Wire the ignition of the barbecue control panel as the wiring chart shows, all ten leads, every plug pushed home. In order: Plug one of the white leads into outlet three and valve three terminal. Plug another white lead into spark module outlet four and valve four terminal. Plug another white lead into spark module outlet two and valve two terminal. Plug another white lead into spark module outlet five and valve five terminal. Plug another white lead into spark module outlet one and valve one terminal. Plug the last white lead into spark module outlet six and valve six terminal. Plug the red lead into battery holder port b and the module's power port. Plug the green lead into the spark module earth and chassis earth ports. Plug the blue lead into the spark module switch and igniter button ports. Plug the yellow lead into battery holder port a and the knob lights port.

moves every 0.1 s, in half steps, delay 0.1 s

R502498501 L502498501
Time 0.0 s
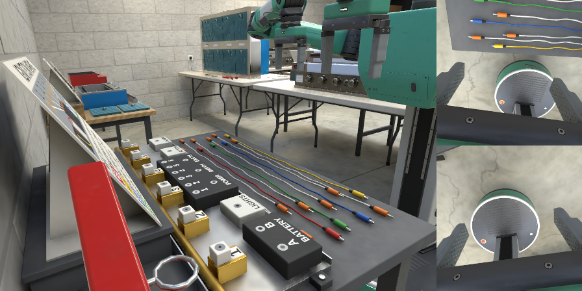C519 R560521503500600500461500592110e548480593 L564515397500600499462500592110e652474369

B503500501
B511500504
B522499508
B533499512
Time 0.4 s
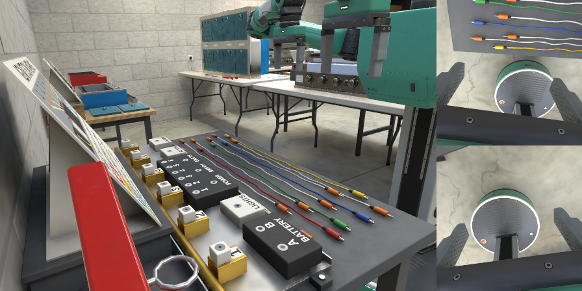C519 R558521501500600500460500592110e546480592 L563514395499600499461500592110e651474368

B541499514
B546499516
B549499518
B550499518
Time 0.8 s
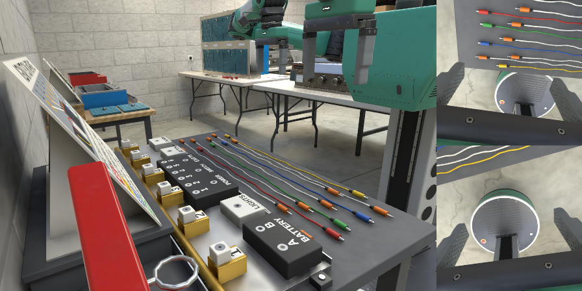C519 R540521488500600500456500590110e527481580 L550515383500600499457501590110e641474360

B547499516
B541499515
L504496505 B533499512
B524499509
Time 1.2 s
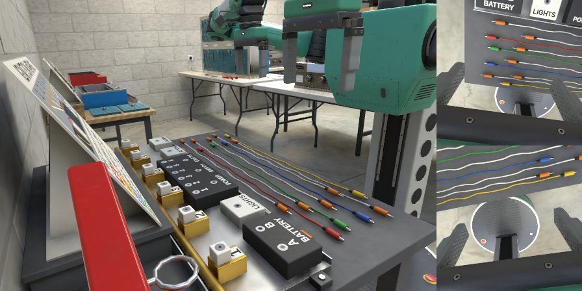C519 R524521473500600500452500588110e506480564 L539515369500600500452500588110e631474351

B513499505
R504498505
hold
hold
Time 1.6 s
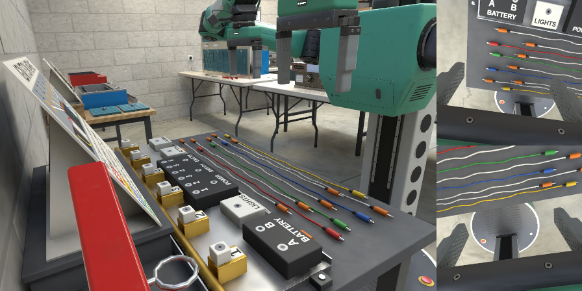C519 R521521470500600500451500587110e499480559 L537515366500600499451500587110e628474348

hold
hold
hold
R507498500499502497500
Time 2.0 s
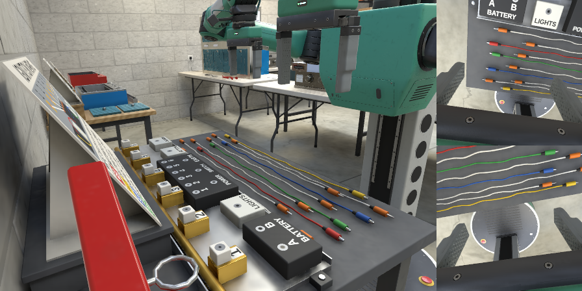C519 R520521470500600500451500587110e499481559 L537515366500600499451500587110e628474348

R515498497497502494500
R521502491494504490500e500500500 L503496502
R526504487493508484500e502496501
R535502483491512479500e501498498
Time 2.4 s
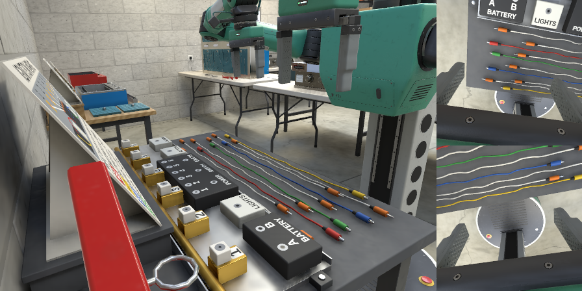C519 R524522469506600497453505588110e499481559 L537515366500600499451500587110e628474348

R545500477489514475500e500500500
R552498474489516471500e500498500
R556494470489520464500e500500500
R558486464489526459500e500500500
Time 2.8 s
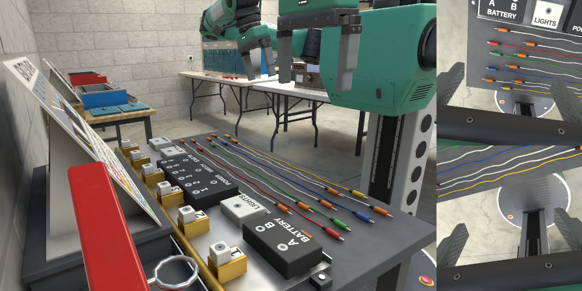C519 R534522463526596489467520592110e499480559 L537515366500600499451500587110e628474348

R560480460489530455500e500500500
R561470454489536450500e500500500
R557462449492540445500e500500500
R548454444494546441500e500502500
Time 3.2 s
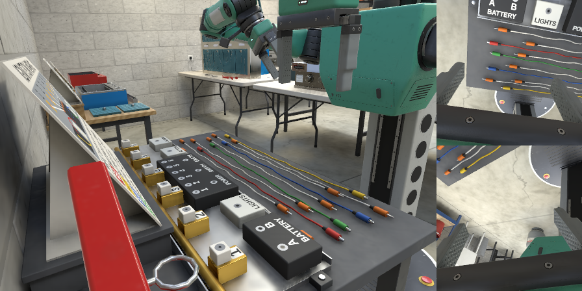C519 R547517454553580472500533594110e499479559 L537515366500600499451500587110e628474348

R534446437496552438500e501498503
R518440432499556433500e501498503
R499438430502560428500e501500503
R475440428506564425500e501500503
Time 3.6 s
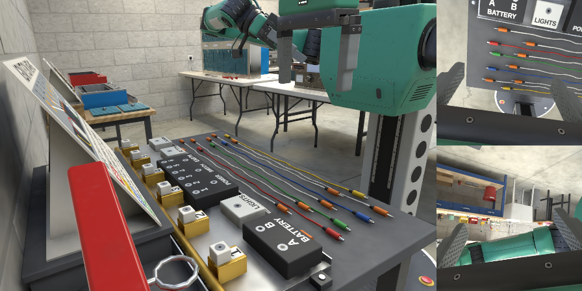C519 R553506439568550447550520584110e500477560 L537515366500600499451500587110e628474348

R451446428509568424500e501500503
R428456429514572423500e499502502
R405472436518576420500e499502502
R384494450519578419500e501500503
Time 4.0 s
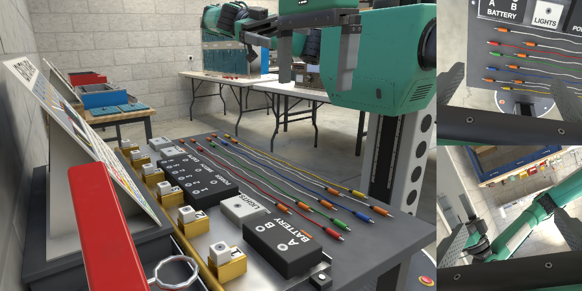C519 R540495423552521417584473546110e500476560 L537514366500600499451500587110e628474348

R368518466521582420500
R360540482523584423500
R367554500523582432500e501494498
R386564518525576445500e501492494
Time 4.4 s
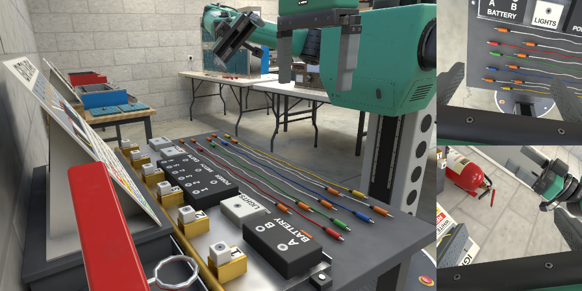C519 R511501416506519402563423489110e500475561 L537515366500600499451500587110e628474348

R407574534529572457500e502490489
R423580550534570462500e502488489
R438586568536566465500e502488488
R452588583538564469500e502488488
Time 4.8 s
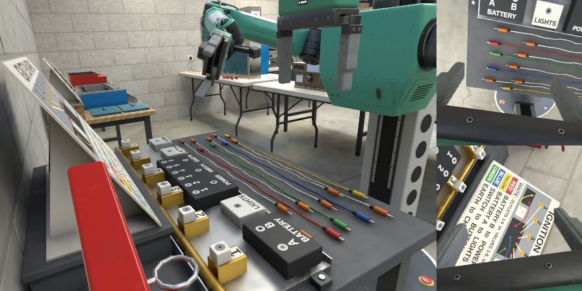C519 R492518424466545417517416448110e501473560 L537515366500600499451500587110e628474348

R468586597542562471500e502488485
R482578605545558473500e503486483
R489570607545556477500e502488480
R495558605545554482500e501492475
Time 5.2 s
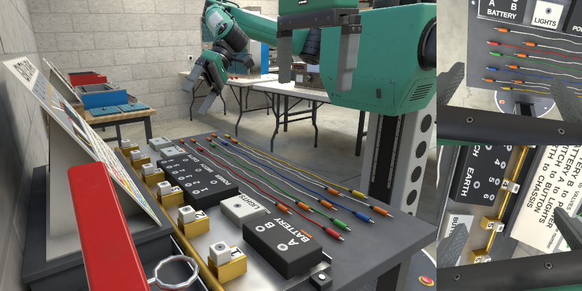C519 R485536445450574456472438427110e502471558 L537515366500600499451500587110e628474348

R500546604545552486500
R506534602543548490500
R513520598541544493500
R517508591540540495500
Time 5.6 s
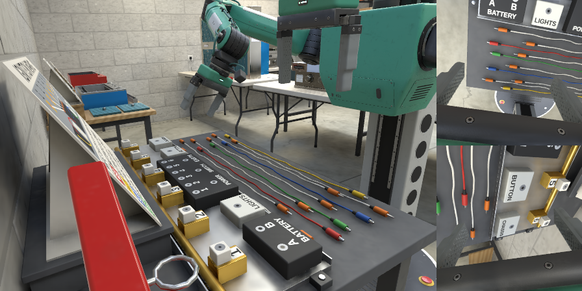C519 R485546467449586501440466428110e502468554 L537515366500600499451500587110e628474348

R519500583538536494500e499500478
R522494575535532495500e498504483
R522490566532526497500e501500482
R521484556531522499500e501498482 L501498503
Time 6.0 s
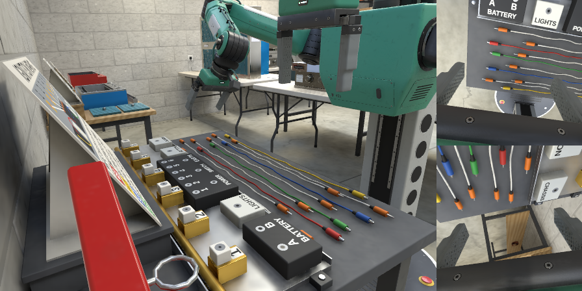C519 R489546485457583537422487439110e502467551 L537515366500600499451500587110e628474348

R520482546526520499500
R518484538521516500500
R514486531518512501500
R509488524514510499500
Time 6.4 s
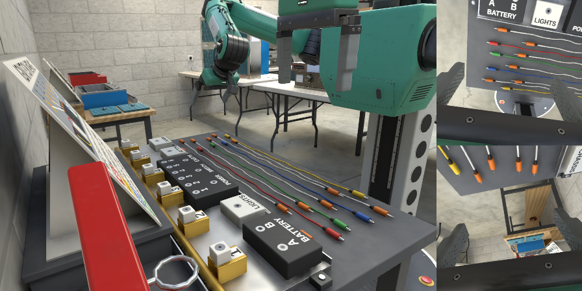C519 R493543494464574556414497449110e503466549 L537515366500600499451500587110e628474348

R507490516510506499500
R505494507504502500500
hold
hold
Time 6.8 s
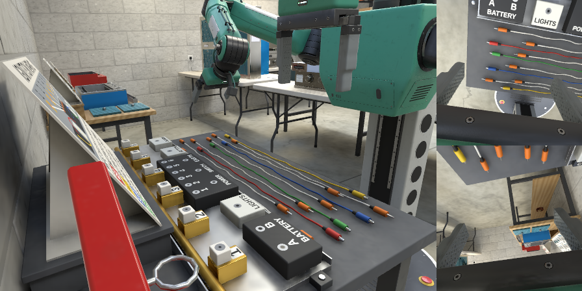C519 R494541496466571562412500452110e503465547 L537515366500600499451500587110e628474348

hold
hold
R502498504
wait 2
R502500501500500500460 L504504505499506497460
R502502501500500500460e502494488 L506514510497512494460
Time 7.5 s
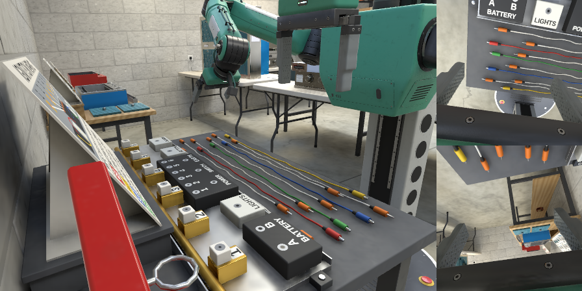C519 R494541497466571562412500452110e503465548 L537515366500600499451500587110e628474348

R501504503500500500460e505488487 L509526517495522488460
R501506503500500500460e505488487 L513534521496528484460
R501510503500500500460 L515538522497532482460
R502514501499500502460 L515538522495534481478
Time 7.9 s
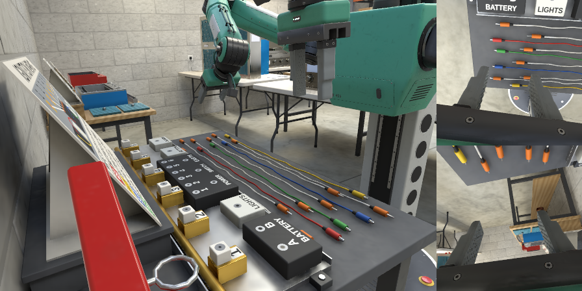C519 R494543497466571562412500452070e504463546 L539520369508600496465507594041e624475348

R502518501499500502460 L514540524495532481500
R501520503500500500500 L515540522495532481500
R501522503500500500461 L513538521494534483500
R502526501 L512538523494534483500e469490517
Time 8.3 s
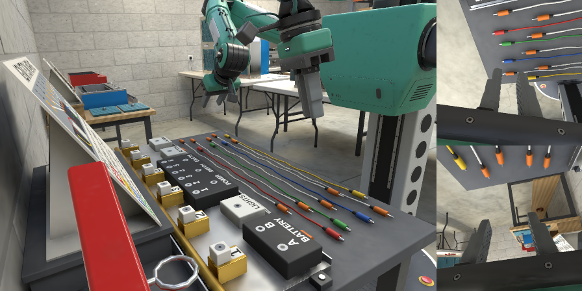C519 R494547497466571562412500452036e503465545 L541529374521597489491513599019e619478350

R502528501 L513538521497532482500e469478522
R502528501 L513536521495532481500
R502528501 L513536521495532481500e464500519
R502528501 L511538520497532482500e464490523
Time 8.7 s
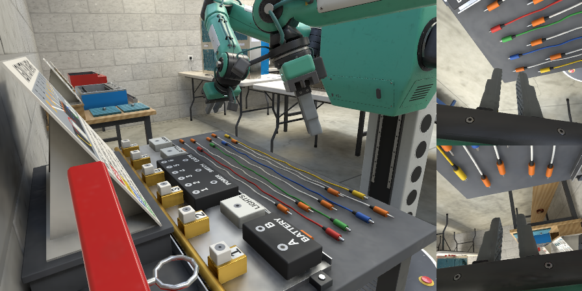C519 R494553497466571562412500452019e502468543 L544538378530593478519517597019e613476353

R502528501 L511538520496532484500e464492523
R501528503 L513538521494534483500e463504520
R501528503 L513540521495534481500
R502526501 L512542523495532481500
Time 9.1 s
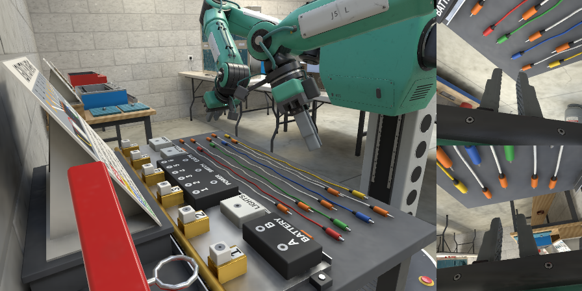C519 R494559497466571562412500452019e501472541 L546547382536587466545516588019e606474358

R502524501 L510542522494532483500
R502520501 L510540522496532484500
R503518502 L510540522497532482500
R503516502e495522497 L510540522495532481500
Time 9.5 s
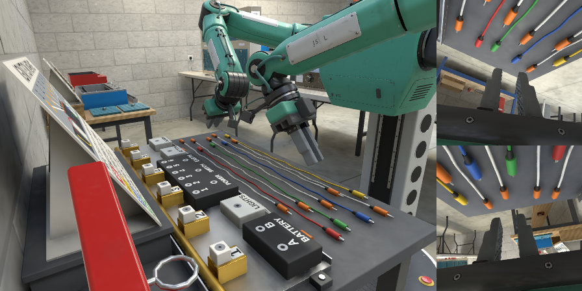C519 R494565497466571562412500452019e500476540 L548557387538580454567511574019e598478361

R502512501e494520499 L510542522495532481500e464516527
R500508500 L509540521496532484500
R502504501 L507528516495524488500
R503502499 L507518511498516492500
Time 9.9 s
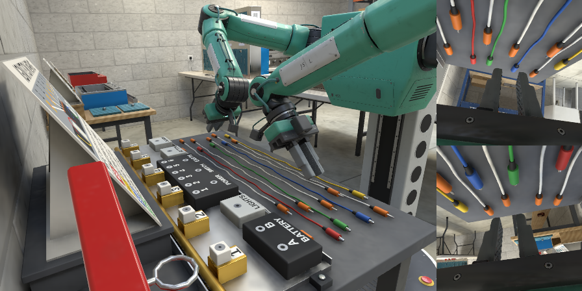C519 R494568497466571562412500452019e499479540 L550566392536573441584503555019e590482367

R503500499 L504508505
hold
L502498501500500500500
hold
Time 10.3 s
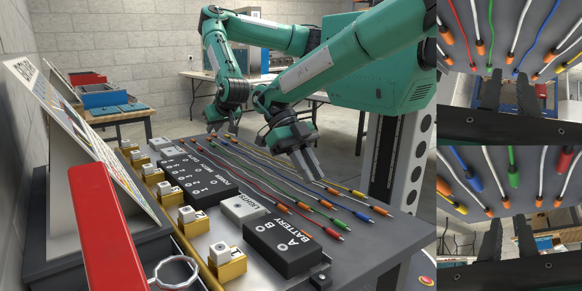C519 R494569497466571562412500452019e499479539 L550569393534571438588500548019e588484369

hold
hold
R502498501 L503498499
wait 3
R496512516 L510510487
R490526529 L518524473
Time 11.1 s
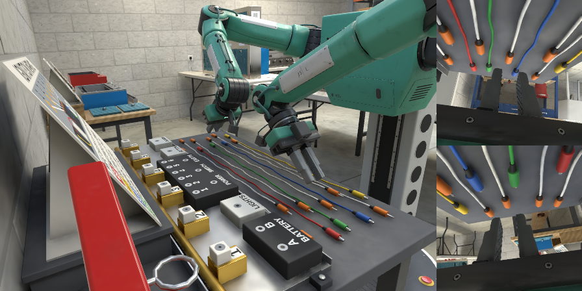C519 R494569497466571562412500452019e499479539 L551569393534571438588500548019e588484368

R486536536 L521534468
R487540534 L519538471
R492536523 L514536480
R496524511 L508524491
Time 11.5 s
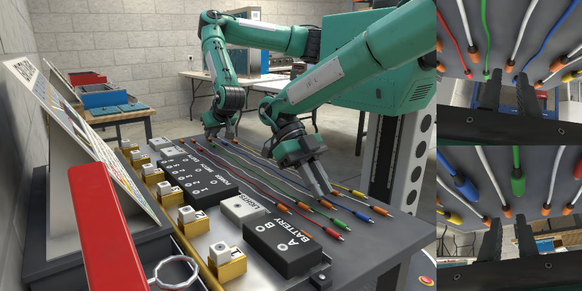C519 R491576504466571562412500452019e497483544 L554576387534571438588500548019e591487365

R500512504 L505512496
hold
hold
R502504501500498500482 L503504499500500500481
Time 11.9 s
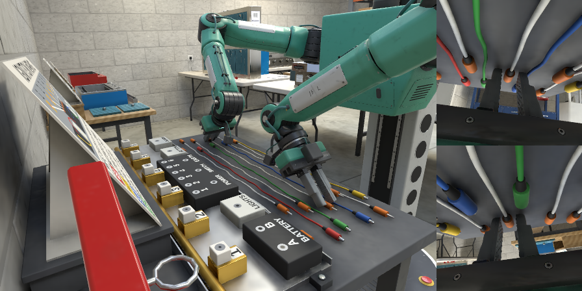C519 R490579505466571562412500452018e497485545 L555579385534571438588500548019e591489364

hold
hold
hold
hold
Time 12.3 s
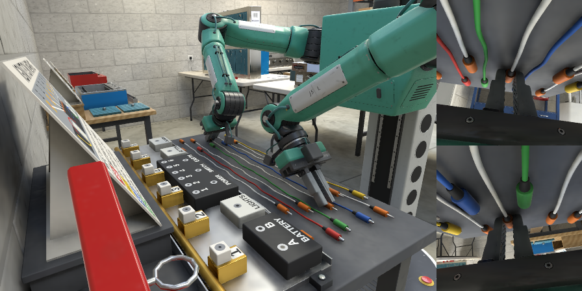C519 R491579505466570562413500451010e497485544 L555579385534570438588501548011e591489364

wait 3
R499490497496502500500 L501490503503498502500
R500476493491504499500 L495474504506496506500e509482496
R501450482484506500500 L483450502509492512500e518466492
R498432471478510499500 L471434497512490519500
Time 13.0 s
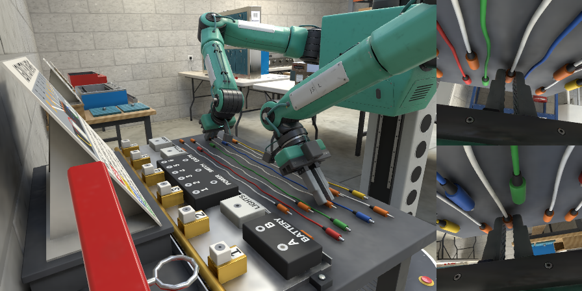C519 R490577504467572561412499453010e497484546 L554577385533572440587501549011e593488363

R487432458473512498500e509466524 L453436482515488522500
R475440444470512499500 L436446468517486523500
R466446434469514498500 L425452457517486523500
R464450433469514498500 L421454453516488525500e518492489
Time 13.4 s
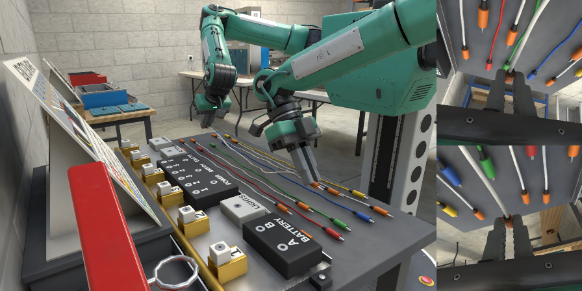C519 R487564495472583548408491461010e499477552 L544564382526583451581508558011e600481359

R464450433468514500500 L420456450516488525500e510496494
R464448433466514499500 L420454450516488525500e504500498
R464448431466514499500 L419454452516488525500e497504501
R464448431466514499500 L419454452516488525500e492510502
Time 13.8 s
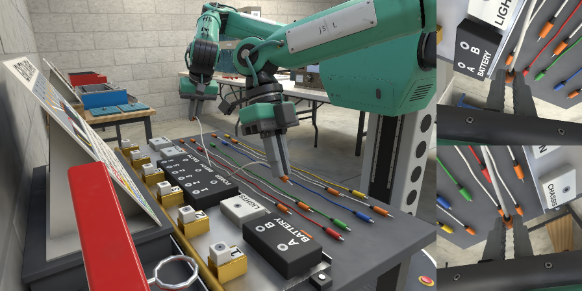C519 R479553480478593529404485475010e500475553 L526554371515592464573514567011e603480358

R464450431468514500500 L419456452516488525500e487510506
R465450432468514500500 L419456452516488525500e480512511
R470454432466512499500 L418454453515486527500e472512516
R476462433466512499500 L421456457516486528500e468512519
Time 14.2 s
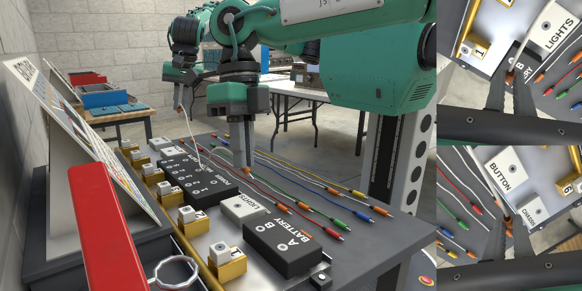C519 R470542464481598508402482490010e500474551 L508544360500597477563517575011e600481359

R491482435468514500500 L428464473517488526500
R507504435468514500500 L437476494516486525500
R522520434466514499500 L447494525516486528500
R530528436466514499500e493526492 L457508551518486529500
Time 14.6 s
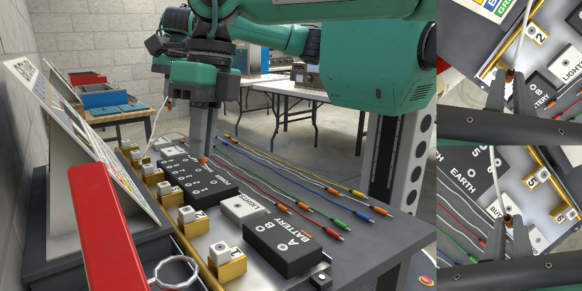C519 R468538449481597486402482504010e499477548 L492536354483598489551518584011e595484362

R533532438466514499500e493528492 L464516562519486527500
R534530437466514499500e493532489 L467516566519486527500
R531532437466512499500e493534484 L467516566519486527500
R531530437468512500500 L465516565519484527500
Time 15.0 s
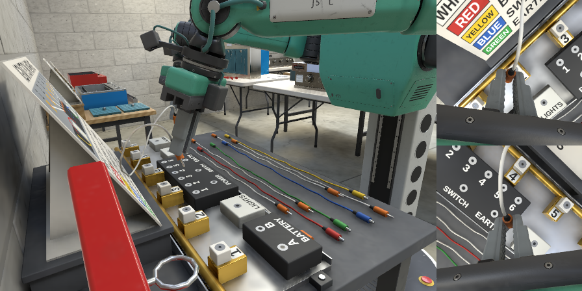C519 R474544435480591464403486520010e497483547 L483539366464593500538515591011e596488360

R531530437469514498500 L465514565519484527500e499526497
R529530438469514498500 L468516564518486529500e497524498
R518532441470510499500 L471520559517488526500e498526499
R505532443477508500500 L477528552517488523500e496528500
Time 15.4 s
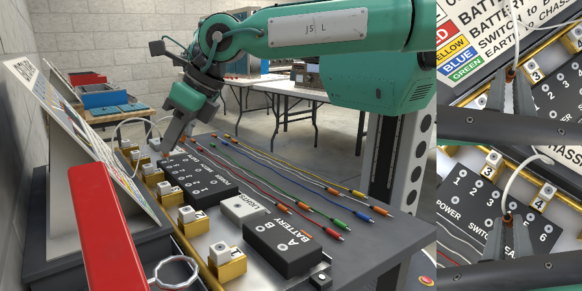C519 R480551421476580446406494532011e496490542 L474543380445583507525509597011e597493359

R492530445484508500500 L486538540514490520500
R487528451488506500500 L496544528510492515500
R488520465490504501500 L502538517507496511500
R493514480 L503524511503498506500
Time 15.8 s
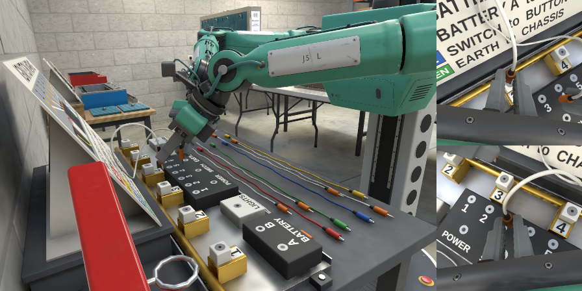C519 R479558409473573437408499538011e496498534 L471551388433573510516501599011e597499358

R498510492497500501500 L504516505501498503500
R500510500 L503510502
L502506501
hold
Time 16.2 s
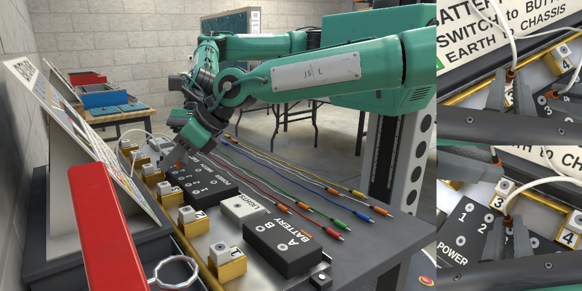C519 R478561406472571435408500539011e496501532 L471556390430571511515500599011e598502357

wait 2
R502498501
hold
R506502501 L498500503
R509504501 L497504505
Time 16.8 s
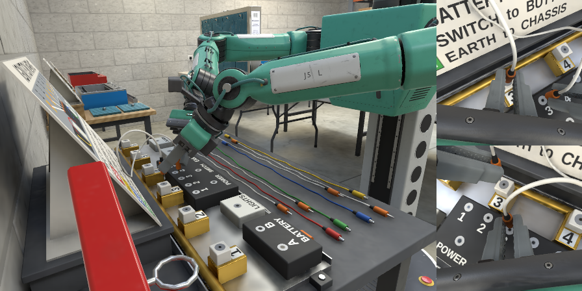C519 R478562406472571435408500539011e496501532 L471556390430571511515500599011e598502357

R507506500 L498506503
R504506500 L501506503
R502508501 L502506501
R501510503 L502508501
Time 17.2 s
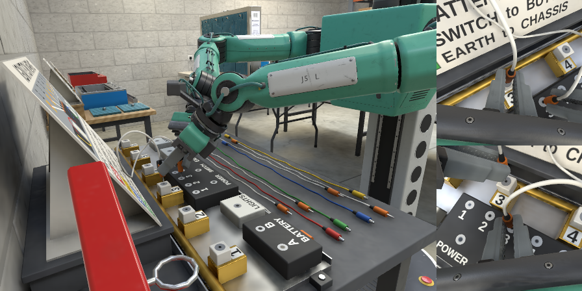C519 R479563405472571435408500539011e496502532 L470558390430571511515500599011e597503358

R501510503 L502510501
R502508501 L501508503
R502504501 L502506501
hold
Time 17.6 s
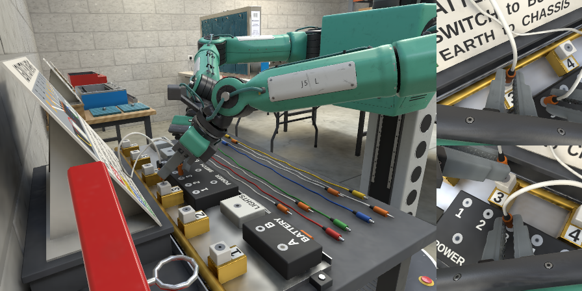C519 R479565405472570435408500539011e496504532 L470560390430571511515500599011e597504358

hold
hold
R502514501e501502491 L502514501
R502526501 L502524501
R502528501 L502530501
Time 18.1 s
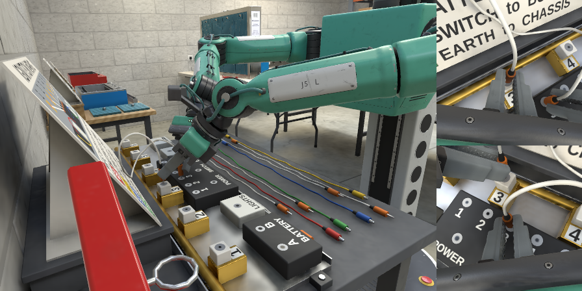C519 R479566405472570434408500539011e497504531 L470560390430570511515500599011e597505358

R502532501 L502530501
R502532501 L502530501
R502528501
R502510501e501506491 L502512501e492496507
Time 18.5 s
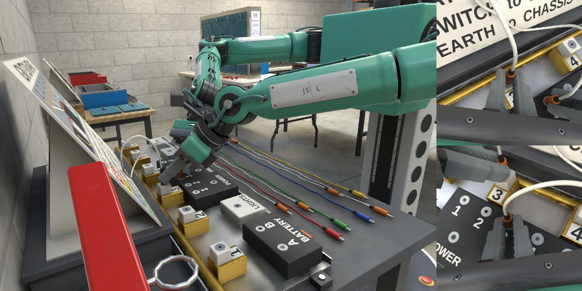C519 R478568406472569433408499539011e497506531 L470563390429569511515500599011e597506358

R502502501 L502504501
R502498501 L502500501
R502496501 L502496501
R502494501
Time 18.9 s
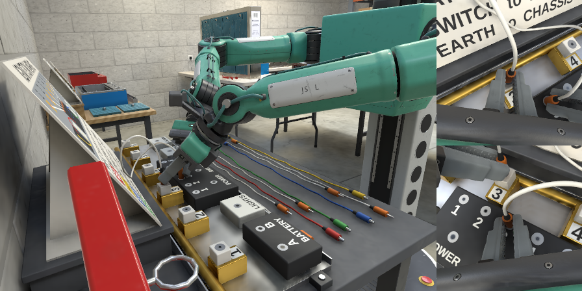C519 R478568406472570434408500539011e497506531 L470563390430570511515500599011e597505358

hold
hold
R502494501500500500510 L502496501500500500510
R502494501500500500508 L502496501500500500508
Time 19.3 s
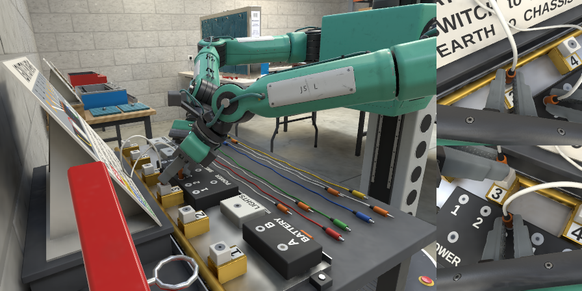C519 R478568406473571435408500539011e497505531 L470563390430571511515500599011e597505358

hold
hold
R505496507e499494502 L508494502
R508486514 L516486500
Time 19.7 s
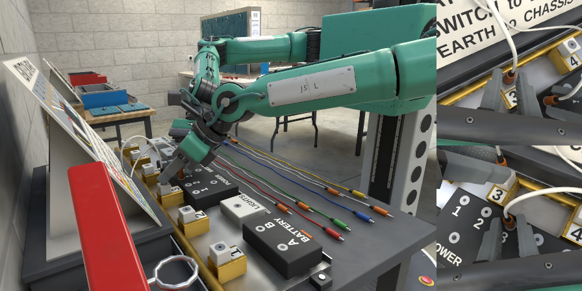C519 R479567406473571435408500539019e497505531 L470562390430571511515500599019e597505358

R512472528503498502500 L530472496498502496500
R518458540511496502500 L544458495493504492500
R521456549520492502500 L552454493488508484500
R516462548527488502500 L553466491485512478500
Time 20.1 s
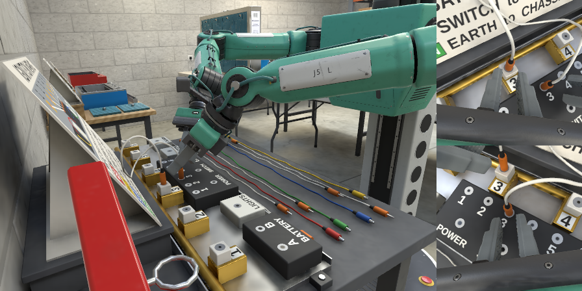C519 R481561412473574438407497537019e496500536 L477556389434574510517502598019e601501355

R508474546532486500500e504452500 L549480491483514474500e500462504
R502486545534486501500e506460494 L544492488482516471500
R497490545534486501500e506468490 L542496487482516471500
R497490545534486501500 L544498488481514473500
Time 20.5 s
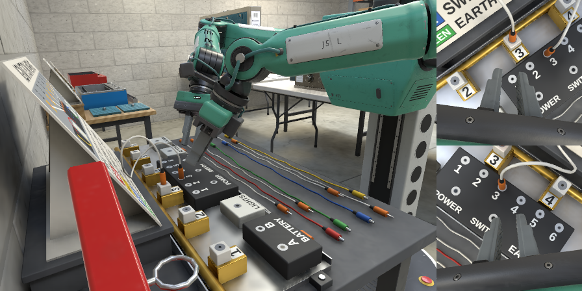C519 R483556422478586455404488525019e497489538 L487552386451587506529511595019e603492355

R497488545534486501500 L544498488481514473500
R497488545534484501500 L544498488481514473500
R497490545534486501500 L542498487482514471500
R497488545533486503500 L543496485482514471500
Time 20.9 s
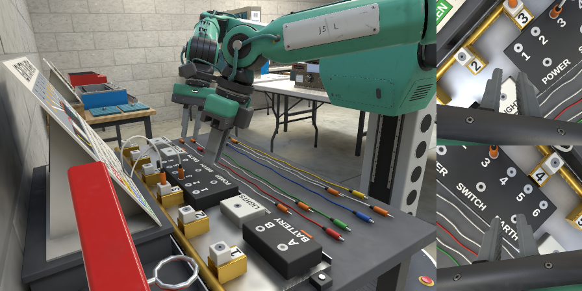C519 R481554432481595476402483510019e498483537 L497552383469595497542517589019e602487356

R497488545533486503500 L543496485481514473500
R495486545534486501500 L543496485481516473500
R495490545534486501500e508480477 L543496485481516473500e483480518
R496496544533486503500 L541500484481514473500
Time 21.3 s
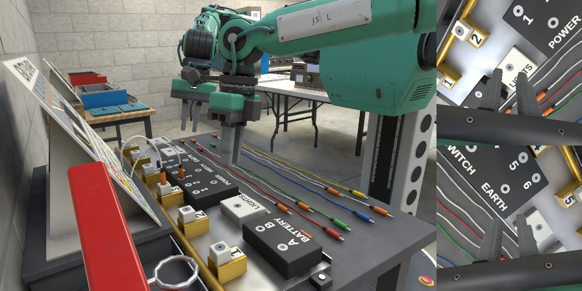C519 R480552442481598498402481494019e499479534 L506551379489598485556518581019e600483358

R496502544533486503500 L541508484481514473500
R496516544533486503500 L541518484481514473500
R496526544533486503500 L541526484481514473500
R497528542533486503500 L540528486481514473500
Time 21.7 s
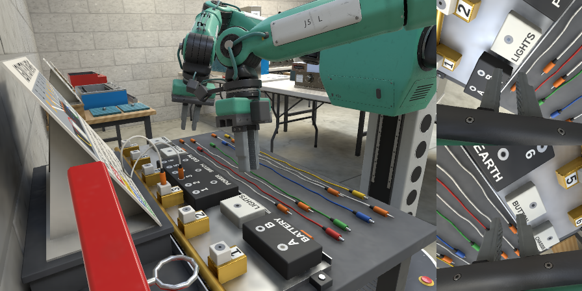C519 R479554451478595520404482479019e501477530 L515554376506596472568517572019e598480361

R497528542533486503500 L539528488481514473500
R495528541533486503500e505508468 L540526486481514473500e475504520
R495526541533486503500e505510466 L538526485481514473500e475504520
R495526541533486503500e505514468 L538526485481514473500
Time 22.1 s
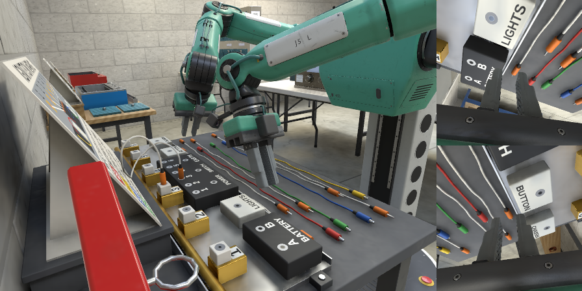C519 R478561460473587541407488464019e501478525 L523561372522587457578511562019e594481364

R495526541531486502500e504518470 L538526485481514473500
R493526540531488502500e504518472 L536524486483514474500
R495522534527490502500 L532520488485512478500
R499514522520492502500 L524514495488508484500
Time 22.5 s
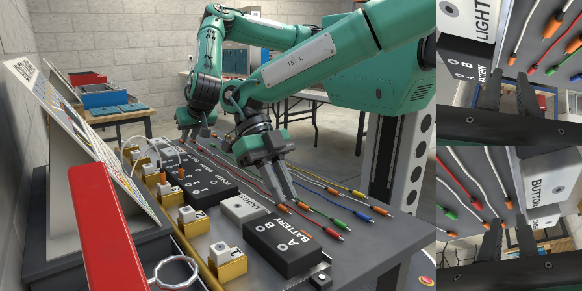C519 R476567469467575557412497454019e502480519 L531567369533575443585503552019e590482367

R499506513511494502500 L514506496493504492500
R500502507504498500500 L505500499
hold
L502498501500500500500
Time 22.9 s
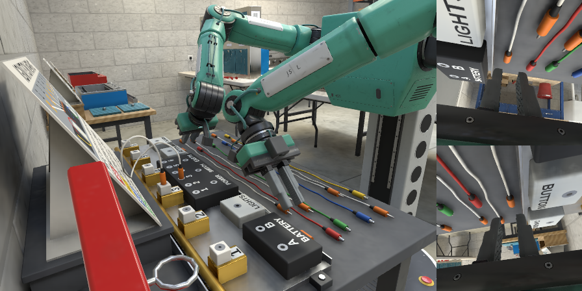C519 R475569471465571562413500451019e503482517 L533568368535571439587500550019e588483368

hold
R501504505 L506506494
R499514513 L511518481
R496526519 L515532470
R496534516 L517538466
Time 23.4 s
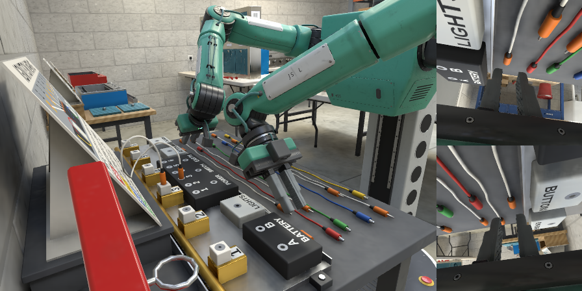C519 R475571472465571562413500451019e502483518 L534570366535571439587500550019e589485367

R497534510 L515538474
R500526504 L511530485
R502518504 L505518496e494512503
R505508503 L504510500e493506505
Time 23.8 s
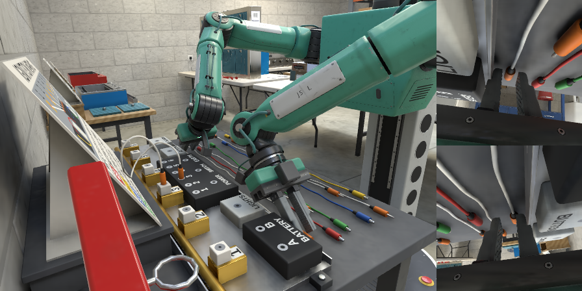C519 R474578474465571562413500451019e501487518 L537578360535571439587500550018e591489364

R509502505 L503510499501500498482
R514500508
R513490505 L506510501
R505474499e504480500
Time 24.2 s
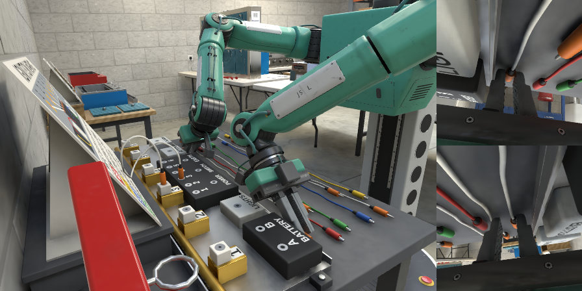C519 R476579476465571562413500451019e501488519 L536578360535571438587501550011e590489365

R497466494
R493470489
R493480492
hold
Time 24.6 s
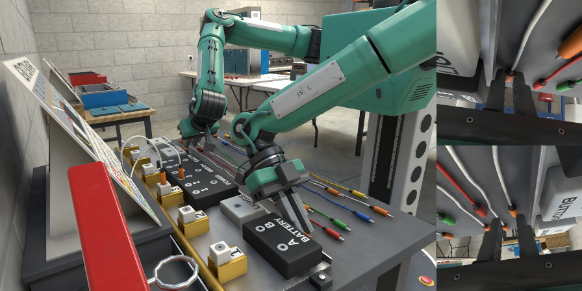C519 R476573475465571561413500451019e502484518 L536578360534571438587501550011e590489365

hold
hold
R492506509500494500500
R486516520500488500500
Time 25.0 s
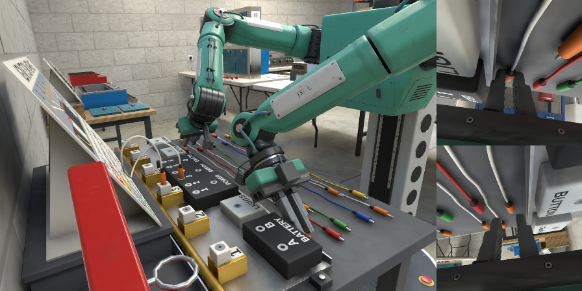C519 R475572474465571561413500451019e502483518 L536578360534571438587501550011e590489365

R484524523500488500500
R486528520500492500500e490526517
R490524513e489536515
R496518507e492530509
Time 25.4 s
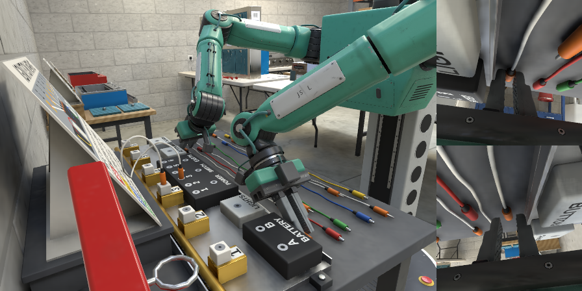C519 R472577479461571559417500444019e500486523 L536578360534571438587501550011e590489365

R501508503e496518502
hold
hold
R502502501500500500482
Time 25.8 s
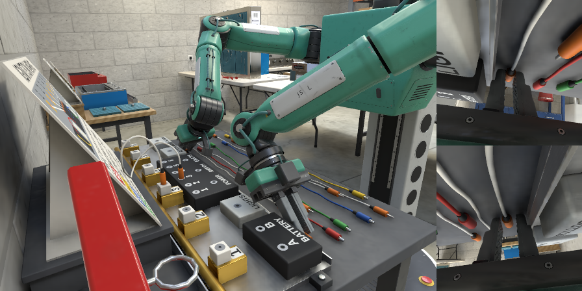C519 R471580479460571559417500444019e499489524 L536578360534571438587501550011e590489365

hold
hold
hold
hold
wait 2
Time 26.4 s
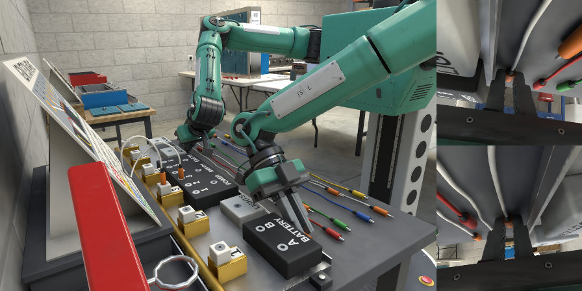C519 R472580479460570559417500444011e499489524 L536578360534571438587501550011e590489365

hold
R503488499496500500500 L506496506503498499500
R506472494491504499500 L504478509507496504500
R504446489482508499500 L496448516511492513500
R497428485476512498500 L486428524513490521500
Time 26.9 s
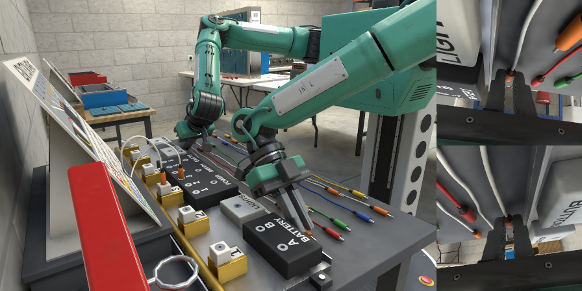C519 R472576478462573556416498446011e499488526 L536576361534574442586501552011e592488364

R480428479471514497500 L478430527516486525500e524466491
R460440473470514496500e501480526 L467438525517484526500
R446448469468516495500e500488521 L458444525519486527500
R442448469467516497500e500492521 L457448524521486528500
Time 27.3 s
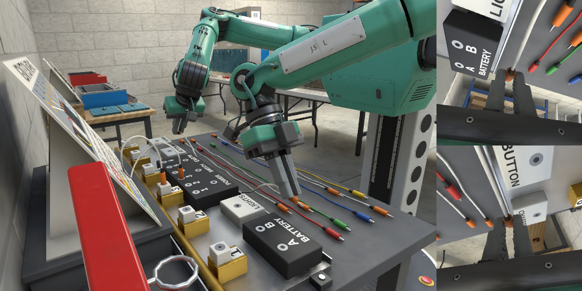C519 R466561473469585542411489456011e499481534 L530561366524586455579510561011e598480361

R441450471466516499500 L457448524520484530500
R441448471464516498500 L458446525520484530500
R440446468465516496500 L457444524518486529500
R440448468467514497500 L457446524518486529500
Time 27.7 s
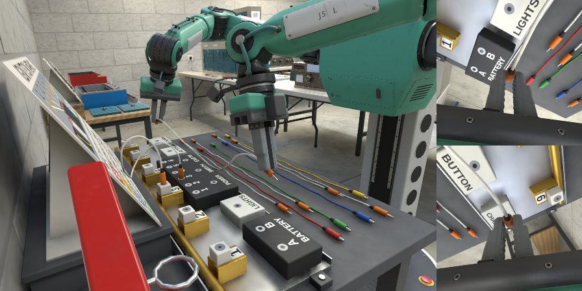C519 R452550466476594522406482472011e499480539 L520549371508595470568516571011e602477359

R440448468466514499500e499504490 L457446524521484528500
R444448468466516499500e500506488 L458448525521484528500
R456454463466516499500e499510486 L457462531520486530500
R471470458466516499500e497514485 L458482541520486530500
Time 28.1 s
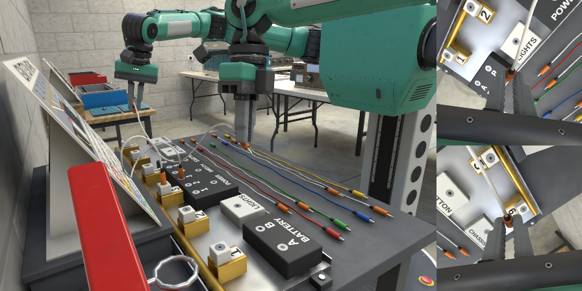C519 R439539458479598500403480489011e498481538 L510538377490598485555518581011e605476358

R496488447464516498500e496514491 L459506552518484529500
R519506439465516496500 L459522559518484529500
R532514436467516497500 L460530565520486530500e489528498
R537518436466516499500 L460530562520486530500e489530498
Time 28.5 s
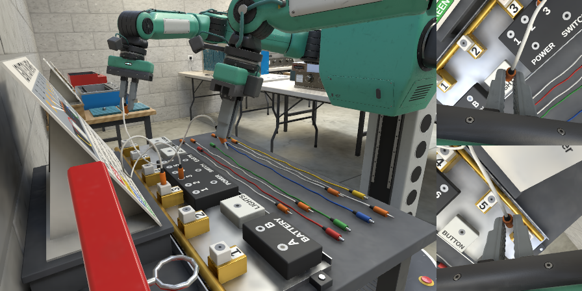C519 R439538446480596478402481506011e498483538 L501541388470595496541517590011e605479357

R540518435464514498500 L461532563520486530500e483532502
R540518435465514496500 L460532565520486530500
R538518434465516496500 L459532564518484529500
R537520436465516496500 L459532559519484527500
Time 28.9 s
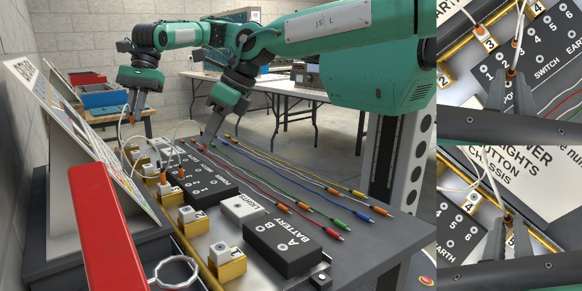C519 R447542431478588457403487522011e497488540 L491548402449586505528510595011e602485357

R536522442467514497500 L456532553517488526500
R535528451471514497500e497526494 L451532541515490522500e466542520
R530538464476512498500e499526495 L447532527511492518500e465540521
R522546478479508500500e498532499 L447530516506494513500e463536525
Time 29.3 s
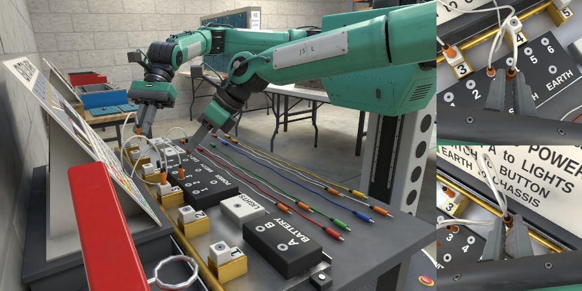C519 R454548419474576441407496535011e496494540 L481555412435575510518502598011e596493359

R514540492487504499500e497530501 L458524508505496507500
R510528499494502499500e499518497 L475516504502498504500
R507516500497502501500e500512496 L492510502
R504510500 L500510500499500502500
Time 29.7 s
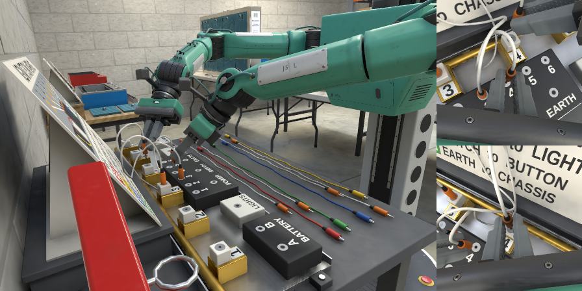C519 R457556417473571435408500538011e496498540 L472560414431571511515500599011e590499363

R502504501 L502506501
hold
hold
hold
hold
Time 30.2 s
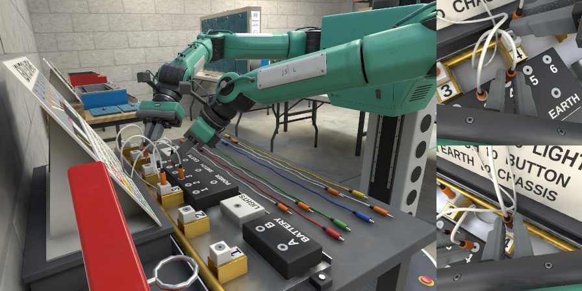C519 R457557416472571435408500539011e496499540 L472561414431571511515500599011e590500364

hold
hold
R504498500
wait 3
R502502501 L503500499
R500506500 L503504499
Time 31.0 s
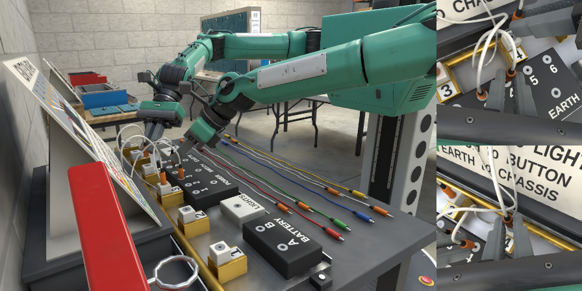C519 R457557416472571435408500539011e496499540 L472561414431571511516500599011e590500364

R501508498 L503508499
R503510499 L502510501
R503510502 L503512502
R502510501 L503510502
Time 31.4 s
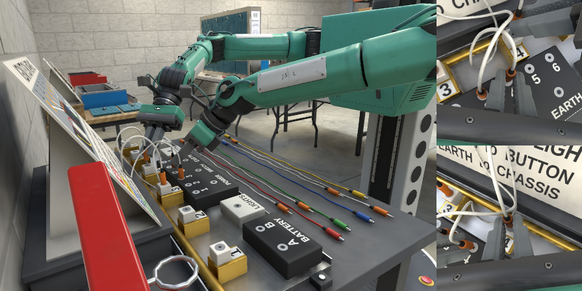C519 R457560416472571435408500539011e496501540 L472564414431571511516500599011e590501364

L502506501
hold
hold
R502514501 L502514501
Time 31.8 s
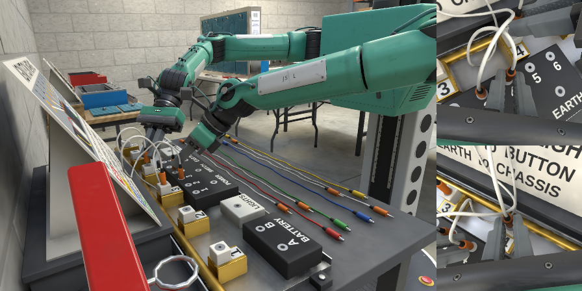C519 R457561416472571435408500539011e496502540 L472564414430571511516500599011e590502364

R502524501 L502524501
R502528501 L502528501
R502528501 L503528499
R502528501 L503530499
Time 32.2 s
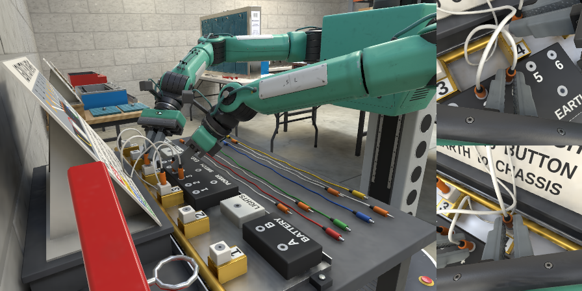C519 R457562416472569434408499539011e495503540 L472566414429570511515501599011e590504364

L502522501
R502510501 L502510501
R502502501 L502502501
R502498501 L502498501
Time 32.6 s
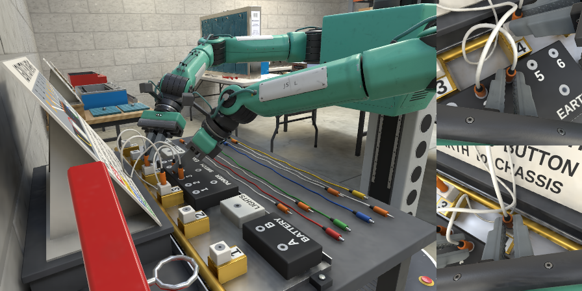C519 R457563416472570434408500539011e495504540 L473567414430570511516500599011e590505364

R502496501 L502494501
hold
hold
R502494501500500500510 L502494501499500502510
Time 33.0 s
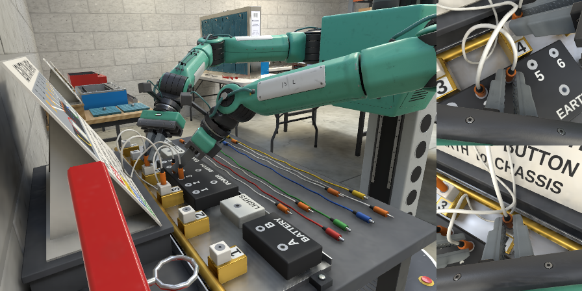C519 R457563416473571435408500539011e495503540 L472567414431571511516500599011e590504364

R502494501500500500508 L502494501501500503508
hold
hold
R504494505 L507494500
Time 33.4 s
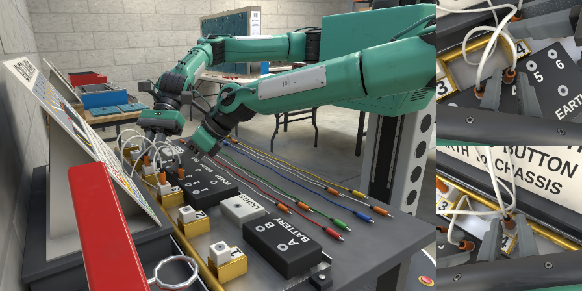C519 R457563416473571435408500539019e495503540 L472567414430571511516500599019e590504364

R508486514e499488509 L517486498e507484495
R515472527503498502500 L530472496498502496500e512470491
R520458541511496502500 L545456494494504490500
R522456550519492499500 L552456493488508484500
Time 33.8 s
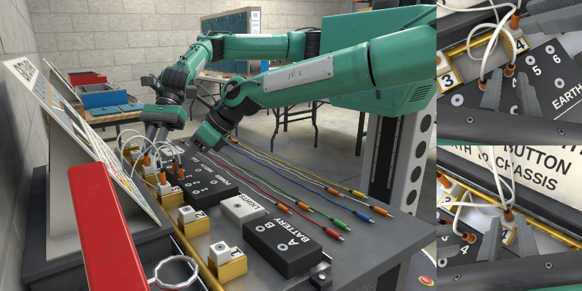C519 R458559420473572436407498538019e495500543 L477563413432572511516501599019e592501362

R520462550527488502500 L550464489483512477500
R517478551531486502500e502464504 L544478488481514473500
R513490554534486501500e503466499 L539486488481514473500
R513496554534486501500e503472495 L537492487482514471500
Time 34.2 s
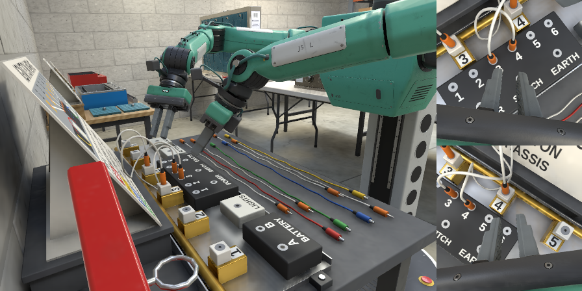C519 R462552432477583450405491529019e496492548 L487556411446584506526509596019e596490360

R513498554534486501500 L537492487482516471500
R511496553534486501500 L537490484481516473500
R511494553534486501500 L537490484481514473500
R513496554534486501500 L537492484481514473500
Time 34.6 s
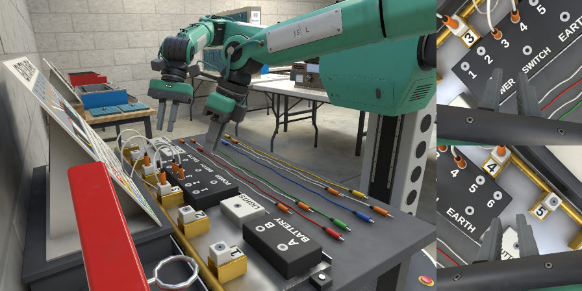C519 R464552443480593470402484515019e497486549 L495554407465594499539516591019e594484363

R510496554534486501500 L537490484481514473500
R509494553534486501500 L537490484482514471500
R509492553534486501500e505478487 L537490484481514473500
R510496554534486501500e505478487 L537492484481514473500
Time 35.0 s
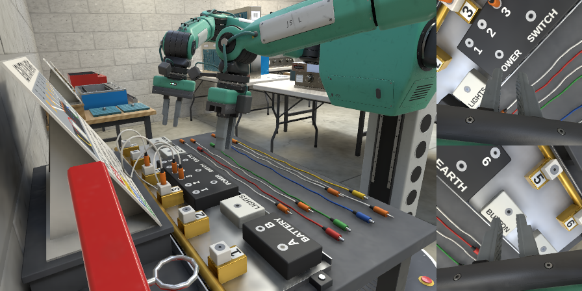C519 R466551455481598492402481499019e498482549 L502553404484598488552519583019e592480366

R510500554533486503500e504484489 L537496484481514473500
R510508552533486503500e503490483 L535504483481514473500
R508518551534486501500 L533516482481514473500
R508524551534486501500 L533524482483514474500e478502522
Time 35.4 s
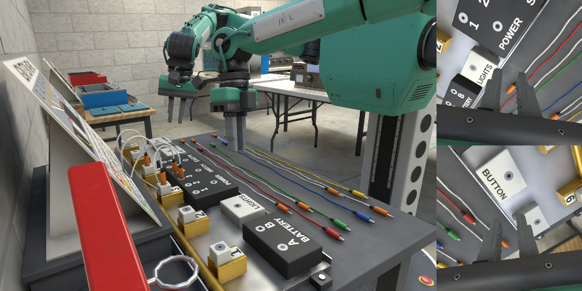C519 R468553467479597515403482484019e499477547 L510553400502597475565518574019e589477370

R508528551533486503500 L535528483481516473500e473504526
R508528551533486503500 L535526483481516473500
R509526549534486501500 L534526485481514473500
R509526549534486501500 L532526484481514473500
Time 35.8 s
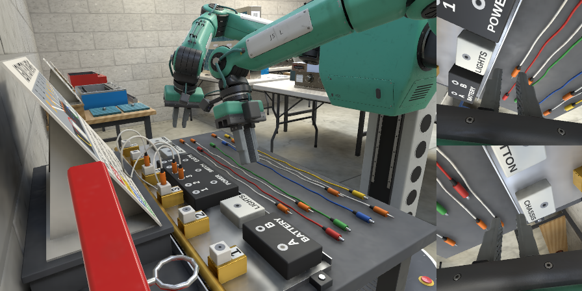C519 R469559478475590536406487469019e499477545 L517559396518590460576513564019e585477374

R509528549533486503500 L532526484481514473500
R509528549533486503500 L532526484483514474500
R507526548531486502500e500508472 L532524484483514474500
R506520538527490502500 L527520485484512479500
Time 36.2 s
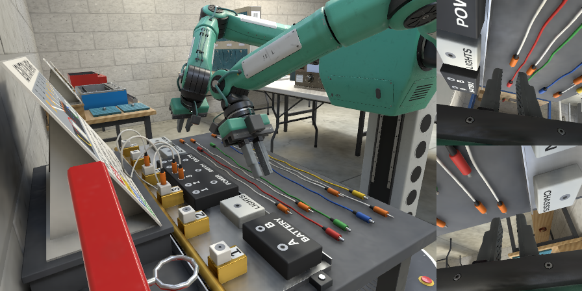C519 R470566489469578554410495456019e499479541 L524565393530578446584504554019e580480379

R505512528520492502500 L519514490487508486500
R504506516511496502500 L512508495493504492500
R503502506504498500500 L505502499498502496500
hold
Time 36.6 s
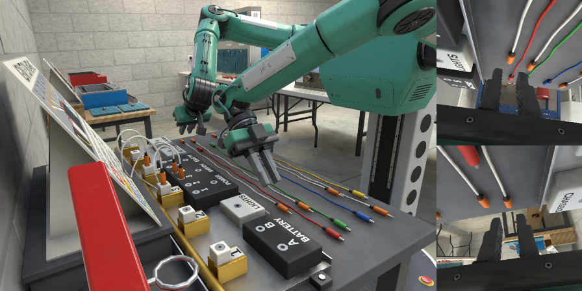C519 R471569494466571562413500452019e499479538 L527568391535571438587500549019e577482382

L503498499
hold
R499504506 L507506492e499500502
R491518520 L514518480
R487530531500498500500e492528523 L519530471
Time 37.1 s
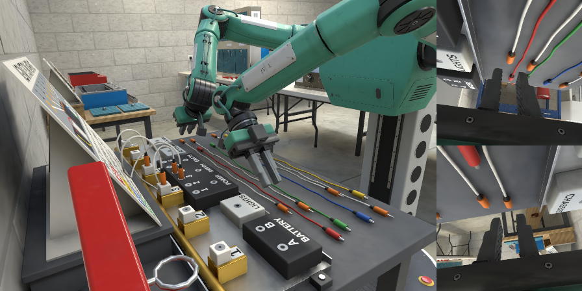C519 R470569495465571562413500451019e499480538 L527569390535571438587500549019e577482382

R483538534e488544532 L521540468
R486538529500498500500e491542525 L518538473
R493530517 L511530485
R499518506 L506518494
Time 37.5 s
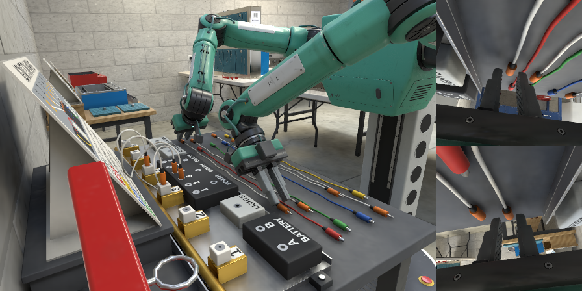C519 R467577502465571561413500450019e497487544 L531577384535571438587500549019e579486378

L504506498
R502502501500500500481 L505504499500500500482
hold
hold
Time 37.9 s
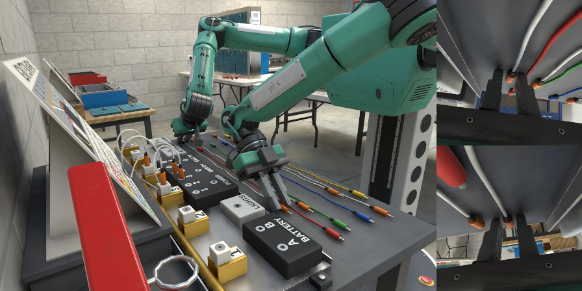C519 R466580502465571561413500450018e497488544 L531579383534571438587501549011e579487378

L504504500
hold
hold
R502488497496502500500 L501492503503498502500
R501472491490504501500 L498476503506496506500
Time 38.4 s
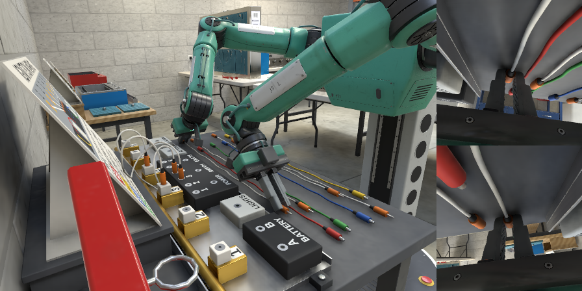C519 R466580502465571562413500450011e497488544 L531579383534570438587501549011e579487378

R505448480485508503500 L488450500508492514500
R509430468478512501500 L481434494511488520500
R508430449473514498500e505470507 L472436477514486524500e533468475
R506440437470514499500e505476496 L465444457516486525500e535476472
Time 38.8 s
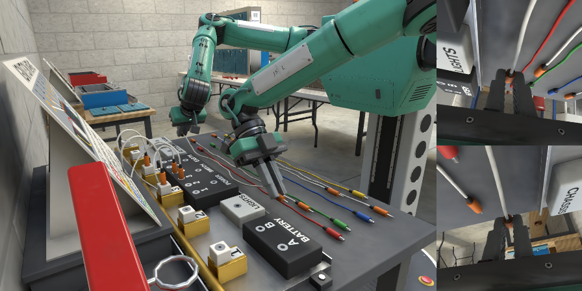C519 R467570498467577555411494455011e497484549 L528570383531577444584505554011e584482374

R508448426468516500500e504486489 L459448442516484525500e537486468
R508450422467516502500 L458452437516484528500e537494468
R508450422468516500500 L456452436516484528500e532496472
R509450420468516500500 L458450437515484527500
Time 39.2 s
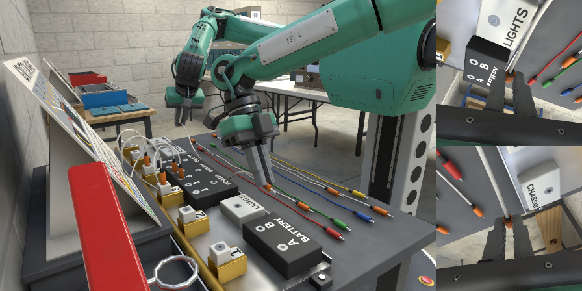C519 R468558482473588539406485469011e499479548 L520559371520588458575514564011e592477367

R508450422467516502500 L458452437515484527500
R508450422467516502500 L456452436515484530500
R506448421468516500500 L456450436515484530500
R506450421468516500500e503494474 L456450436515484527500e505508496
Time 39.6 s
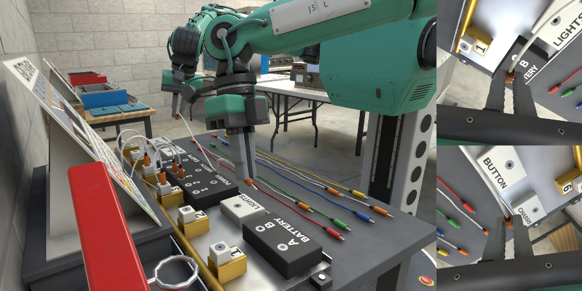C519 R469547465477595519403479485011e499477544 L510548357506595471563519575011e598477362

R510454423467516502500e504494477 L456454440515486527500e498508499
R513462425465516501500e503500479 L458456448514484529500e499512497
R517482429465516501500e498508483 L464470470515484530500e501516494
R524502433467516502500 L469486494516484528500
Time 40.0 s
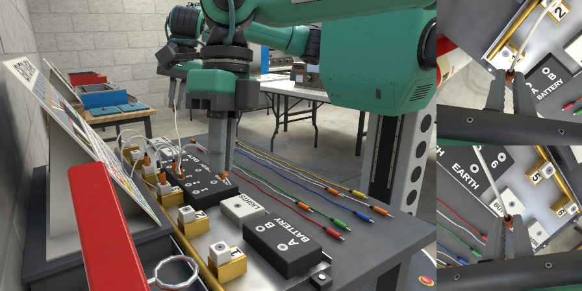C519 R471537447478597498403478503011e500475540 L500538344489598482549521585011e600479360

R530518436467516502500 L474502517515484527500
R533528438468516500500 L479512532515484527500
R535532439468514500500 L481516537516484528500
R535532439465514501500e495528485 L481514537516484528500
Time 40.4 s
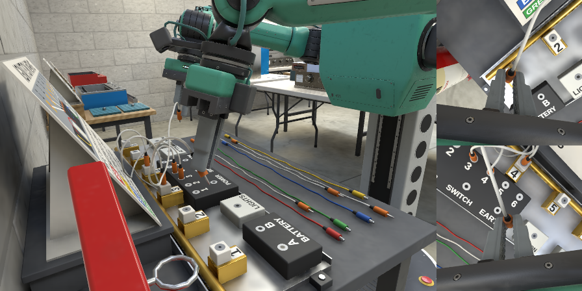C519 R477541432476594477404480521011e499480537 L493538346470595491534519592011e604482356

R532530440465516501500 L481514537516484528500
R532528440467516502500 L481514537516484528500
R532530440467516502500 L481514537516486528500e516518488
R529530441468514500500 L482514536515486527500
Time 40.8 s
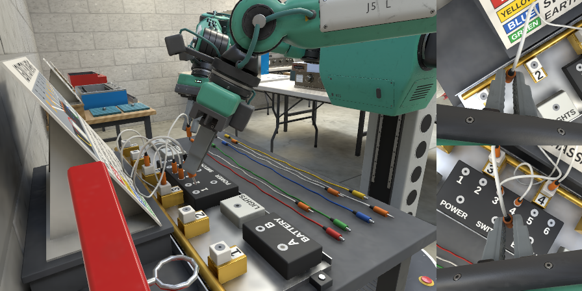C519 R484548418471586458408487537011e498486534 L489542353452587497518513597011e609486352

R516530444472512500500 L486520533513486526500
R503530446477512500500e503538463 L488530532514486524500
R489530447481510501500 L494538527512490519500
R480528454486506501500 L500542521508492514500
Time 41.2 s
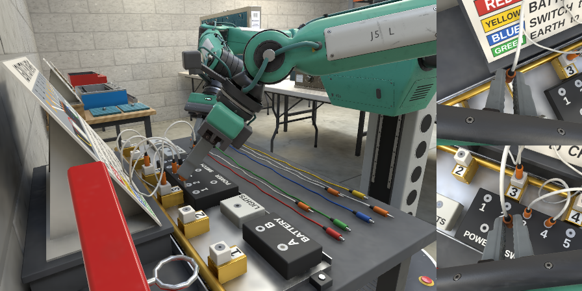C519 R488555405466576444412496548011e498494527 L485547360436576500506505600011e613490350

R481522468492504502500 L501536514506494510500
R488512481495502501500 L501524510503498506500
R494510494 L503514506
R500510500 L501510505
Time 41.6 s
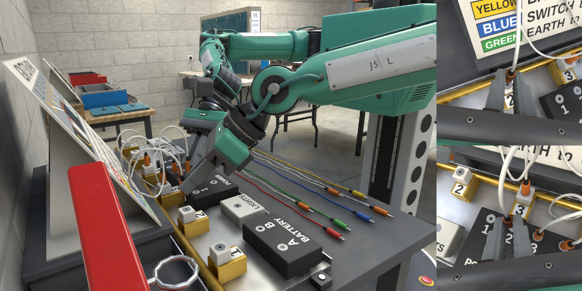C519 R484560397464571440414500551011e499500521 L485555363430571501502500600011e614494349

hold
R501500503
hold
R501498503
L503498502500498500500
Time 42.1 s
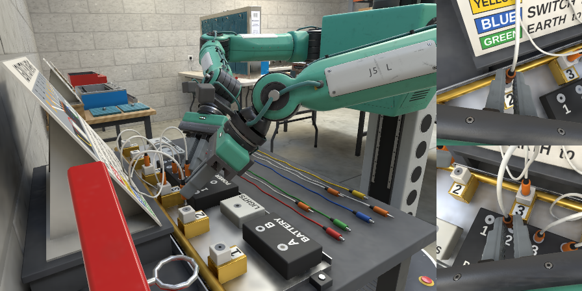C519 R484562397464571439414500551011e499502521 L485557363429571501502500600011e614495349

hold
R501498503 L501498503
R500498504
hold
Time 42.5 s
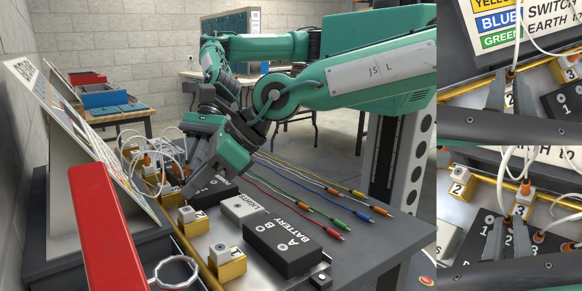C519 R484562397464571439414500551011e499502521 L485557363429571501501500600011e614495349

R501498503
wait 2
R501502503 L502500504
R501506503 L501504505
R501508503 L501508503
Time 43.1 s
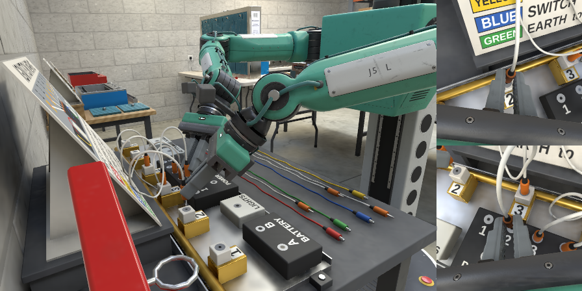C519 R483562397464571439414500551011e499502521 L485557364429571501501500600011e613495349

R501510503 L501510503e491504504
R501512503 L502510504e491502504
R502510501 L502508504
hold
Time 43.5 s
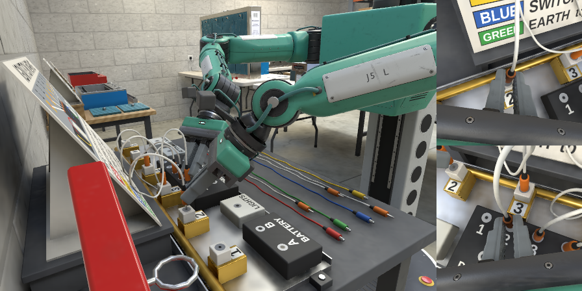C519 R483565397464571439414500551011e499503521 L485560364429571501501500600011e613495349

R502504501
L501502503
hold
R502504501 L501504503
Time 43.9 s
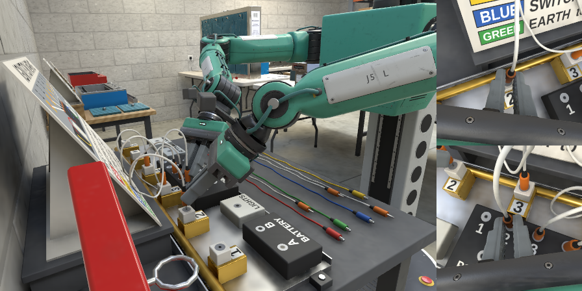C519 R483565397464571439414499551011e499504521 L485560364429571501501500600011e613496349

R502514501 L501514503
R502524501 L502524504
R502528501 L501528503
R502528501e502514492 L501528503
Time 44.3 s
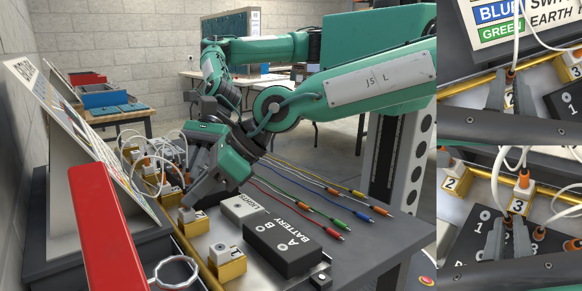C519 R483566397463570439414499551011e499505520 L485562364428570500501500600011e613497349

R500528500e503508490 L501528503
hold
R502512501 L501510503
R502504501 L501502503
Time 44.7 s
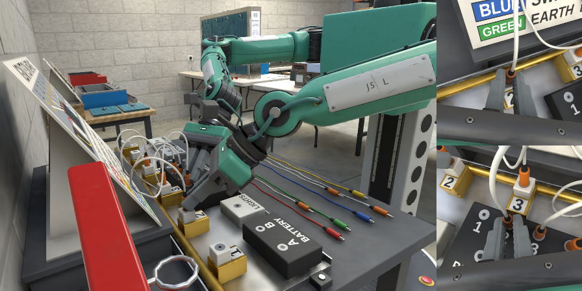C519 R483568397463570438414499551011e499506520 L485563364428569500501500600011e612498349

R502500501 L501498503
R502496501 L501494503
hold
hold
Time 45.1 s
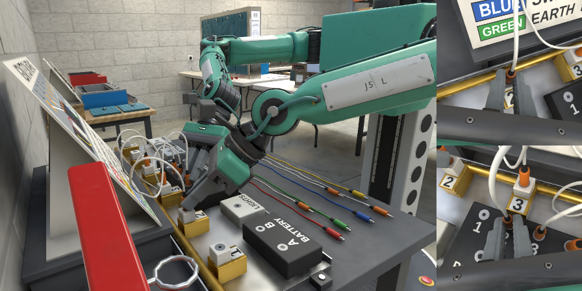C519 R483568397464571439414500551011e499505520 L485563364430571501501500600011e612497349

R501496503499500502510 L501494503500500500510
R501496503499500502508 L501494503500500500508
hold
hold
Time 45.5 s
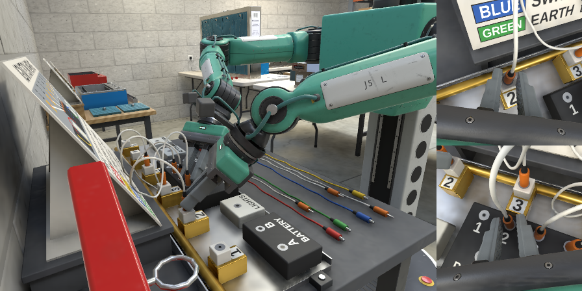C519 R483567397463571439414499551019e499505520 L484562364430571501501500600019e612497349

R505494507 L508494502
R510484515 L517484503
R516470528505498499500 L531470502498504496500
R523456541513494498500 L546456504493506492500e528470491
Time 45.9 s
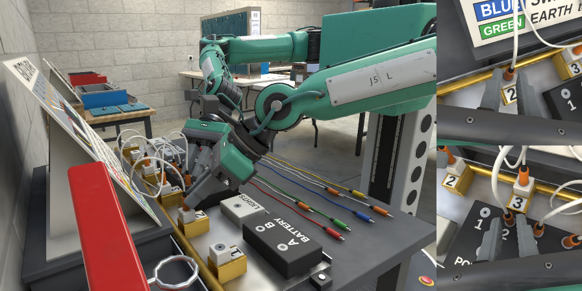C519 R485565399464571440414499551019e499504522 L487560364430571501501500600019e614496348

R522454550519490499500e499444522 L553456505489510482500e524460495
R518464557528486500500 L550466510486514476500
R508476562532484500500 L541480517484516472500
R502486565533484498500 L537492524483518469500
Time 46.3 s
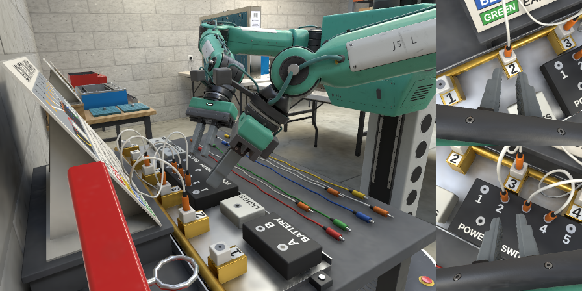C519 R489557410468580450410491542019e498493527 L498552365440580500510508599019e620489347

R497490570533484498500 L534498529483518469500
R496490571535484499500 L535500527484516472500
R498492572535484499500e503472515 L533498526484516472500e470472520
R495490573533484498500 L536498525483516469500
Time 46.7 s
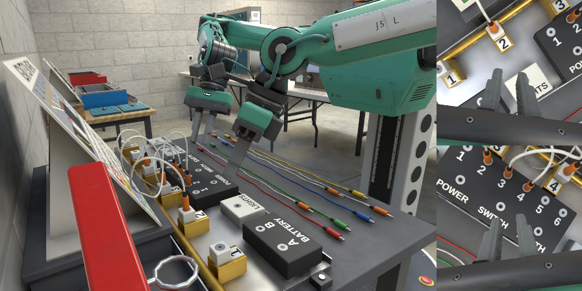C519 R488555425474591468405483528019e498486533 L505552370459591495525516595019e617483349

R495490573533484498500 L535494527483516469500
R495490573535484499500 L534496524482516471500
R496488571535484499500 L534496524484518472500
R496488571535484499500e505478507 L534496524485518470500
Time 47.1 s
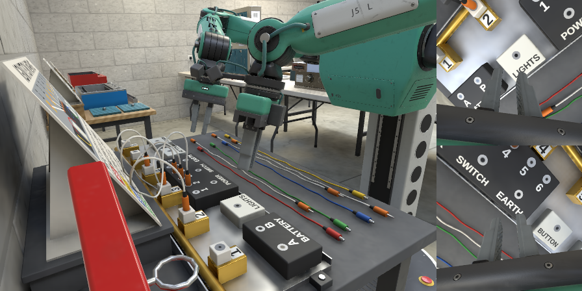C519 R487553440477597488403478511019e499481537 L512551375479597486541521589019e612477353

R494490570535484499500e506478506 L535498523485516470500
R494494570535484499500e504484505 L535500523482516471500
R494506570535484499500e502490504 L534508522482516471500
R492518569534484501500 L533518523484516472500
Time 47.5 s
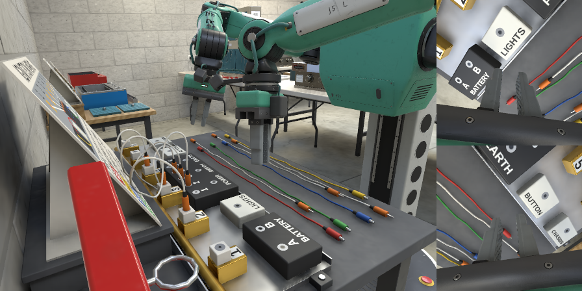C519 R485552456478597510403478493019e500476540 L520552380498597476557521579019e605473358

R493524568532484500500 L534526522484516472500
R494528566533484498500 L532528521484516472500e455500534
R494528566535484499500 L532528521484516472500
R494528566534484501500 L532526521484516472500
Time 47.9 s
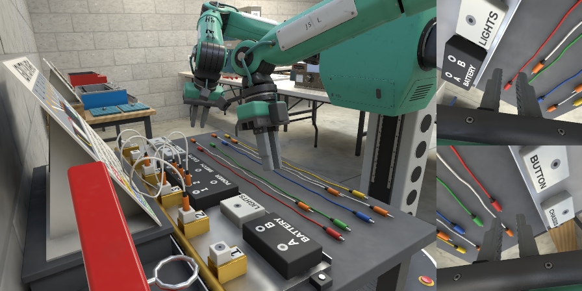C519 R484558470475592531405483475019e500476541 L527558384514592463570517569019e597472365

R495528564532484500500 L532526521482516471500
R494526563532484500500e500506488 L532526521482516471500
R493526565534484501500e500504488 L532524521484516472500
R494524563534484501500e499508486 L531524518484516472500
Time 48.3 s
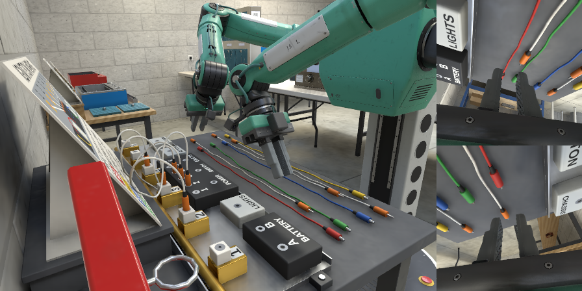C519 R482564485470582550409491460019e499477540 L533564389528581449581509558019e588473372

R495520553528486500500 L525520517486514476500
R498514536519490499500 L518514513491510483500
R500508521512496500500 L512506507494506490500
R502502508
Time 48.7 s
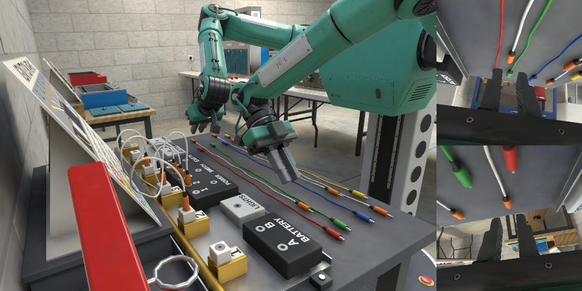C519 R480569495465571561413499451019e499478539 L538568392535571439587500550019e581476379

hold
R503498499500500500500
hold
R500502504 L505504496
R496510511 L507512488
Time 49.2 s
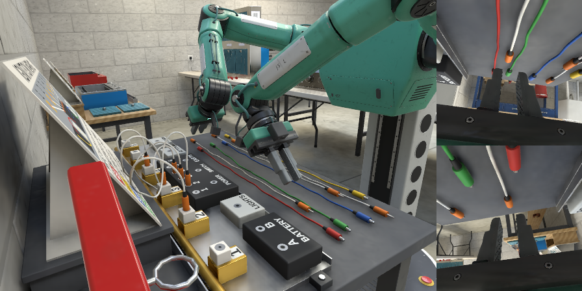C519 R480569495465571562413500451019e499479539 L538568392535570438587500549019e580477379

R491520520 L513520477
R484528528 L516528468e506516485
R484532528 L516532468e505516487
R490530522 L513532477
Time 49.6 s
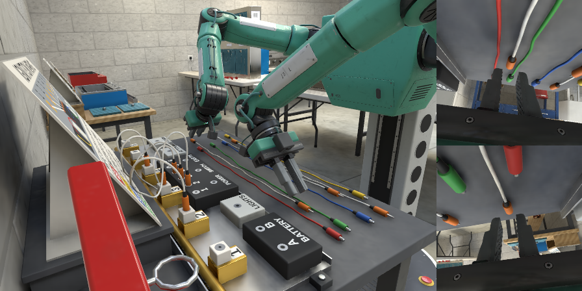C519 R478574500465571562413500451019e498481542 L541574386535570438587500550019e582479377

R495526513e492536509 L509528489
R499518506e493536512 L506520494e501524491
R500510504e496524507 L504510498e501524491
R502502501
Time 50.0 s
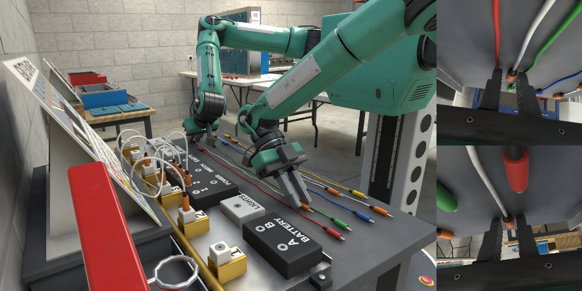C519 R476579503465571561413500451019e497487545 L542578384535570438587500549019e582482375

hold
hold
L504508498502500501495
hold
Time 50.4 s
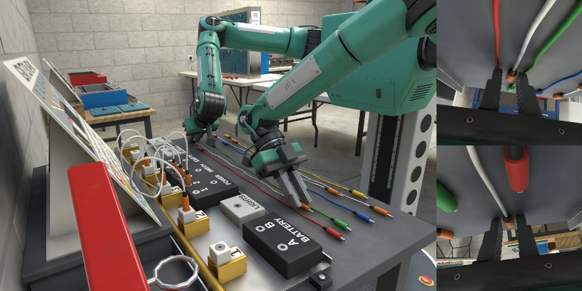C519 R476579503465571562413500451019e497488545 L542578384535570438587500549018e582483374

hold
hold
R502502501500498500482 L504508498500500500485
L505508499
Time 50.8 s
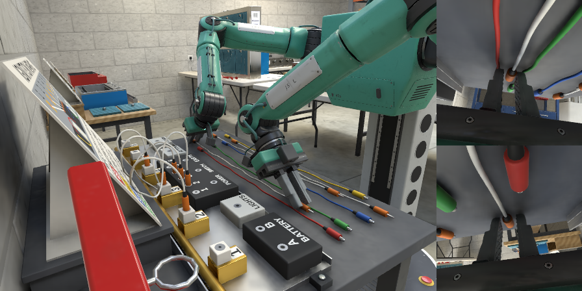C519 R476579503465571562413500451019e497488545 L542578384535570438587500549011e583483374

R502502501500500500500
hold
hold
L505508499503500499500
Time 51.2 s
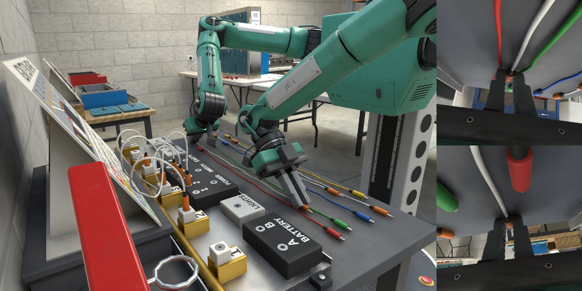C519 R476579503465570562413500451011e497488545 L542578384535570438587500549011e582483374

hold
hold
hold
L505508499502500501510
L505508499502500501504
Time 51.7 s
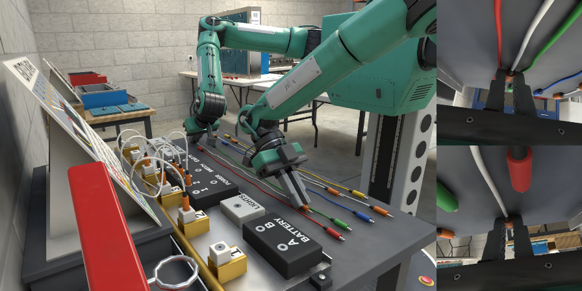C519 R476579503465570562413500451011e497488545 L542578384535570438587500549011e583483374

hold
hold
L504508500501500498484
hold
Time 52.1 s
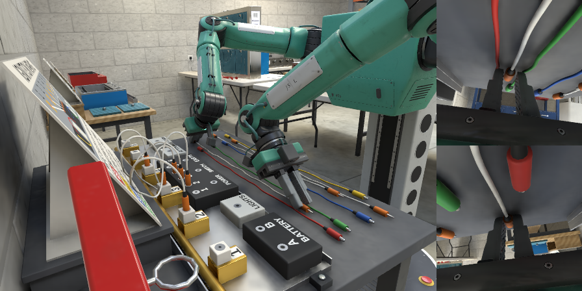C519 R476579503465570562413500451011e497488545 L542578384535570438587500549016e583483374

L503508499502500501500
hold
hold
hold
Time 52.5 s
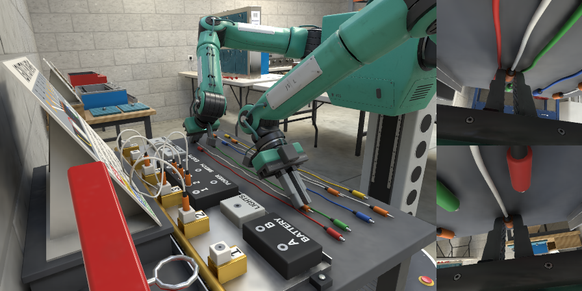C519 R476579503465570562413500451011e497488545 L542578384535570438587500549011e583483374

hold
hold
R500490496496502500500 L500494500502498504500
R501474491491504499500 L495480504507496508500
R497450485486506501500 L486454508510492515500
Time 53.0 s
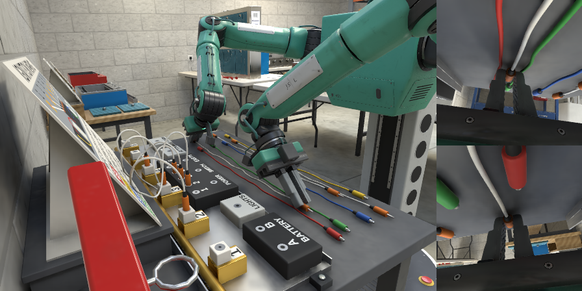C519 R476578502466572560413499452011e497487545 L542578384535572439587501550011e583483374

R490432478478510501500 L478434510511488520500
R474432469474514501500 L467432509514486524500
R456440461472516500500 L457440507516484525500e522472490
R440448456469516501500 L449448505517484526500
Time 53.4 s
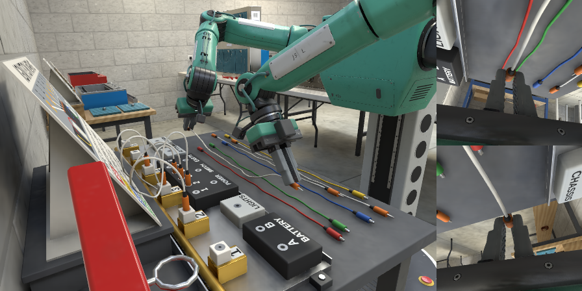C519 R472565496470581550409491460011e498482552 L536565386527582449581509558011e589476370

R434450455467514502500e502490504 L446450501516484528500
R434452455467514502500 L448452502515484530500
R435450453469516501500 L448450502515484530500
R434452455469516501500 L448450502516484528500
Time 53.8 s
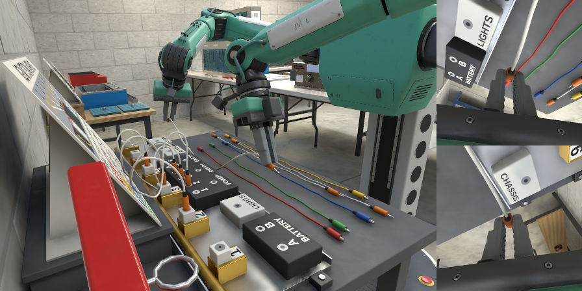C519 R457554486475591533405483475011e498480554 L523554387514592463570517569011e594472367

R433452452467514502500e498504483 L445450503516484528500
R432450454467514502500e499504478 L445450503516484528500
R432448454468516503500e499504469 L448450502516484528500
R437452453468516503500 L450456506516484528500
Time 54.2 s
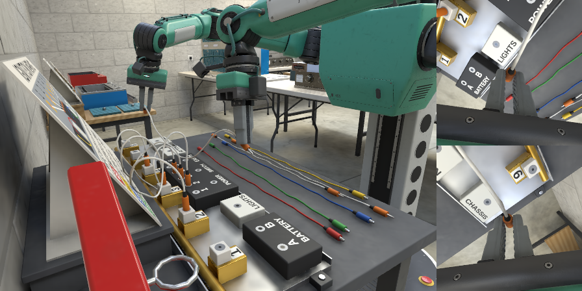C519 R441544476478597513403479491011e498480551 L511543387498597476557521580011e597471365

R443458454467516502500 L449464512515484530500
R460472457467516502500 L453484526515484530500e496508500
R480488459468516503500 L459504543516484528500e493512500
R502504460468516503500 L464518555516484528500e488520500
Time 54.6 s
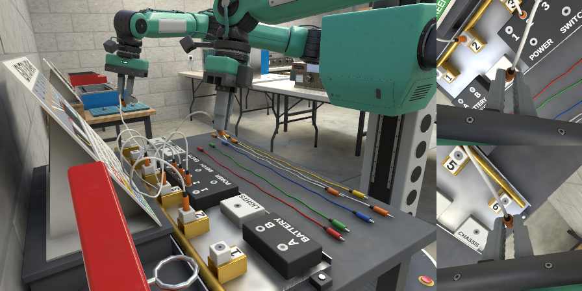C519 R430536465478597492403478508011e498482545 L500538392480597486542521588011e598471365

R517514462467516502500 L464526558516484528500e488524500
R521518464468514500500 L465528561518484529500e485526503
R521516464468514500500 L466530559518484529500e485526503
R522516462468516500500 L466528559515484530500
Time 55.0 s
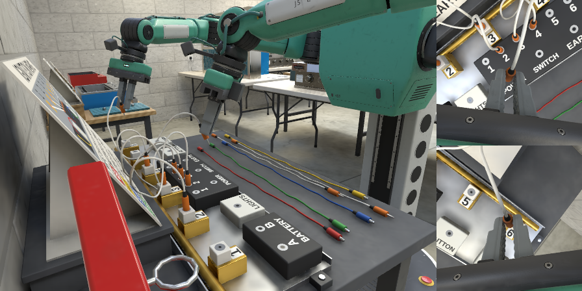C519 R433539457475593472405482525011e497486550 L492543405461592495526516595011e595475365

R523518465469516501500 L467528557515484530500
R524516463467516502500 L465528556516484528500
R521516464467516502500e498520515 L465528554516484528500
R519522467469514501500 L459528543514486524500
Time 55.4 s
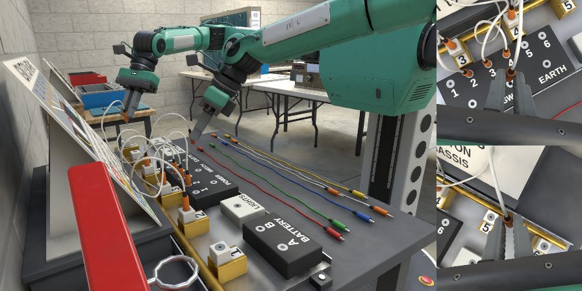C519 R437543449470583453409489540011e496491556 L483550417443582500511508599011e591480367

R520528472474512501500 L454530531511490520500e467540521
R521540480479510500500 L449530517509492517500e465540524
R519544488484508500500 L450530506505494512500
R513536494488504500500 L463522500503496506500
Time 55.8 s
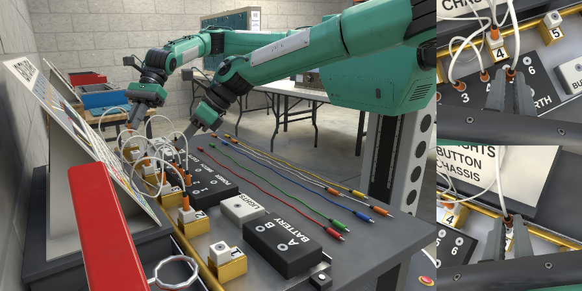C519 R441551443465574442413498550011e496495559 L472557423432573501503501600011e584488371

R509524496493502500500 L478512499501496505500
R505516499 L492508498
R504510500 L501510498
L503506499
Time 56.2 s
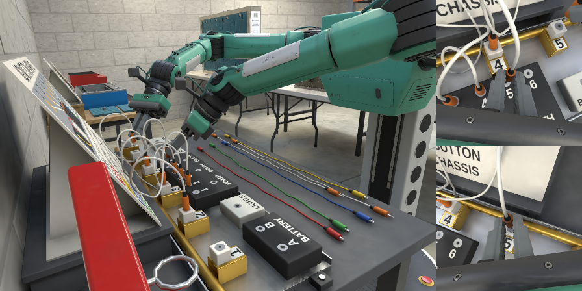C519 R442556443464571439414500551011e496499561 L468561423430571500501500600011e581493373

R503500499
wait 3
L503498499
hold
R504498498 L504498498
hold
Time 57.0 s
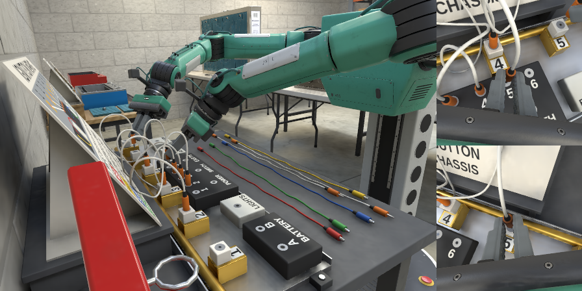C519 R442557443464571440414500551011e496500561 L468561423430571500501501600011e581494374

hold
hold
R504500500 L502500501
R503504499 L502504501
R503508499 L503508499
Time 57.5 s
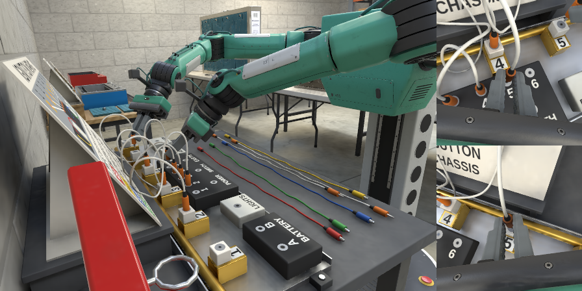C519 R442557442464571440414500551011e496500560 L468562423430571500501501600011e581494373

R503510499 L503510499
R503510499 L503510499502500501500
R503510499 L503510499
L503506499
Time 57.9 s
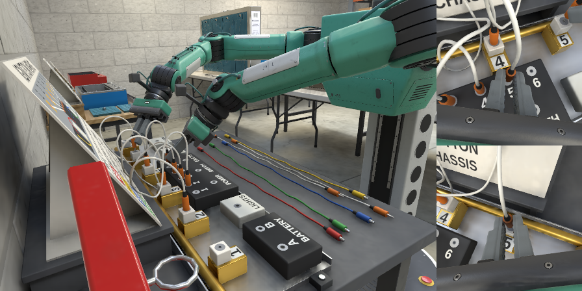C519 R442560442464571440414500551011e496501560 L468564423429571501501500600011e581496373

hold
R504502500500500500500
hold
hold
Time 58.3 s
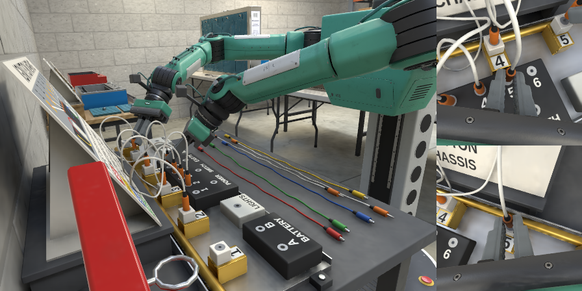C519 R442560442463570439414499551011e496502560 L468564423429570501501500600011e581497373

R503512499 L503514499
R504524498 L503524499
R504528498 L503528499e494514506
R503528499 L503528499e493508508
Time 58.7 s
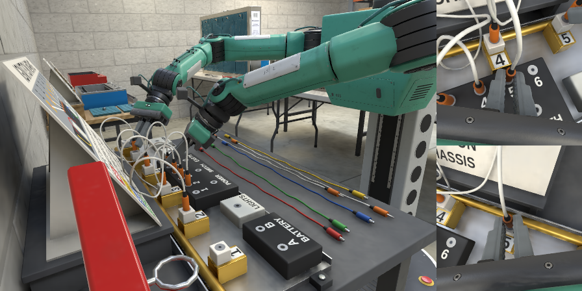C519 R442562442463570439414499551011e496503560 L468566423428570501501500600011e581498373

R503528499 L503528499e494512506
Le494508506
R504510500 L503512499
R504502500e499494490 L503502499
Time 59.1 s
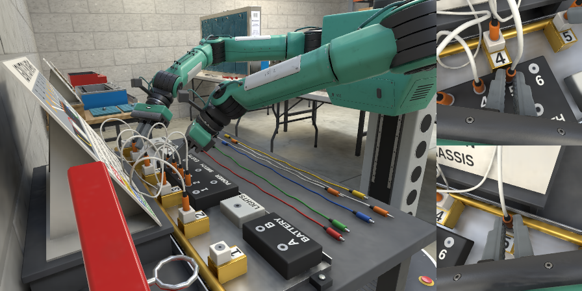C519 R442563442463569438414499551011e496504560 L468567423428569501501500600011e581499373

R505498499 L503498499
R505496499 L503496499499500497500
R504494500
hold
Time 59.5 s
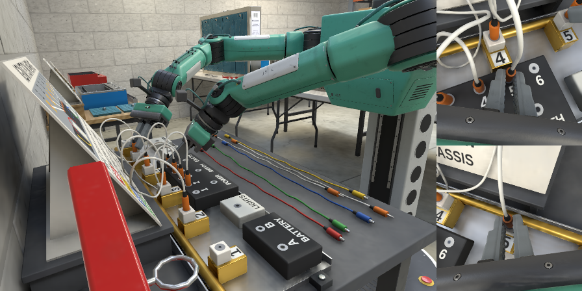C519 R442563442463571439414500551011e496503560 L468567423429571501501500600011e580497374

hold
R504494500500500500510 L503496499500500500510
R504494500500500500508 L503496499500500500508
hold
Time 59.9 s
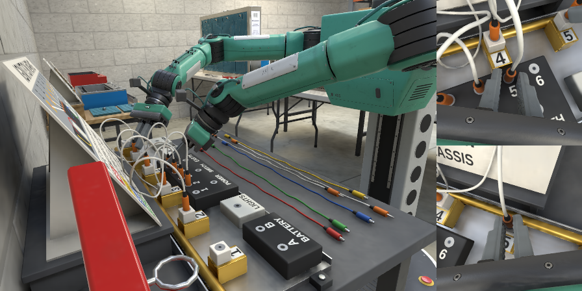C519 R442563442464571439414500551020e496502560 L468567423430571501501500600021e580497374

hold
R504494505 L507494500
R509486512 L516484500
R518470524504498500500 L532470500498502496500
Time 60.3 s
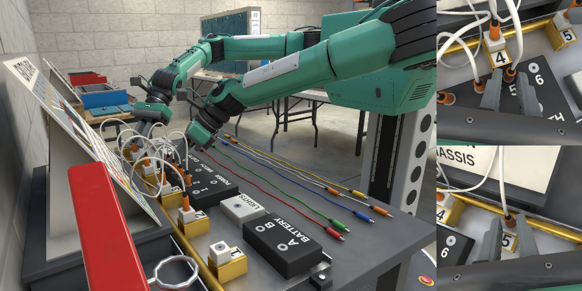C519 R443562443464571440414500551019e496502560 L468566423430571501501500600019e581496373

R527456536512494500500 L548458500494506490500
R532454544521490500500 L557454498491510483500
R537466544528486500500 L560464495486514476500
R539480545532484500500e505466507 L562478492484516472500
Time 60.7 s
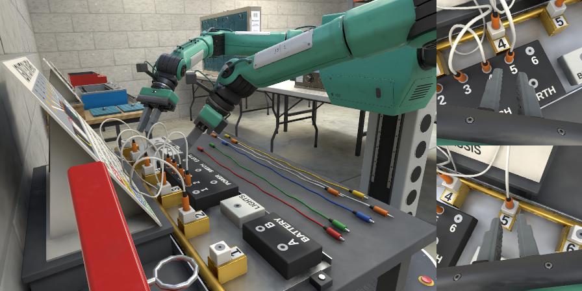C519 R448554451467577446411494546019e497497567 L479557423436577500507505600019e585488370

R542492543535482499500e504466500 L565488491485518470500
R545496542535482499500e504470498 L566492489485516470500e511466502
R547498543533484498500e504474498 L566492489483516469500
R546496545533484498500 L566490489483518469500
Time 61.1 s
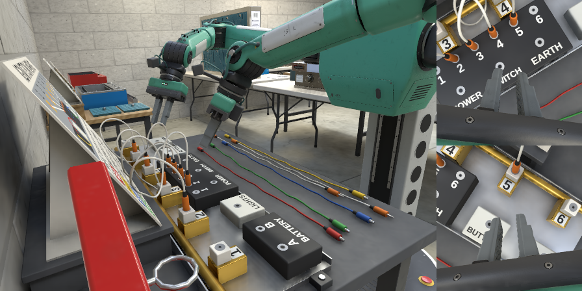C519 R457552461472589463406484531019e499489569 L492555420454589497521514597019e589479369

R544496544535482499500 L567492488483518469500
R544496544535482499500 L565492487485516470500
R544496544535484499500 L565492487485516470500
R544496544535484499500 L567490488482516471500e502476508
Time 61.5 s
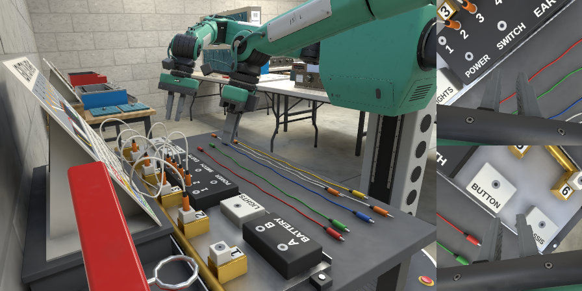C519 R466552471476596483403479514019e500484570 L506553418474596490537520591019e591474369

R544494544535484499500 L567490488482516471500e500476512
R544496544535484499500e503474483 L566490489483516469500e498482511
R542500543535484499500e502476480 L565496487483516469500e497488510
R541508542533484498500e500484479 L564506486485516470500e494490510
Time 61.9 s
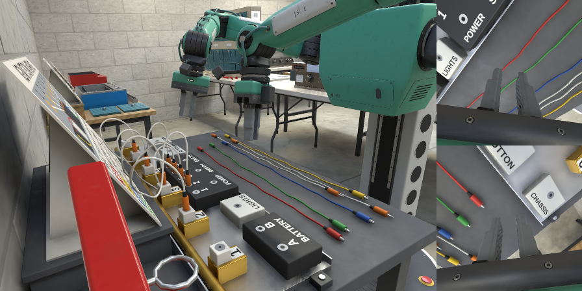C519 R475551481477597505403477497019e501479569 L520552415493598479552521583019e592468370

R541518542533482498500 L564518486485516470500
R541526542535482499500 L561524486482516471500
R539528541534484501500 L561528486482516471500
R539528541534484501500 L561528486485516470500
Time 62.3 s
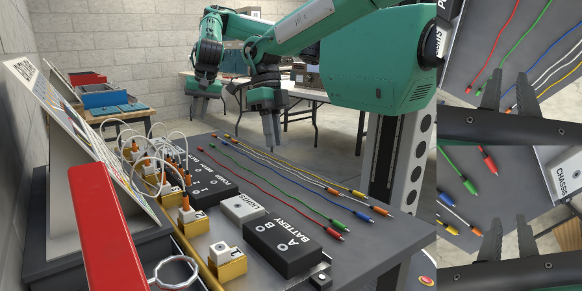C519 R484556490475593526404481478019e501476565 L533556412511594466566519573019e591467372

R539528541533484498500 L560526488485516470500
R539528541533484498500e496500463 L561526486482516471500
R539528541534484501500e495500460 L560526488482516471500
R538526538534484501500e494506458 L558526487484516472500
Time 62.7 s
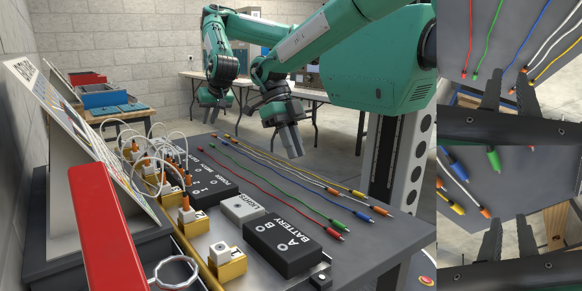C519 R492563499471584545408489462019e500476559 L546562409526584453578511562019e587469375

R538526538532484500500e494510458 L558524487485516473500e476512521
R532522532528486500500e495508465 L548520488486514476500
R524514523519490499500 L534514492489510482500
R514508512512494500500 L521508496494504490500
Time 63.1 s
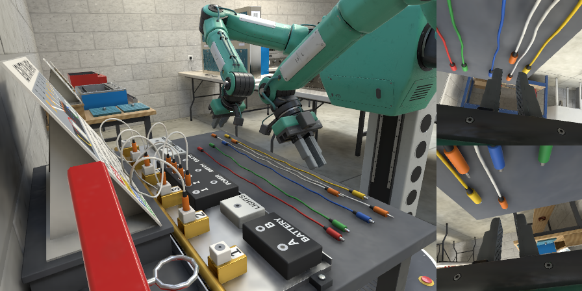C519 R499568507465573559413498450019e499477551 L557568407535572441585502552019e583471379

R506502506
L504498500
L503498499500500500500
hold
R500502504 L504502498
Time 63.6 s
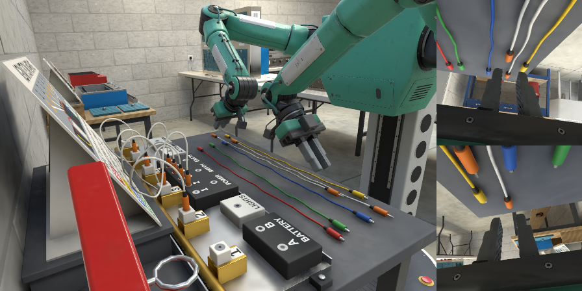C519 R500569508464571561414500449019e499478549 L559568406536571439586500551019e582472380

R495510513 L508508491
R490520522 L514516480
R485528530 L519524471
R483532530 L519528471
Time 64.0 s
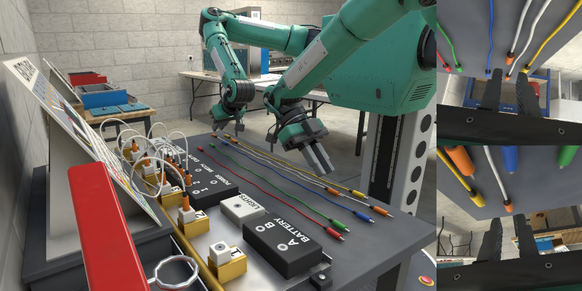C519 R498572512464571561414500449019e498480551 L560571403536570439586500551019e583473379

R488530521 L515528478
R495524513 L508524486
R498518508 L505516491
R501512503 L501508494500500500496
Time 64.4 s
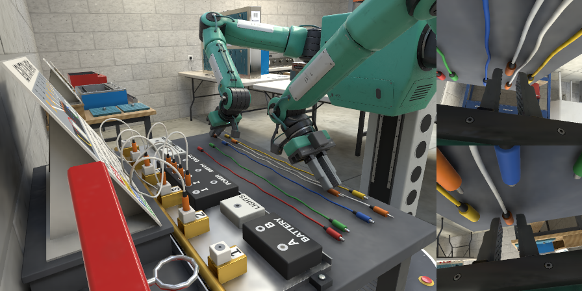C519 R495579516464571561414500449019e498484554 L563577399536570439586500551019e584477375

R502504501 L496504495
R502504501500500500481 L493504496
L497508498
L500510500
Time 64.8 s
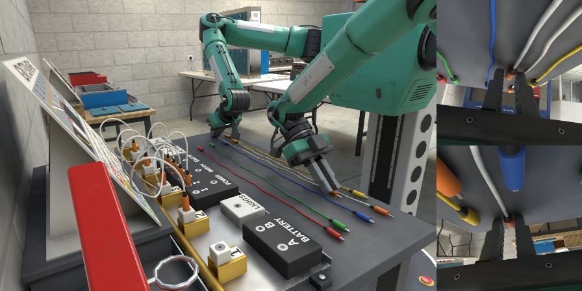C519 R495579516464570561414500449010e497484554 L562578398537570439586500551015e584478375

hold
L500504500502502501486
hold
hold
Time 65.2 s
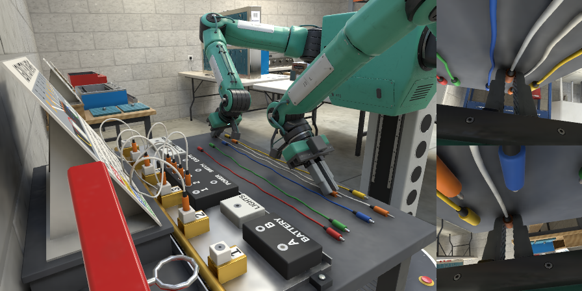C519 R495579516464570562414500449010e497484554 L562579398536570439586500551011e583479375

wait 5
R500490496496502500500 L499488502502498504500e505488499
R499474490490504501500 L494472503505494507500e516476493
R501448478484508500500 L485448498508492514500e532464481
R502432464478510499500 L476436489511490520500e546458471
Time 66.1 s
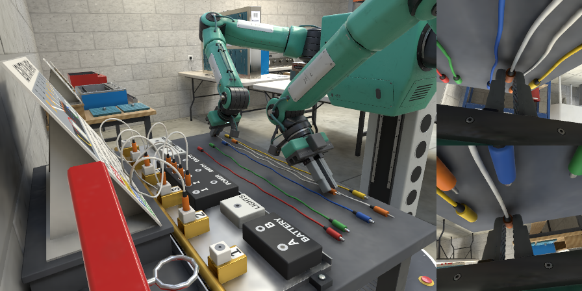C519 R495577515465572560413498450010e498483556 L560576398535572441585501552011e585476374

R495432440474512501500 L461440464513488521500e555464465
R486444420474514501500e504476484 L447452440513486521500e558496450
R479454407472514500500e501482470 L439460426513486521500e561520443
R481458401472514500500e500490468 L440464420512488523500
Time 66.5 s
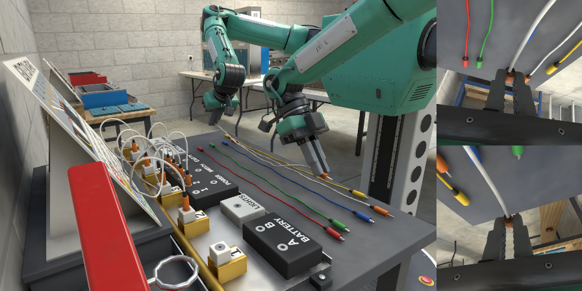C519 R493564503470582548409490460010e500476558 L552564391528582451579509560011e597469366

R480458403472514500500e500494463 L442462421510488522500
R480456403472514500500 L439460421510488522500
R479456405472514500500 L439462421510488522500
R478458402471514502500 L439462421512488523500
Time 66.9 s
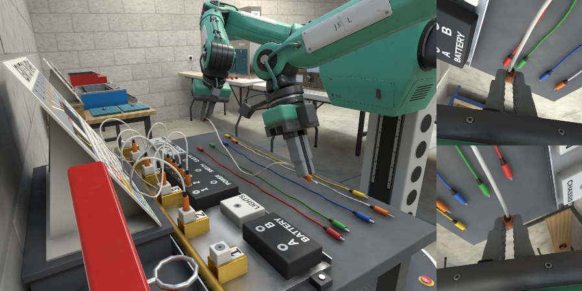C519 R488554481474591534405483473010e500474550 L538556373519590462571515569011e607472358

R478458402469514501500 L439462421512488523500e513508489
R480458403469512501500 L437462420509488524500e503508495
R479456405471512502500 L436460422509488524500e495514497
R477456404472514500500 L438460423512488523500e488518500
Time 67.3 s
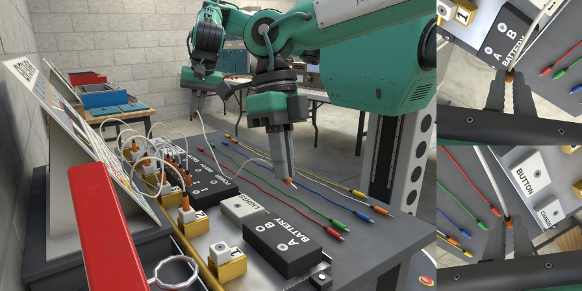C519 R483545459477596516403479487010e500474541 L524547355506596471561519577011e611473355

R480460403472514500500 L436460422512488523500e479522504
R485470409469514501500 L437462425510488522500e472524509
R498486418468514503500 L445468436512488523500e472522509
R510504430468516503500 L452476452511488525500
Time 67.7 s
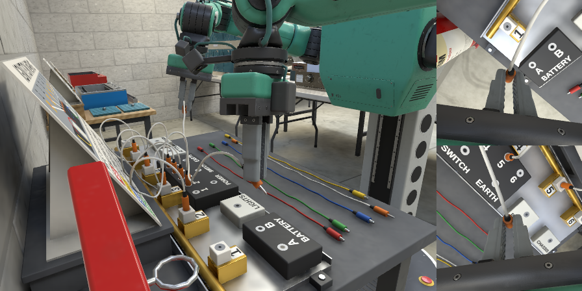C519 R478537437478598498402478503010e501474531 L510539337492598481550520584011e608477355

R524520438467516502500e497522485 L467490474512486528500
R531530442465516501500e495524488 L480506495515484530500
R533532443465516501500 L489514507517484531500
R533530443468516500500 L494516515517484531500
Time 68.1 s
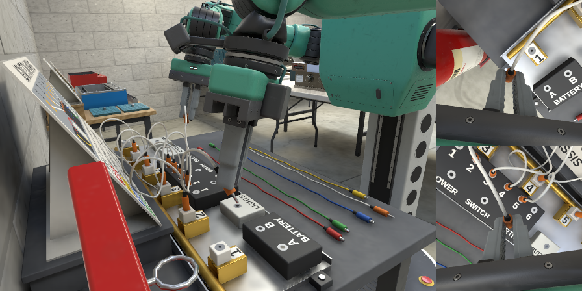C519 R482541422476594477404480520010e501478527 L503537330474596489537520591011e609481353

R532532444468516500500 L494518515518482529500
R532532444465516501500 L494516515518482529500
R530532443465516501500e501530475 L494516515517484531500
R527530444468514500500 L495514513515484530500e535524483
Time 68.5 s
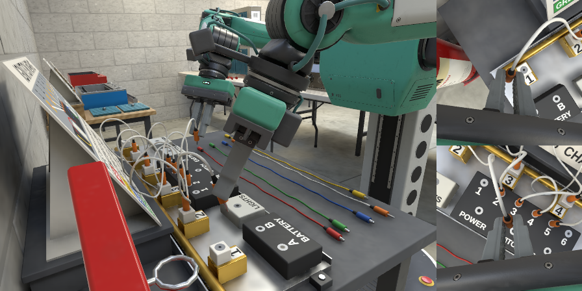C519 R489548409471586458408487537011e500484524 L501541332455589497520514597011e619487347

R517530445471512502500 L495520513516484528500e529524486
R505532447476512502500 L496526516515486527500
R487532451481510501500 L498538515513488521500
R477530455487506499500 L502546517509492517500
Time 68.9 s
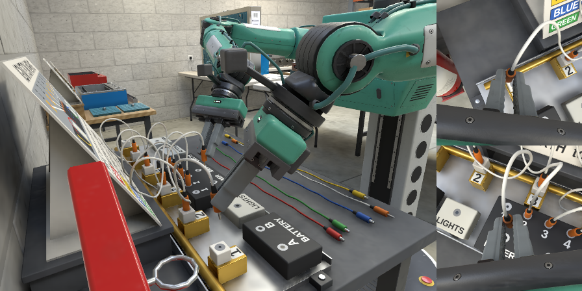C519 R493555396466575444412496548011e501491517 L499546334437577500507505600011e627492344

R479522467491504499500 L503538515506494510500
R488512481495502501500 L503524511503496506500
R494508494 L502516508
R499508502 L501512505
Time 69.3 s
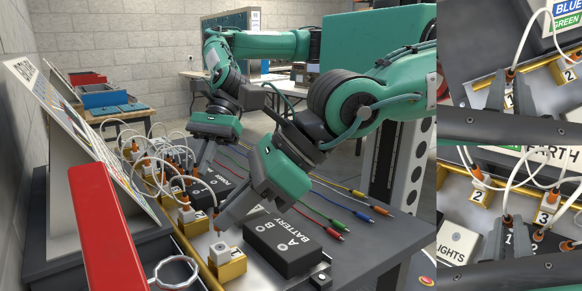C519 R489560388464571440414500551011e502498512 L499555337430571501501500600011e630497342

R501506503 L501506503
hold
R501498503
hold
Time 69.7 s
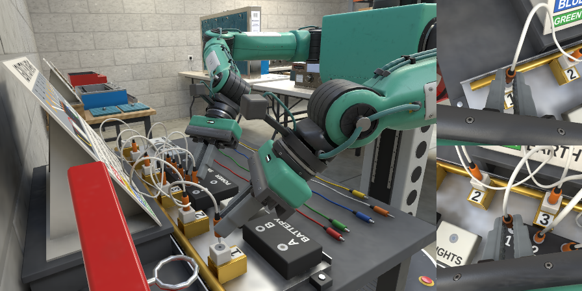C519 R488562388464571440414500551011e502500511 L499557337430571501501500600011e630498342

hold
hold
R500498504 L500496504
R499498506 L499496506
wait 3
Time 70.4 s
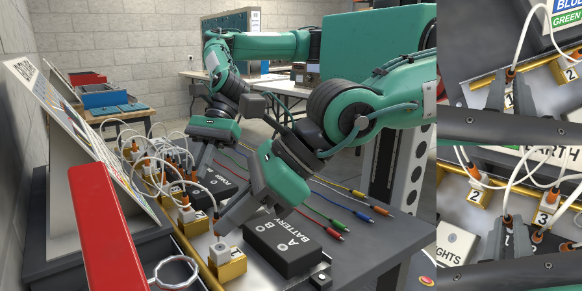C519 R488562388464571439414500551011e502500512 L499557338430571501501500600011e630498342

R501502503 L502500504
R501506503 L504504505
R502508504 L502508504
R502508504 L501508503
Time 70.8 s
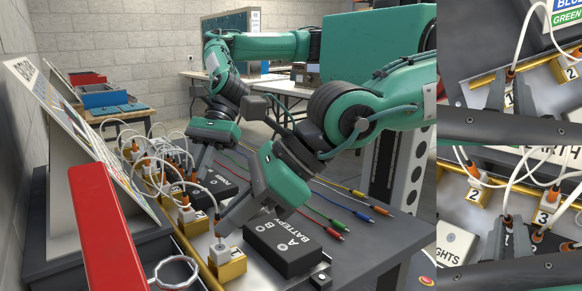C519 R488563388464571440414500551011e502500512 L499558338430571501501500600011e630498342

R501510503 L501510503e489502503
R501510503 L502510504
R501506503e502502497
hold
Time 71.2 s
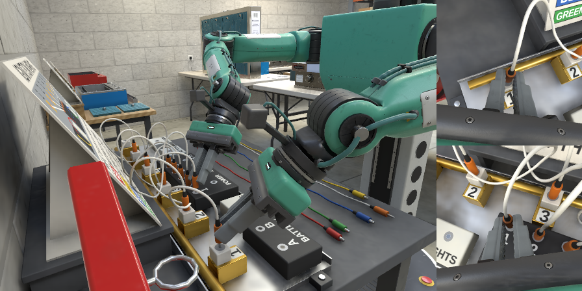C519 R488565388464571439414500551011e502502512 L499560338429571501501500600011e629499342

hold
hold
R500514504 L502514504
R500524504 L502524504
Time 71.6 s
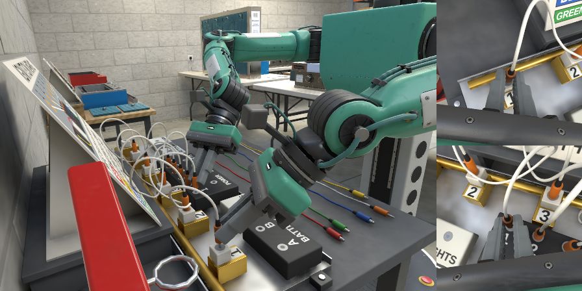C519 R488565388464571439414500551011e502501511 L499560338429571501501500600011e629498342

R501528503 L501528503
R501528503 L501528503
R499528502 L501528503
hold
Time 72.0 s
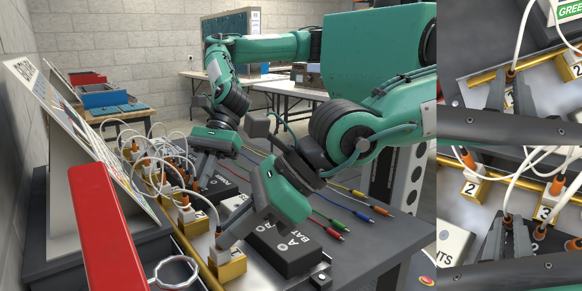C519 R488568388463569438414500551011e502504511 L500563338428569501501500600011e629500342

R500512504 L501510503
R500504504 L500502504
R500498504 L500498504
R500496504 L501496503
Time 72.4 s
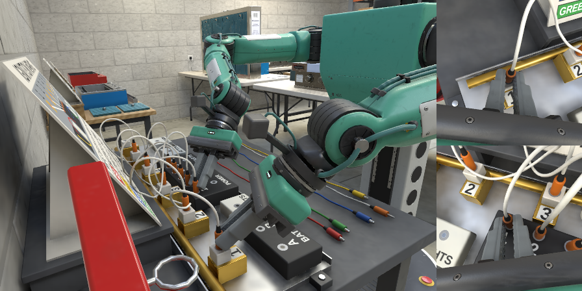C519 R488568388464570439414500551011e502504511 L499563338429570501501500600011e629500342

L501494503
hold
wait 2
R500496504500502500510 L502494504500500500510
R500496504500502500508 L502494504500500500508
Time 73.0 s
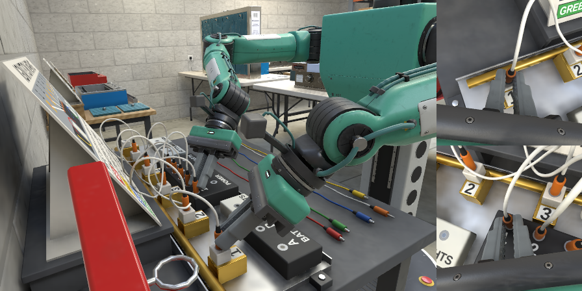C519 R488568388464571439414500551011e502504511 L499563338430571501501500600011e629500342

hold
L501498503
R503496502 L501498503
R506488510 L510490503
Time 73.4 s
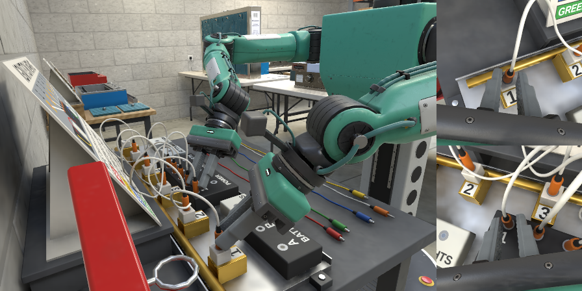C519 R488567389464571440414500552019e502503511 L499562338430571501501500600019e629500342

R511476520502498501500e497478510 L523476504498500499500
R521462535509496501500 L539460504494504494500
R528454548516492500500 L553454505492508486500
R526458554523488500500 L556460511489512480500e522464499
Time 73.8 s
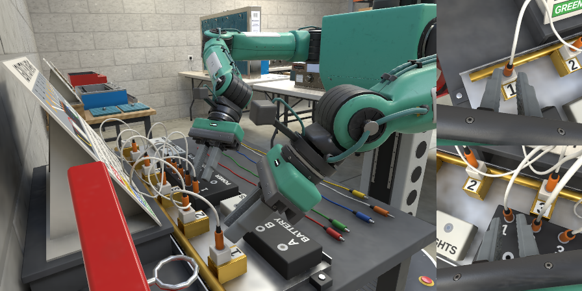C519 R491563392464573441414498550019e501498514 L504558338431572501503502600019e634497341

R525470561529484498500 L552474523485516473500
R522482566533484498500 L550488533485518470500
R522490570535484499500 L551496540483518469500
R521490572535484499500e503464515 L552498541482516471500
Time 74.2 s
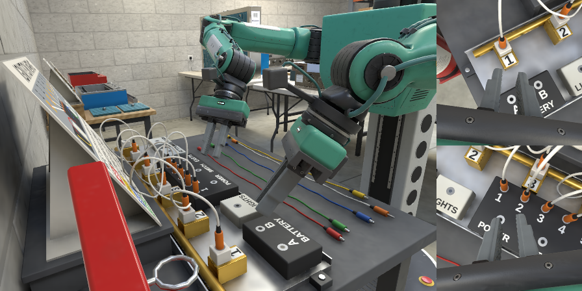C519 R496556405470583454409489539019e501488520 L516552342445584499514510598019e639490341

R523490573533484498500e503466515 L551498543482516471500
R522490575533484498500 L551498543483518469500
R519490575535484499500 L550496542483518469500e483472509
R520490574536484498500 L551498540485516470500e482470511
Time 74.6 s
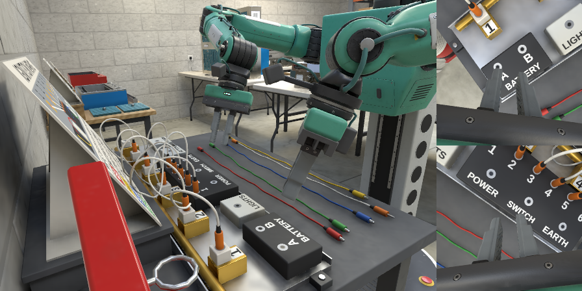C519 R501554421475593472405481524019e501480525 L527552350464593493530519594019e639484342

R523488573534484497500 L552496541485516470500
R520488574533484498500 L552496541483518469500
R519490575535482499500 L551496543482518471500
R520494574535482499500e507478504 L551500540482516471500
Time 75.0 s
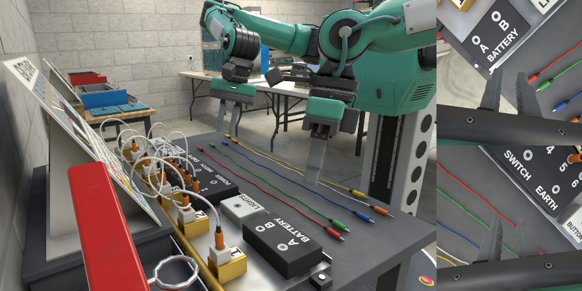C519 R505552436478597494403478507019e502475528 L538551358483597484545522586019e636478344

R520498574535484499500e507480500 L549504540483516469500e468474516
R519510571535484499500e504492498 L550512538485516470500e462478518
R518524570535484499500e501498494 L548520537485516470500
R518530570535484499500 L548528537483516469500
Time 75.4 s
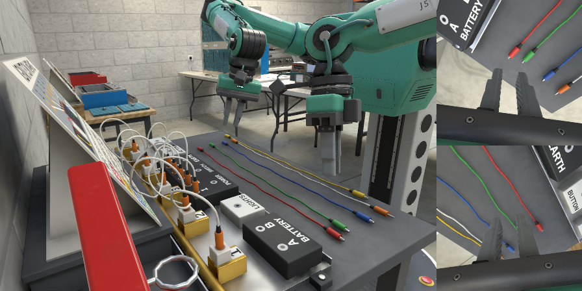C519 R509553452477596516403479489019e503471530 L549553367502596473560521577019e631473347

R518528570533484498500 L546528536482518471500
R519528568533484498500 L548528537484518472500
R517528567532484500500 L548526537484516472500
R517528567534484501500 L546526536485516470500e440498528
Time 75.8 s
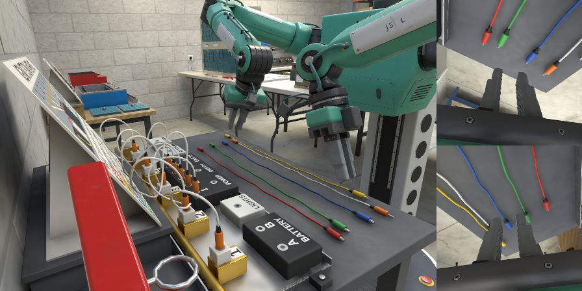C519 R512559467475590536405485472019e503472528 L559559374518590459574516566019e621472351

R517528567535484499500 L545524535485516470500
R516526565533484498500 L545524535484516472500
R515524562531486499500e501510478 L543524534483514474500
R512520548523490500500 L533518526487512479500
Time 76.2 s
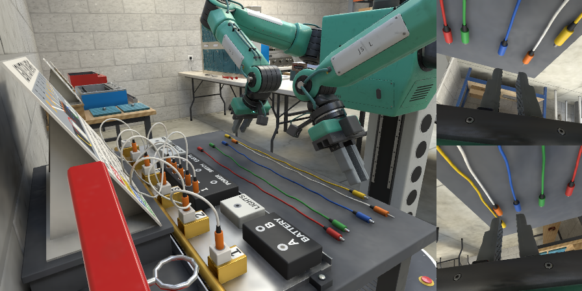C519 R516566481469578554410494457019e503474525 L569565382530578446584506554019e609472357

R508512530515492502500 L522510517494508487500
R505504515 L511504509497504494500
hold
R501498503501500498500
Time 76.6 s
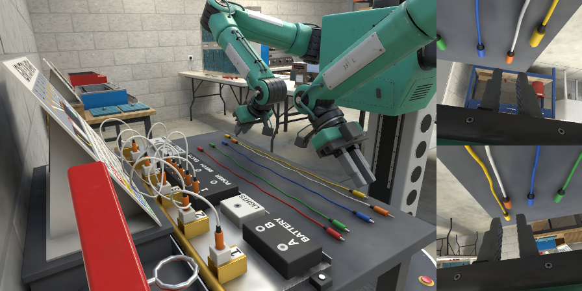C519 R517569489465571562413499451019e503475522 L574568386534571438587500549019e601474361

hold
L502498501
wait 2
R503500499
L502500501
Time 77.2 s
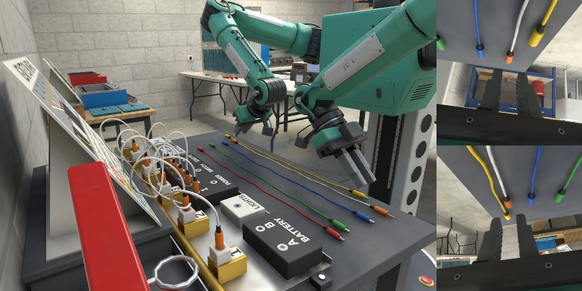C519 R517569489465570562413500451019e503475522 L574568385535571438587500549019e601474361

hold
hold
hold
R498506508 L507506492
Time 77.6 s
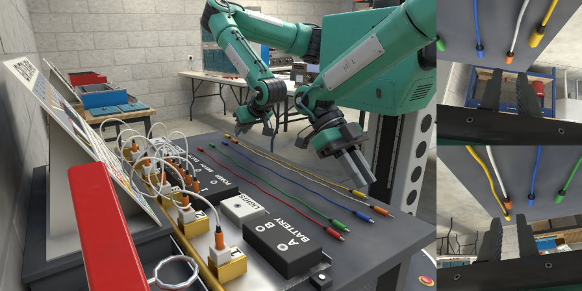C519 R518569489465570562413500451019e503476522 L574569385535571438587500549019e601474361

R493512517 L510514483
R488520530 L515524474
R485526535 L520532470
R486526529 L517532475
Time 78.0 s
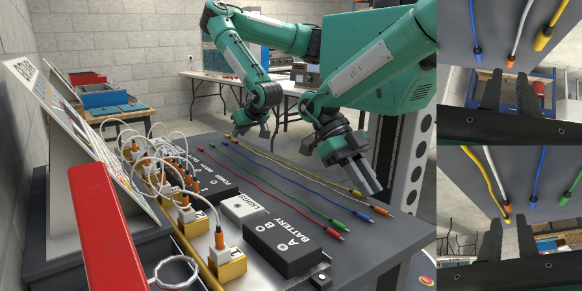C519 R515573493465570562413500451019e502477524 L577573381535571438587500549019e603476359

R491524520 L512528484
R495520513 L507522492
R496514507499498502496 L504516498e502522492
R493506500 Le504518493
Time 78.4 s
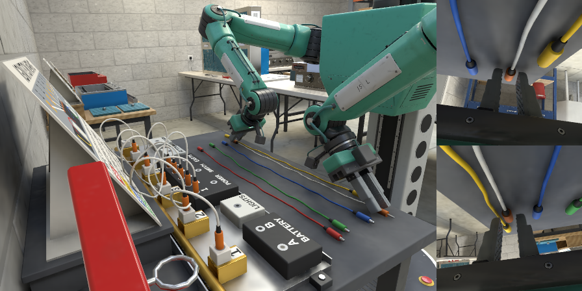C519 R513578497465571562413500451019e500480527 L579579377535571438587500549019e605480356

R491502495500500500500 L502502501500500500481
R493504496
R498510499
R500508500
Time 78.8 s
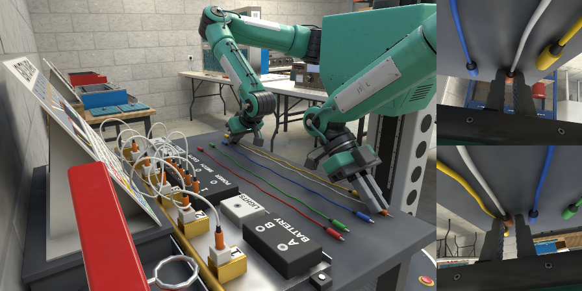C519 R512579496465570562413500451015e500482527 L578579377534570438587500549011e605482356

R500506500500500500485
hold
hold
hold
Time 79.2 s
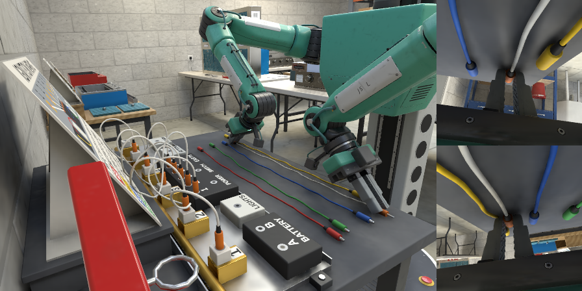C519 R512579496465570563413501451011e500482526 L578579377534570438587500549011e605482356

hold
hold
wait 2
R499492497493502500500 L501490503503498502500
R498474492487504502500e501472522 L494474506507494508500
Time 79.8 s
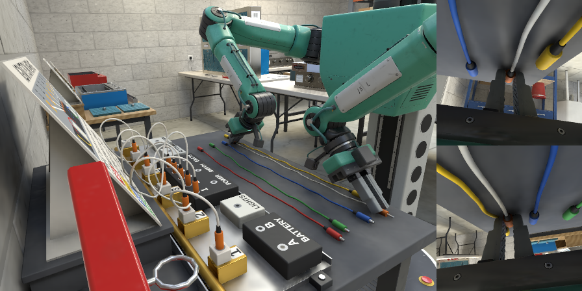C519 R512579496466570563413501451011e500482526 L579579377534570438587500549011e605482356

R490450485481508501500 L480450511508492514500
R478432483477510500500 L465434517511488518500
R450436483475512499500 L441436522513486521500
R424450484475512499500 L420448523514486524500
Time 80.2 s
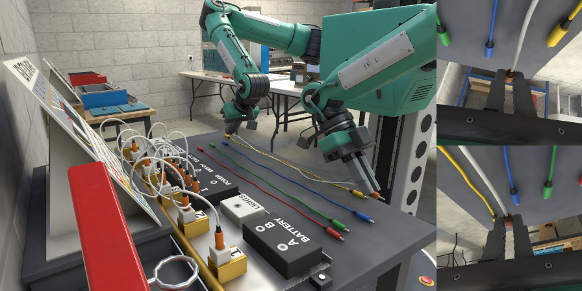C519 R508568492469579553410493457011e501475535 L572568380530579446583506555011e611476354

R405458485477512500500e500486560 L407456525514488524500e485482514
R401462485476512502500e502490549 L403458525512488523500
R401460485474512501500e500500544 L403458525514486524500
R401460485474512501500e500504537 L405458524514486524500
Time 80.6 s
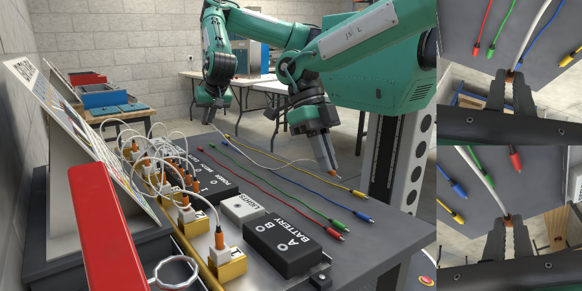C519 R487559488474587541406487468011e501471548 L552558385521588457575514564011e609472356

R401460484476512502500e499506530 L404458523513486526500
R402462483476512502500e498510520 L404458523513486526500
R402462483474512501500e497512510 L404458523514486524500
R402460483474512501500e496512502 L402458522514488524500
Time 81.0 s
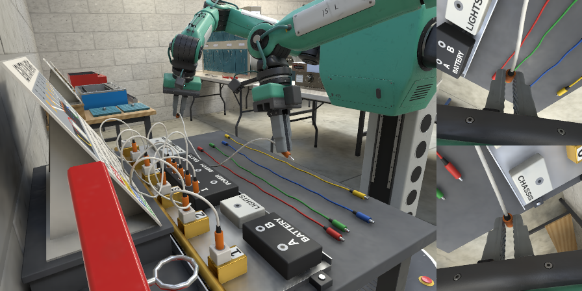C519 R464551484477594526404482480011e501472556 L530549390508595469565519574011e604471360

R402460483475512504500 L401458524513488526500
R402460483475512504500 L404458523513486526500
R402460483474512501500 L407462525514486524500
R403460481474512501500e492520466 L412468528514486524500
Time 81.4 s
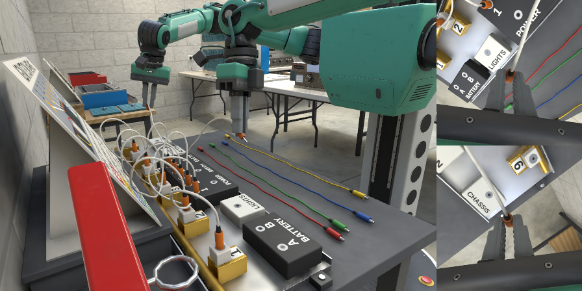C519 R442542481478597509403479494011e500475556 L508540396493598479553521582011e596471366

R414468481474514501500e493518464 L426486536515486527500e472512521
R431476479473514503500 L443504543515484530500e480516511
R460492482470514504500 L456518549515484530500e485520505
R487506483468516503500 L464526555516484528500
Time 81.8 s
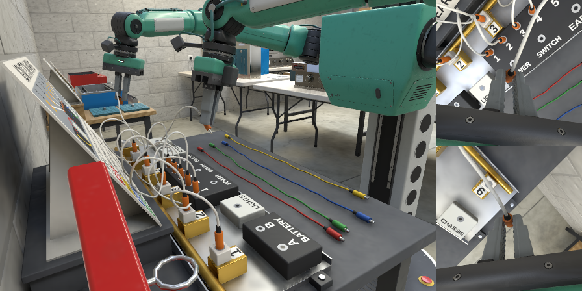C519 R424536477478597492403479508011e499478551 L492538404476596488538521590011e590474370

R502516485467516502500 L467530557516484528500
R508520486465516501500 L467532557517484531500
R510520487465516501500 L467530557517484531500
R508518486465516501500 L468530556516484528500e480526511
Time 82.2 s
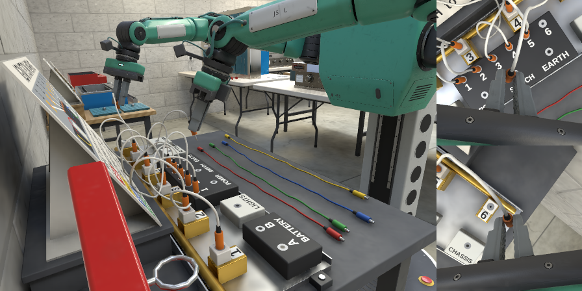C519 R423540474474592471405482526011e498483559 L484545417456590496523515596011e587479371

R508516486465516501500 L467530553516484528500e478526515
R509520489466516499500 L466530552516484528500e478534515
R510522487468516500500 L460530542516486525500e473540519
R510528487469516501500 L455530530513488521500
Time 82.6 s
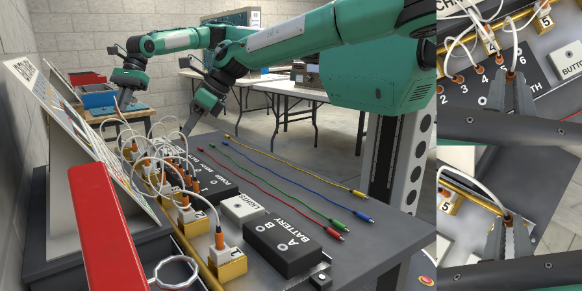C519 R424544471470582452409491541011e499490570 L476552429439579500509506599011e583484374

R513538489474512501500e501530522 L450530515509492517500
R516546493479508500500e501526514 L450530503505494512500
R513538494486506501500 L463522500504496509500
R511528497493504500500 L478514499501496505500
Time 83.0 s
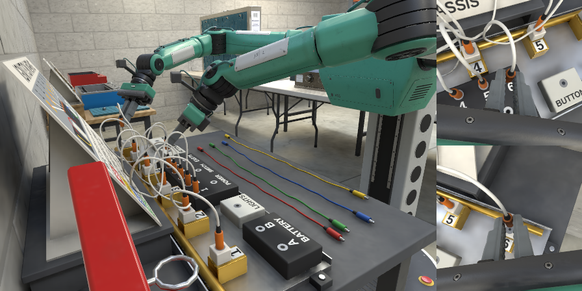C519 R427553469465572440413499550011e500495576 L464559432431572501502501600011e577493379

R508516498497502501500 L490508497501498503500
R505512499 L501510498
hold
hold
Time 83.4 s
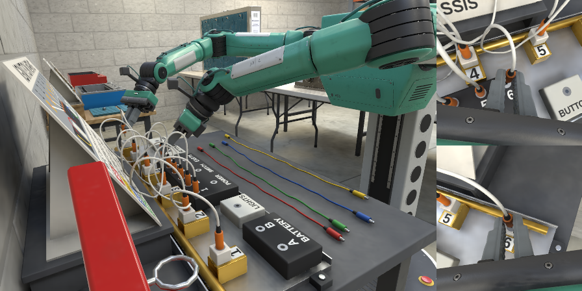C519 R427557469464571439414500551011e500498577 L462561432430571501501500600011e575496380

R503496499
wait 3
R504496498
L504498498
hold
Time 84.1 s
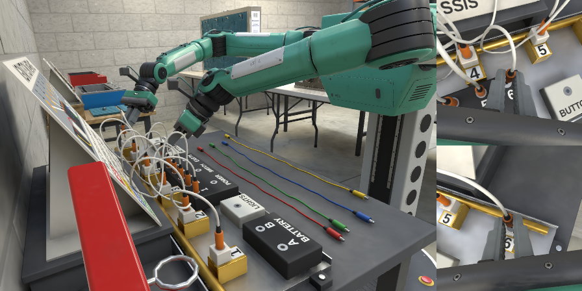C519 R427557468464571439414500551011e500498577 L462561432430571501501500600011e575497380

hold
hold
R503500499 L503500499
R503504499 L503502499
R504508498 L504506500
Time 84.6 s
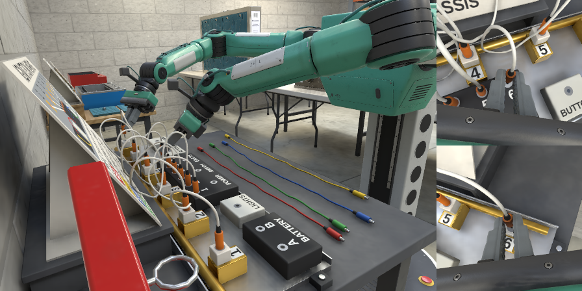C519 R427558468464571439414500551011e500498576 L462562431430571501501500600011e576497380

R503510499 L504510500
R503510499 L503512499
R503510499 L502510501
L503506499
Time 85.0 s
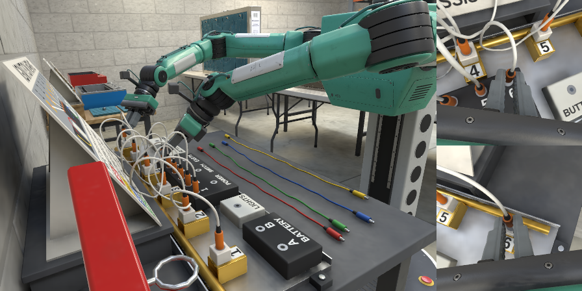C519 R427560468464571439414500551011e499499576 L462564432430571501501500600011e575498380

hold
hold
R503512499 L503514499
R504524500 L503524499
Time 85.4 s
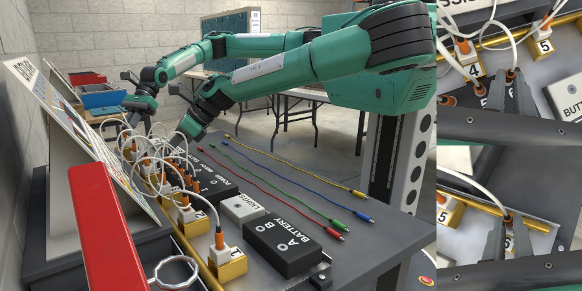C519 R427561468463570439414500551011e499499576 L462565432429571501502500600011e575499380

R503528499 L503528499
R503528499 L503528499e492512509
R503528499 L501528498
hold
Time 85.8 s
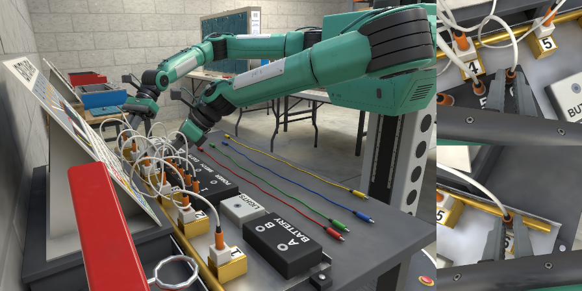C519 R427563468463569438414499551011e499501576 L462567432428569501501500600011e575501380

R503510499 L502512497
R503502499e498494492 L504502498
R503496499e498490492 L504498498
R504494500 L504496498
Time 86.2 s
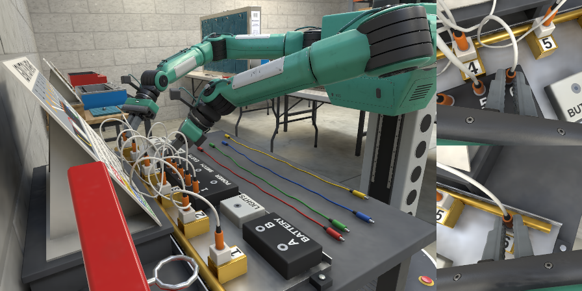C519 R427563468464570439414500551011e499501576 L462567432429571501502500600011e575500380

hold
hold
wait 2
R504494500500500500510 L504496498500500500510
R504494500500500500508 L504496498500500500508
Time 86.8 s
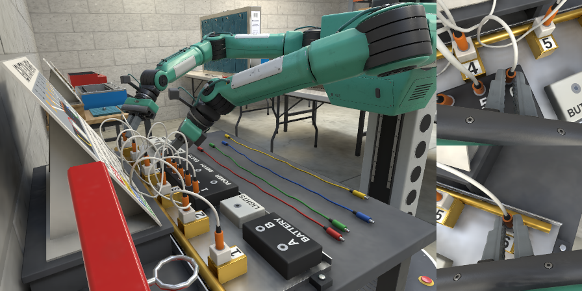C519 R427563468464571439414500551011e499500576 L462567432430571501502500600011e575500380

hold
hold
R505494503 L506492501
R510484510 L516484500
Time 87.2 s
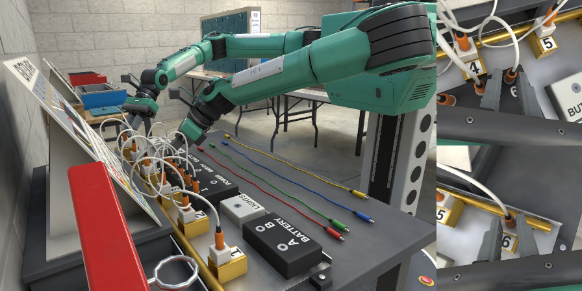C519 R428563468464571439414500551019e499500576 L463567431430571501502500600019e575499380

R518468524504498500500 L533470498498502496500
R527456536513494501500 L549456498494506490500
R533456539521490500500 L557454493489510482500
R537466528528486500500 L557464484485514478500
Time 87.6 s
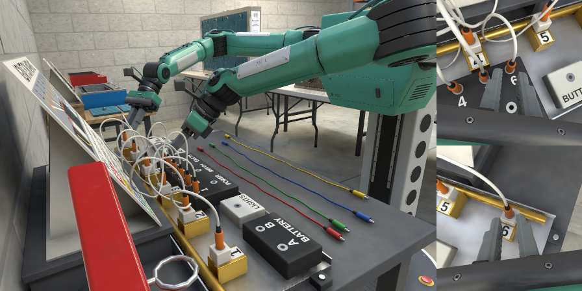C519 R431557474465573442413498550019e501496581 L469561431432574501503502600019e578494377

R540480514533484498500 L557478473484516472500
R544490500533484498500e495466469 L558488459485516470500e519466488
R548496493533484498500 L559492453485518470500e522470485
R551496492535484499500 L560492451482518471500
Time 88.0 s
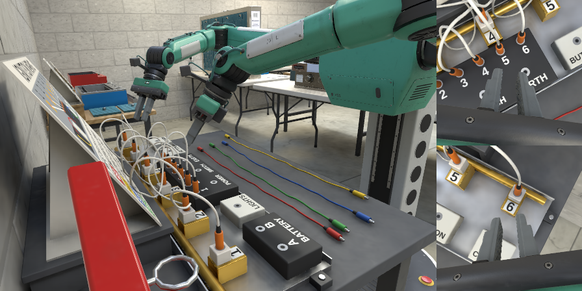C519 R439552478471585456408488538019e502489581 L481556426447585498516512598019e583484373

R548494493535482499500 L560490451482516471500
R547496495533482498500 L560490451483516469500
R547496495533484498500 L558492450485518470500
R547494495532484500500 L558492450485518470500e513482494
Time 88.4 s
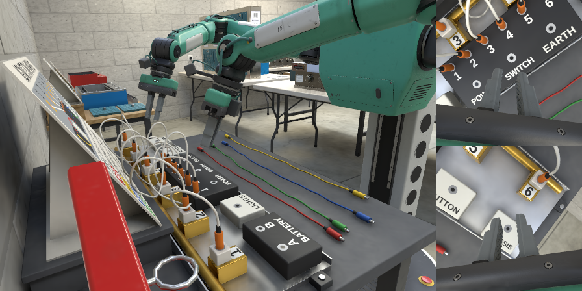C519 R449552476476594475404481521019e501483573 L493554415466594492531519593019e588479370

R547492495532484500500 L559490449482516471500
R547492495535484499500 L560488451482516471500
R547496495535484499500e499472437 L560492451483516469500
R545500494533484498500 L557498449483516469500
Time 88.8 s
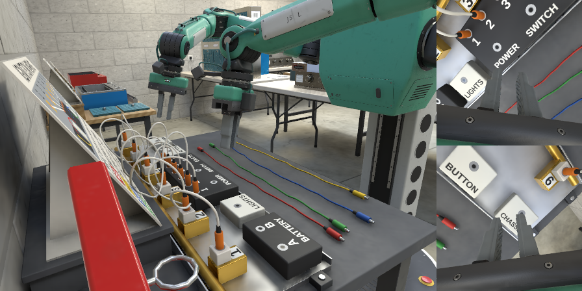C519 R459551475478597497403478504019e500477563 L506552404485597483547522585019e592475367

R545508494532484500500 L557506449482516471500e505492499
R542518494532484500500 L557516452484516472500e503496499
R541524496533484498500 L556524454484518472500e498506499
R541528496533484498500 L555526453482518471500e495508501
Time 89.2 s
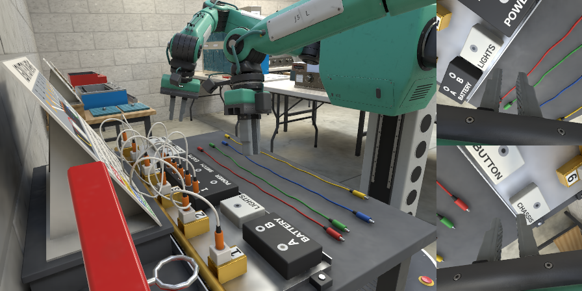C519 R468553474477596518403479486019e500473551 L518554393504596471562520576019e595473366

R541528496532484500500 L552526454482516471500e494506503
R541530496534484501500 L554526455482516471500e495508501
R541528496534484501500 L554526455484516472500e492510502
R541528496532484500500 L552526454484516472500
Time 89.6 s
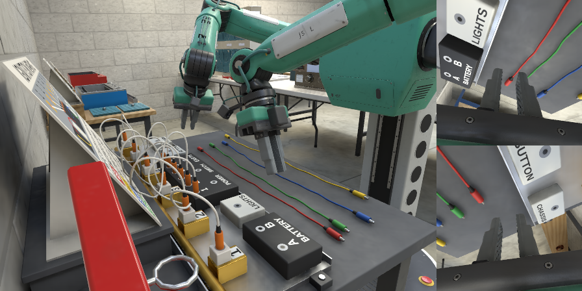C519 R477560473474588539406485470019e501473536 L530560383520588457575514564019e595474366

R541526493533484498500 L552526454484516472500
R540526495533486498500 L551526455484516472500
R534522497528488500500 L544520463486514476500
R524516498519490499500 L531512474489510482500
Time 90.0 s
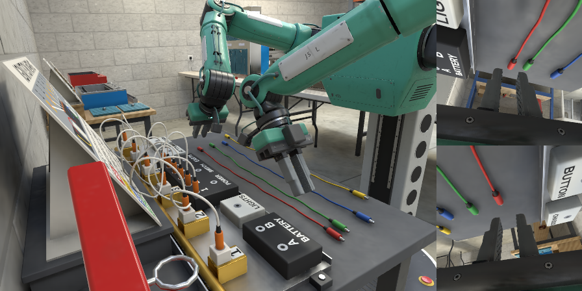C519 R485566472468576557410495456019e503477521 L541566372531577444584504553019e594476365

R514508499510494499500 L517506487492506491500
L506502497
hold
hold
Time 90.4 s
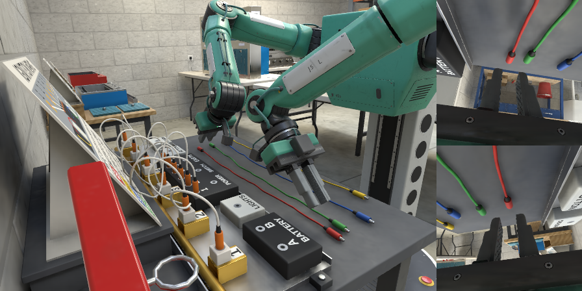C519 R489569471466571562413500451019e504479515 L545568368535571438587500549019e594477365

hold
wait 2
R500500504 L500498504
hold
hold
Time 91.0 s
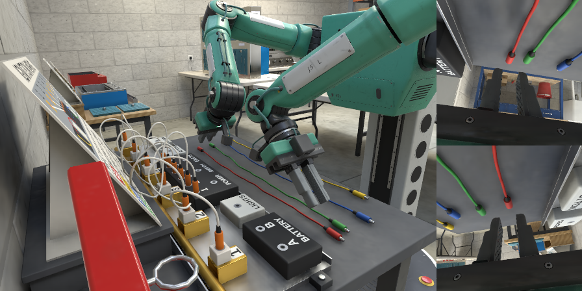C519 R488569472466571562413500451019e504479516 L545568369534571438587500549019e594477365

hold
R497506510 L507506492
R491514520 L513516485500502500500
R488524530e494510510 L519524474e517534475
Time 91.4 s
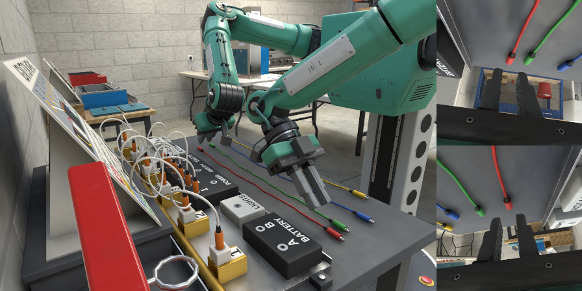C519 R488570473466571562413500451019e504479516 L545570367534571438587500549019e594477365

R486530533 L521530468500504500500e521538471
R487530527 L518532473
R491530520 L512530484
R495522513 L507522492
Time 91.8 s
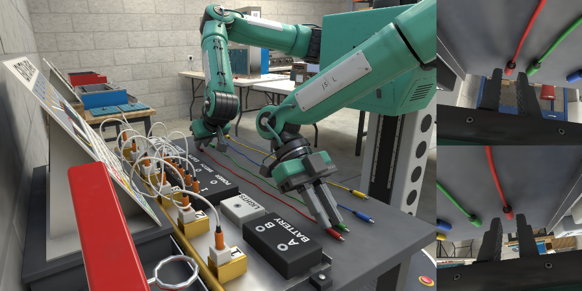C519 R485577479466571562413500451019e502481519 L549576362533571438588500547019e598483360

R499514506 L504514498e501524494
R501506503 L503506499e504520493
hold
R500502500500498500500
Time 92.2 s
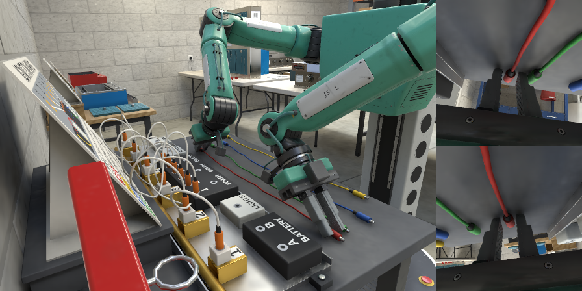C519 R484580480466571562413500451018e501484520 L549579361533571437588500547019e599487359

R502502501500498500482 L503504499501500498481
R502502501
R498502499499500502500
hold
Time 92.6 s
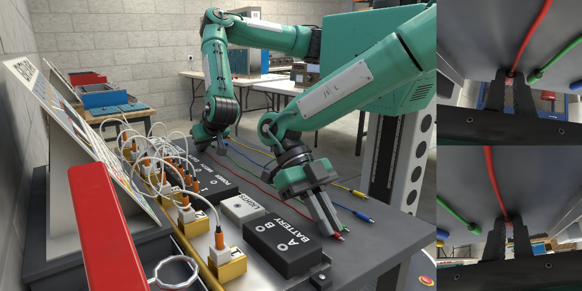C519 R484580480465571562413500451010e501484520 L549579361533570437588500547011e599487359

hold
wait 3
R500488496496502500500 L501490503502498504500
R501470491490504501500 L497472505507494508500
R501444482483508502500 L487446506510490515500
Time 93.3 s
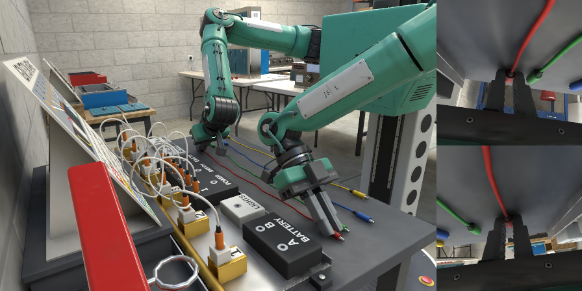C519 R484579480466571561413500451010e501483520 L549578361533571438588501547011e599486358

R502430473475512499500e502462529 L479430504511488520500
R496430463470514499500e503464527 L472432493516486525500
R489438455468516500500e501476522 L467440481516482528500
R486446448468518500500e502484517 L463446472516482528500
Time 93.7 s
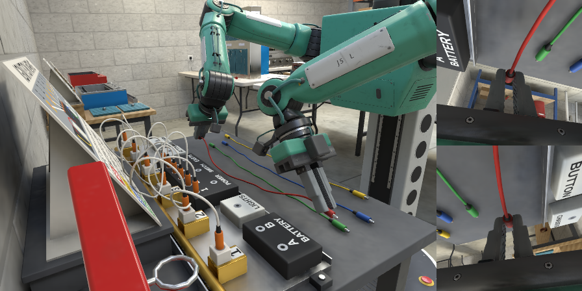C519 R484566474470581551409492459010e502475527 L545566361527581448583508555011e607480355

R484450447467518502500 L463450472518484529500
R484450447465516501500 L463448472518484529500
R484446447465516501500 L463446472515482530500
R484446447465516501500 L460448473515482530500e523494492
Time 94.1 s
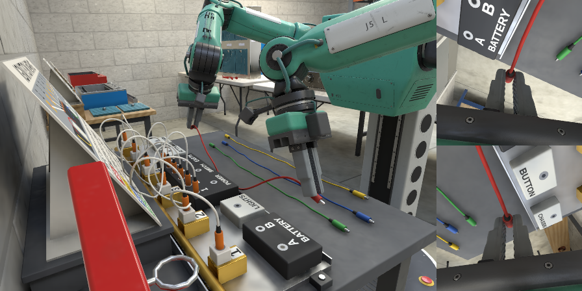C519 R480554462475591533405483475010e502472531 L536554354514592462572517567011e616478351

R484448447465516501500 L460448473518484529500
R484448447467516502500 L461446471518484529500
R485448445467516502500e502492501 L463448472517482531500
R493458443465516501500e501496498 L466458478515482530500
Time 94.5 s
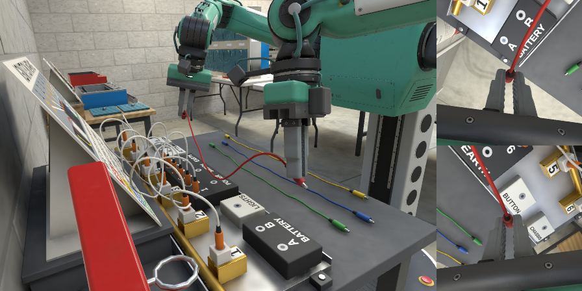C519 R476543449478597511403478493010e502470533 L527543348497597476558521579011e621478349

R502472441465516501500e499504497 L470472488516482528500
R514494439465516501500e496514491 L479494500518482529500
R528514435465516501500e495518488 L486510508517482531500
R537526431465516501500 L489522515515484530500
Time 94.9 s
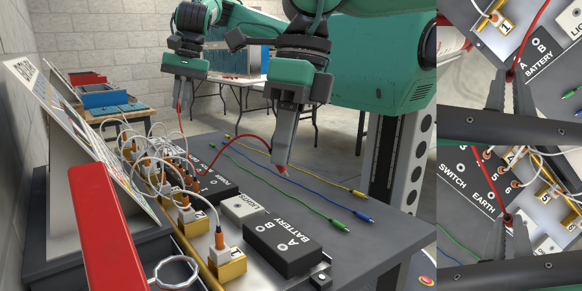C519 R476537436477597489403479511010e502470533 L521537344478597487542521588011e627480346

R540528431465516501500 L492524518518484529500
R539528432465516501500 L492524518518482529500
R539530432465516501500e499522469 L493526517518482529500
R539530432465516501500 L493524517518484529500
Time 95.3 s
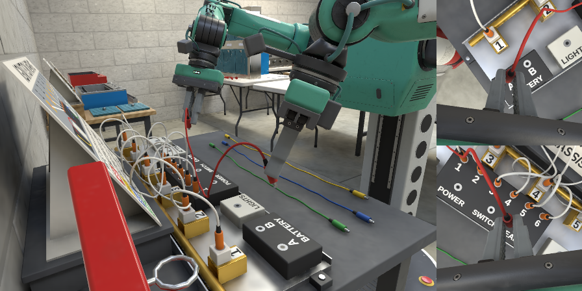C519 R484543420474591468406483528010e501475530 L518543347459591495525517595011e635486343

R538528434467516502500 L493524517516484528500
R537532440467516502500 L493528517515484527500e520526493
R534536448469516501500 L495534518515484527500e522524494
R530546464474512501500 L498542520513488521500
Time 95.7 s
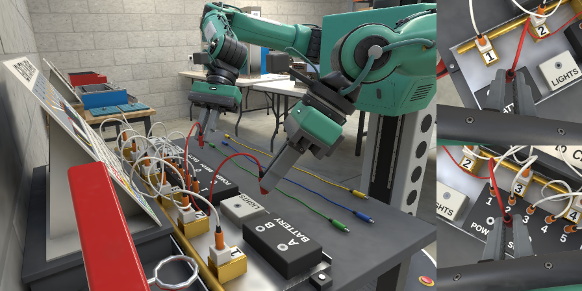C519 R492550405468580450410492543010e502480522 L517549350441581500510508599011e642493340

R521550480478508501500 L501548519511490518500
R514540492486506501500 L501538514507494511500
R508528498493504500500 L501526510503498506500
R503518502 L503516506501498503500
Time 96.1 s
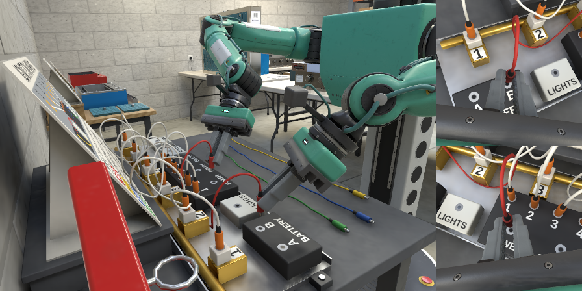C519 R497560399464572440414499551010e501490519 L516559354430572501502500600011e645499339

R502512504e500508496 L502512504
R501506503e501504494 L501506503
Re501502498
hold
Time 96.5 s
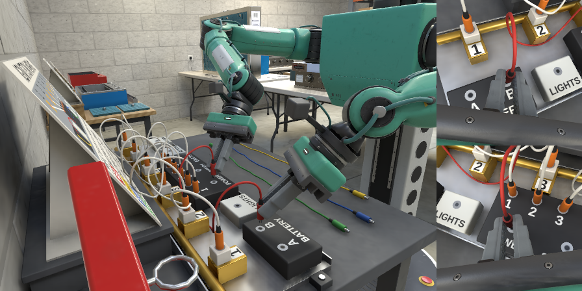C519 R498563399463571440414499551010e501492518 L516562354430571501501500600011e645500339

R501496503
hold
hold
hold
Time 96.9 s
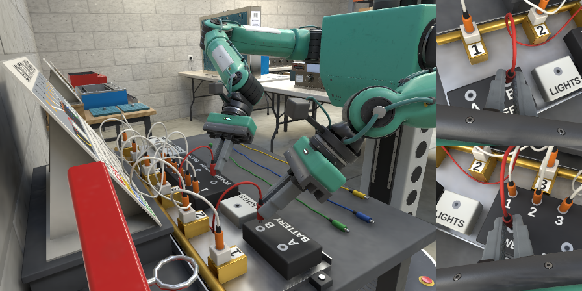C519 R497563399463571440414499551010e501492518 L516562354430571501501500600011e645501339

R500496504
hold
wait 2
R501502503 L501502503
R501506503 L501506503
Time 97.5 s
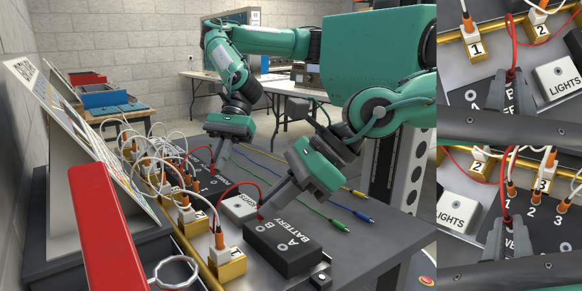C519 R497563399463571440414499551010e501492518 L516562354430571501501500600011e645501339

R501510503 L501508503
R501510503 L501508503
R502512504 L501510503
R502512504 L501510503
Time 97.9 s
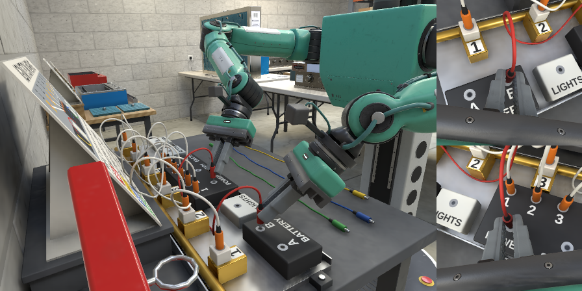C519 R497565399463571440414499551010e500494518 L516564354430571501501500600011e644501339

hold
hold
hold
R501514503 L501514503
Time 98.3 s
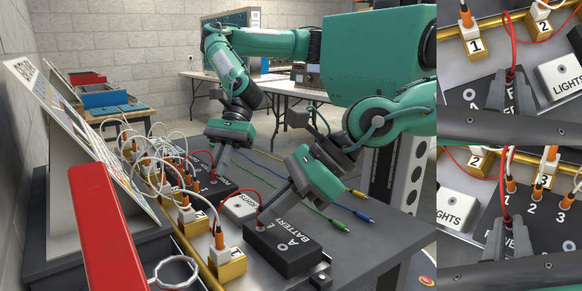C519 R497566399463571439414499551010e500495518 L516565354429571501501500600011e644502339

R500522504 L501522503
R500526504 L501526503
R499528502e502510492 L501528503e487502499
R499526502e502506492 L501526503
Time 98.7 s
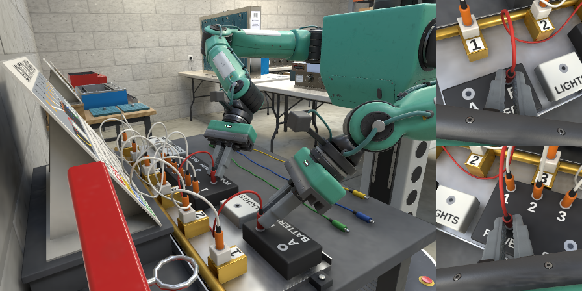C519 R497568399463569438414499551011e500497518 L516567354428569501501500600011e644503339

R501520503504500498500e502504492
R501512503 L501512503
R501504503 L501502503
R500498504 L501498503
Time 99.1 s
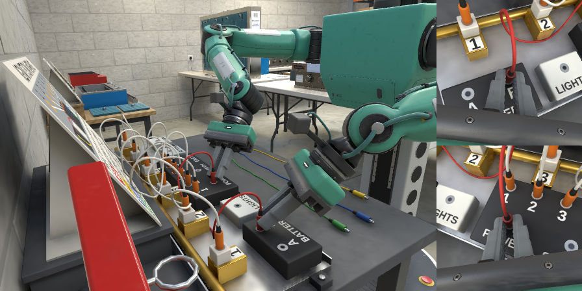C519 R497568399463570438414500551010e500496518 L516567354428570501501500600011e644503339

R500496504 L501496503
hold
hold
R501496503500500500510 L502496504500500500510
R501496503500500500509 L502496504500500500508
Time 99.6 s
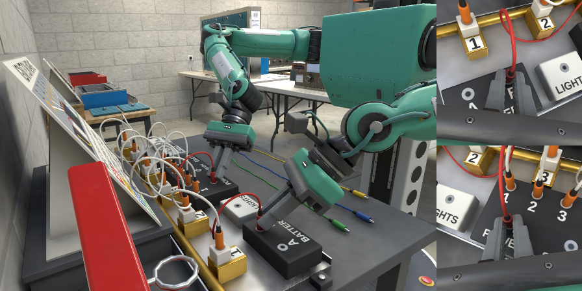C519 R497568399464571439414500551010e500496518 L516567354430571501501500600011e644502339

hold
hold
R503492506 L506492501
R507484516 L515482502
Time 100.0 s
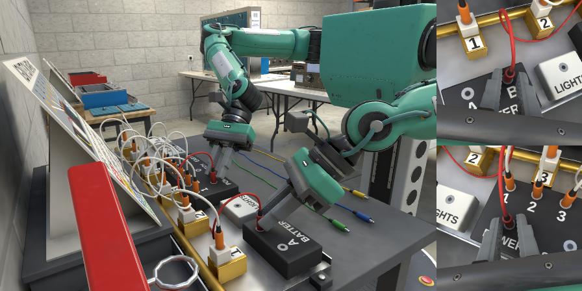C519 R497568399464571439414500551019e500495518 L516567354430571501501499600019e644502339

R516470528504498500500 L530468504498502496500
R525458542512496500500 L546456504492506491500
R525456549519492499500e505436519 L550456506488512484500
R519464552528486500500 L542466510486516476500
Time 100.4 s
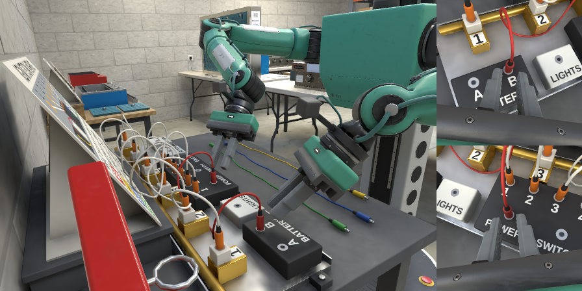C519 R500562405465573442413498550019e500489522 L522561354432573501503502600019e650499339

R509476553533484498500 L531478513484518472500
R502486557534484497500 L522488517482518471500
R499490557533484498500 L519492520482516471500e462470506
R498490559533484498500 L519490523482516471500e458466508
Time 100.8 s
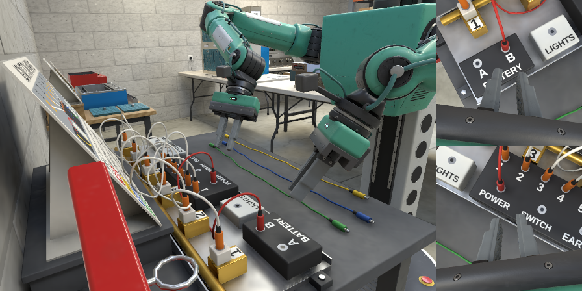C519 R503556416471585456408488538019e502477526 L530556356447585499517512598019e650494339

R498490559533484498500 L520490521482518471500
R498490559533486498500 L520492521483518469500
R498488559535486499500 L519492520482516471500
R497488558535484499500e507480500 L519490520482516471500
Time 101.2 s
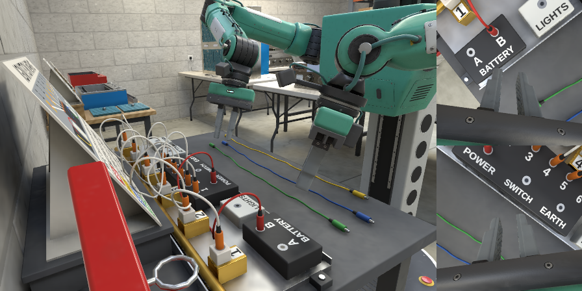C519 R503555429476594475404482523019e503472529 L534554360466594492533519592019e642487341

R498488559533484498500e507482500 L520488518482518471500
R498488559533484498500e505486499 L520488518484518472500
R498490559533486498500e505488496 L520492518484516472500
R497494558533486498500e504492493 L520496518482516471500
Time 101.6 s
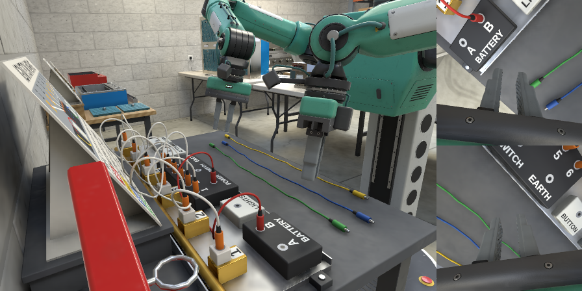C519 R502552441479598497402479505019e504467530 L538552364485597483549522584019e634481344

R495504557533484498500e503498490 L520504518482518471500
R495518557535484499500 L518516517482518471500
R498526556534484501500 L519524515482516471500
R497528554532486500500 L519528515484516472500
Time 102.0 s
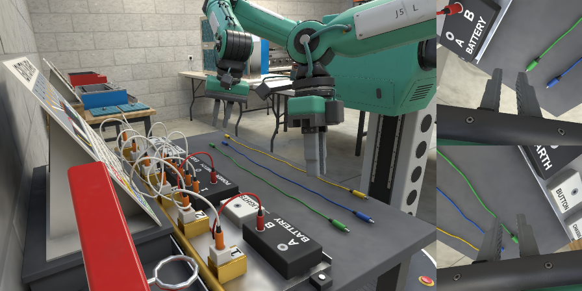C519 R501553453479596519403480488019e505466529 L542554367503595470564521574019e624477348

R497528554533486498500 L518526517484518472500
R496528555533484498500e502510476 L518526517482518471500e442498529
R496528555532484500500 L516526516481516473500e441500531
R497528554532484500500 L516524516483516474500e444506530
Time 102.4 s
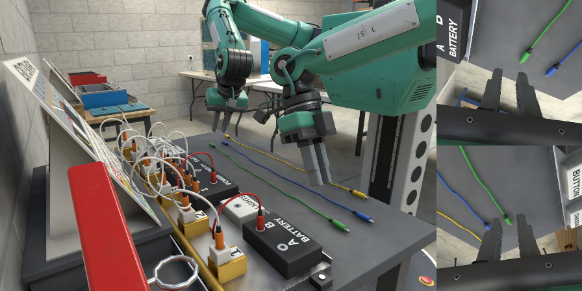C519 R500560465476588540405486472019e505468525 L546560370518588457577514562019e612477353

R497528554533484498500 L517524514484518472500e446510529
R496526551533486498500 L517526514484516472500e444512533
R497520542528488500500 L513520514485514478500
R498514531521490500500 L510514510489510482500
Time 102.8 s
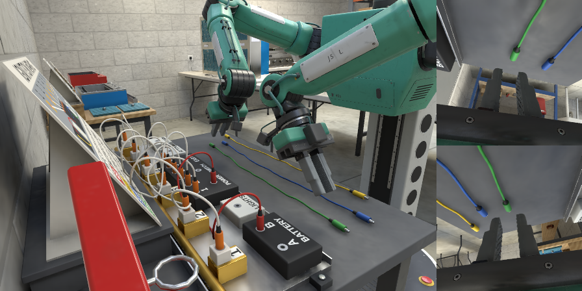C519 R499567477471577557409496459019e505470520 L549566373529577443586505550019e601478360

R500508521511494502500 L508506507494506490500
hold
L502498501
hold
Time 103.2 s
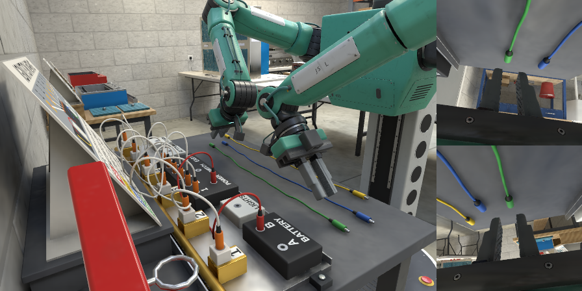C519 R498569481467571563411500454019e505472518 L550568375533571437589500546019e596479363

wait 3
R503498499
R503500499
R502500501
hold
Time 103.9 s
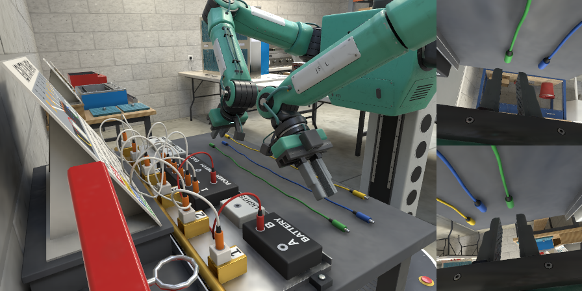C519 R498569481467571563411500454019e505472518 L550568375532571437589500546019e596479362

hold
R494510515 L507512488
R484524528 L515526474
R480536535e478542531 L516538468
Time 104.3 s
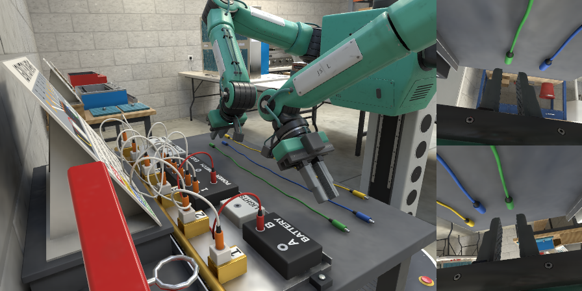C519 R497571483467571563411500454019e505473519 L551570373532571437589500546019e597480362

R483540534e476552534 L515540470
R488536525 L512534479
R495524513 L508524491
R500510504 L505512499
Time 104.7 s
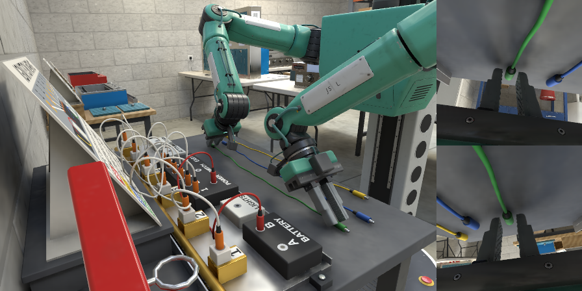C519 R493579489468571563411500454019e501480525 L554578367533571437589500546019e599485359

L503504499
R502502501501500498481 L503504499500500500481
hold
hold
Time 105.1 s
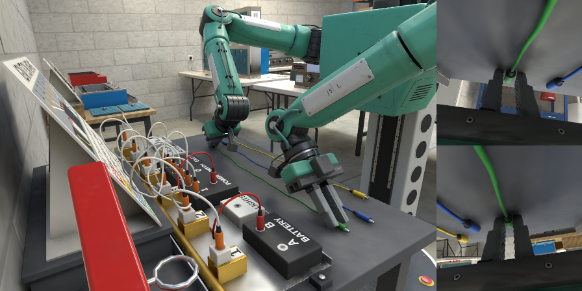C519 R494579489468570563411501454011e501481525 L554579367532571437589501546011e599486359

R497502501499500502500
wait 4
R499488497495502501500 L501490503503498502500
R498472492490504501500 L494472506506494506500
R494446490484508500500 L480446514510490515500
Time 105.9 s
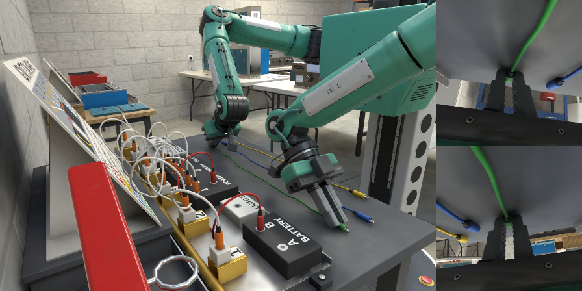C519 R494579488468571563411499455010e501481525 L554578367532571438589501546010e599485358

R485430489477512500500 L467430525513488521500e518466497
R465430496469514501500 L448430530516484525500e507468504
R444438500467516502500 L432440535516482528500
R431446504467516502500 L423448539516482528500
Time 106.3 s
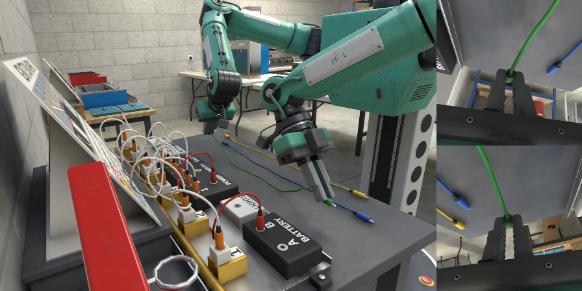C519 R489566486472581552407492463010e501473537 L546565371526581448583508555010e603478358

R427448507467516502500e503488571 L420450539516484528500
R427448507467516502500e505492567 L420448539518484529500
R429446508467516502500e505498563 L423448539517482531500
R429446508467516502500e504504558 L421448538517482531500
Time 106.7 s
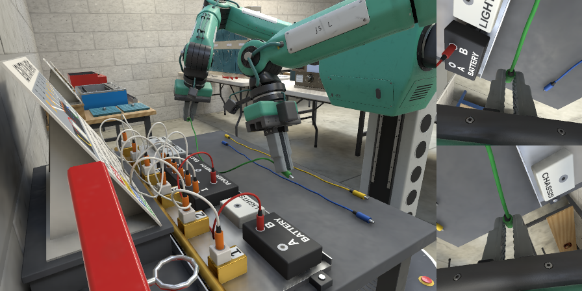C519 R473554487477592533404484478010e501470554 L528554380514591462573517567010e601476360

R425446506466516503500e503508550 L418448538517484531500
R425448506466516503500e503510543 L420448539518484529500
R430450506467516502500e502512536 L421450538518482529500
R439458502467514502500e503514532 L426458541517482531500
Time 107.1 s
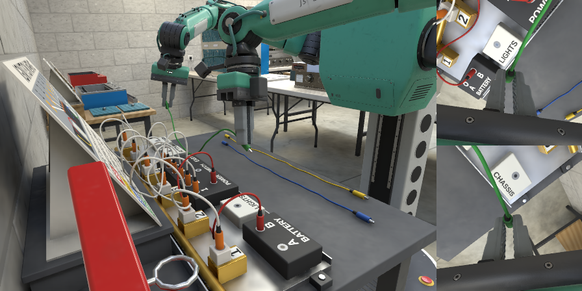C519 R457543488479597512402479496010e503471566 L510543388497597475559522578010e597475364

R452472500467516502500 L434472547517484531500
R471494497466516503500 L447492553518484529500e482512511
R490514494466516503500 L457512558518482529500
R501524494467516502500 L463524564517482531500
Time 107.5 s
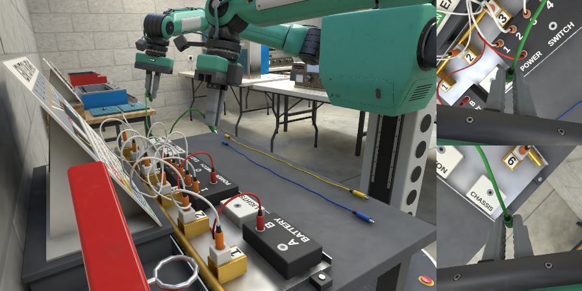C519 R445537488478597489403480513010e504474575 L495537398478597487543521588010e592476367

R505530491465516501500 L465528565517482531500
R505530491465516501500 L468528564518484529500e482526508
R507530492467516502500 L468526564518484529500e481526510
R507528492466514503500 L466526563518482529500e479526513
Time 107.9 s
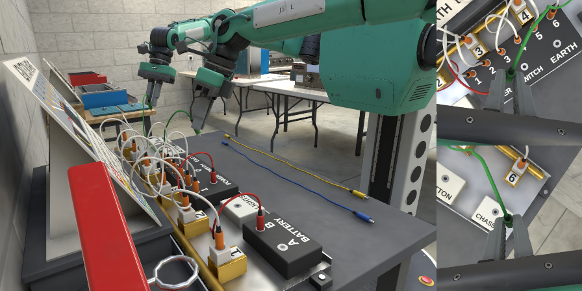C519 R445544486475591468406484530010e505482585 L486543413459591495526517595011e589480368

R504530493466514503500 L467526562518482529500
R506534494468516503500 L471528559516484528500
R508536493469514501500e505526519 L476534553515486527500
R512544491475510499500 L485544538512488523500
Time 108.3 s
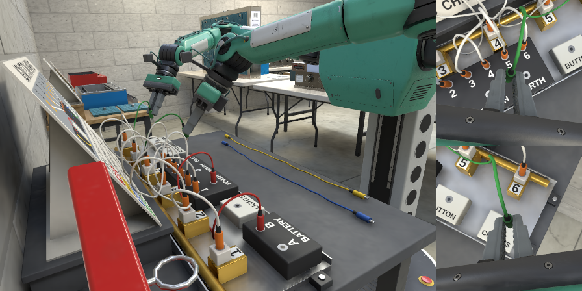C519 R446551485468580449411492544010e507490593 L479549427441581500510508599011e585486371

R514548492481508501500 L495550525511490518500
R513540494487506502500 L501542514507494511500
R511526497493504500500 L502526508503496506500
R507516500 L504516505
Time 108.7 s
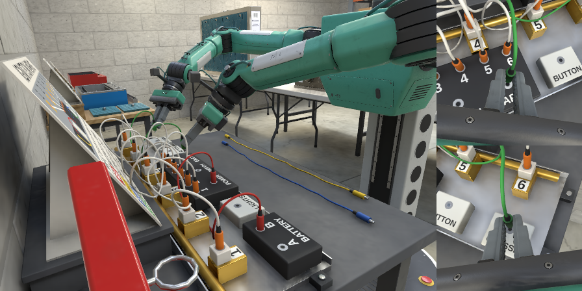C519 R448561483464571440414499550010e508495596 L476559433430572501502501600011e582496372

R504512500 L504512500e495508504
Le499500502
hold
R503498499 L503498499
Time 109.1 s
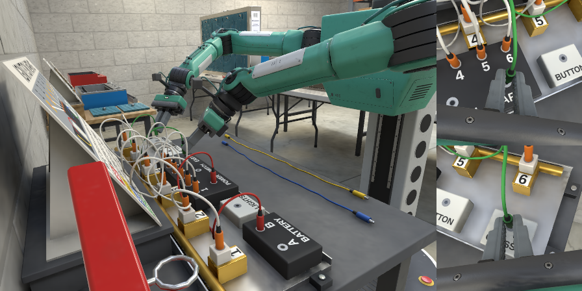C519 R449564483464571439414500551010e508496596 L476562434430571501501500600011e582498372

hold
hold
L503498499502500501500
hold
R504496498
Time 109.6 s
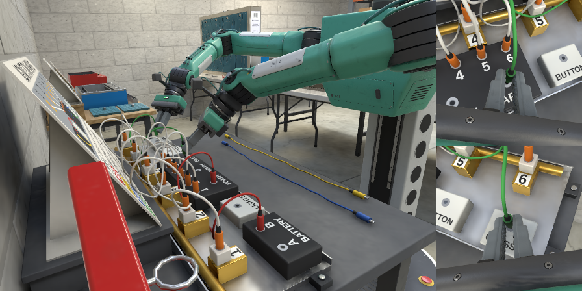C519 R449564483464571439414500551010e508497596 L476562434430571501501500600011e582498372

hold
hold
hold
R503502499 L503502499
R503506499 L503506499
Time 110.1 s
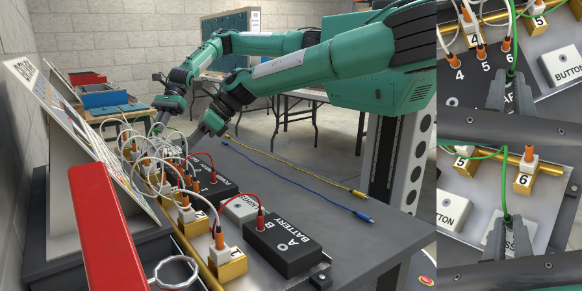C519 R449564483464571439414500551010e508496596 L476562434429571501501500600011e582498372

R504508498 L503508499
R504510498 L503510499
R503510499 L504510500
R503510499 L504510500
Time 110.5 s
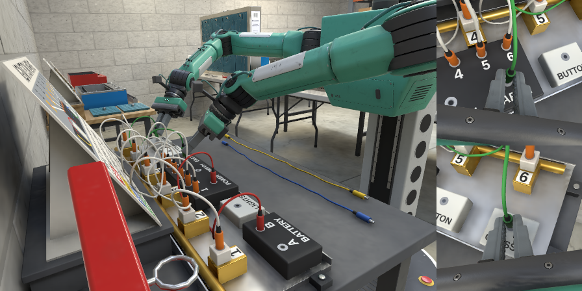C519 R449566483464571439414500551010e507497595 L476564434429571501501500600011e582500372

hold
R503504499 L503506499
L503504499
hold
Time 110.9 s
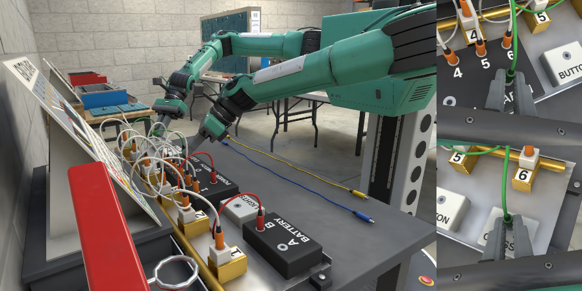C519 R449567483464570439414500551010e507498595 L476565434429570501501500600011e582501372

R503504499 L503506499
R503512499e494498490 L503514499
R503522499 L503522499
R503526499 L503526499
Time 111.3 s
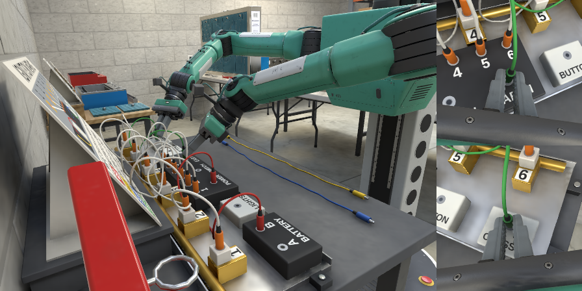C519 R449568483463570439414500551010e507498595 L476566434428570501501500600011e581501372

R503528499 L503528499
R503524499 L503524499
R503520499504500498500 L503520499
R503512499 L503512499
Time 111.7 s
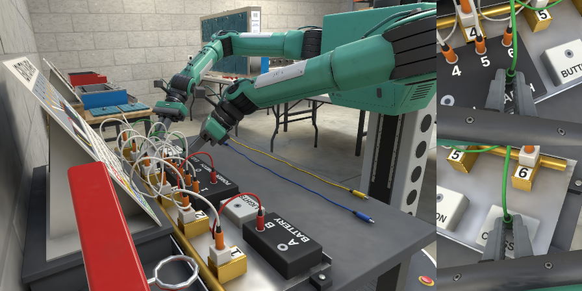C519 R449569483463569438414500551010e507499595 L476567434428569501501500600011e581503372

R503502499 L502504501
R503498499 L502498501
R503496499 L503496499
hold
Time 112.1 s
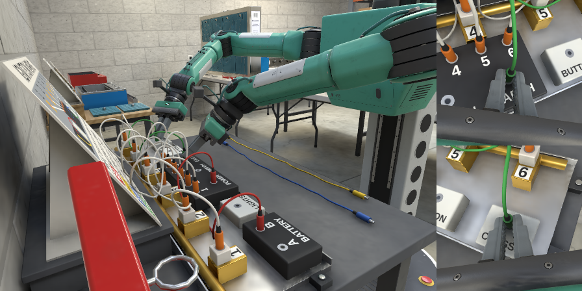C519 R449569483464570439414500551010e507498595 L476567434429571501501500600011e581502372

L503496499
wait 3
R503496499500500500510 L503496499500500500510
R503496499500500500509 L503496499500500500508
hold
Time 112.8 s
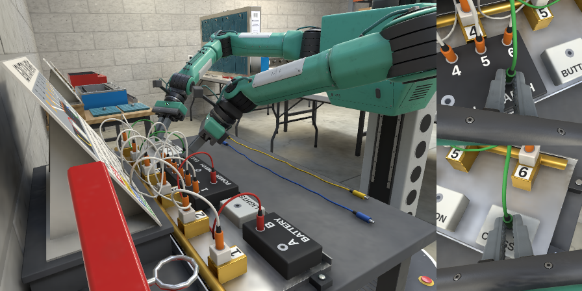C519 R448569483464571439414500551014e507498595 L476567434430571501501500600019e581502372

hold
R504496500 L503498499
R509488508 L512488500e500492500
R515478518502500501500 L523476500498500499500e509476492
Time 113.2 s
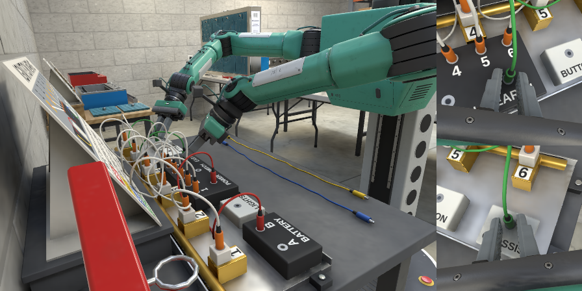C519 R449568483464571439414500551019e507498595 L477566434430571501501500600019e581502372

R523464532509496501500 L542462499494504494500
R528454539516492500500e520476530 L554454499492508486500
R534456533523488500500e513468517 L559458490489512480500
R539468520531486499500 L559472481485516473500
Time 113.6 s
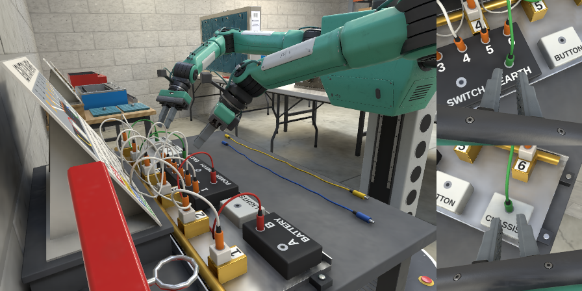C519 R454561490466575444412496548019e511495601 L486558433435576500505504600019e585493370

R541478505533484498500 L561484470485518470500
R544486495533484498500 L560490463484518472500
R547488490535484499500 L562492460482518471500
R548488493535484499500 L564492461483518469500e521468491
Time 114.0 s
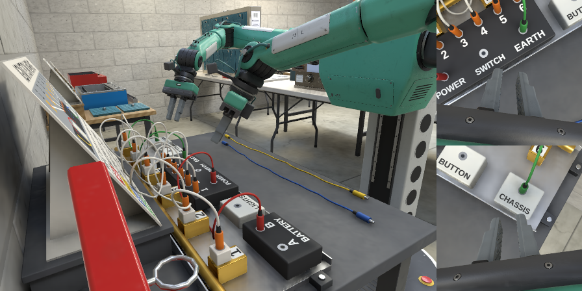C519 R463557492472588460407486534019e511489599 L498555427451587497520514597019e590483366

R548486493533484498500 L564492461483516469500
R548486493533484498500 L562492460482516471500
R546486492533484498500e484458443 L563492458482518471500
R544486491533484498500e485460441 L563490458483518469500
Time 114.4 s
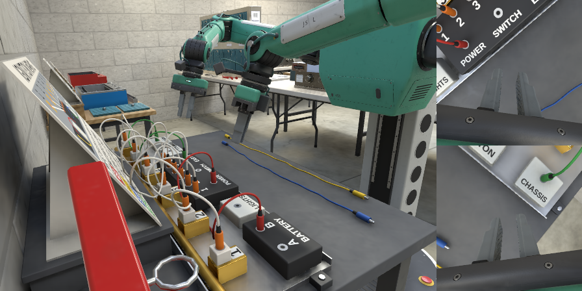C519 R472554490477595481404480518019e507482590 L512554418471595490536521591019e595477364

R546484492533484498500e486466439 L563490458483516469500
R545486494533484498500e487468437 L563490458482516471500
R545492494534484501500e488470436 L562494460484518472500
R543498493534484501500e490474430 L562500460485518470500
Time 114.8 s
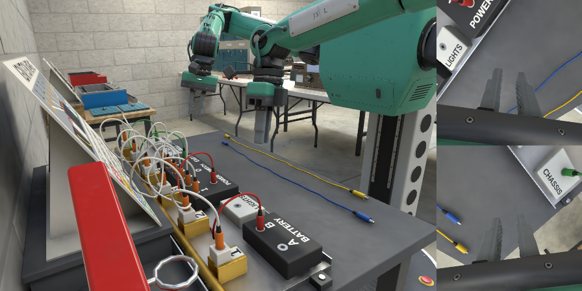C519 R482552489478598503402478501019e505473578 L525552409490597480552523582019e599472363

R542508494533484498500e490480425 L561512459483516469500
R542520494533484498500 L558520459482516471500
R541528493533484498500 L557526461482516471500
R541528493532484500500 L559528462482516471500e494502503
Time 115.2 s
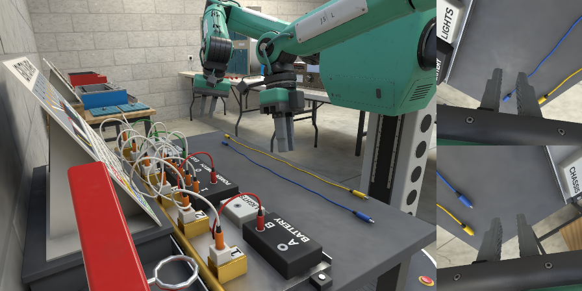C519 R491555488477594524403481483019e503468563 L538555400508594468567519572019e601471362

R540528495532484500500 L559528462482518471500e493502505
R541528496533484498500 L557526461482518471500e495504501
R541528493533484498500 L555526460484516472500e492508502
R541528493532484500500 L555526460484516472500
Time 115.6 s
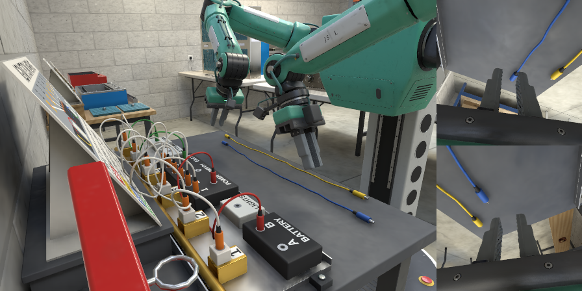C519 R499562487473586544406488467019e502469545 L550562391522586454579512560019e601471362

R539528492532486500500 L556526463484516472500
R536524493531486499500 L552524465483516474500
R528518495523488500500 L538516474486512480500
R519512499514492499500 L525510484492508486500
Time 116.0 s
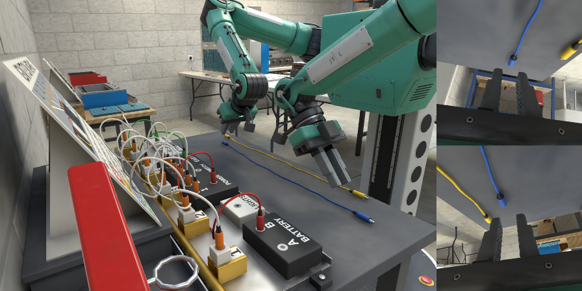C519 R507568485468573560411498455019e503473526 L561567382532574441587502550019e599473362

R511504501 L513502494
hold
R502498501500500500500 L502498501
hold
hold
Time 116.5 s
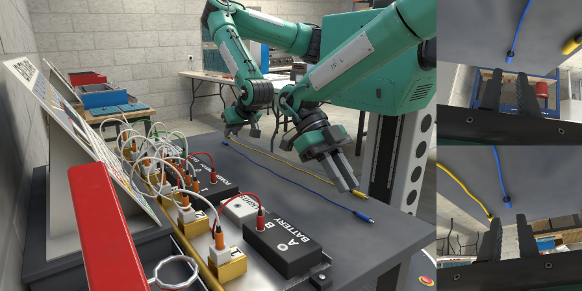C519 R509569485466571562412500453019e504474521 L564568381534571438588500548019e599474362

hold
R501500503
R500500504
hold
hold
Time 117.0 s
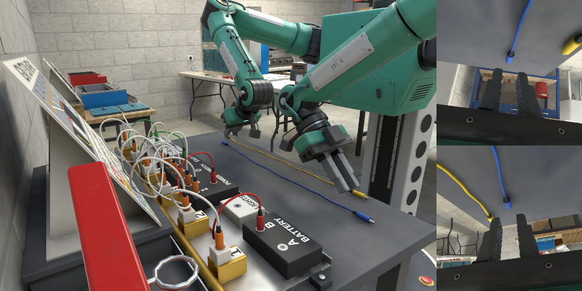C519 R509569485466571562412500453019e503474521 L564568381534571438588500548019e599474362

hold
R497506510 L506506494
R493516521 L512516484
R488524530e495510513 L517526475e508512491
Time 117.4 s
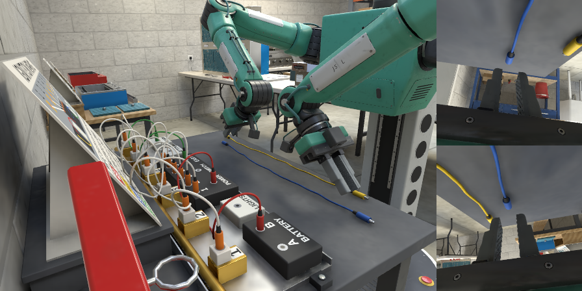C519 R508570486466571562412500453019e503475522 L564570380534571438588500548019e599475362

R485530535 L519532471e510518487
R489530528 L517532475e515534478
R492528518 L512528484e512544479
R496522511 L507522492e505536487
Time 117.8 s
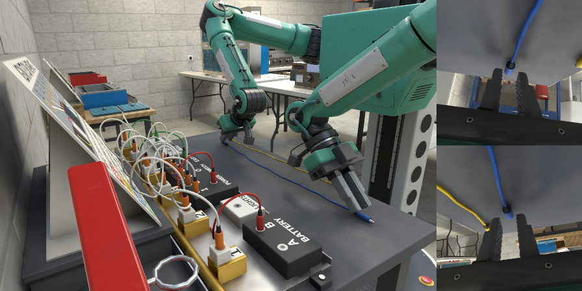C519 R505577492467571562412500453019e502477525 L567577374534571438588500548019e602479358

R499516506 L504514498
R500508504 L503506499
hold
hold
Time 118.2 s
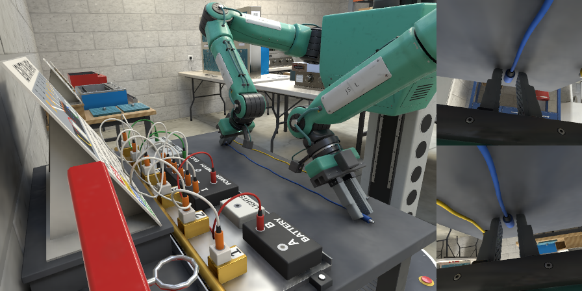C519 R505579493466571562412500453019e501479525 L568579373533571438588500548019e603483356

R501502503500500500481 L503504499500500500481
hold
L504504500501500498500
hold
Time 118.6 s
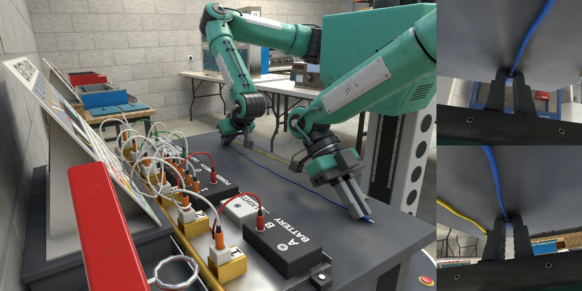C519 R505579494466571562412500453011e501479525 L568579373533571438588501548010e603483356

hold
hold
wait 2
R499488497495502501500 L501490503503498502500
R498472492490504501500 L494472506506494506500
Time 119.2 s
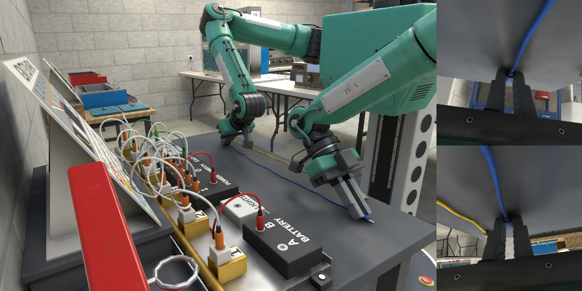C519 R505579493467571563412500453010e501480525 L568579373533571438588501547010e603483356

R495446485484508500500 L481446510508490514500
R483430481477512500500 L464430514510488522500
R461430480471514502500 L443432516515486527500
R439438481468514500500e502472568 L424442512516484528500e511478502
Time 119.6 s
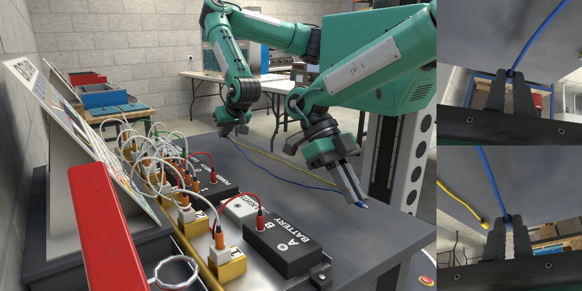C519 R502569490470578555409494458010e501473533 L563569375530578444584506553010e609478355

R428446482468516500500e503480566 L413448510516482528500e499484506
R423448481467516502500e502492561 L409448510518482529500e494490506
R421448480466516503500e500498556 L411448511518484529500
R421448480465516501500e502502549 L411448511517484531500
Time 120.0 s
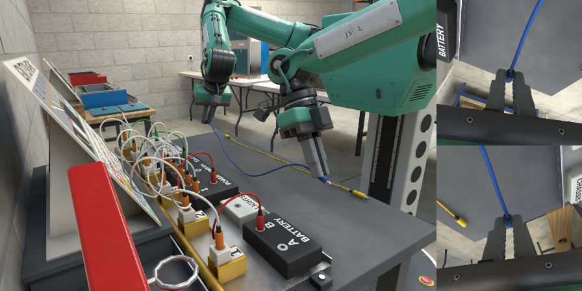C519 R487557485475589538405486472010e502468549 L545557377518589459574515565010e610474355

R422448479465516501500e502504540 L409448510517484531500
R421446478467516502500 L410448508517484531500
R421446478466516503500 L410448508515482530500
R424450480466516503500 L411450511515482530500
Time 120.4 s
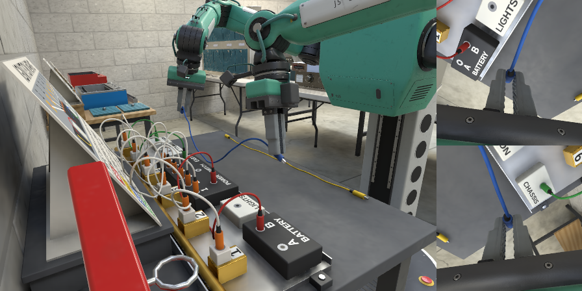C519 R469546480478596517403480489010e502468558 L525546379502596473561520576010e607473357

R434458478467516502500e498512515 L417458517517484531500e474504513
R451472477467516502500e497512514 L429472524517484531500e481506510
R477494471466516503500e496520519 L444494537517482531500e486516504
R501516470465518501500e496528523 L458512550517482531500e489524498
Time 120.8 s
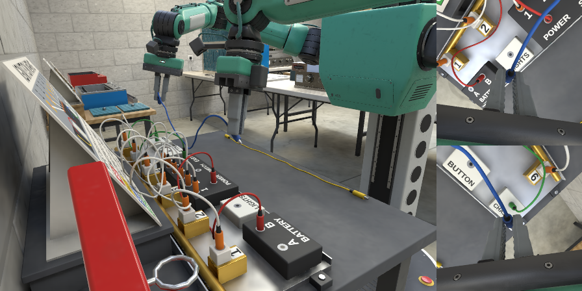C519 R455537475478597495403479507010e502471563 L506537383484597484546522586010e603474360

R512526470465516501500 L465524556518484529500e493526496
R517528470465516501500 L469526558518484529500
R520532470467516502500 L471528559518484529500
R517532470467516502500 L472526558517482531500
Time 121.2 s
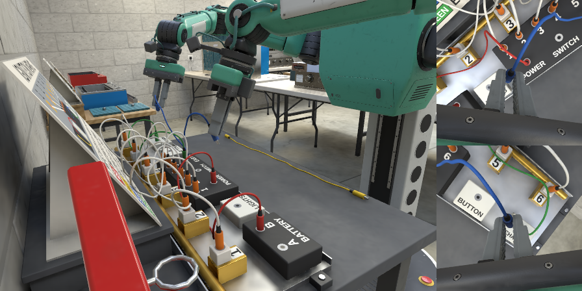C519 R456542468476593473405482525010e502476570 L497541394464593493529518594010e601478359

R518530469465516501500 L470526557517482531500
R517530470465516501500 L470526557518484529500e484528504
R516532472468516503500 L474530554516484528500e480530507
R517536475471514502500 L479534548515486527500e481540505
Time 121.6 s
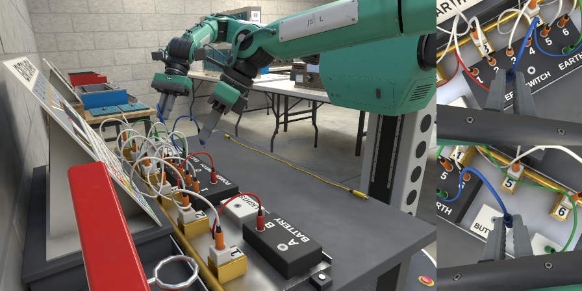C519 R459549462470583453409490541010e501483575 L489547407445583499513510599010e599484359

R520546481474510501500 L488544537513488521500e485546503
R519552488479508500500 L495548525511490518500
R513540494486506501500 L500540516507494511500
R509526496493504500500e497522498 L504528509503496506500
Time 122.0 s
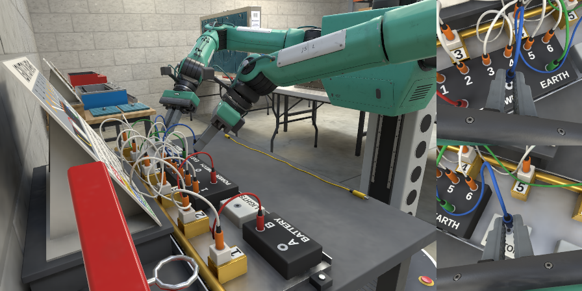C519 R462559457465573441413499550011e500492577 L486557415432573501503502600010e596493360

R507516500e497510494 L503516502
R504512500e497508494 L503512499
Re498502492 L503506499
hold
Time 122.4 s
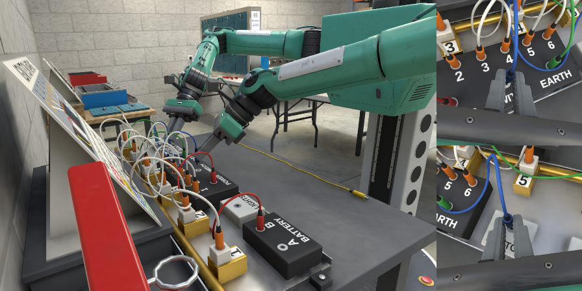C519 R463564457464571439414500551011e500495577 L486562417430571501501500600010e595498360

R503498499
hold
hold
hold
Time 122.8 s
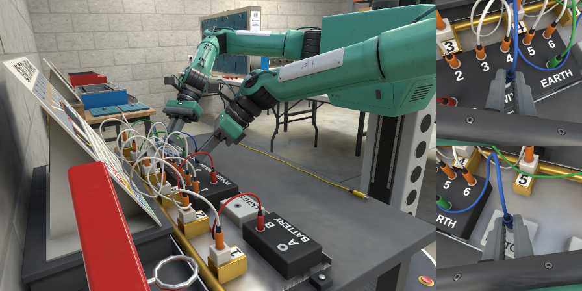C519 R463564457464571439414500551011e500495577 L486562417430571501501500600010e595498360

R503498499 L504498498
hold
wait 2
R503502499 L503502499
R503506499 L503506499
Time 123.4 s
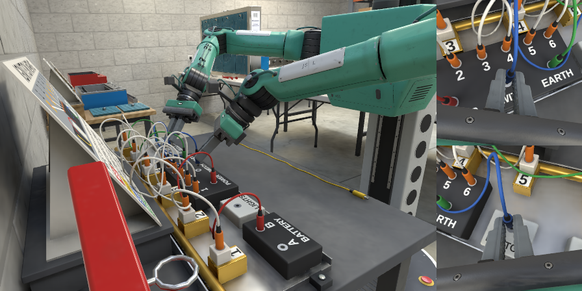C519 R463564457464571440414500551011e500495577 L486562416430571501501500600010e595498359

R503508499 L503508499
R503510499 L502510501
R503512499 L502512501
R503510499 L502512501
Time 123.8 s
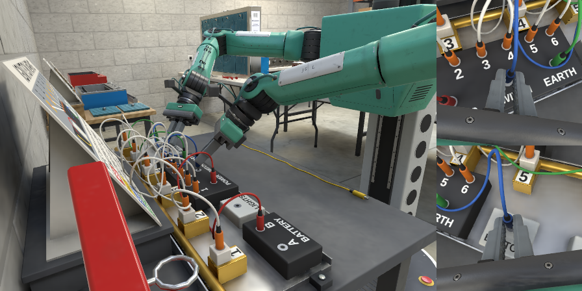C519 R463567457464571440414500551011e500496576 L486564416430571501501500600010e595500359

hold
R503504499500500500500
hold
hold
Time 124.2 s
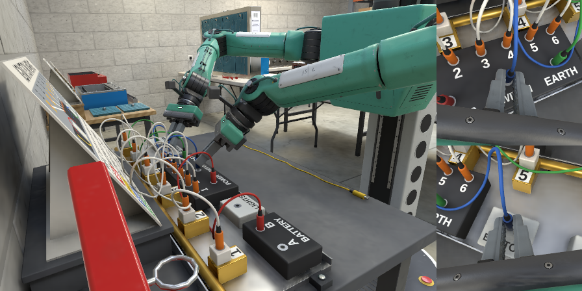C519 R463567457463570439414500551011e500497576 L486565416429571501501500600010e595501360

R503514499 L503514499
R503522499 L503522499
R503526499 L503526499
R503528499 L501528498
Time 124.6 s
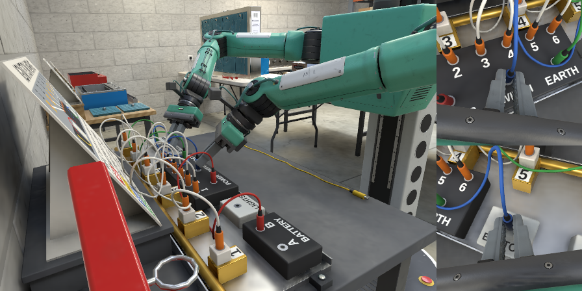C519 R463568457463569439414499551011e499498576 L486566416428570500501500600010e595502359

R503524499 L501526498
hold
R503512499 L503512499e492494507
R503504499 L503504499e495486504
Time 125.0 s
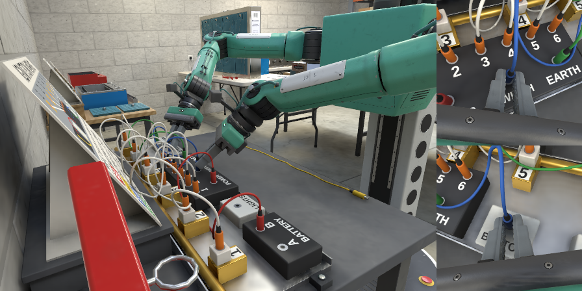C519 R463569457462569438414499551011e499500576 L486567416428569501501500600010e595503359

R503500499 L503500499
R503496499 L503498499
hold
hold
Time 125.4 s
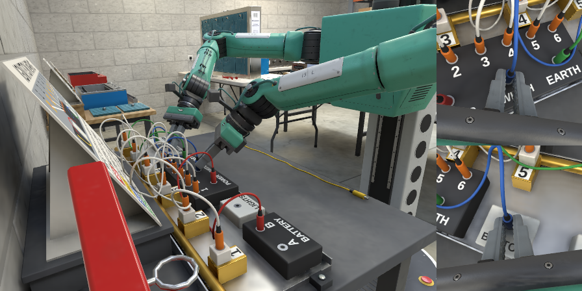C519 R463569457464571439414500551011e499499576 L486567416429571501501500600010e595501360

hold
hold
R504494498
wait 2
R505494499499500502510 L503498499500500500510
R505494499499500502508 L503498499500500500509
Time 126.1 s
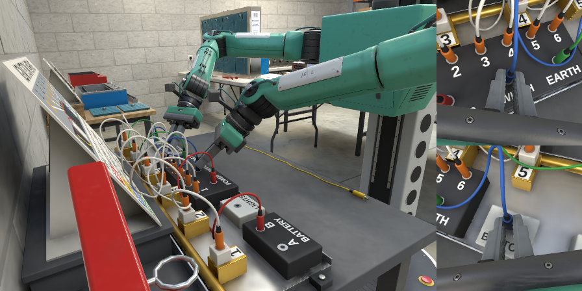C519 R463569457464571440414500552011e499498576 L486567416430571501501500600010e595501360

hold
R502500501
R503496506 L506492501
R508484514 L516484500
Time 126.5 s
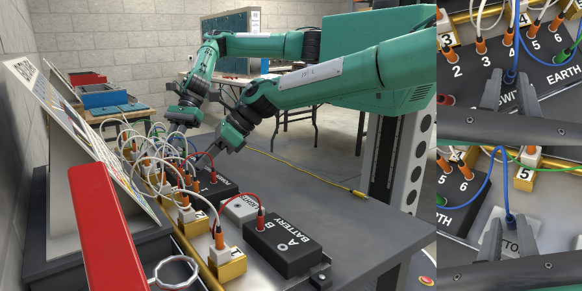C519 R464569457463571439414499552019e499498576 L486567416430571501501500600019e595501360

R517470526504496500500 L532470500498502496500
R526458538512494500500e512456523 L548458500494506490500
R531454543522490499500 L556456500491510483500
R534462540529486498500 L558464496486514476500
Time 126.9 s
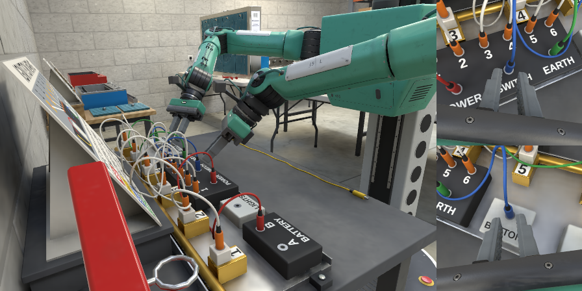C519 R467563462465573441413497549019e502493581 L492561416432573501503502600019e598495357

R535476536532484500500 L559478494484516472500
R535484532535484499500 L560488493485516470500e509452505
R539488529535484499500 L561492491485516470500
R540488527535482499500 L561492491483518469500
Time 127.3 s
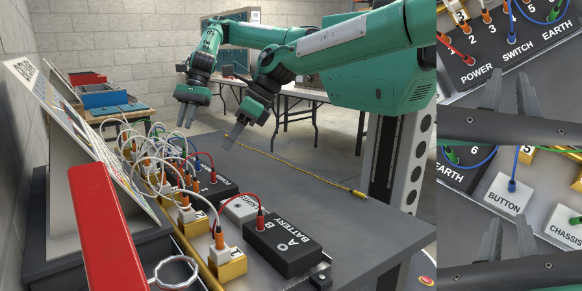C519 R474557470471585456408488537019e504483582 L505556415447585498515511598019e602484357

R537488528535482499500 L561492491483518469500
R537488528533484498500 L561492491485516470500
R539488529533484498500e501466470 L562492489484516472500
R539486529534484501500 L562492489482516471500
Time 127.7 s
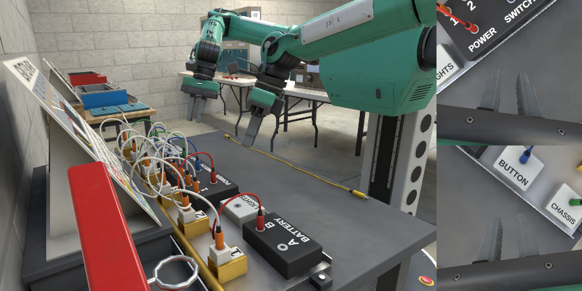C519 R482555477476594475404481521019e504477579 L518554413467594493531518593019e604477358

R536484530534484501500 L562490489483516469500
R536486530535484499500 L559490490483516469500e495474513
R534490529533484498500 L559492490483516469500e494474515
R536494530533484498500 L561496491485516470500e492482514
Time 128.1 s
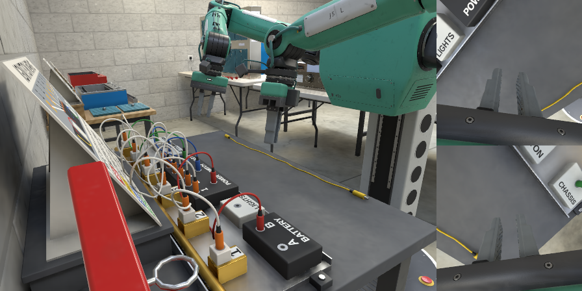C519 R489552483477597497403477503019e505470573 L530552410486598483546521586019e604471360

R534502529534484501500 L559504490484516472500
R534514529534484501500 L557516489482516471500
R532526528533484498500 L555526488483516469500
R532530528533484498500e484522456 L554528490485516470500
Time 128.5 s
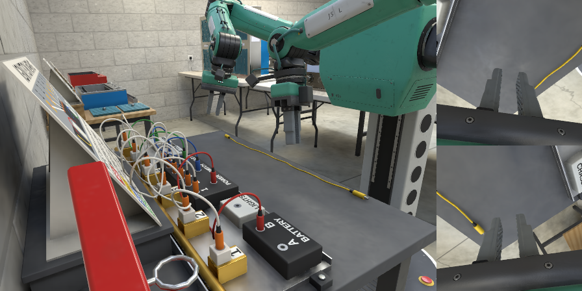C519 R497553490476595518403479485019e505465566 L543554408504596471561520577019e603468362

R532530528534484501500e483526453 L554528490484516472500
R532528528532484500500e490514446 L556528491484516472500
R533526526532484500500 L557526489484516472500
R532526528532482500500 L555526488484516472500
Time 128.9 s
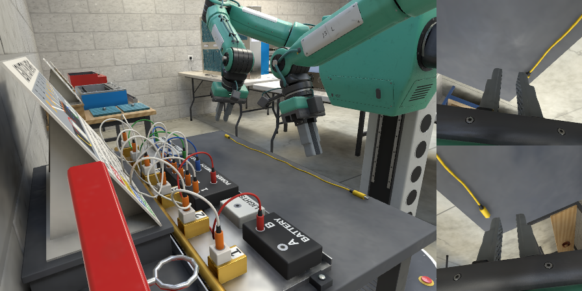C519 R503560496473588538406485468019e502468556 L555560406521589458574514566019e598470365

R531526527532482500500 L553526489484516472500
R529528526532484500500 L552524490484516472500
R525522521528488500500 L544520491486514476500e471510523
R519514515521492500500 L533514496489510482500
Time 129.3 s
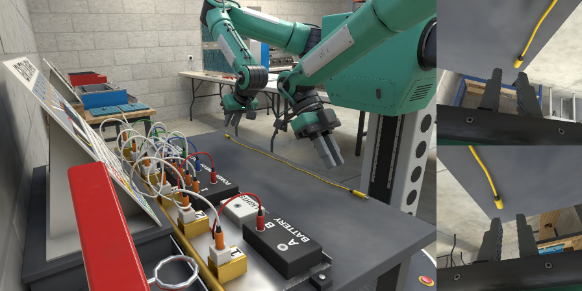C519 R509566502467577555412495454019e501471543 L566566403532577445583505555019e592473369

R513508510512494500500 L520506498494504490500
L509502501498502496500
hold
hold
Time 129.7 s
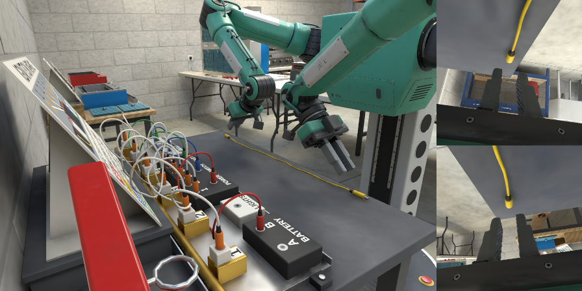C519 R512569504464571561414500449019e501473537 L571568402536571439586500551019e589474371

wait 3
R502500501
hold
R502500501
hold
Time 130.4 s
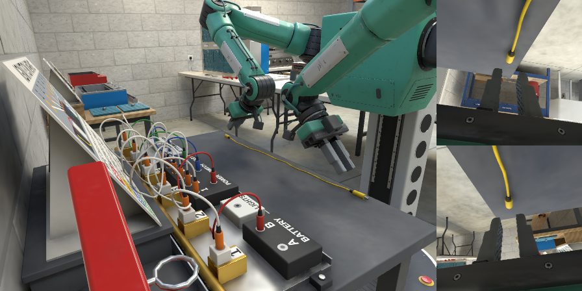C519 R512569504464571561414500449019e501473537 L571568402536571439586500551019e589474372

hold
R494512515500506500500 L510512487
R484526528500510500500 L519526474
R481536533500512500500 L522536469
R482538531502510501500 L521540471
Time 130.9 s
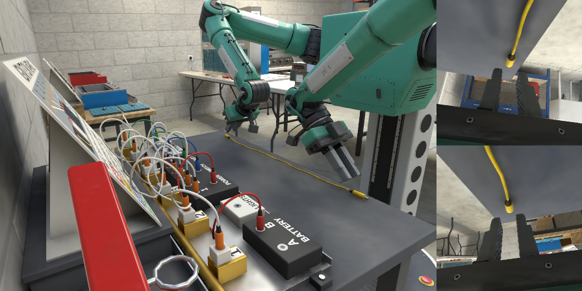C519 R510573508467571563411500454019e500475539 L573573398536571439586500551019e590475370

R489534524500506500500 L516534479
R498524512e493526508 L508526491
R501512505e495518504 L504512498500500500500
Re499508497
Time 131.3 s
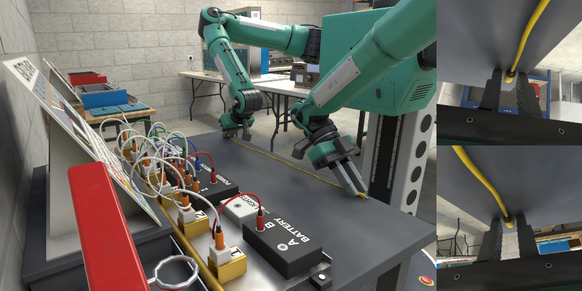C519 R507579512470571564410500457018e498480543 L575579395536571439586500551019e591480367

R502504501500500500482 L503504499500500500480
hold
hold
hold
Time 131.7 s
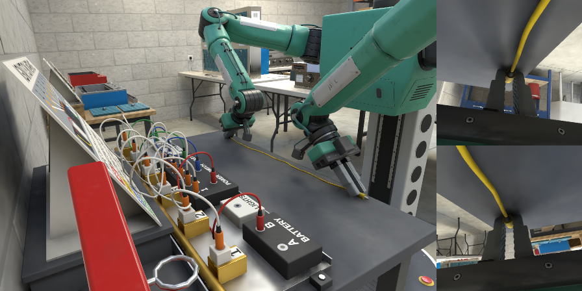C519 R508579512470570564410501457011e498481543 L575579395535570438586501551010e591480367

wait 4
R498490496495502501500 L501490503503498502500
R498474492490504501500 L495474504506496506500
R500450479486506501500 L487452499508492514500
R498434464478508501500 L477436492510488519500
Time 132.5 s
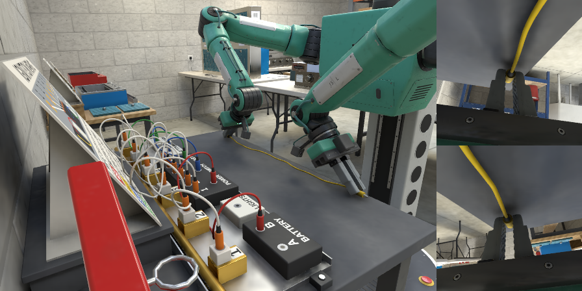C519 R507577511471572562409499459011e498479545 L575577395535572441586501552010e593478366

R487436442476512502500 L467438469513486521500e567458467
R478446425476512502500 L456448447513488521500e571468465
R472456412474512501500 L450458430512488523500e572484463
R468460408474512501500 L448460426512488523500e573510457
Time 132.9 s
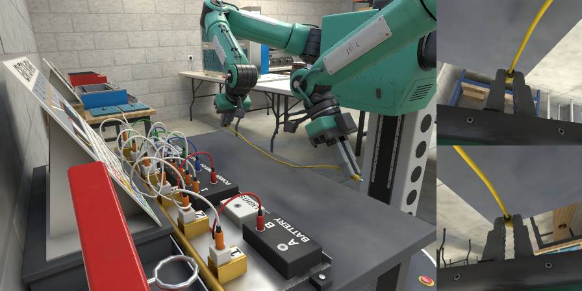C519 R504564499474582551406491467011e500472549 L567564388528582451580509560010e607470359

R468460408474512501500 L448460426512488523500e569528456
R468458408473512503500 L449460425512486523500e558522467
R468460408473512503500 L447460424512486523500e548510477
R465460408474512501500 L446460425511488525500e537506484
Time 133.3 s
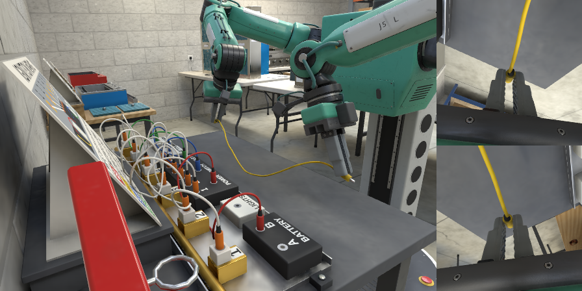C519 R497555478478590536403485479011e501470544 L556556372518591462571515569010e622473350

R465460408472512500500 L446460425511488525500e528508488
R468460408471510502500 L444458424512488523500e521508491
R468460408473510503500 L446458425512488523500e513510494
R466458407473512503500 L446458425511486525500e505508496
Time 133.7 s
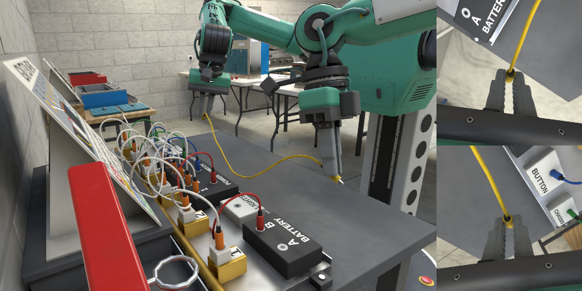C519 R489547457480596520402481491011e502470537 L543547354505596472561519577010e630474347

R468458408473512503500 L447458428514486524500
R469462409473512503500 L448462433514486524500
R483476409471512502500e506512453 L458474448513486526500
R501490410468514503500e507512456 L468488468512486528500
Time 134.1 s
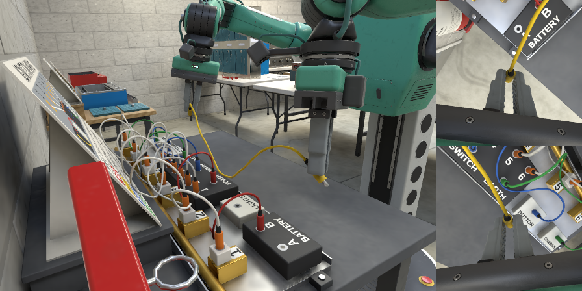C519 R482538436480598502402480504011e503471527 L531538338490598483549520585010e631476346

R523508412467514504500e505518459 L480506491514484529500
R541524413466514503500e504522461 L489518507515484527500
R550530413467514502500 L492524514515484527500
R550532413467516502500 L491524516516484528500
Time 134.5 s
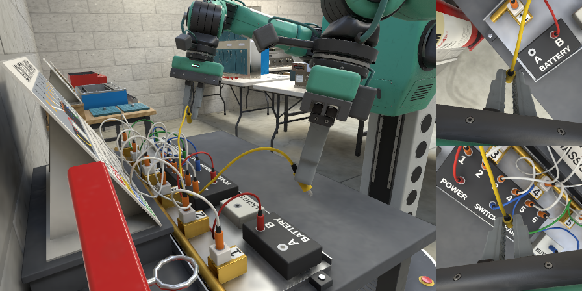C519 R485539416477596482404481520011e505474518 L526539334471595491534519592010e636481343

R550534413466516503500 L494524515516484528500
R551532414466514503500e512528451 L494524515515484530500
R551530414467514502500e516528447 L494522515515486530500
R550530416467514502500e520528445 L495522513516486528500
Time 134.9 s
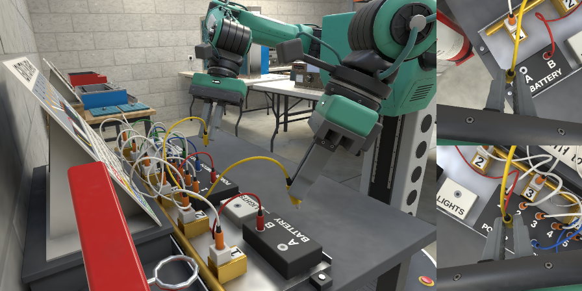C519 R496546396473588462407486535011e507479509 L524545337452588497519514597010e644488341

R546536423467514502500e520534445 L495528513516484525500
R541540436468512503500 L496534516514486524500
R533546459476510502500 L499542518511490520500
R525550480481508501500 L502544517507492516500e508520498
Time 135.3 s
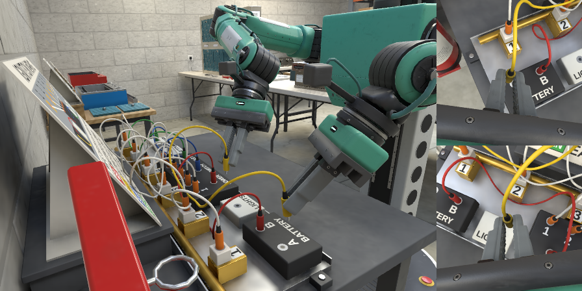C519 R505554379467577446412495547011e511485498 L523552339436577500506504600010e651494339

R516542493487504502500 L501536514506494510500
R510528499492502502500 L500522512503496506500
R505518503 L503516506
R502512504 L502512504
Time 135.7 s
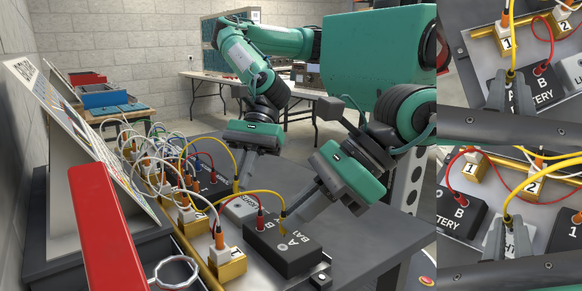C519 R509563376464571440414499551011e511493495 L523560342430571501501500600010e652498339

R501506503 L501506503
hold
hold
L501496503
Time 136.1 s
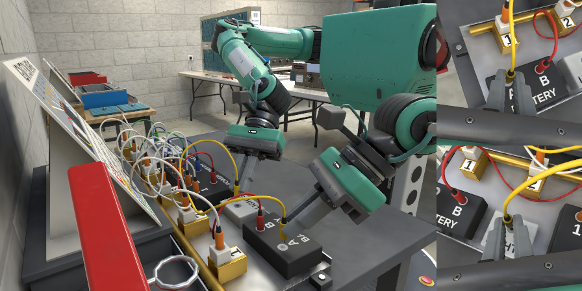C519 R509564376464571439414499551011e511494495 L523562342429571501501500600010e652499339

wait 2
L500496504
R501496505 L499496506
hold
R500498504
hold
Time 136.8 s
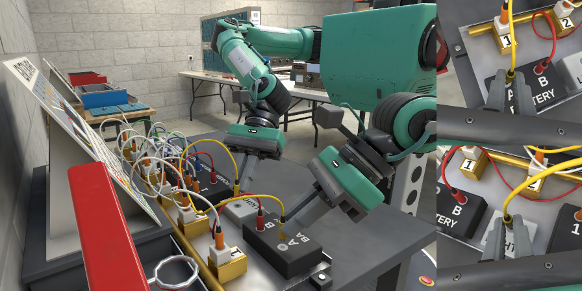C519 R509564376463571439414499551011e511494495 L523562342430571501501500600010e652499339

hold
R502502501 L502500501
R502508501e505504491 L503504502
R501510503 L502508504
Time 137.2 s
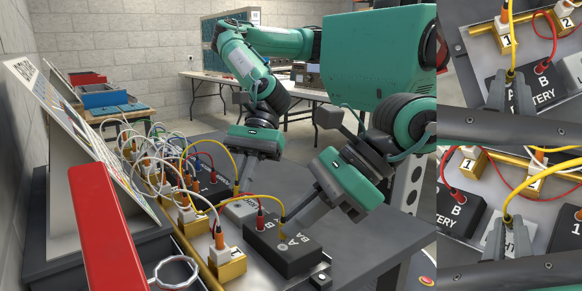C519 R509565376464571439414499551011e511494495 L523563342429571501501500600010e652499339

R501508503 L501510503
R501510503 L501510503
R501510503 L501508503
R501508503 L501506503
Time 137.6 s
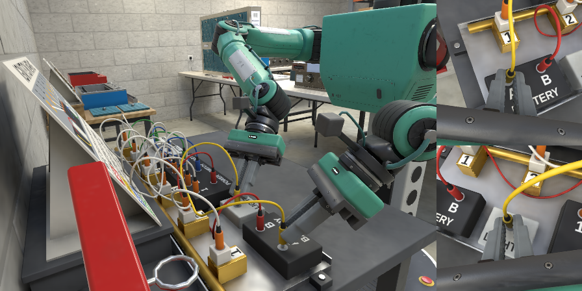C519 R509567376464571439414500551011e511495494 L523565342429571501501500600010e652500339

hold
hold
R501514503 L501512503
R501522503 L502522504
R501526503 L501526503
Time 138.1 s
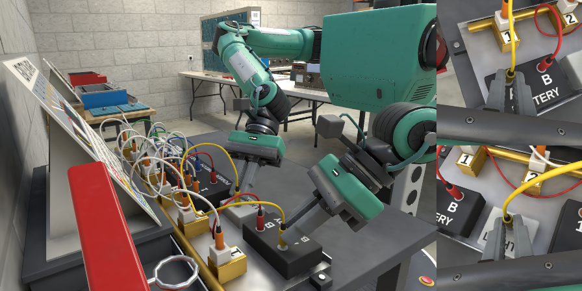C519 R509568376463570439414499551011e511496494 L523565342429570501501500600010e652500339

R499528502 L501528503
R499524502 L501524503
hold
R501512503 L501510503
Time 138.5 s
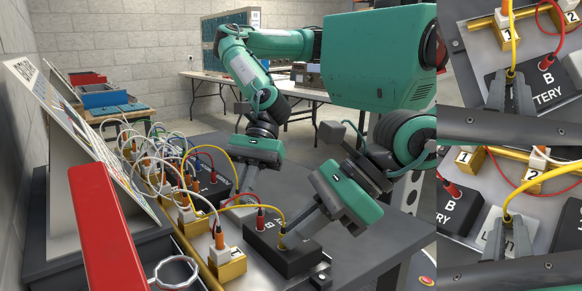C519 R509570376463569438414499551011e511498494 L523567342428569500501501600010e651501339

R501504503 L501502503
R501500503 L501498503
R501498503 L501496503
hold
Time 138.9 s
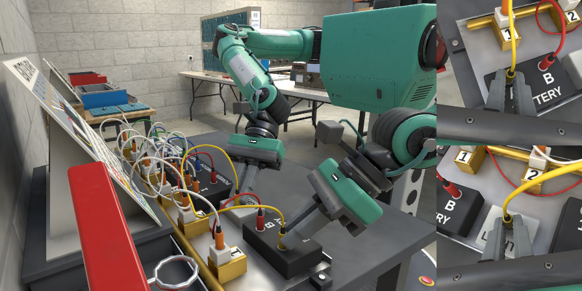C519 R509570376463570439414500551011e511498494 L523567342429571501501500600010e651501339

hold
R501496503500500500510 L501496503500500500510
R501496503500500500508 L501496503500500500509
hold
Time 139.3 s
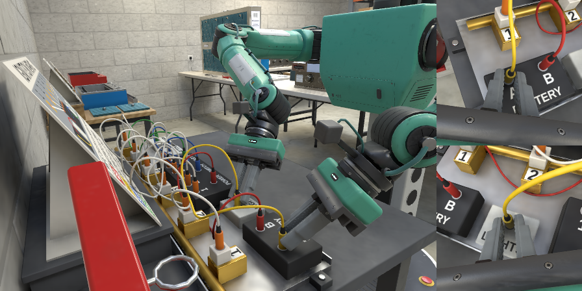C519 R509569376464571439414500551021e511497494 L523567342429571501501500600020e651501339

R501498503 L502496504
R503494506e502496497 L505494503
R506488513e500488500 L508492502
R514474524 L514486503
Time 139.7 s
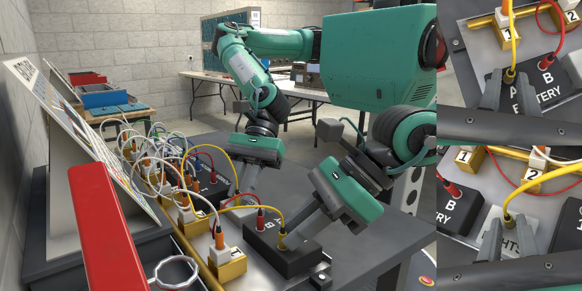C519 R509569376464571439414499551019e511497494 L523566342430571501501500600019e652501339

R520460537 L521476503
R521452551 L530468504
R516452565e481460549 L538462506e537488500
R509456577e478460559 L542458510e541488505
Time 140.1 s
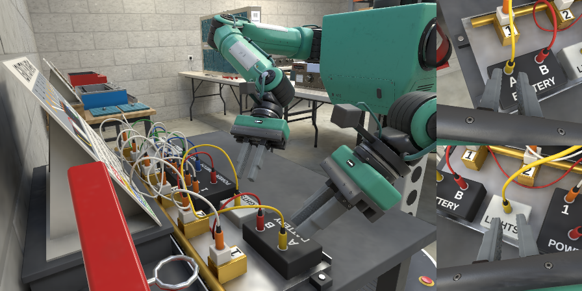C519 R513560385463570439414500551019e508490501 L529561342429571501501500600019e657499339

R502462589e475466571 L545458514e546492504
R496466595501500498540e476472578 L548460521500500500540
R495468596501500498540e479472585 L551462527500500500540
R494468598500500500540e484476585 L554462531500500500540
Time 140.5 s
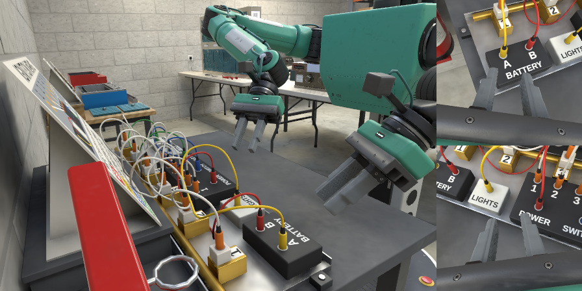C519 R514552404464571439414500551040e503482517 L539552345429571501501500600040e668497340

R494468598500500500519e488476590 L556462532
R494468598e493474593 L556464532
R494468598 L555464534
R495468594 L549466531500502500500
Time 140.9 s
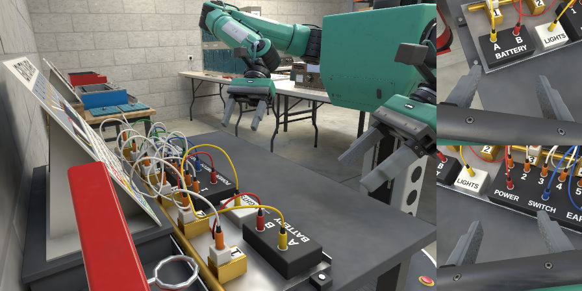C519 R513545425464570439414500551070e500476537 L551545352429571500501500600070e681499342

R495472589 L541472526
R497476574e509488572 L530480520
R497484549e509486549 L520486514
R498490527 L511490509
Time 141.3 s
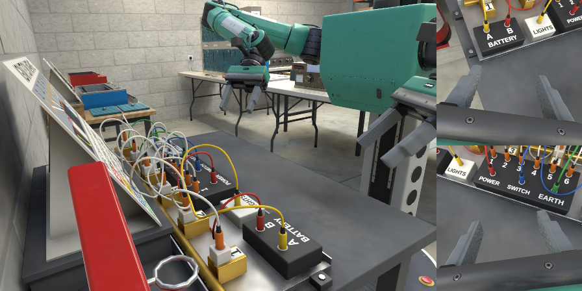C519 R512539442464570439414500551070e501473557 L559539357429571501501500600070e691500345

L505496503
R500498504
hold
hold
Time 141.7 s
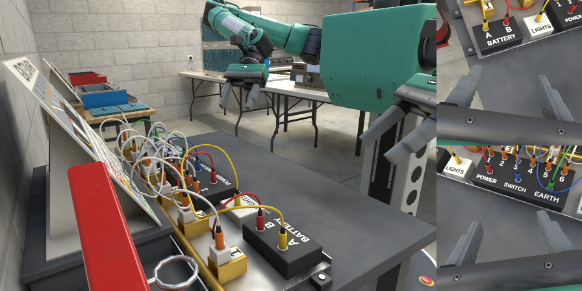C519 R512539444464571439414500551070e502472561 L560539357429571501501500600070e692501345

hold
hold
hold
hold
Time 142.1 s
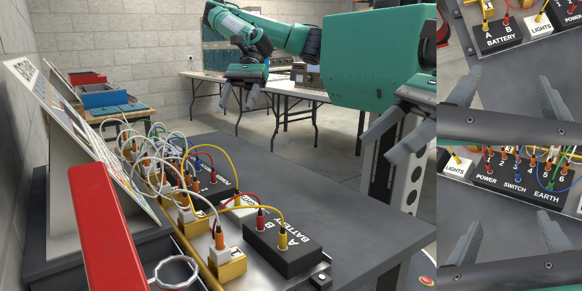C519 R512539444464571439414500551070e502472561 L560539357429571501501500600070e692501345

hold
hold
hold
hold
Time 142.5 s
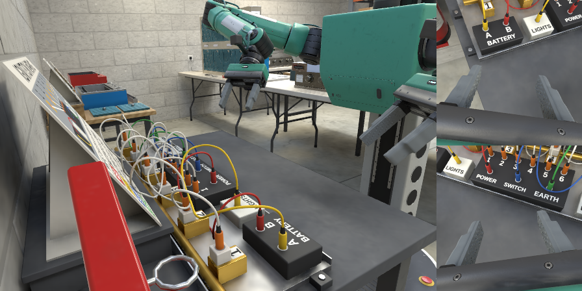C519 R512539444464571439414500551070e502472561 L560539357429571501501500600070e692501345

done
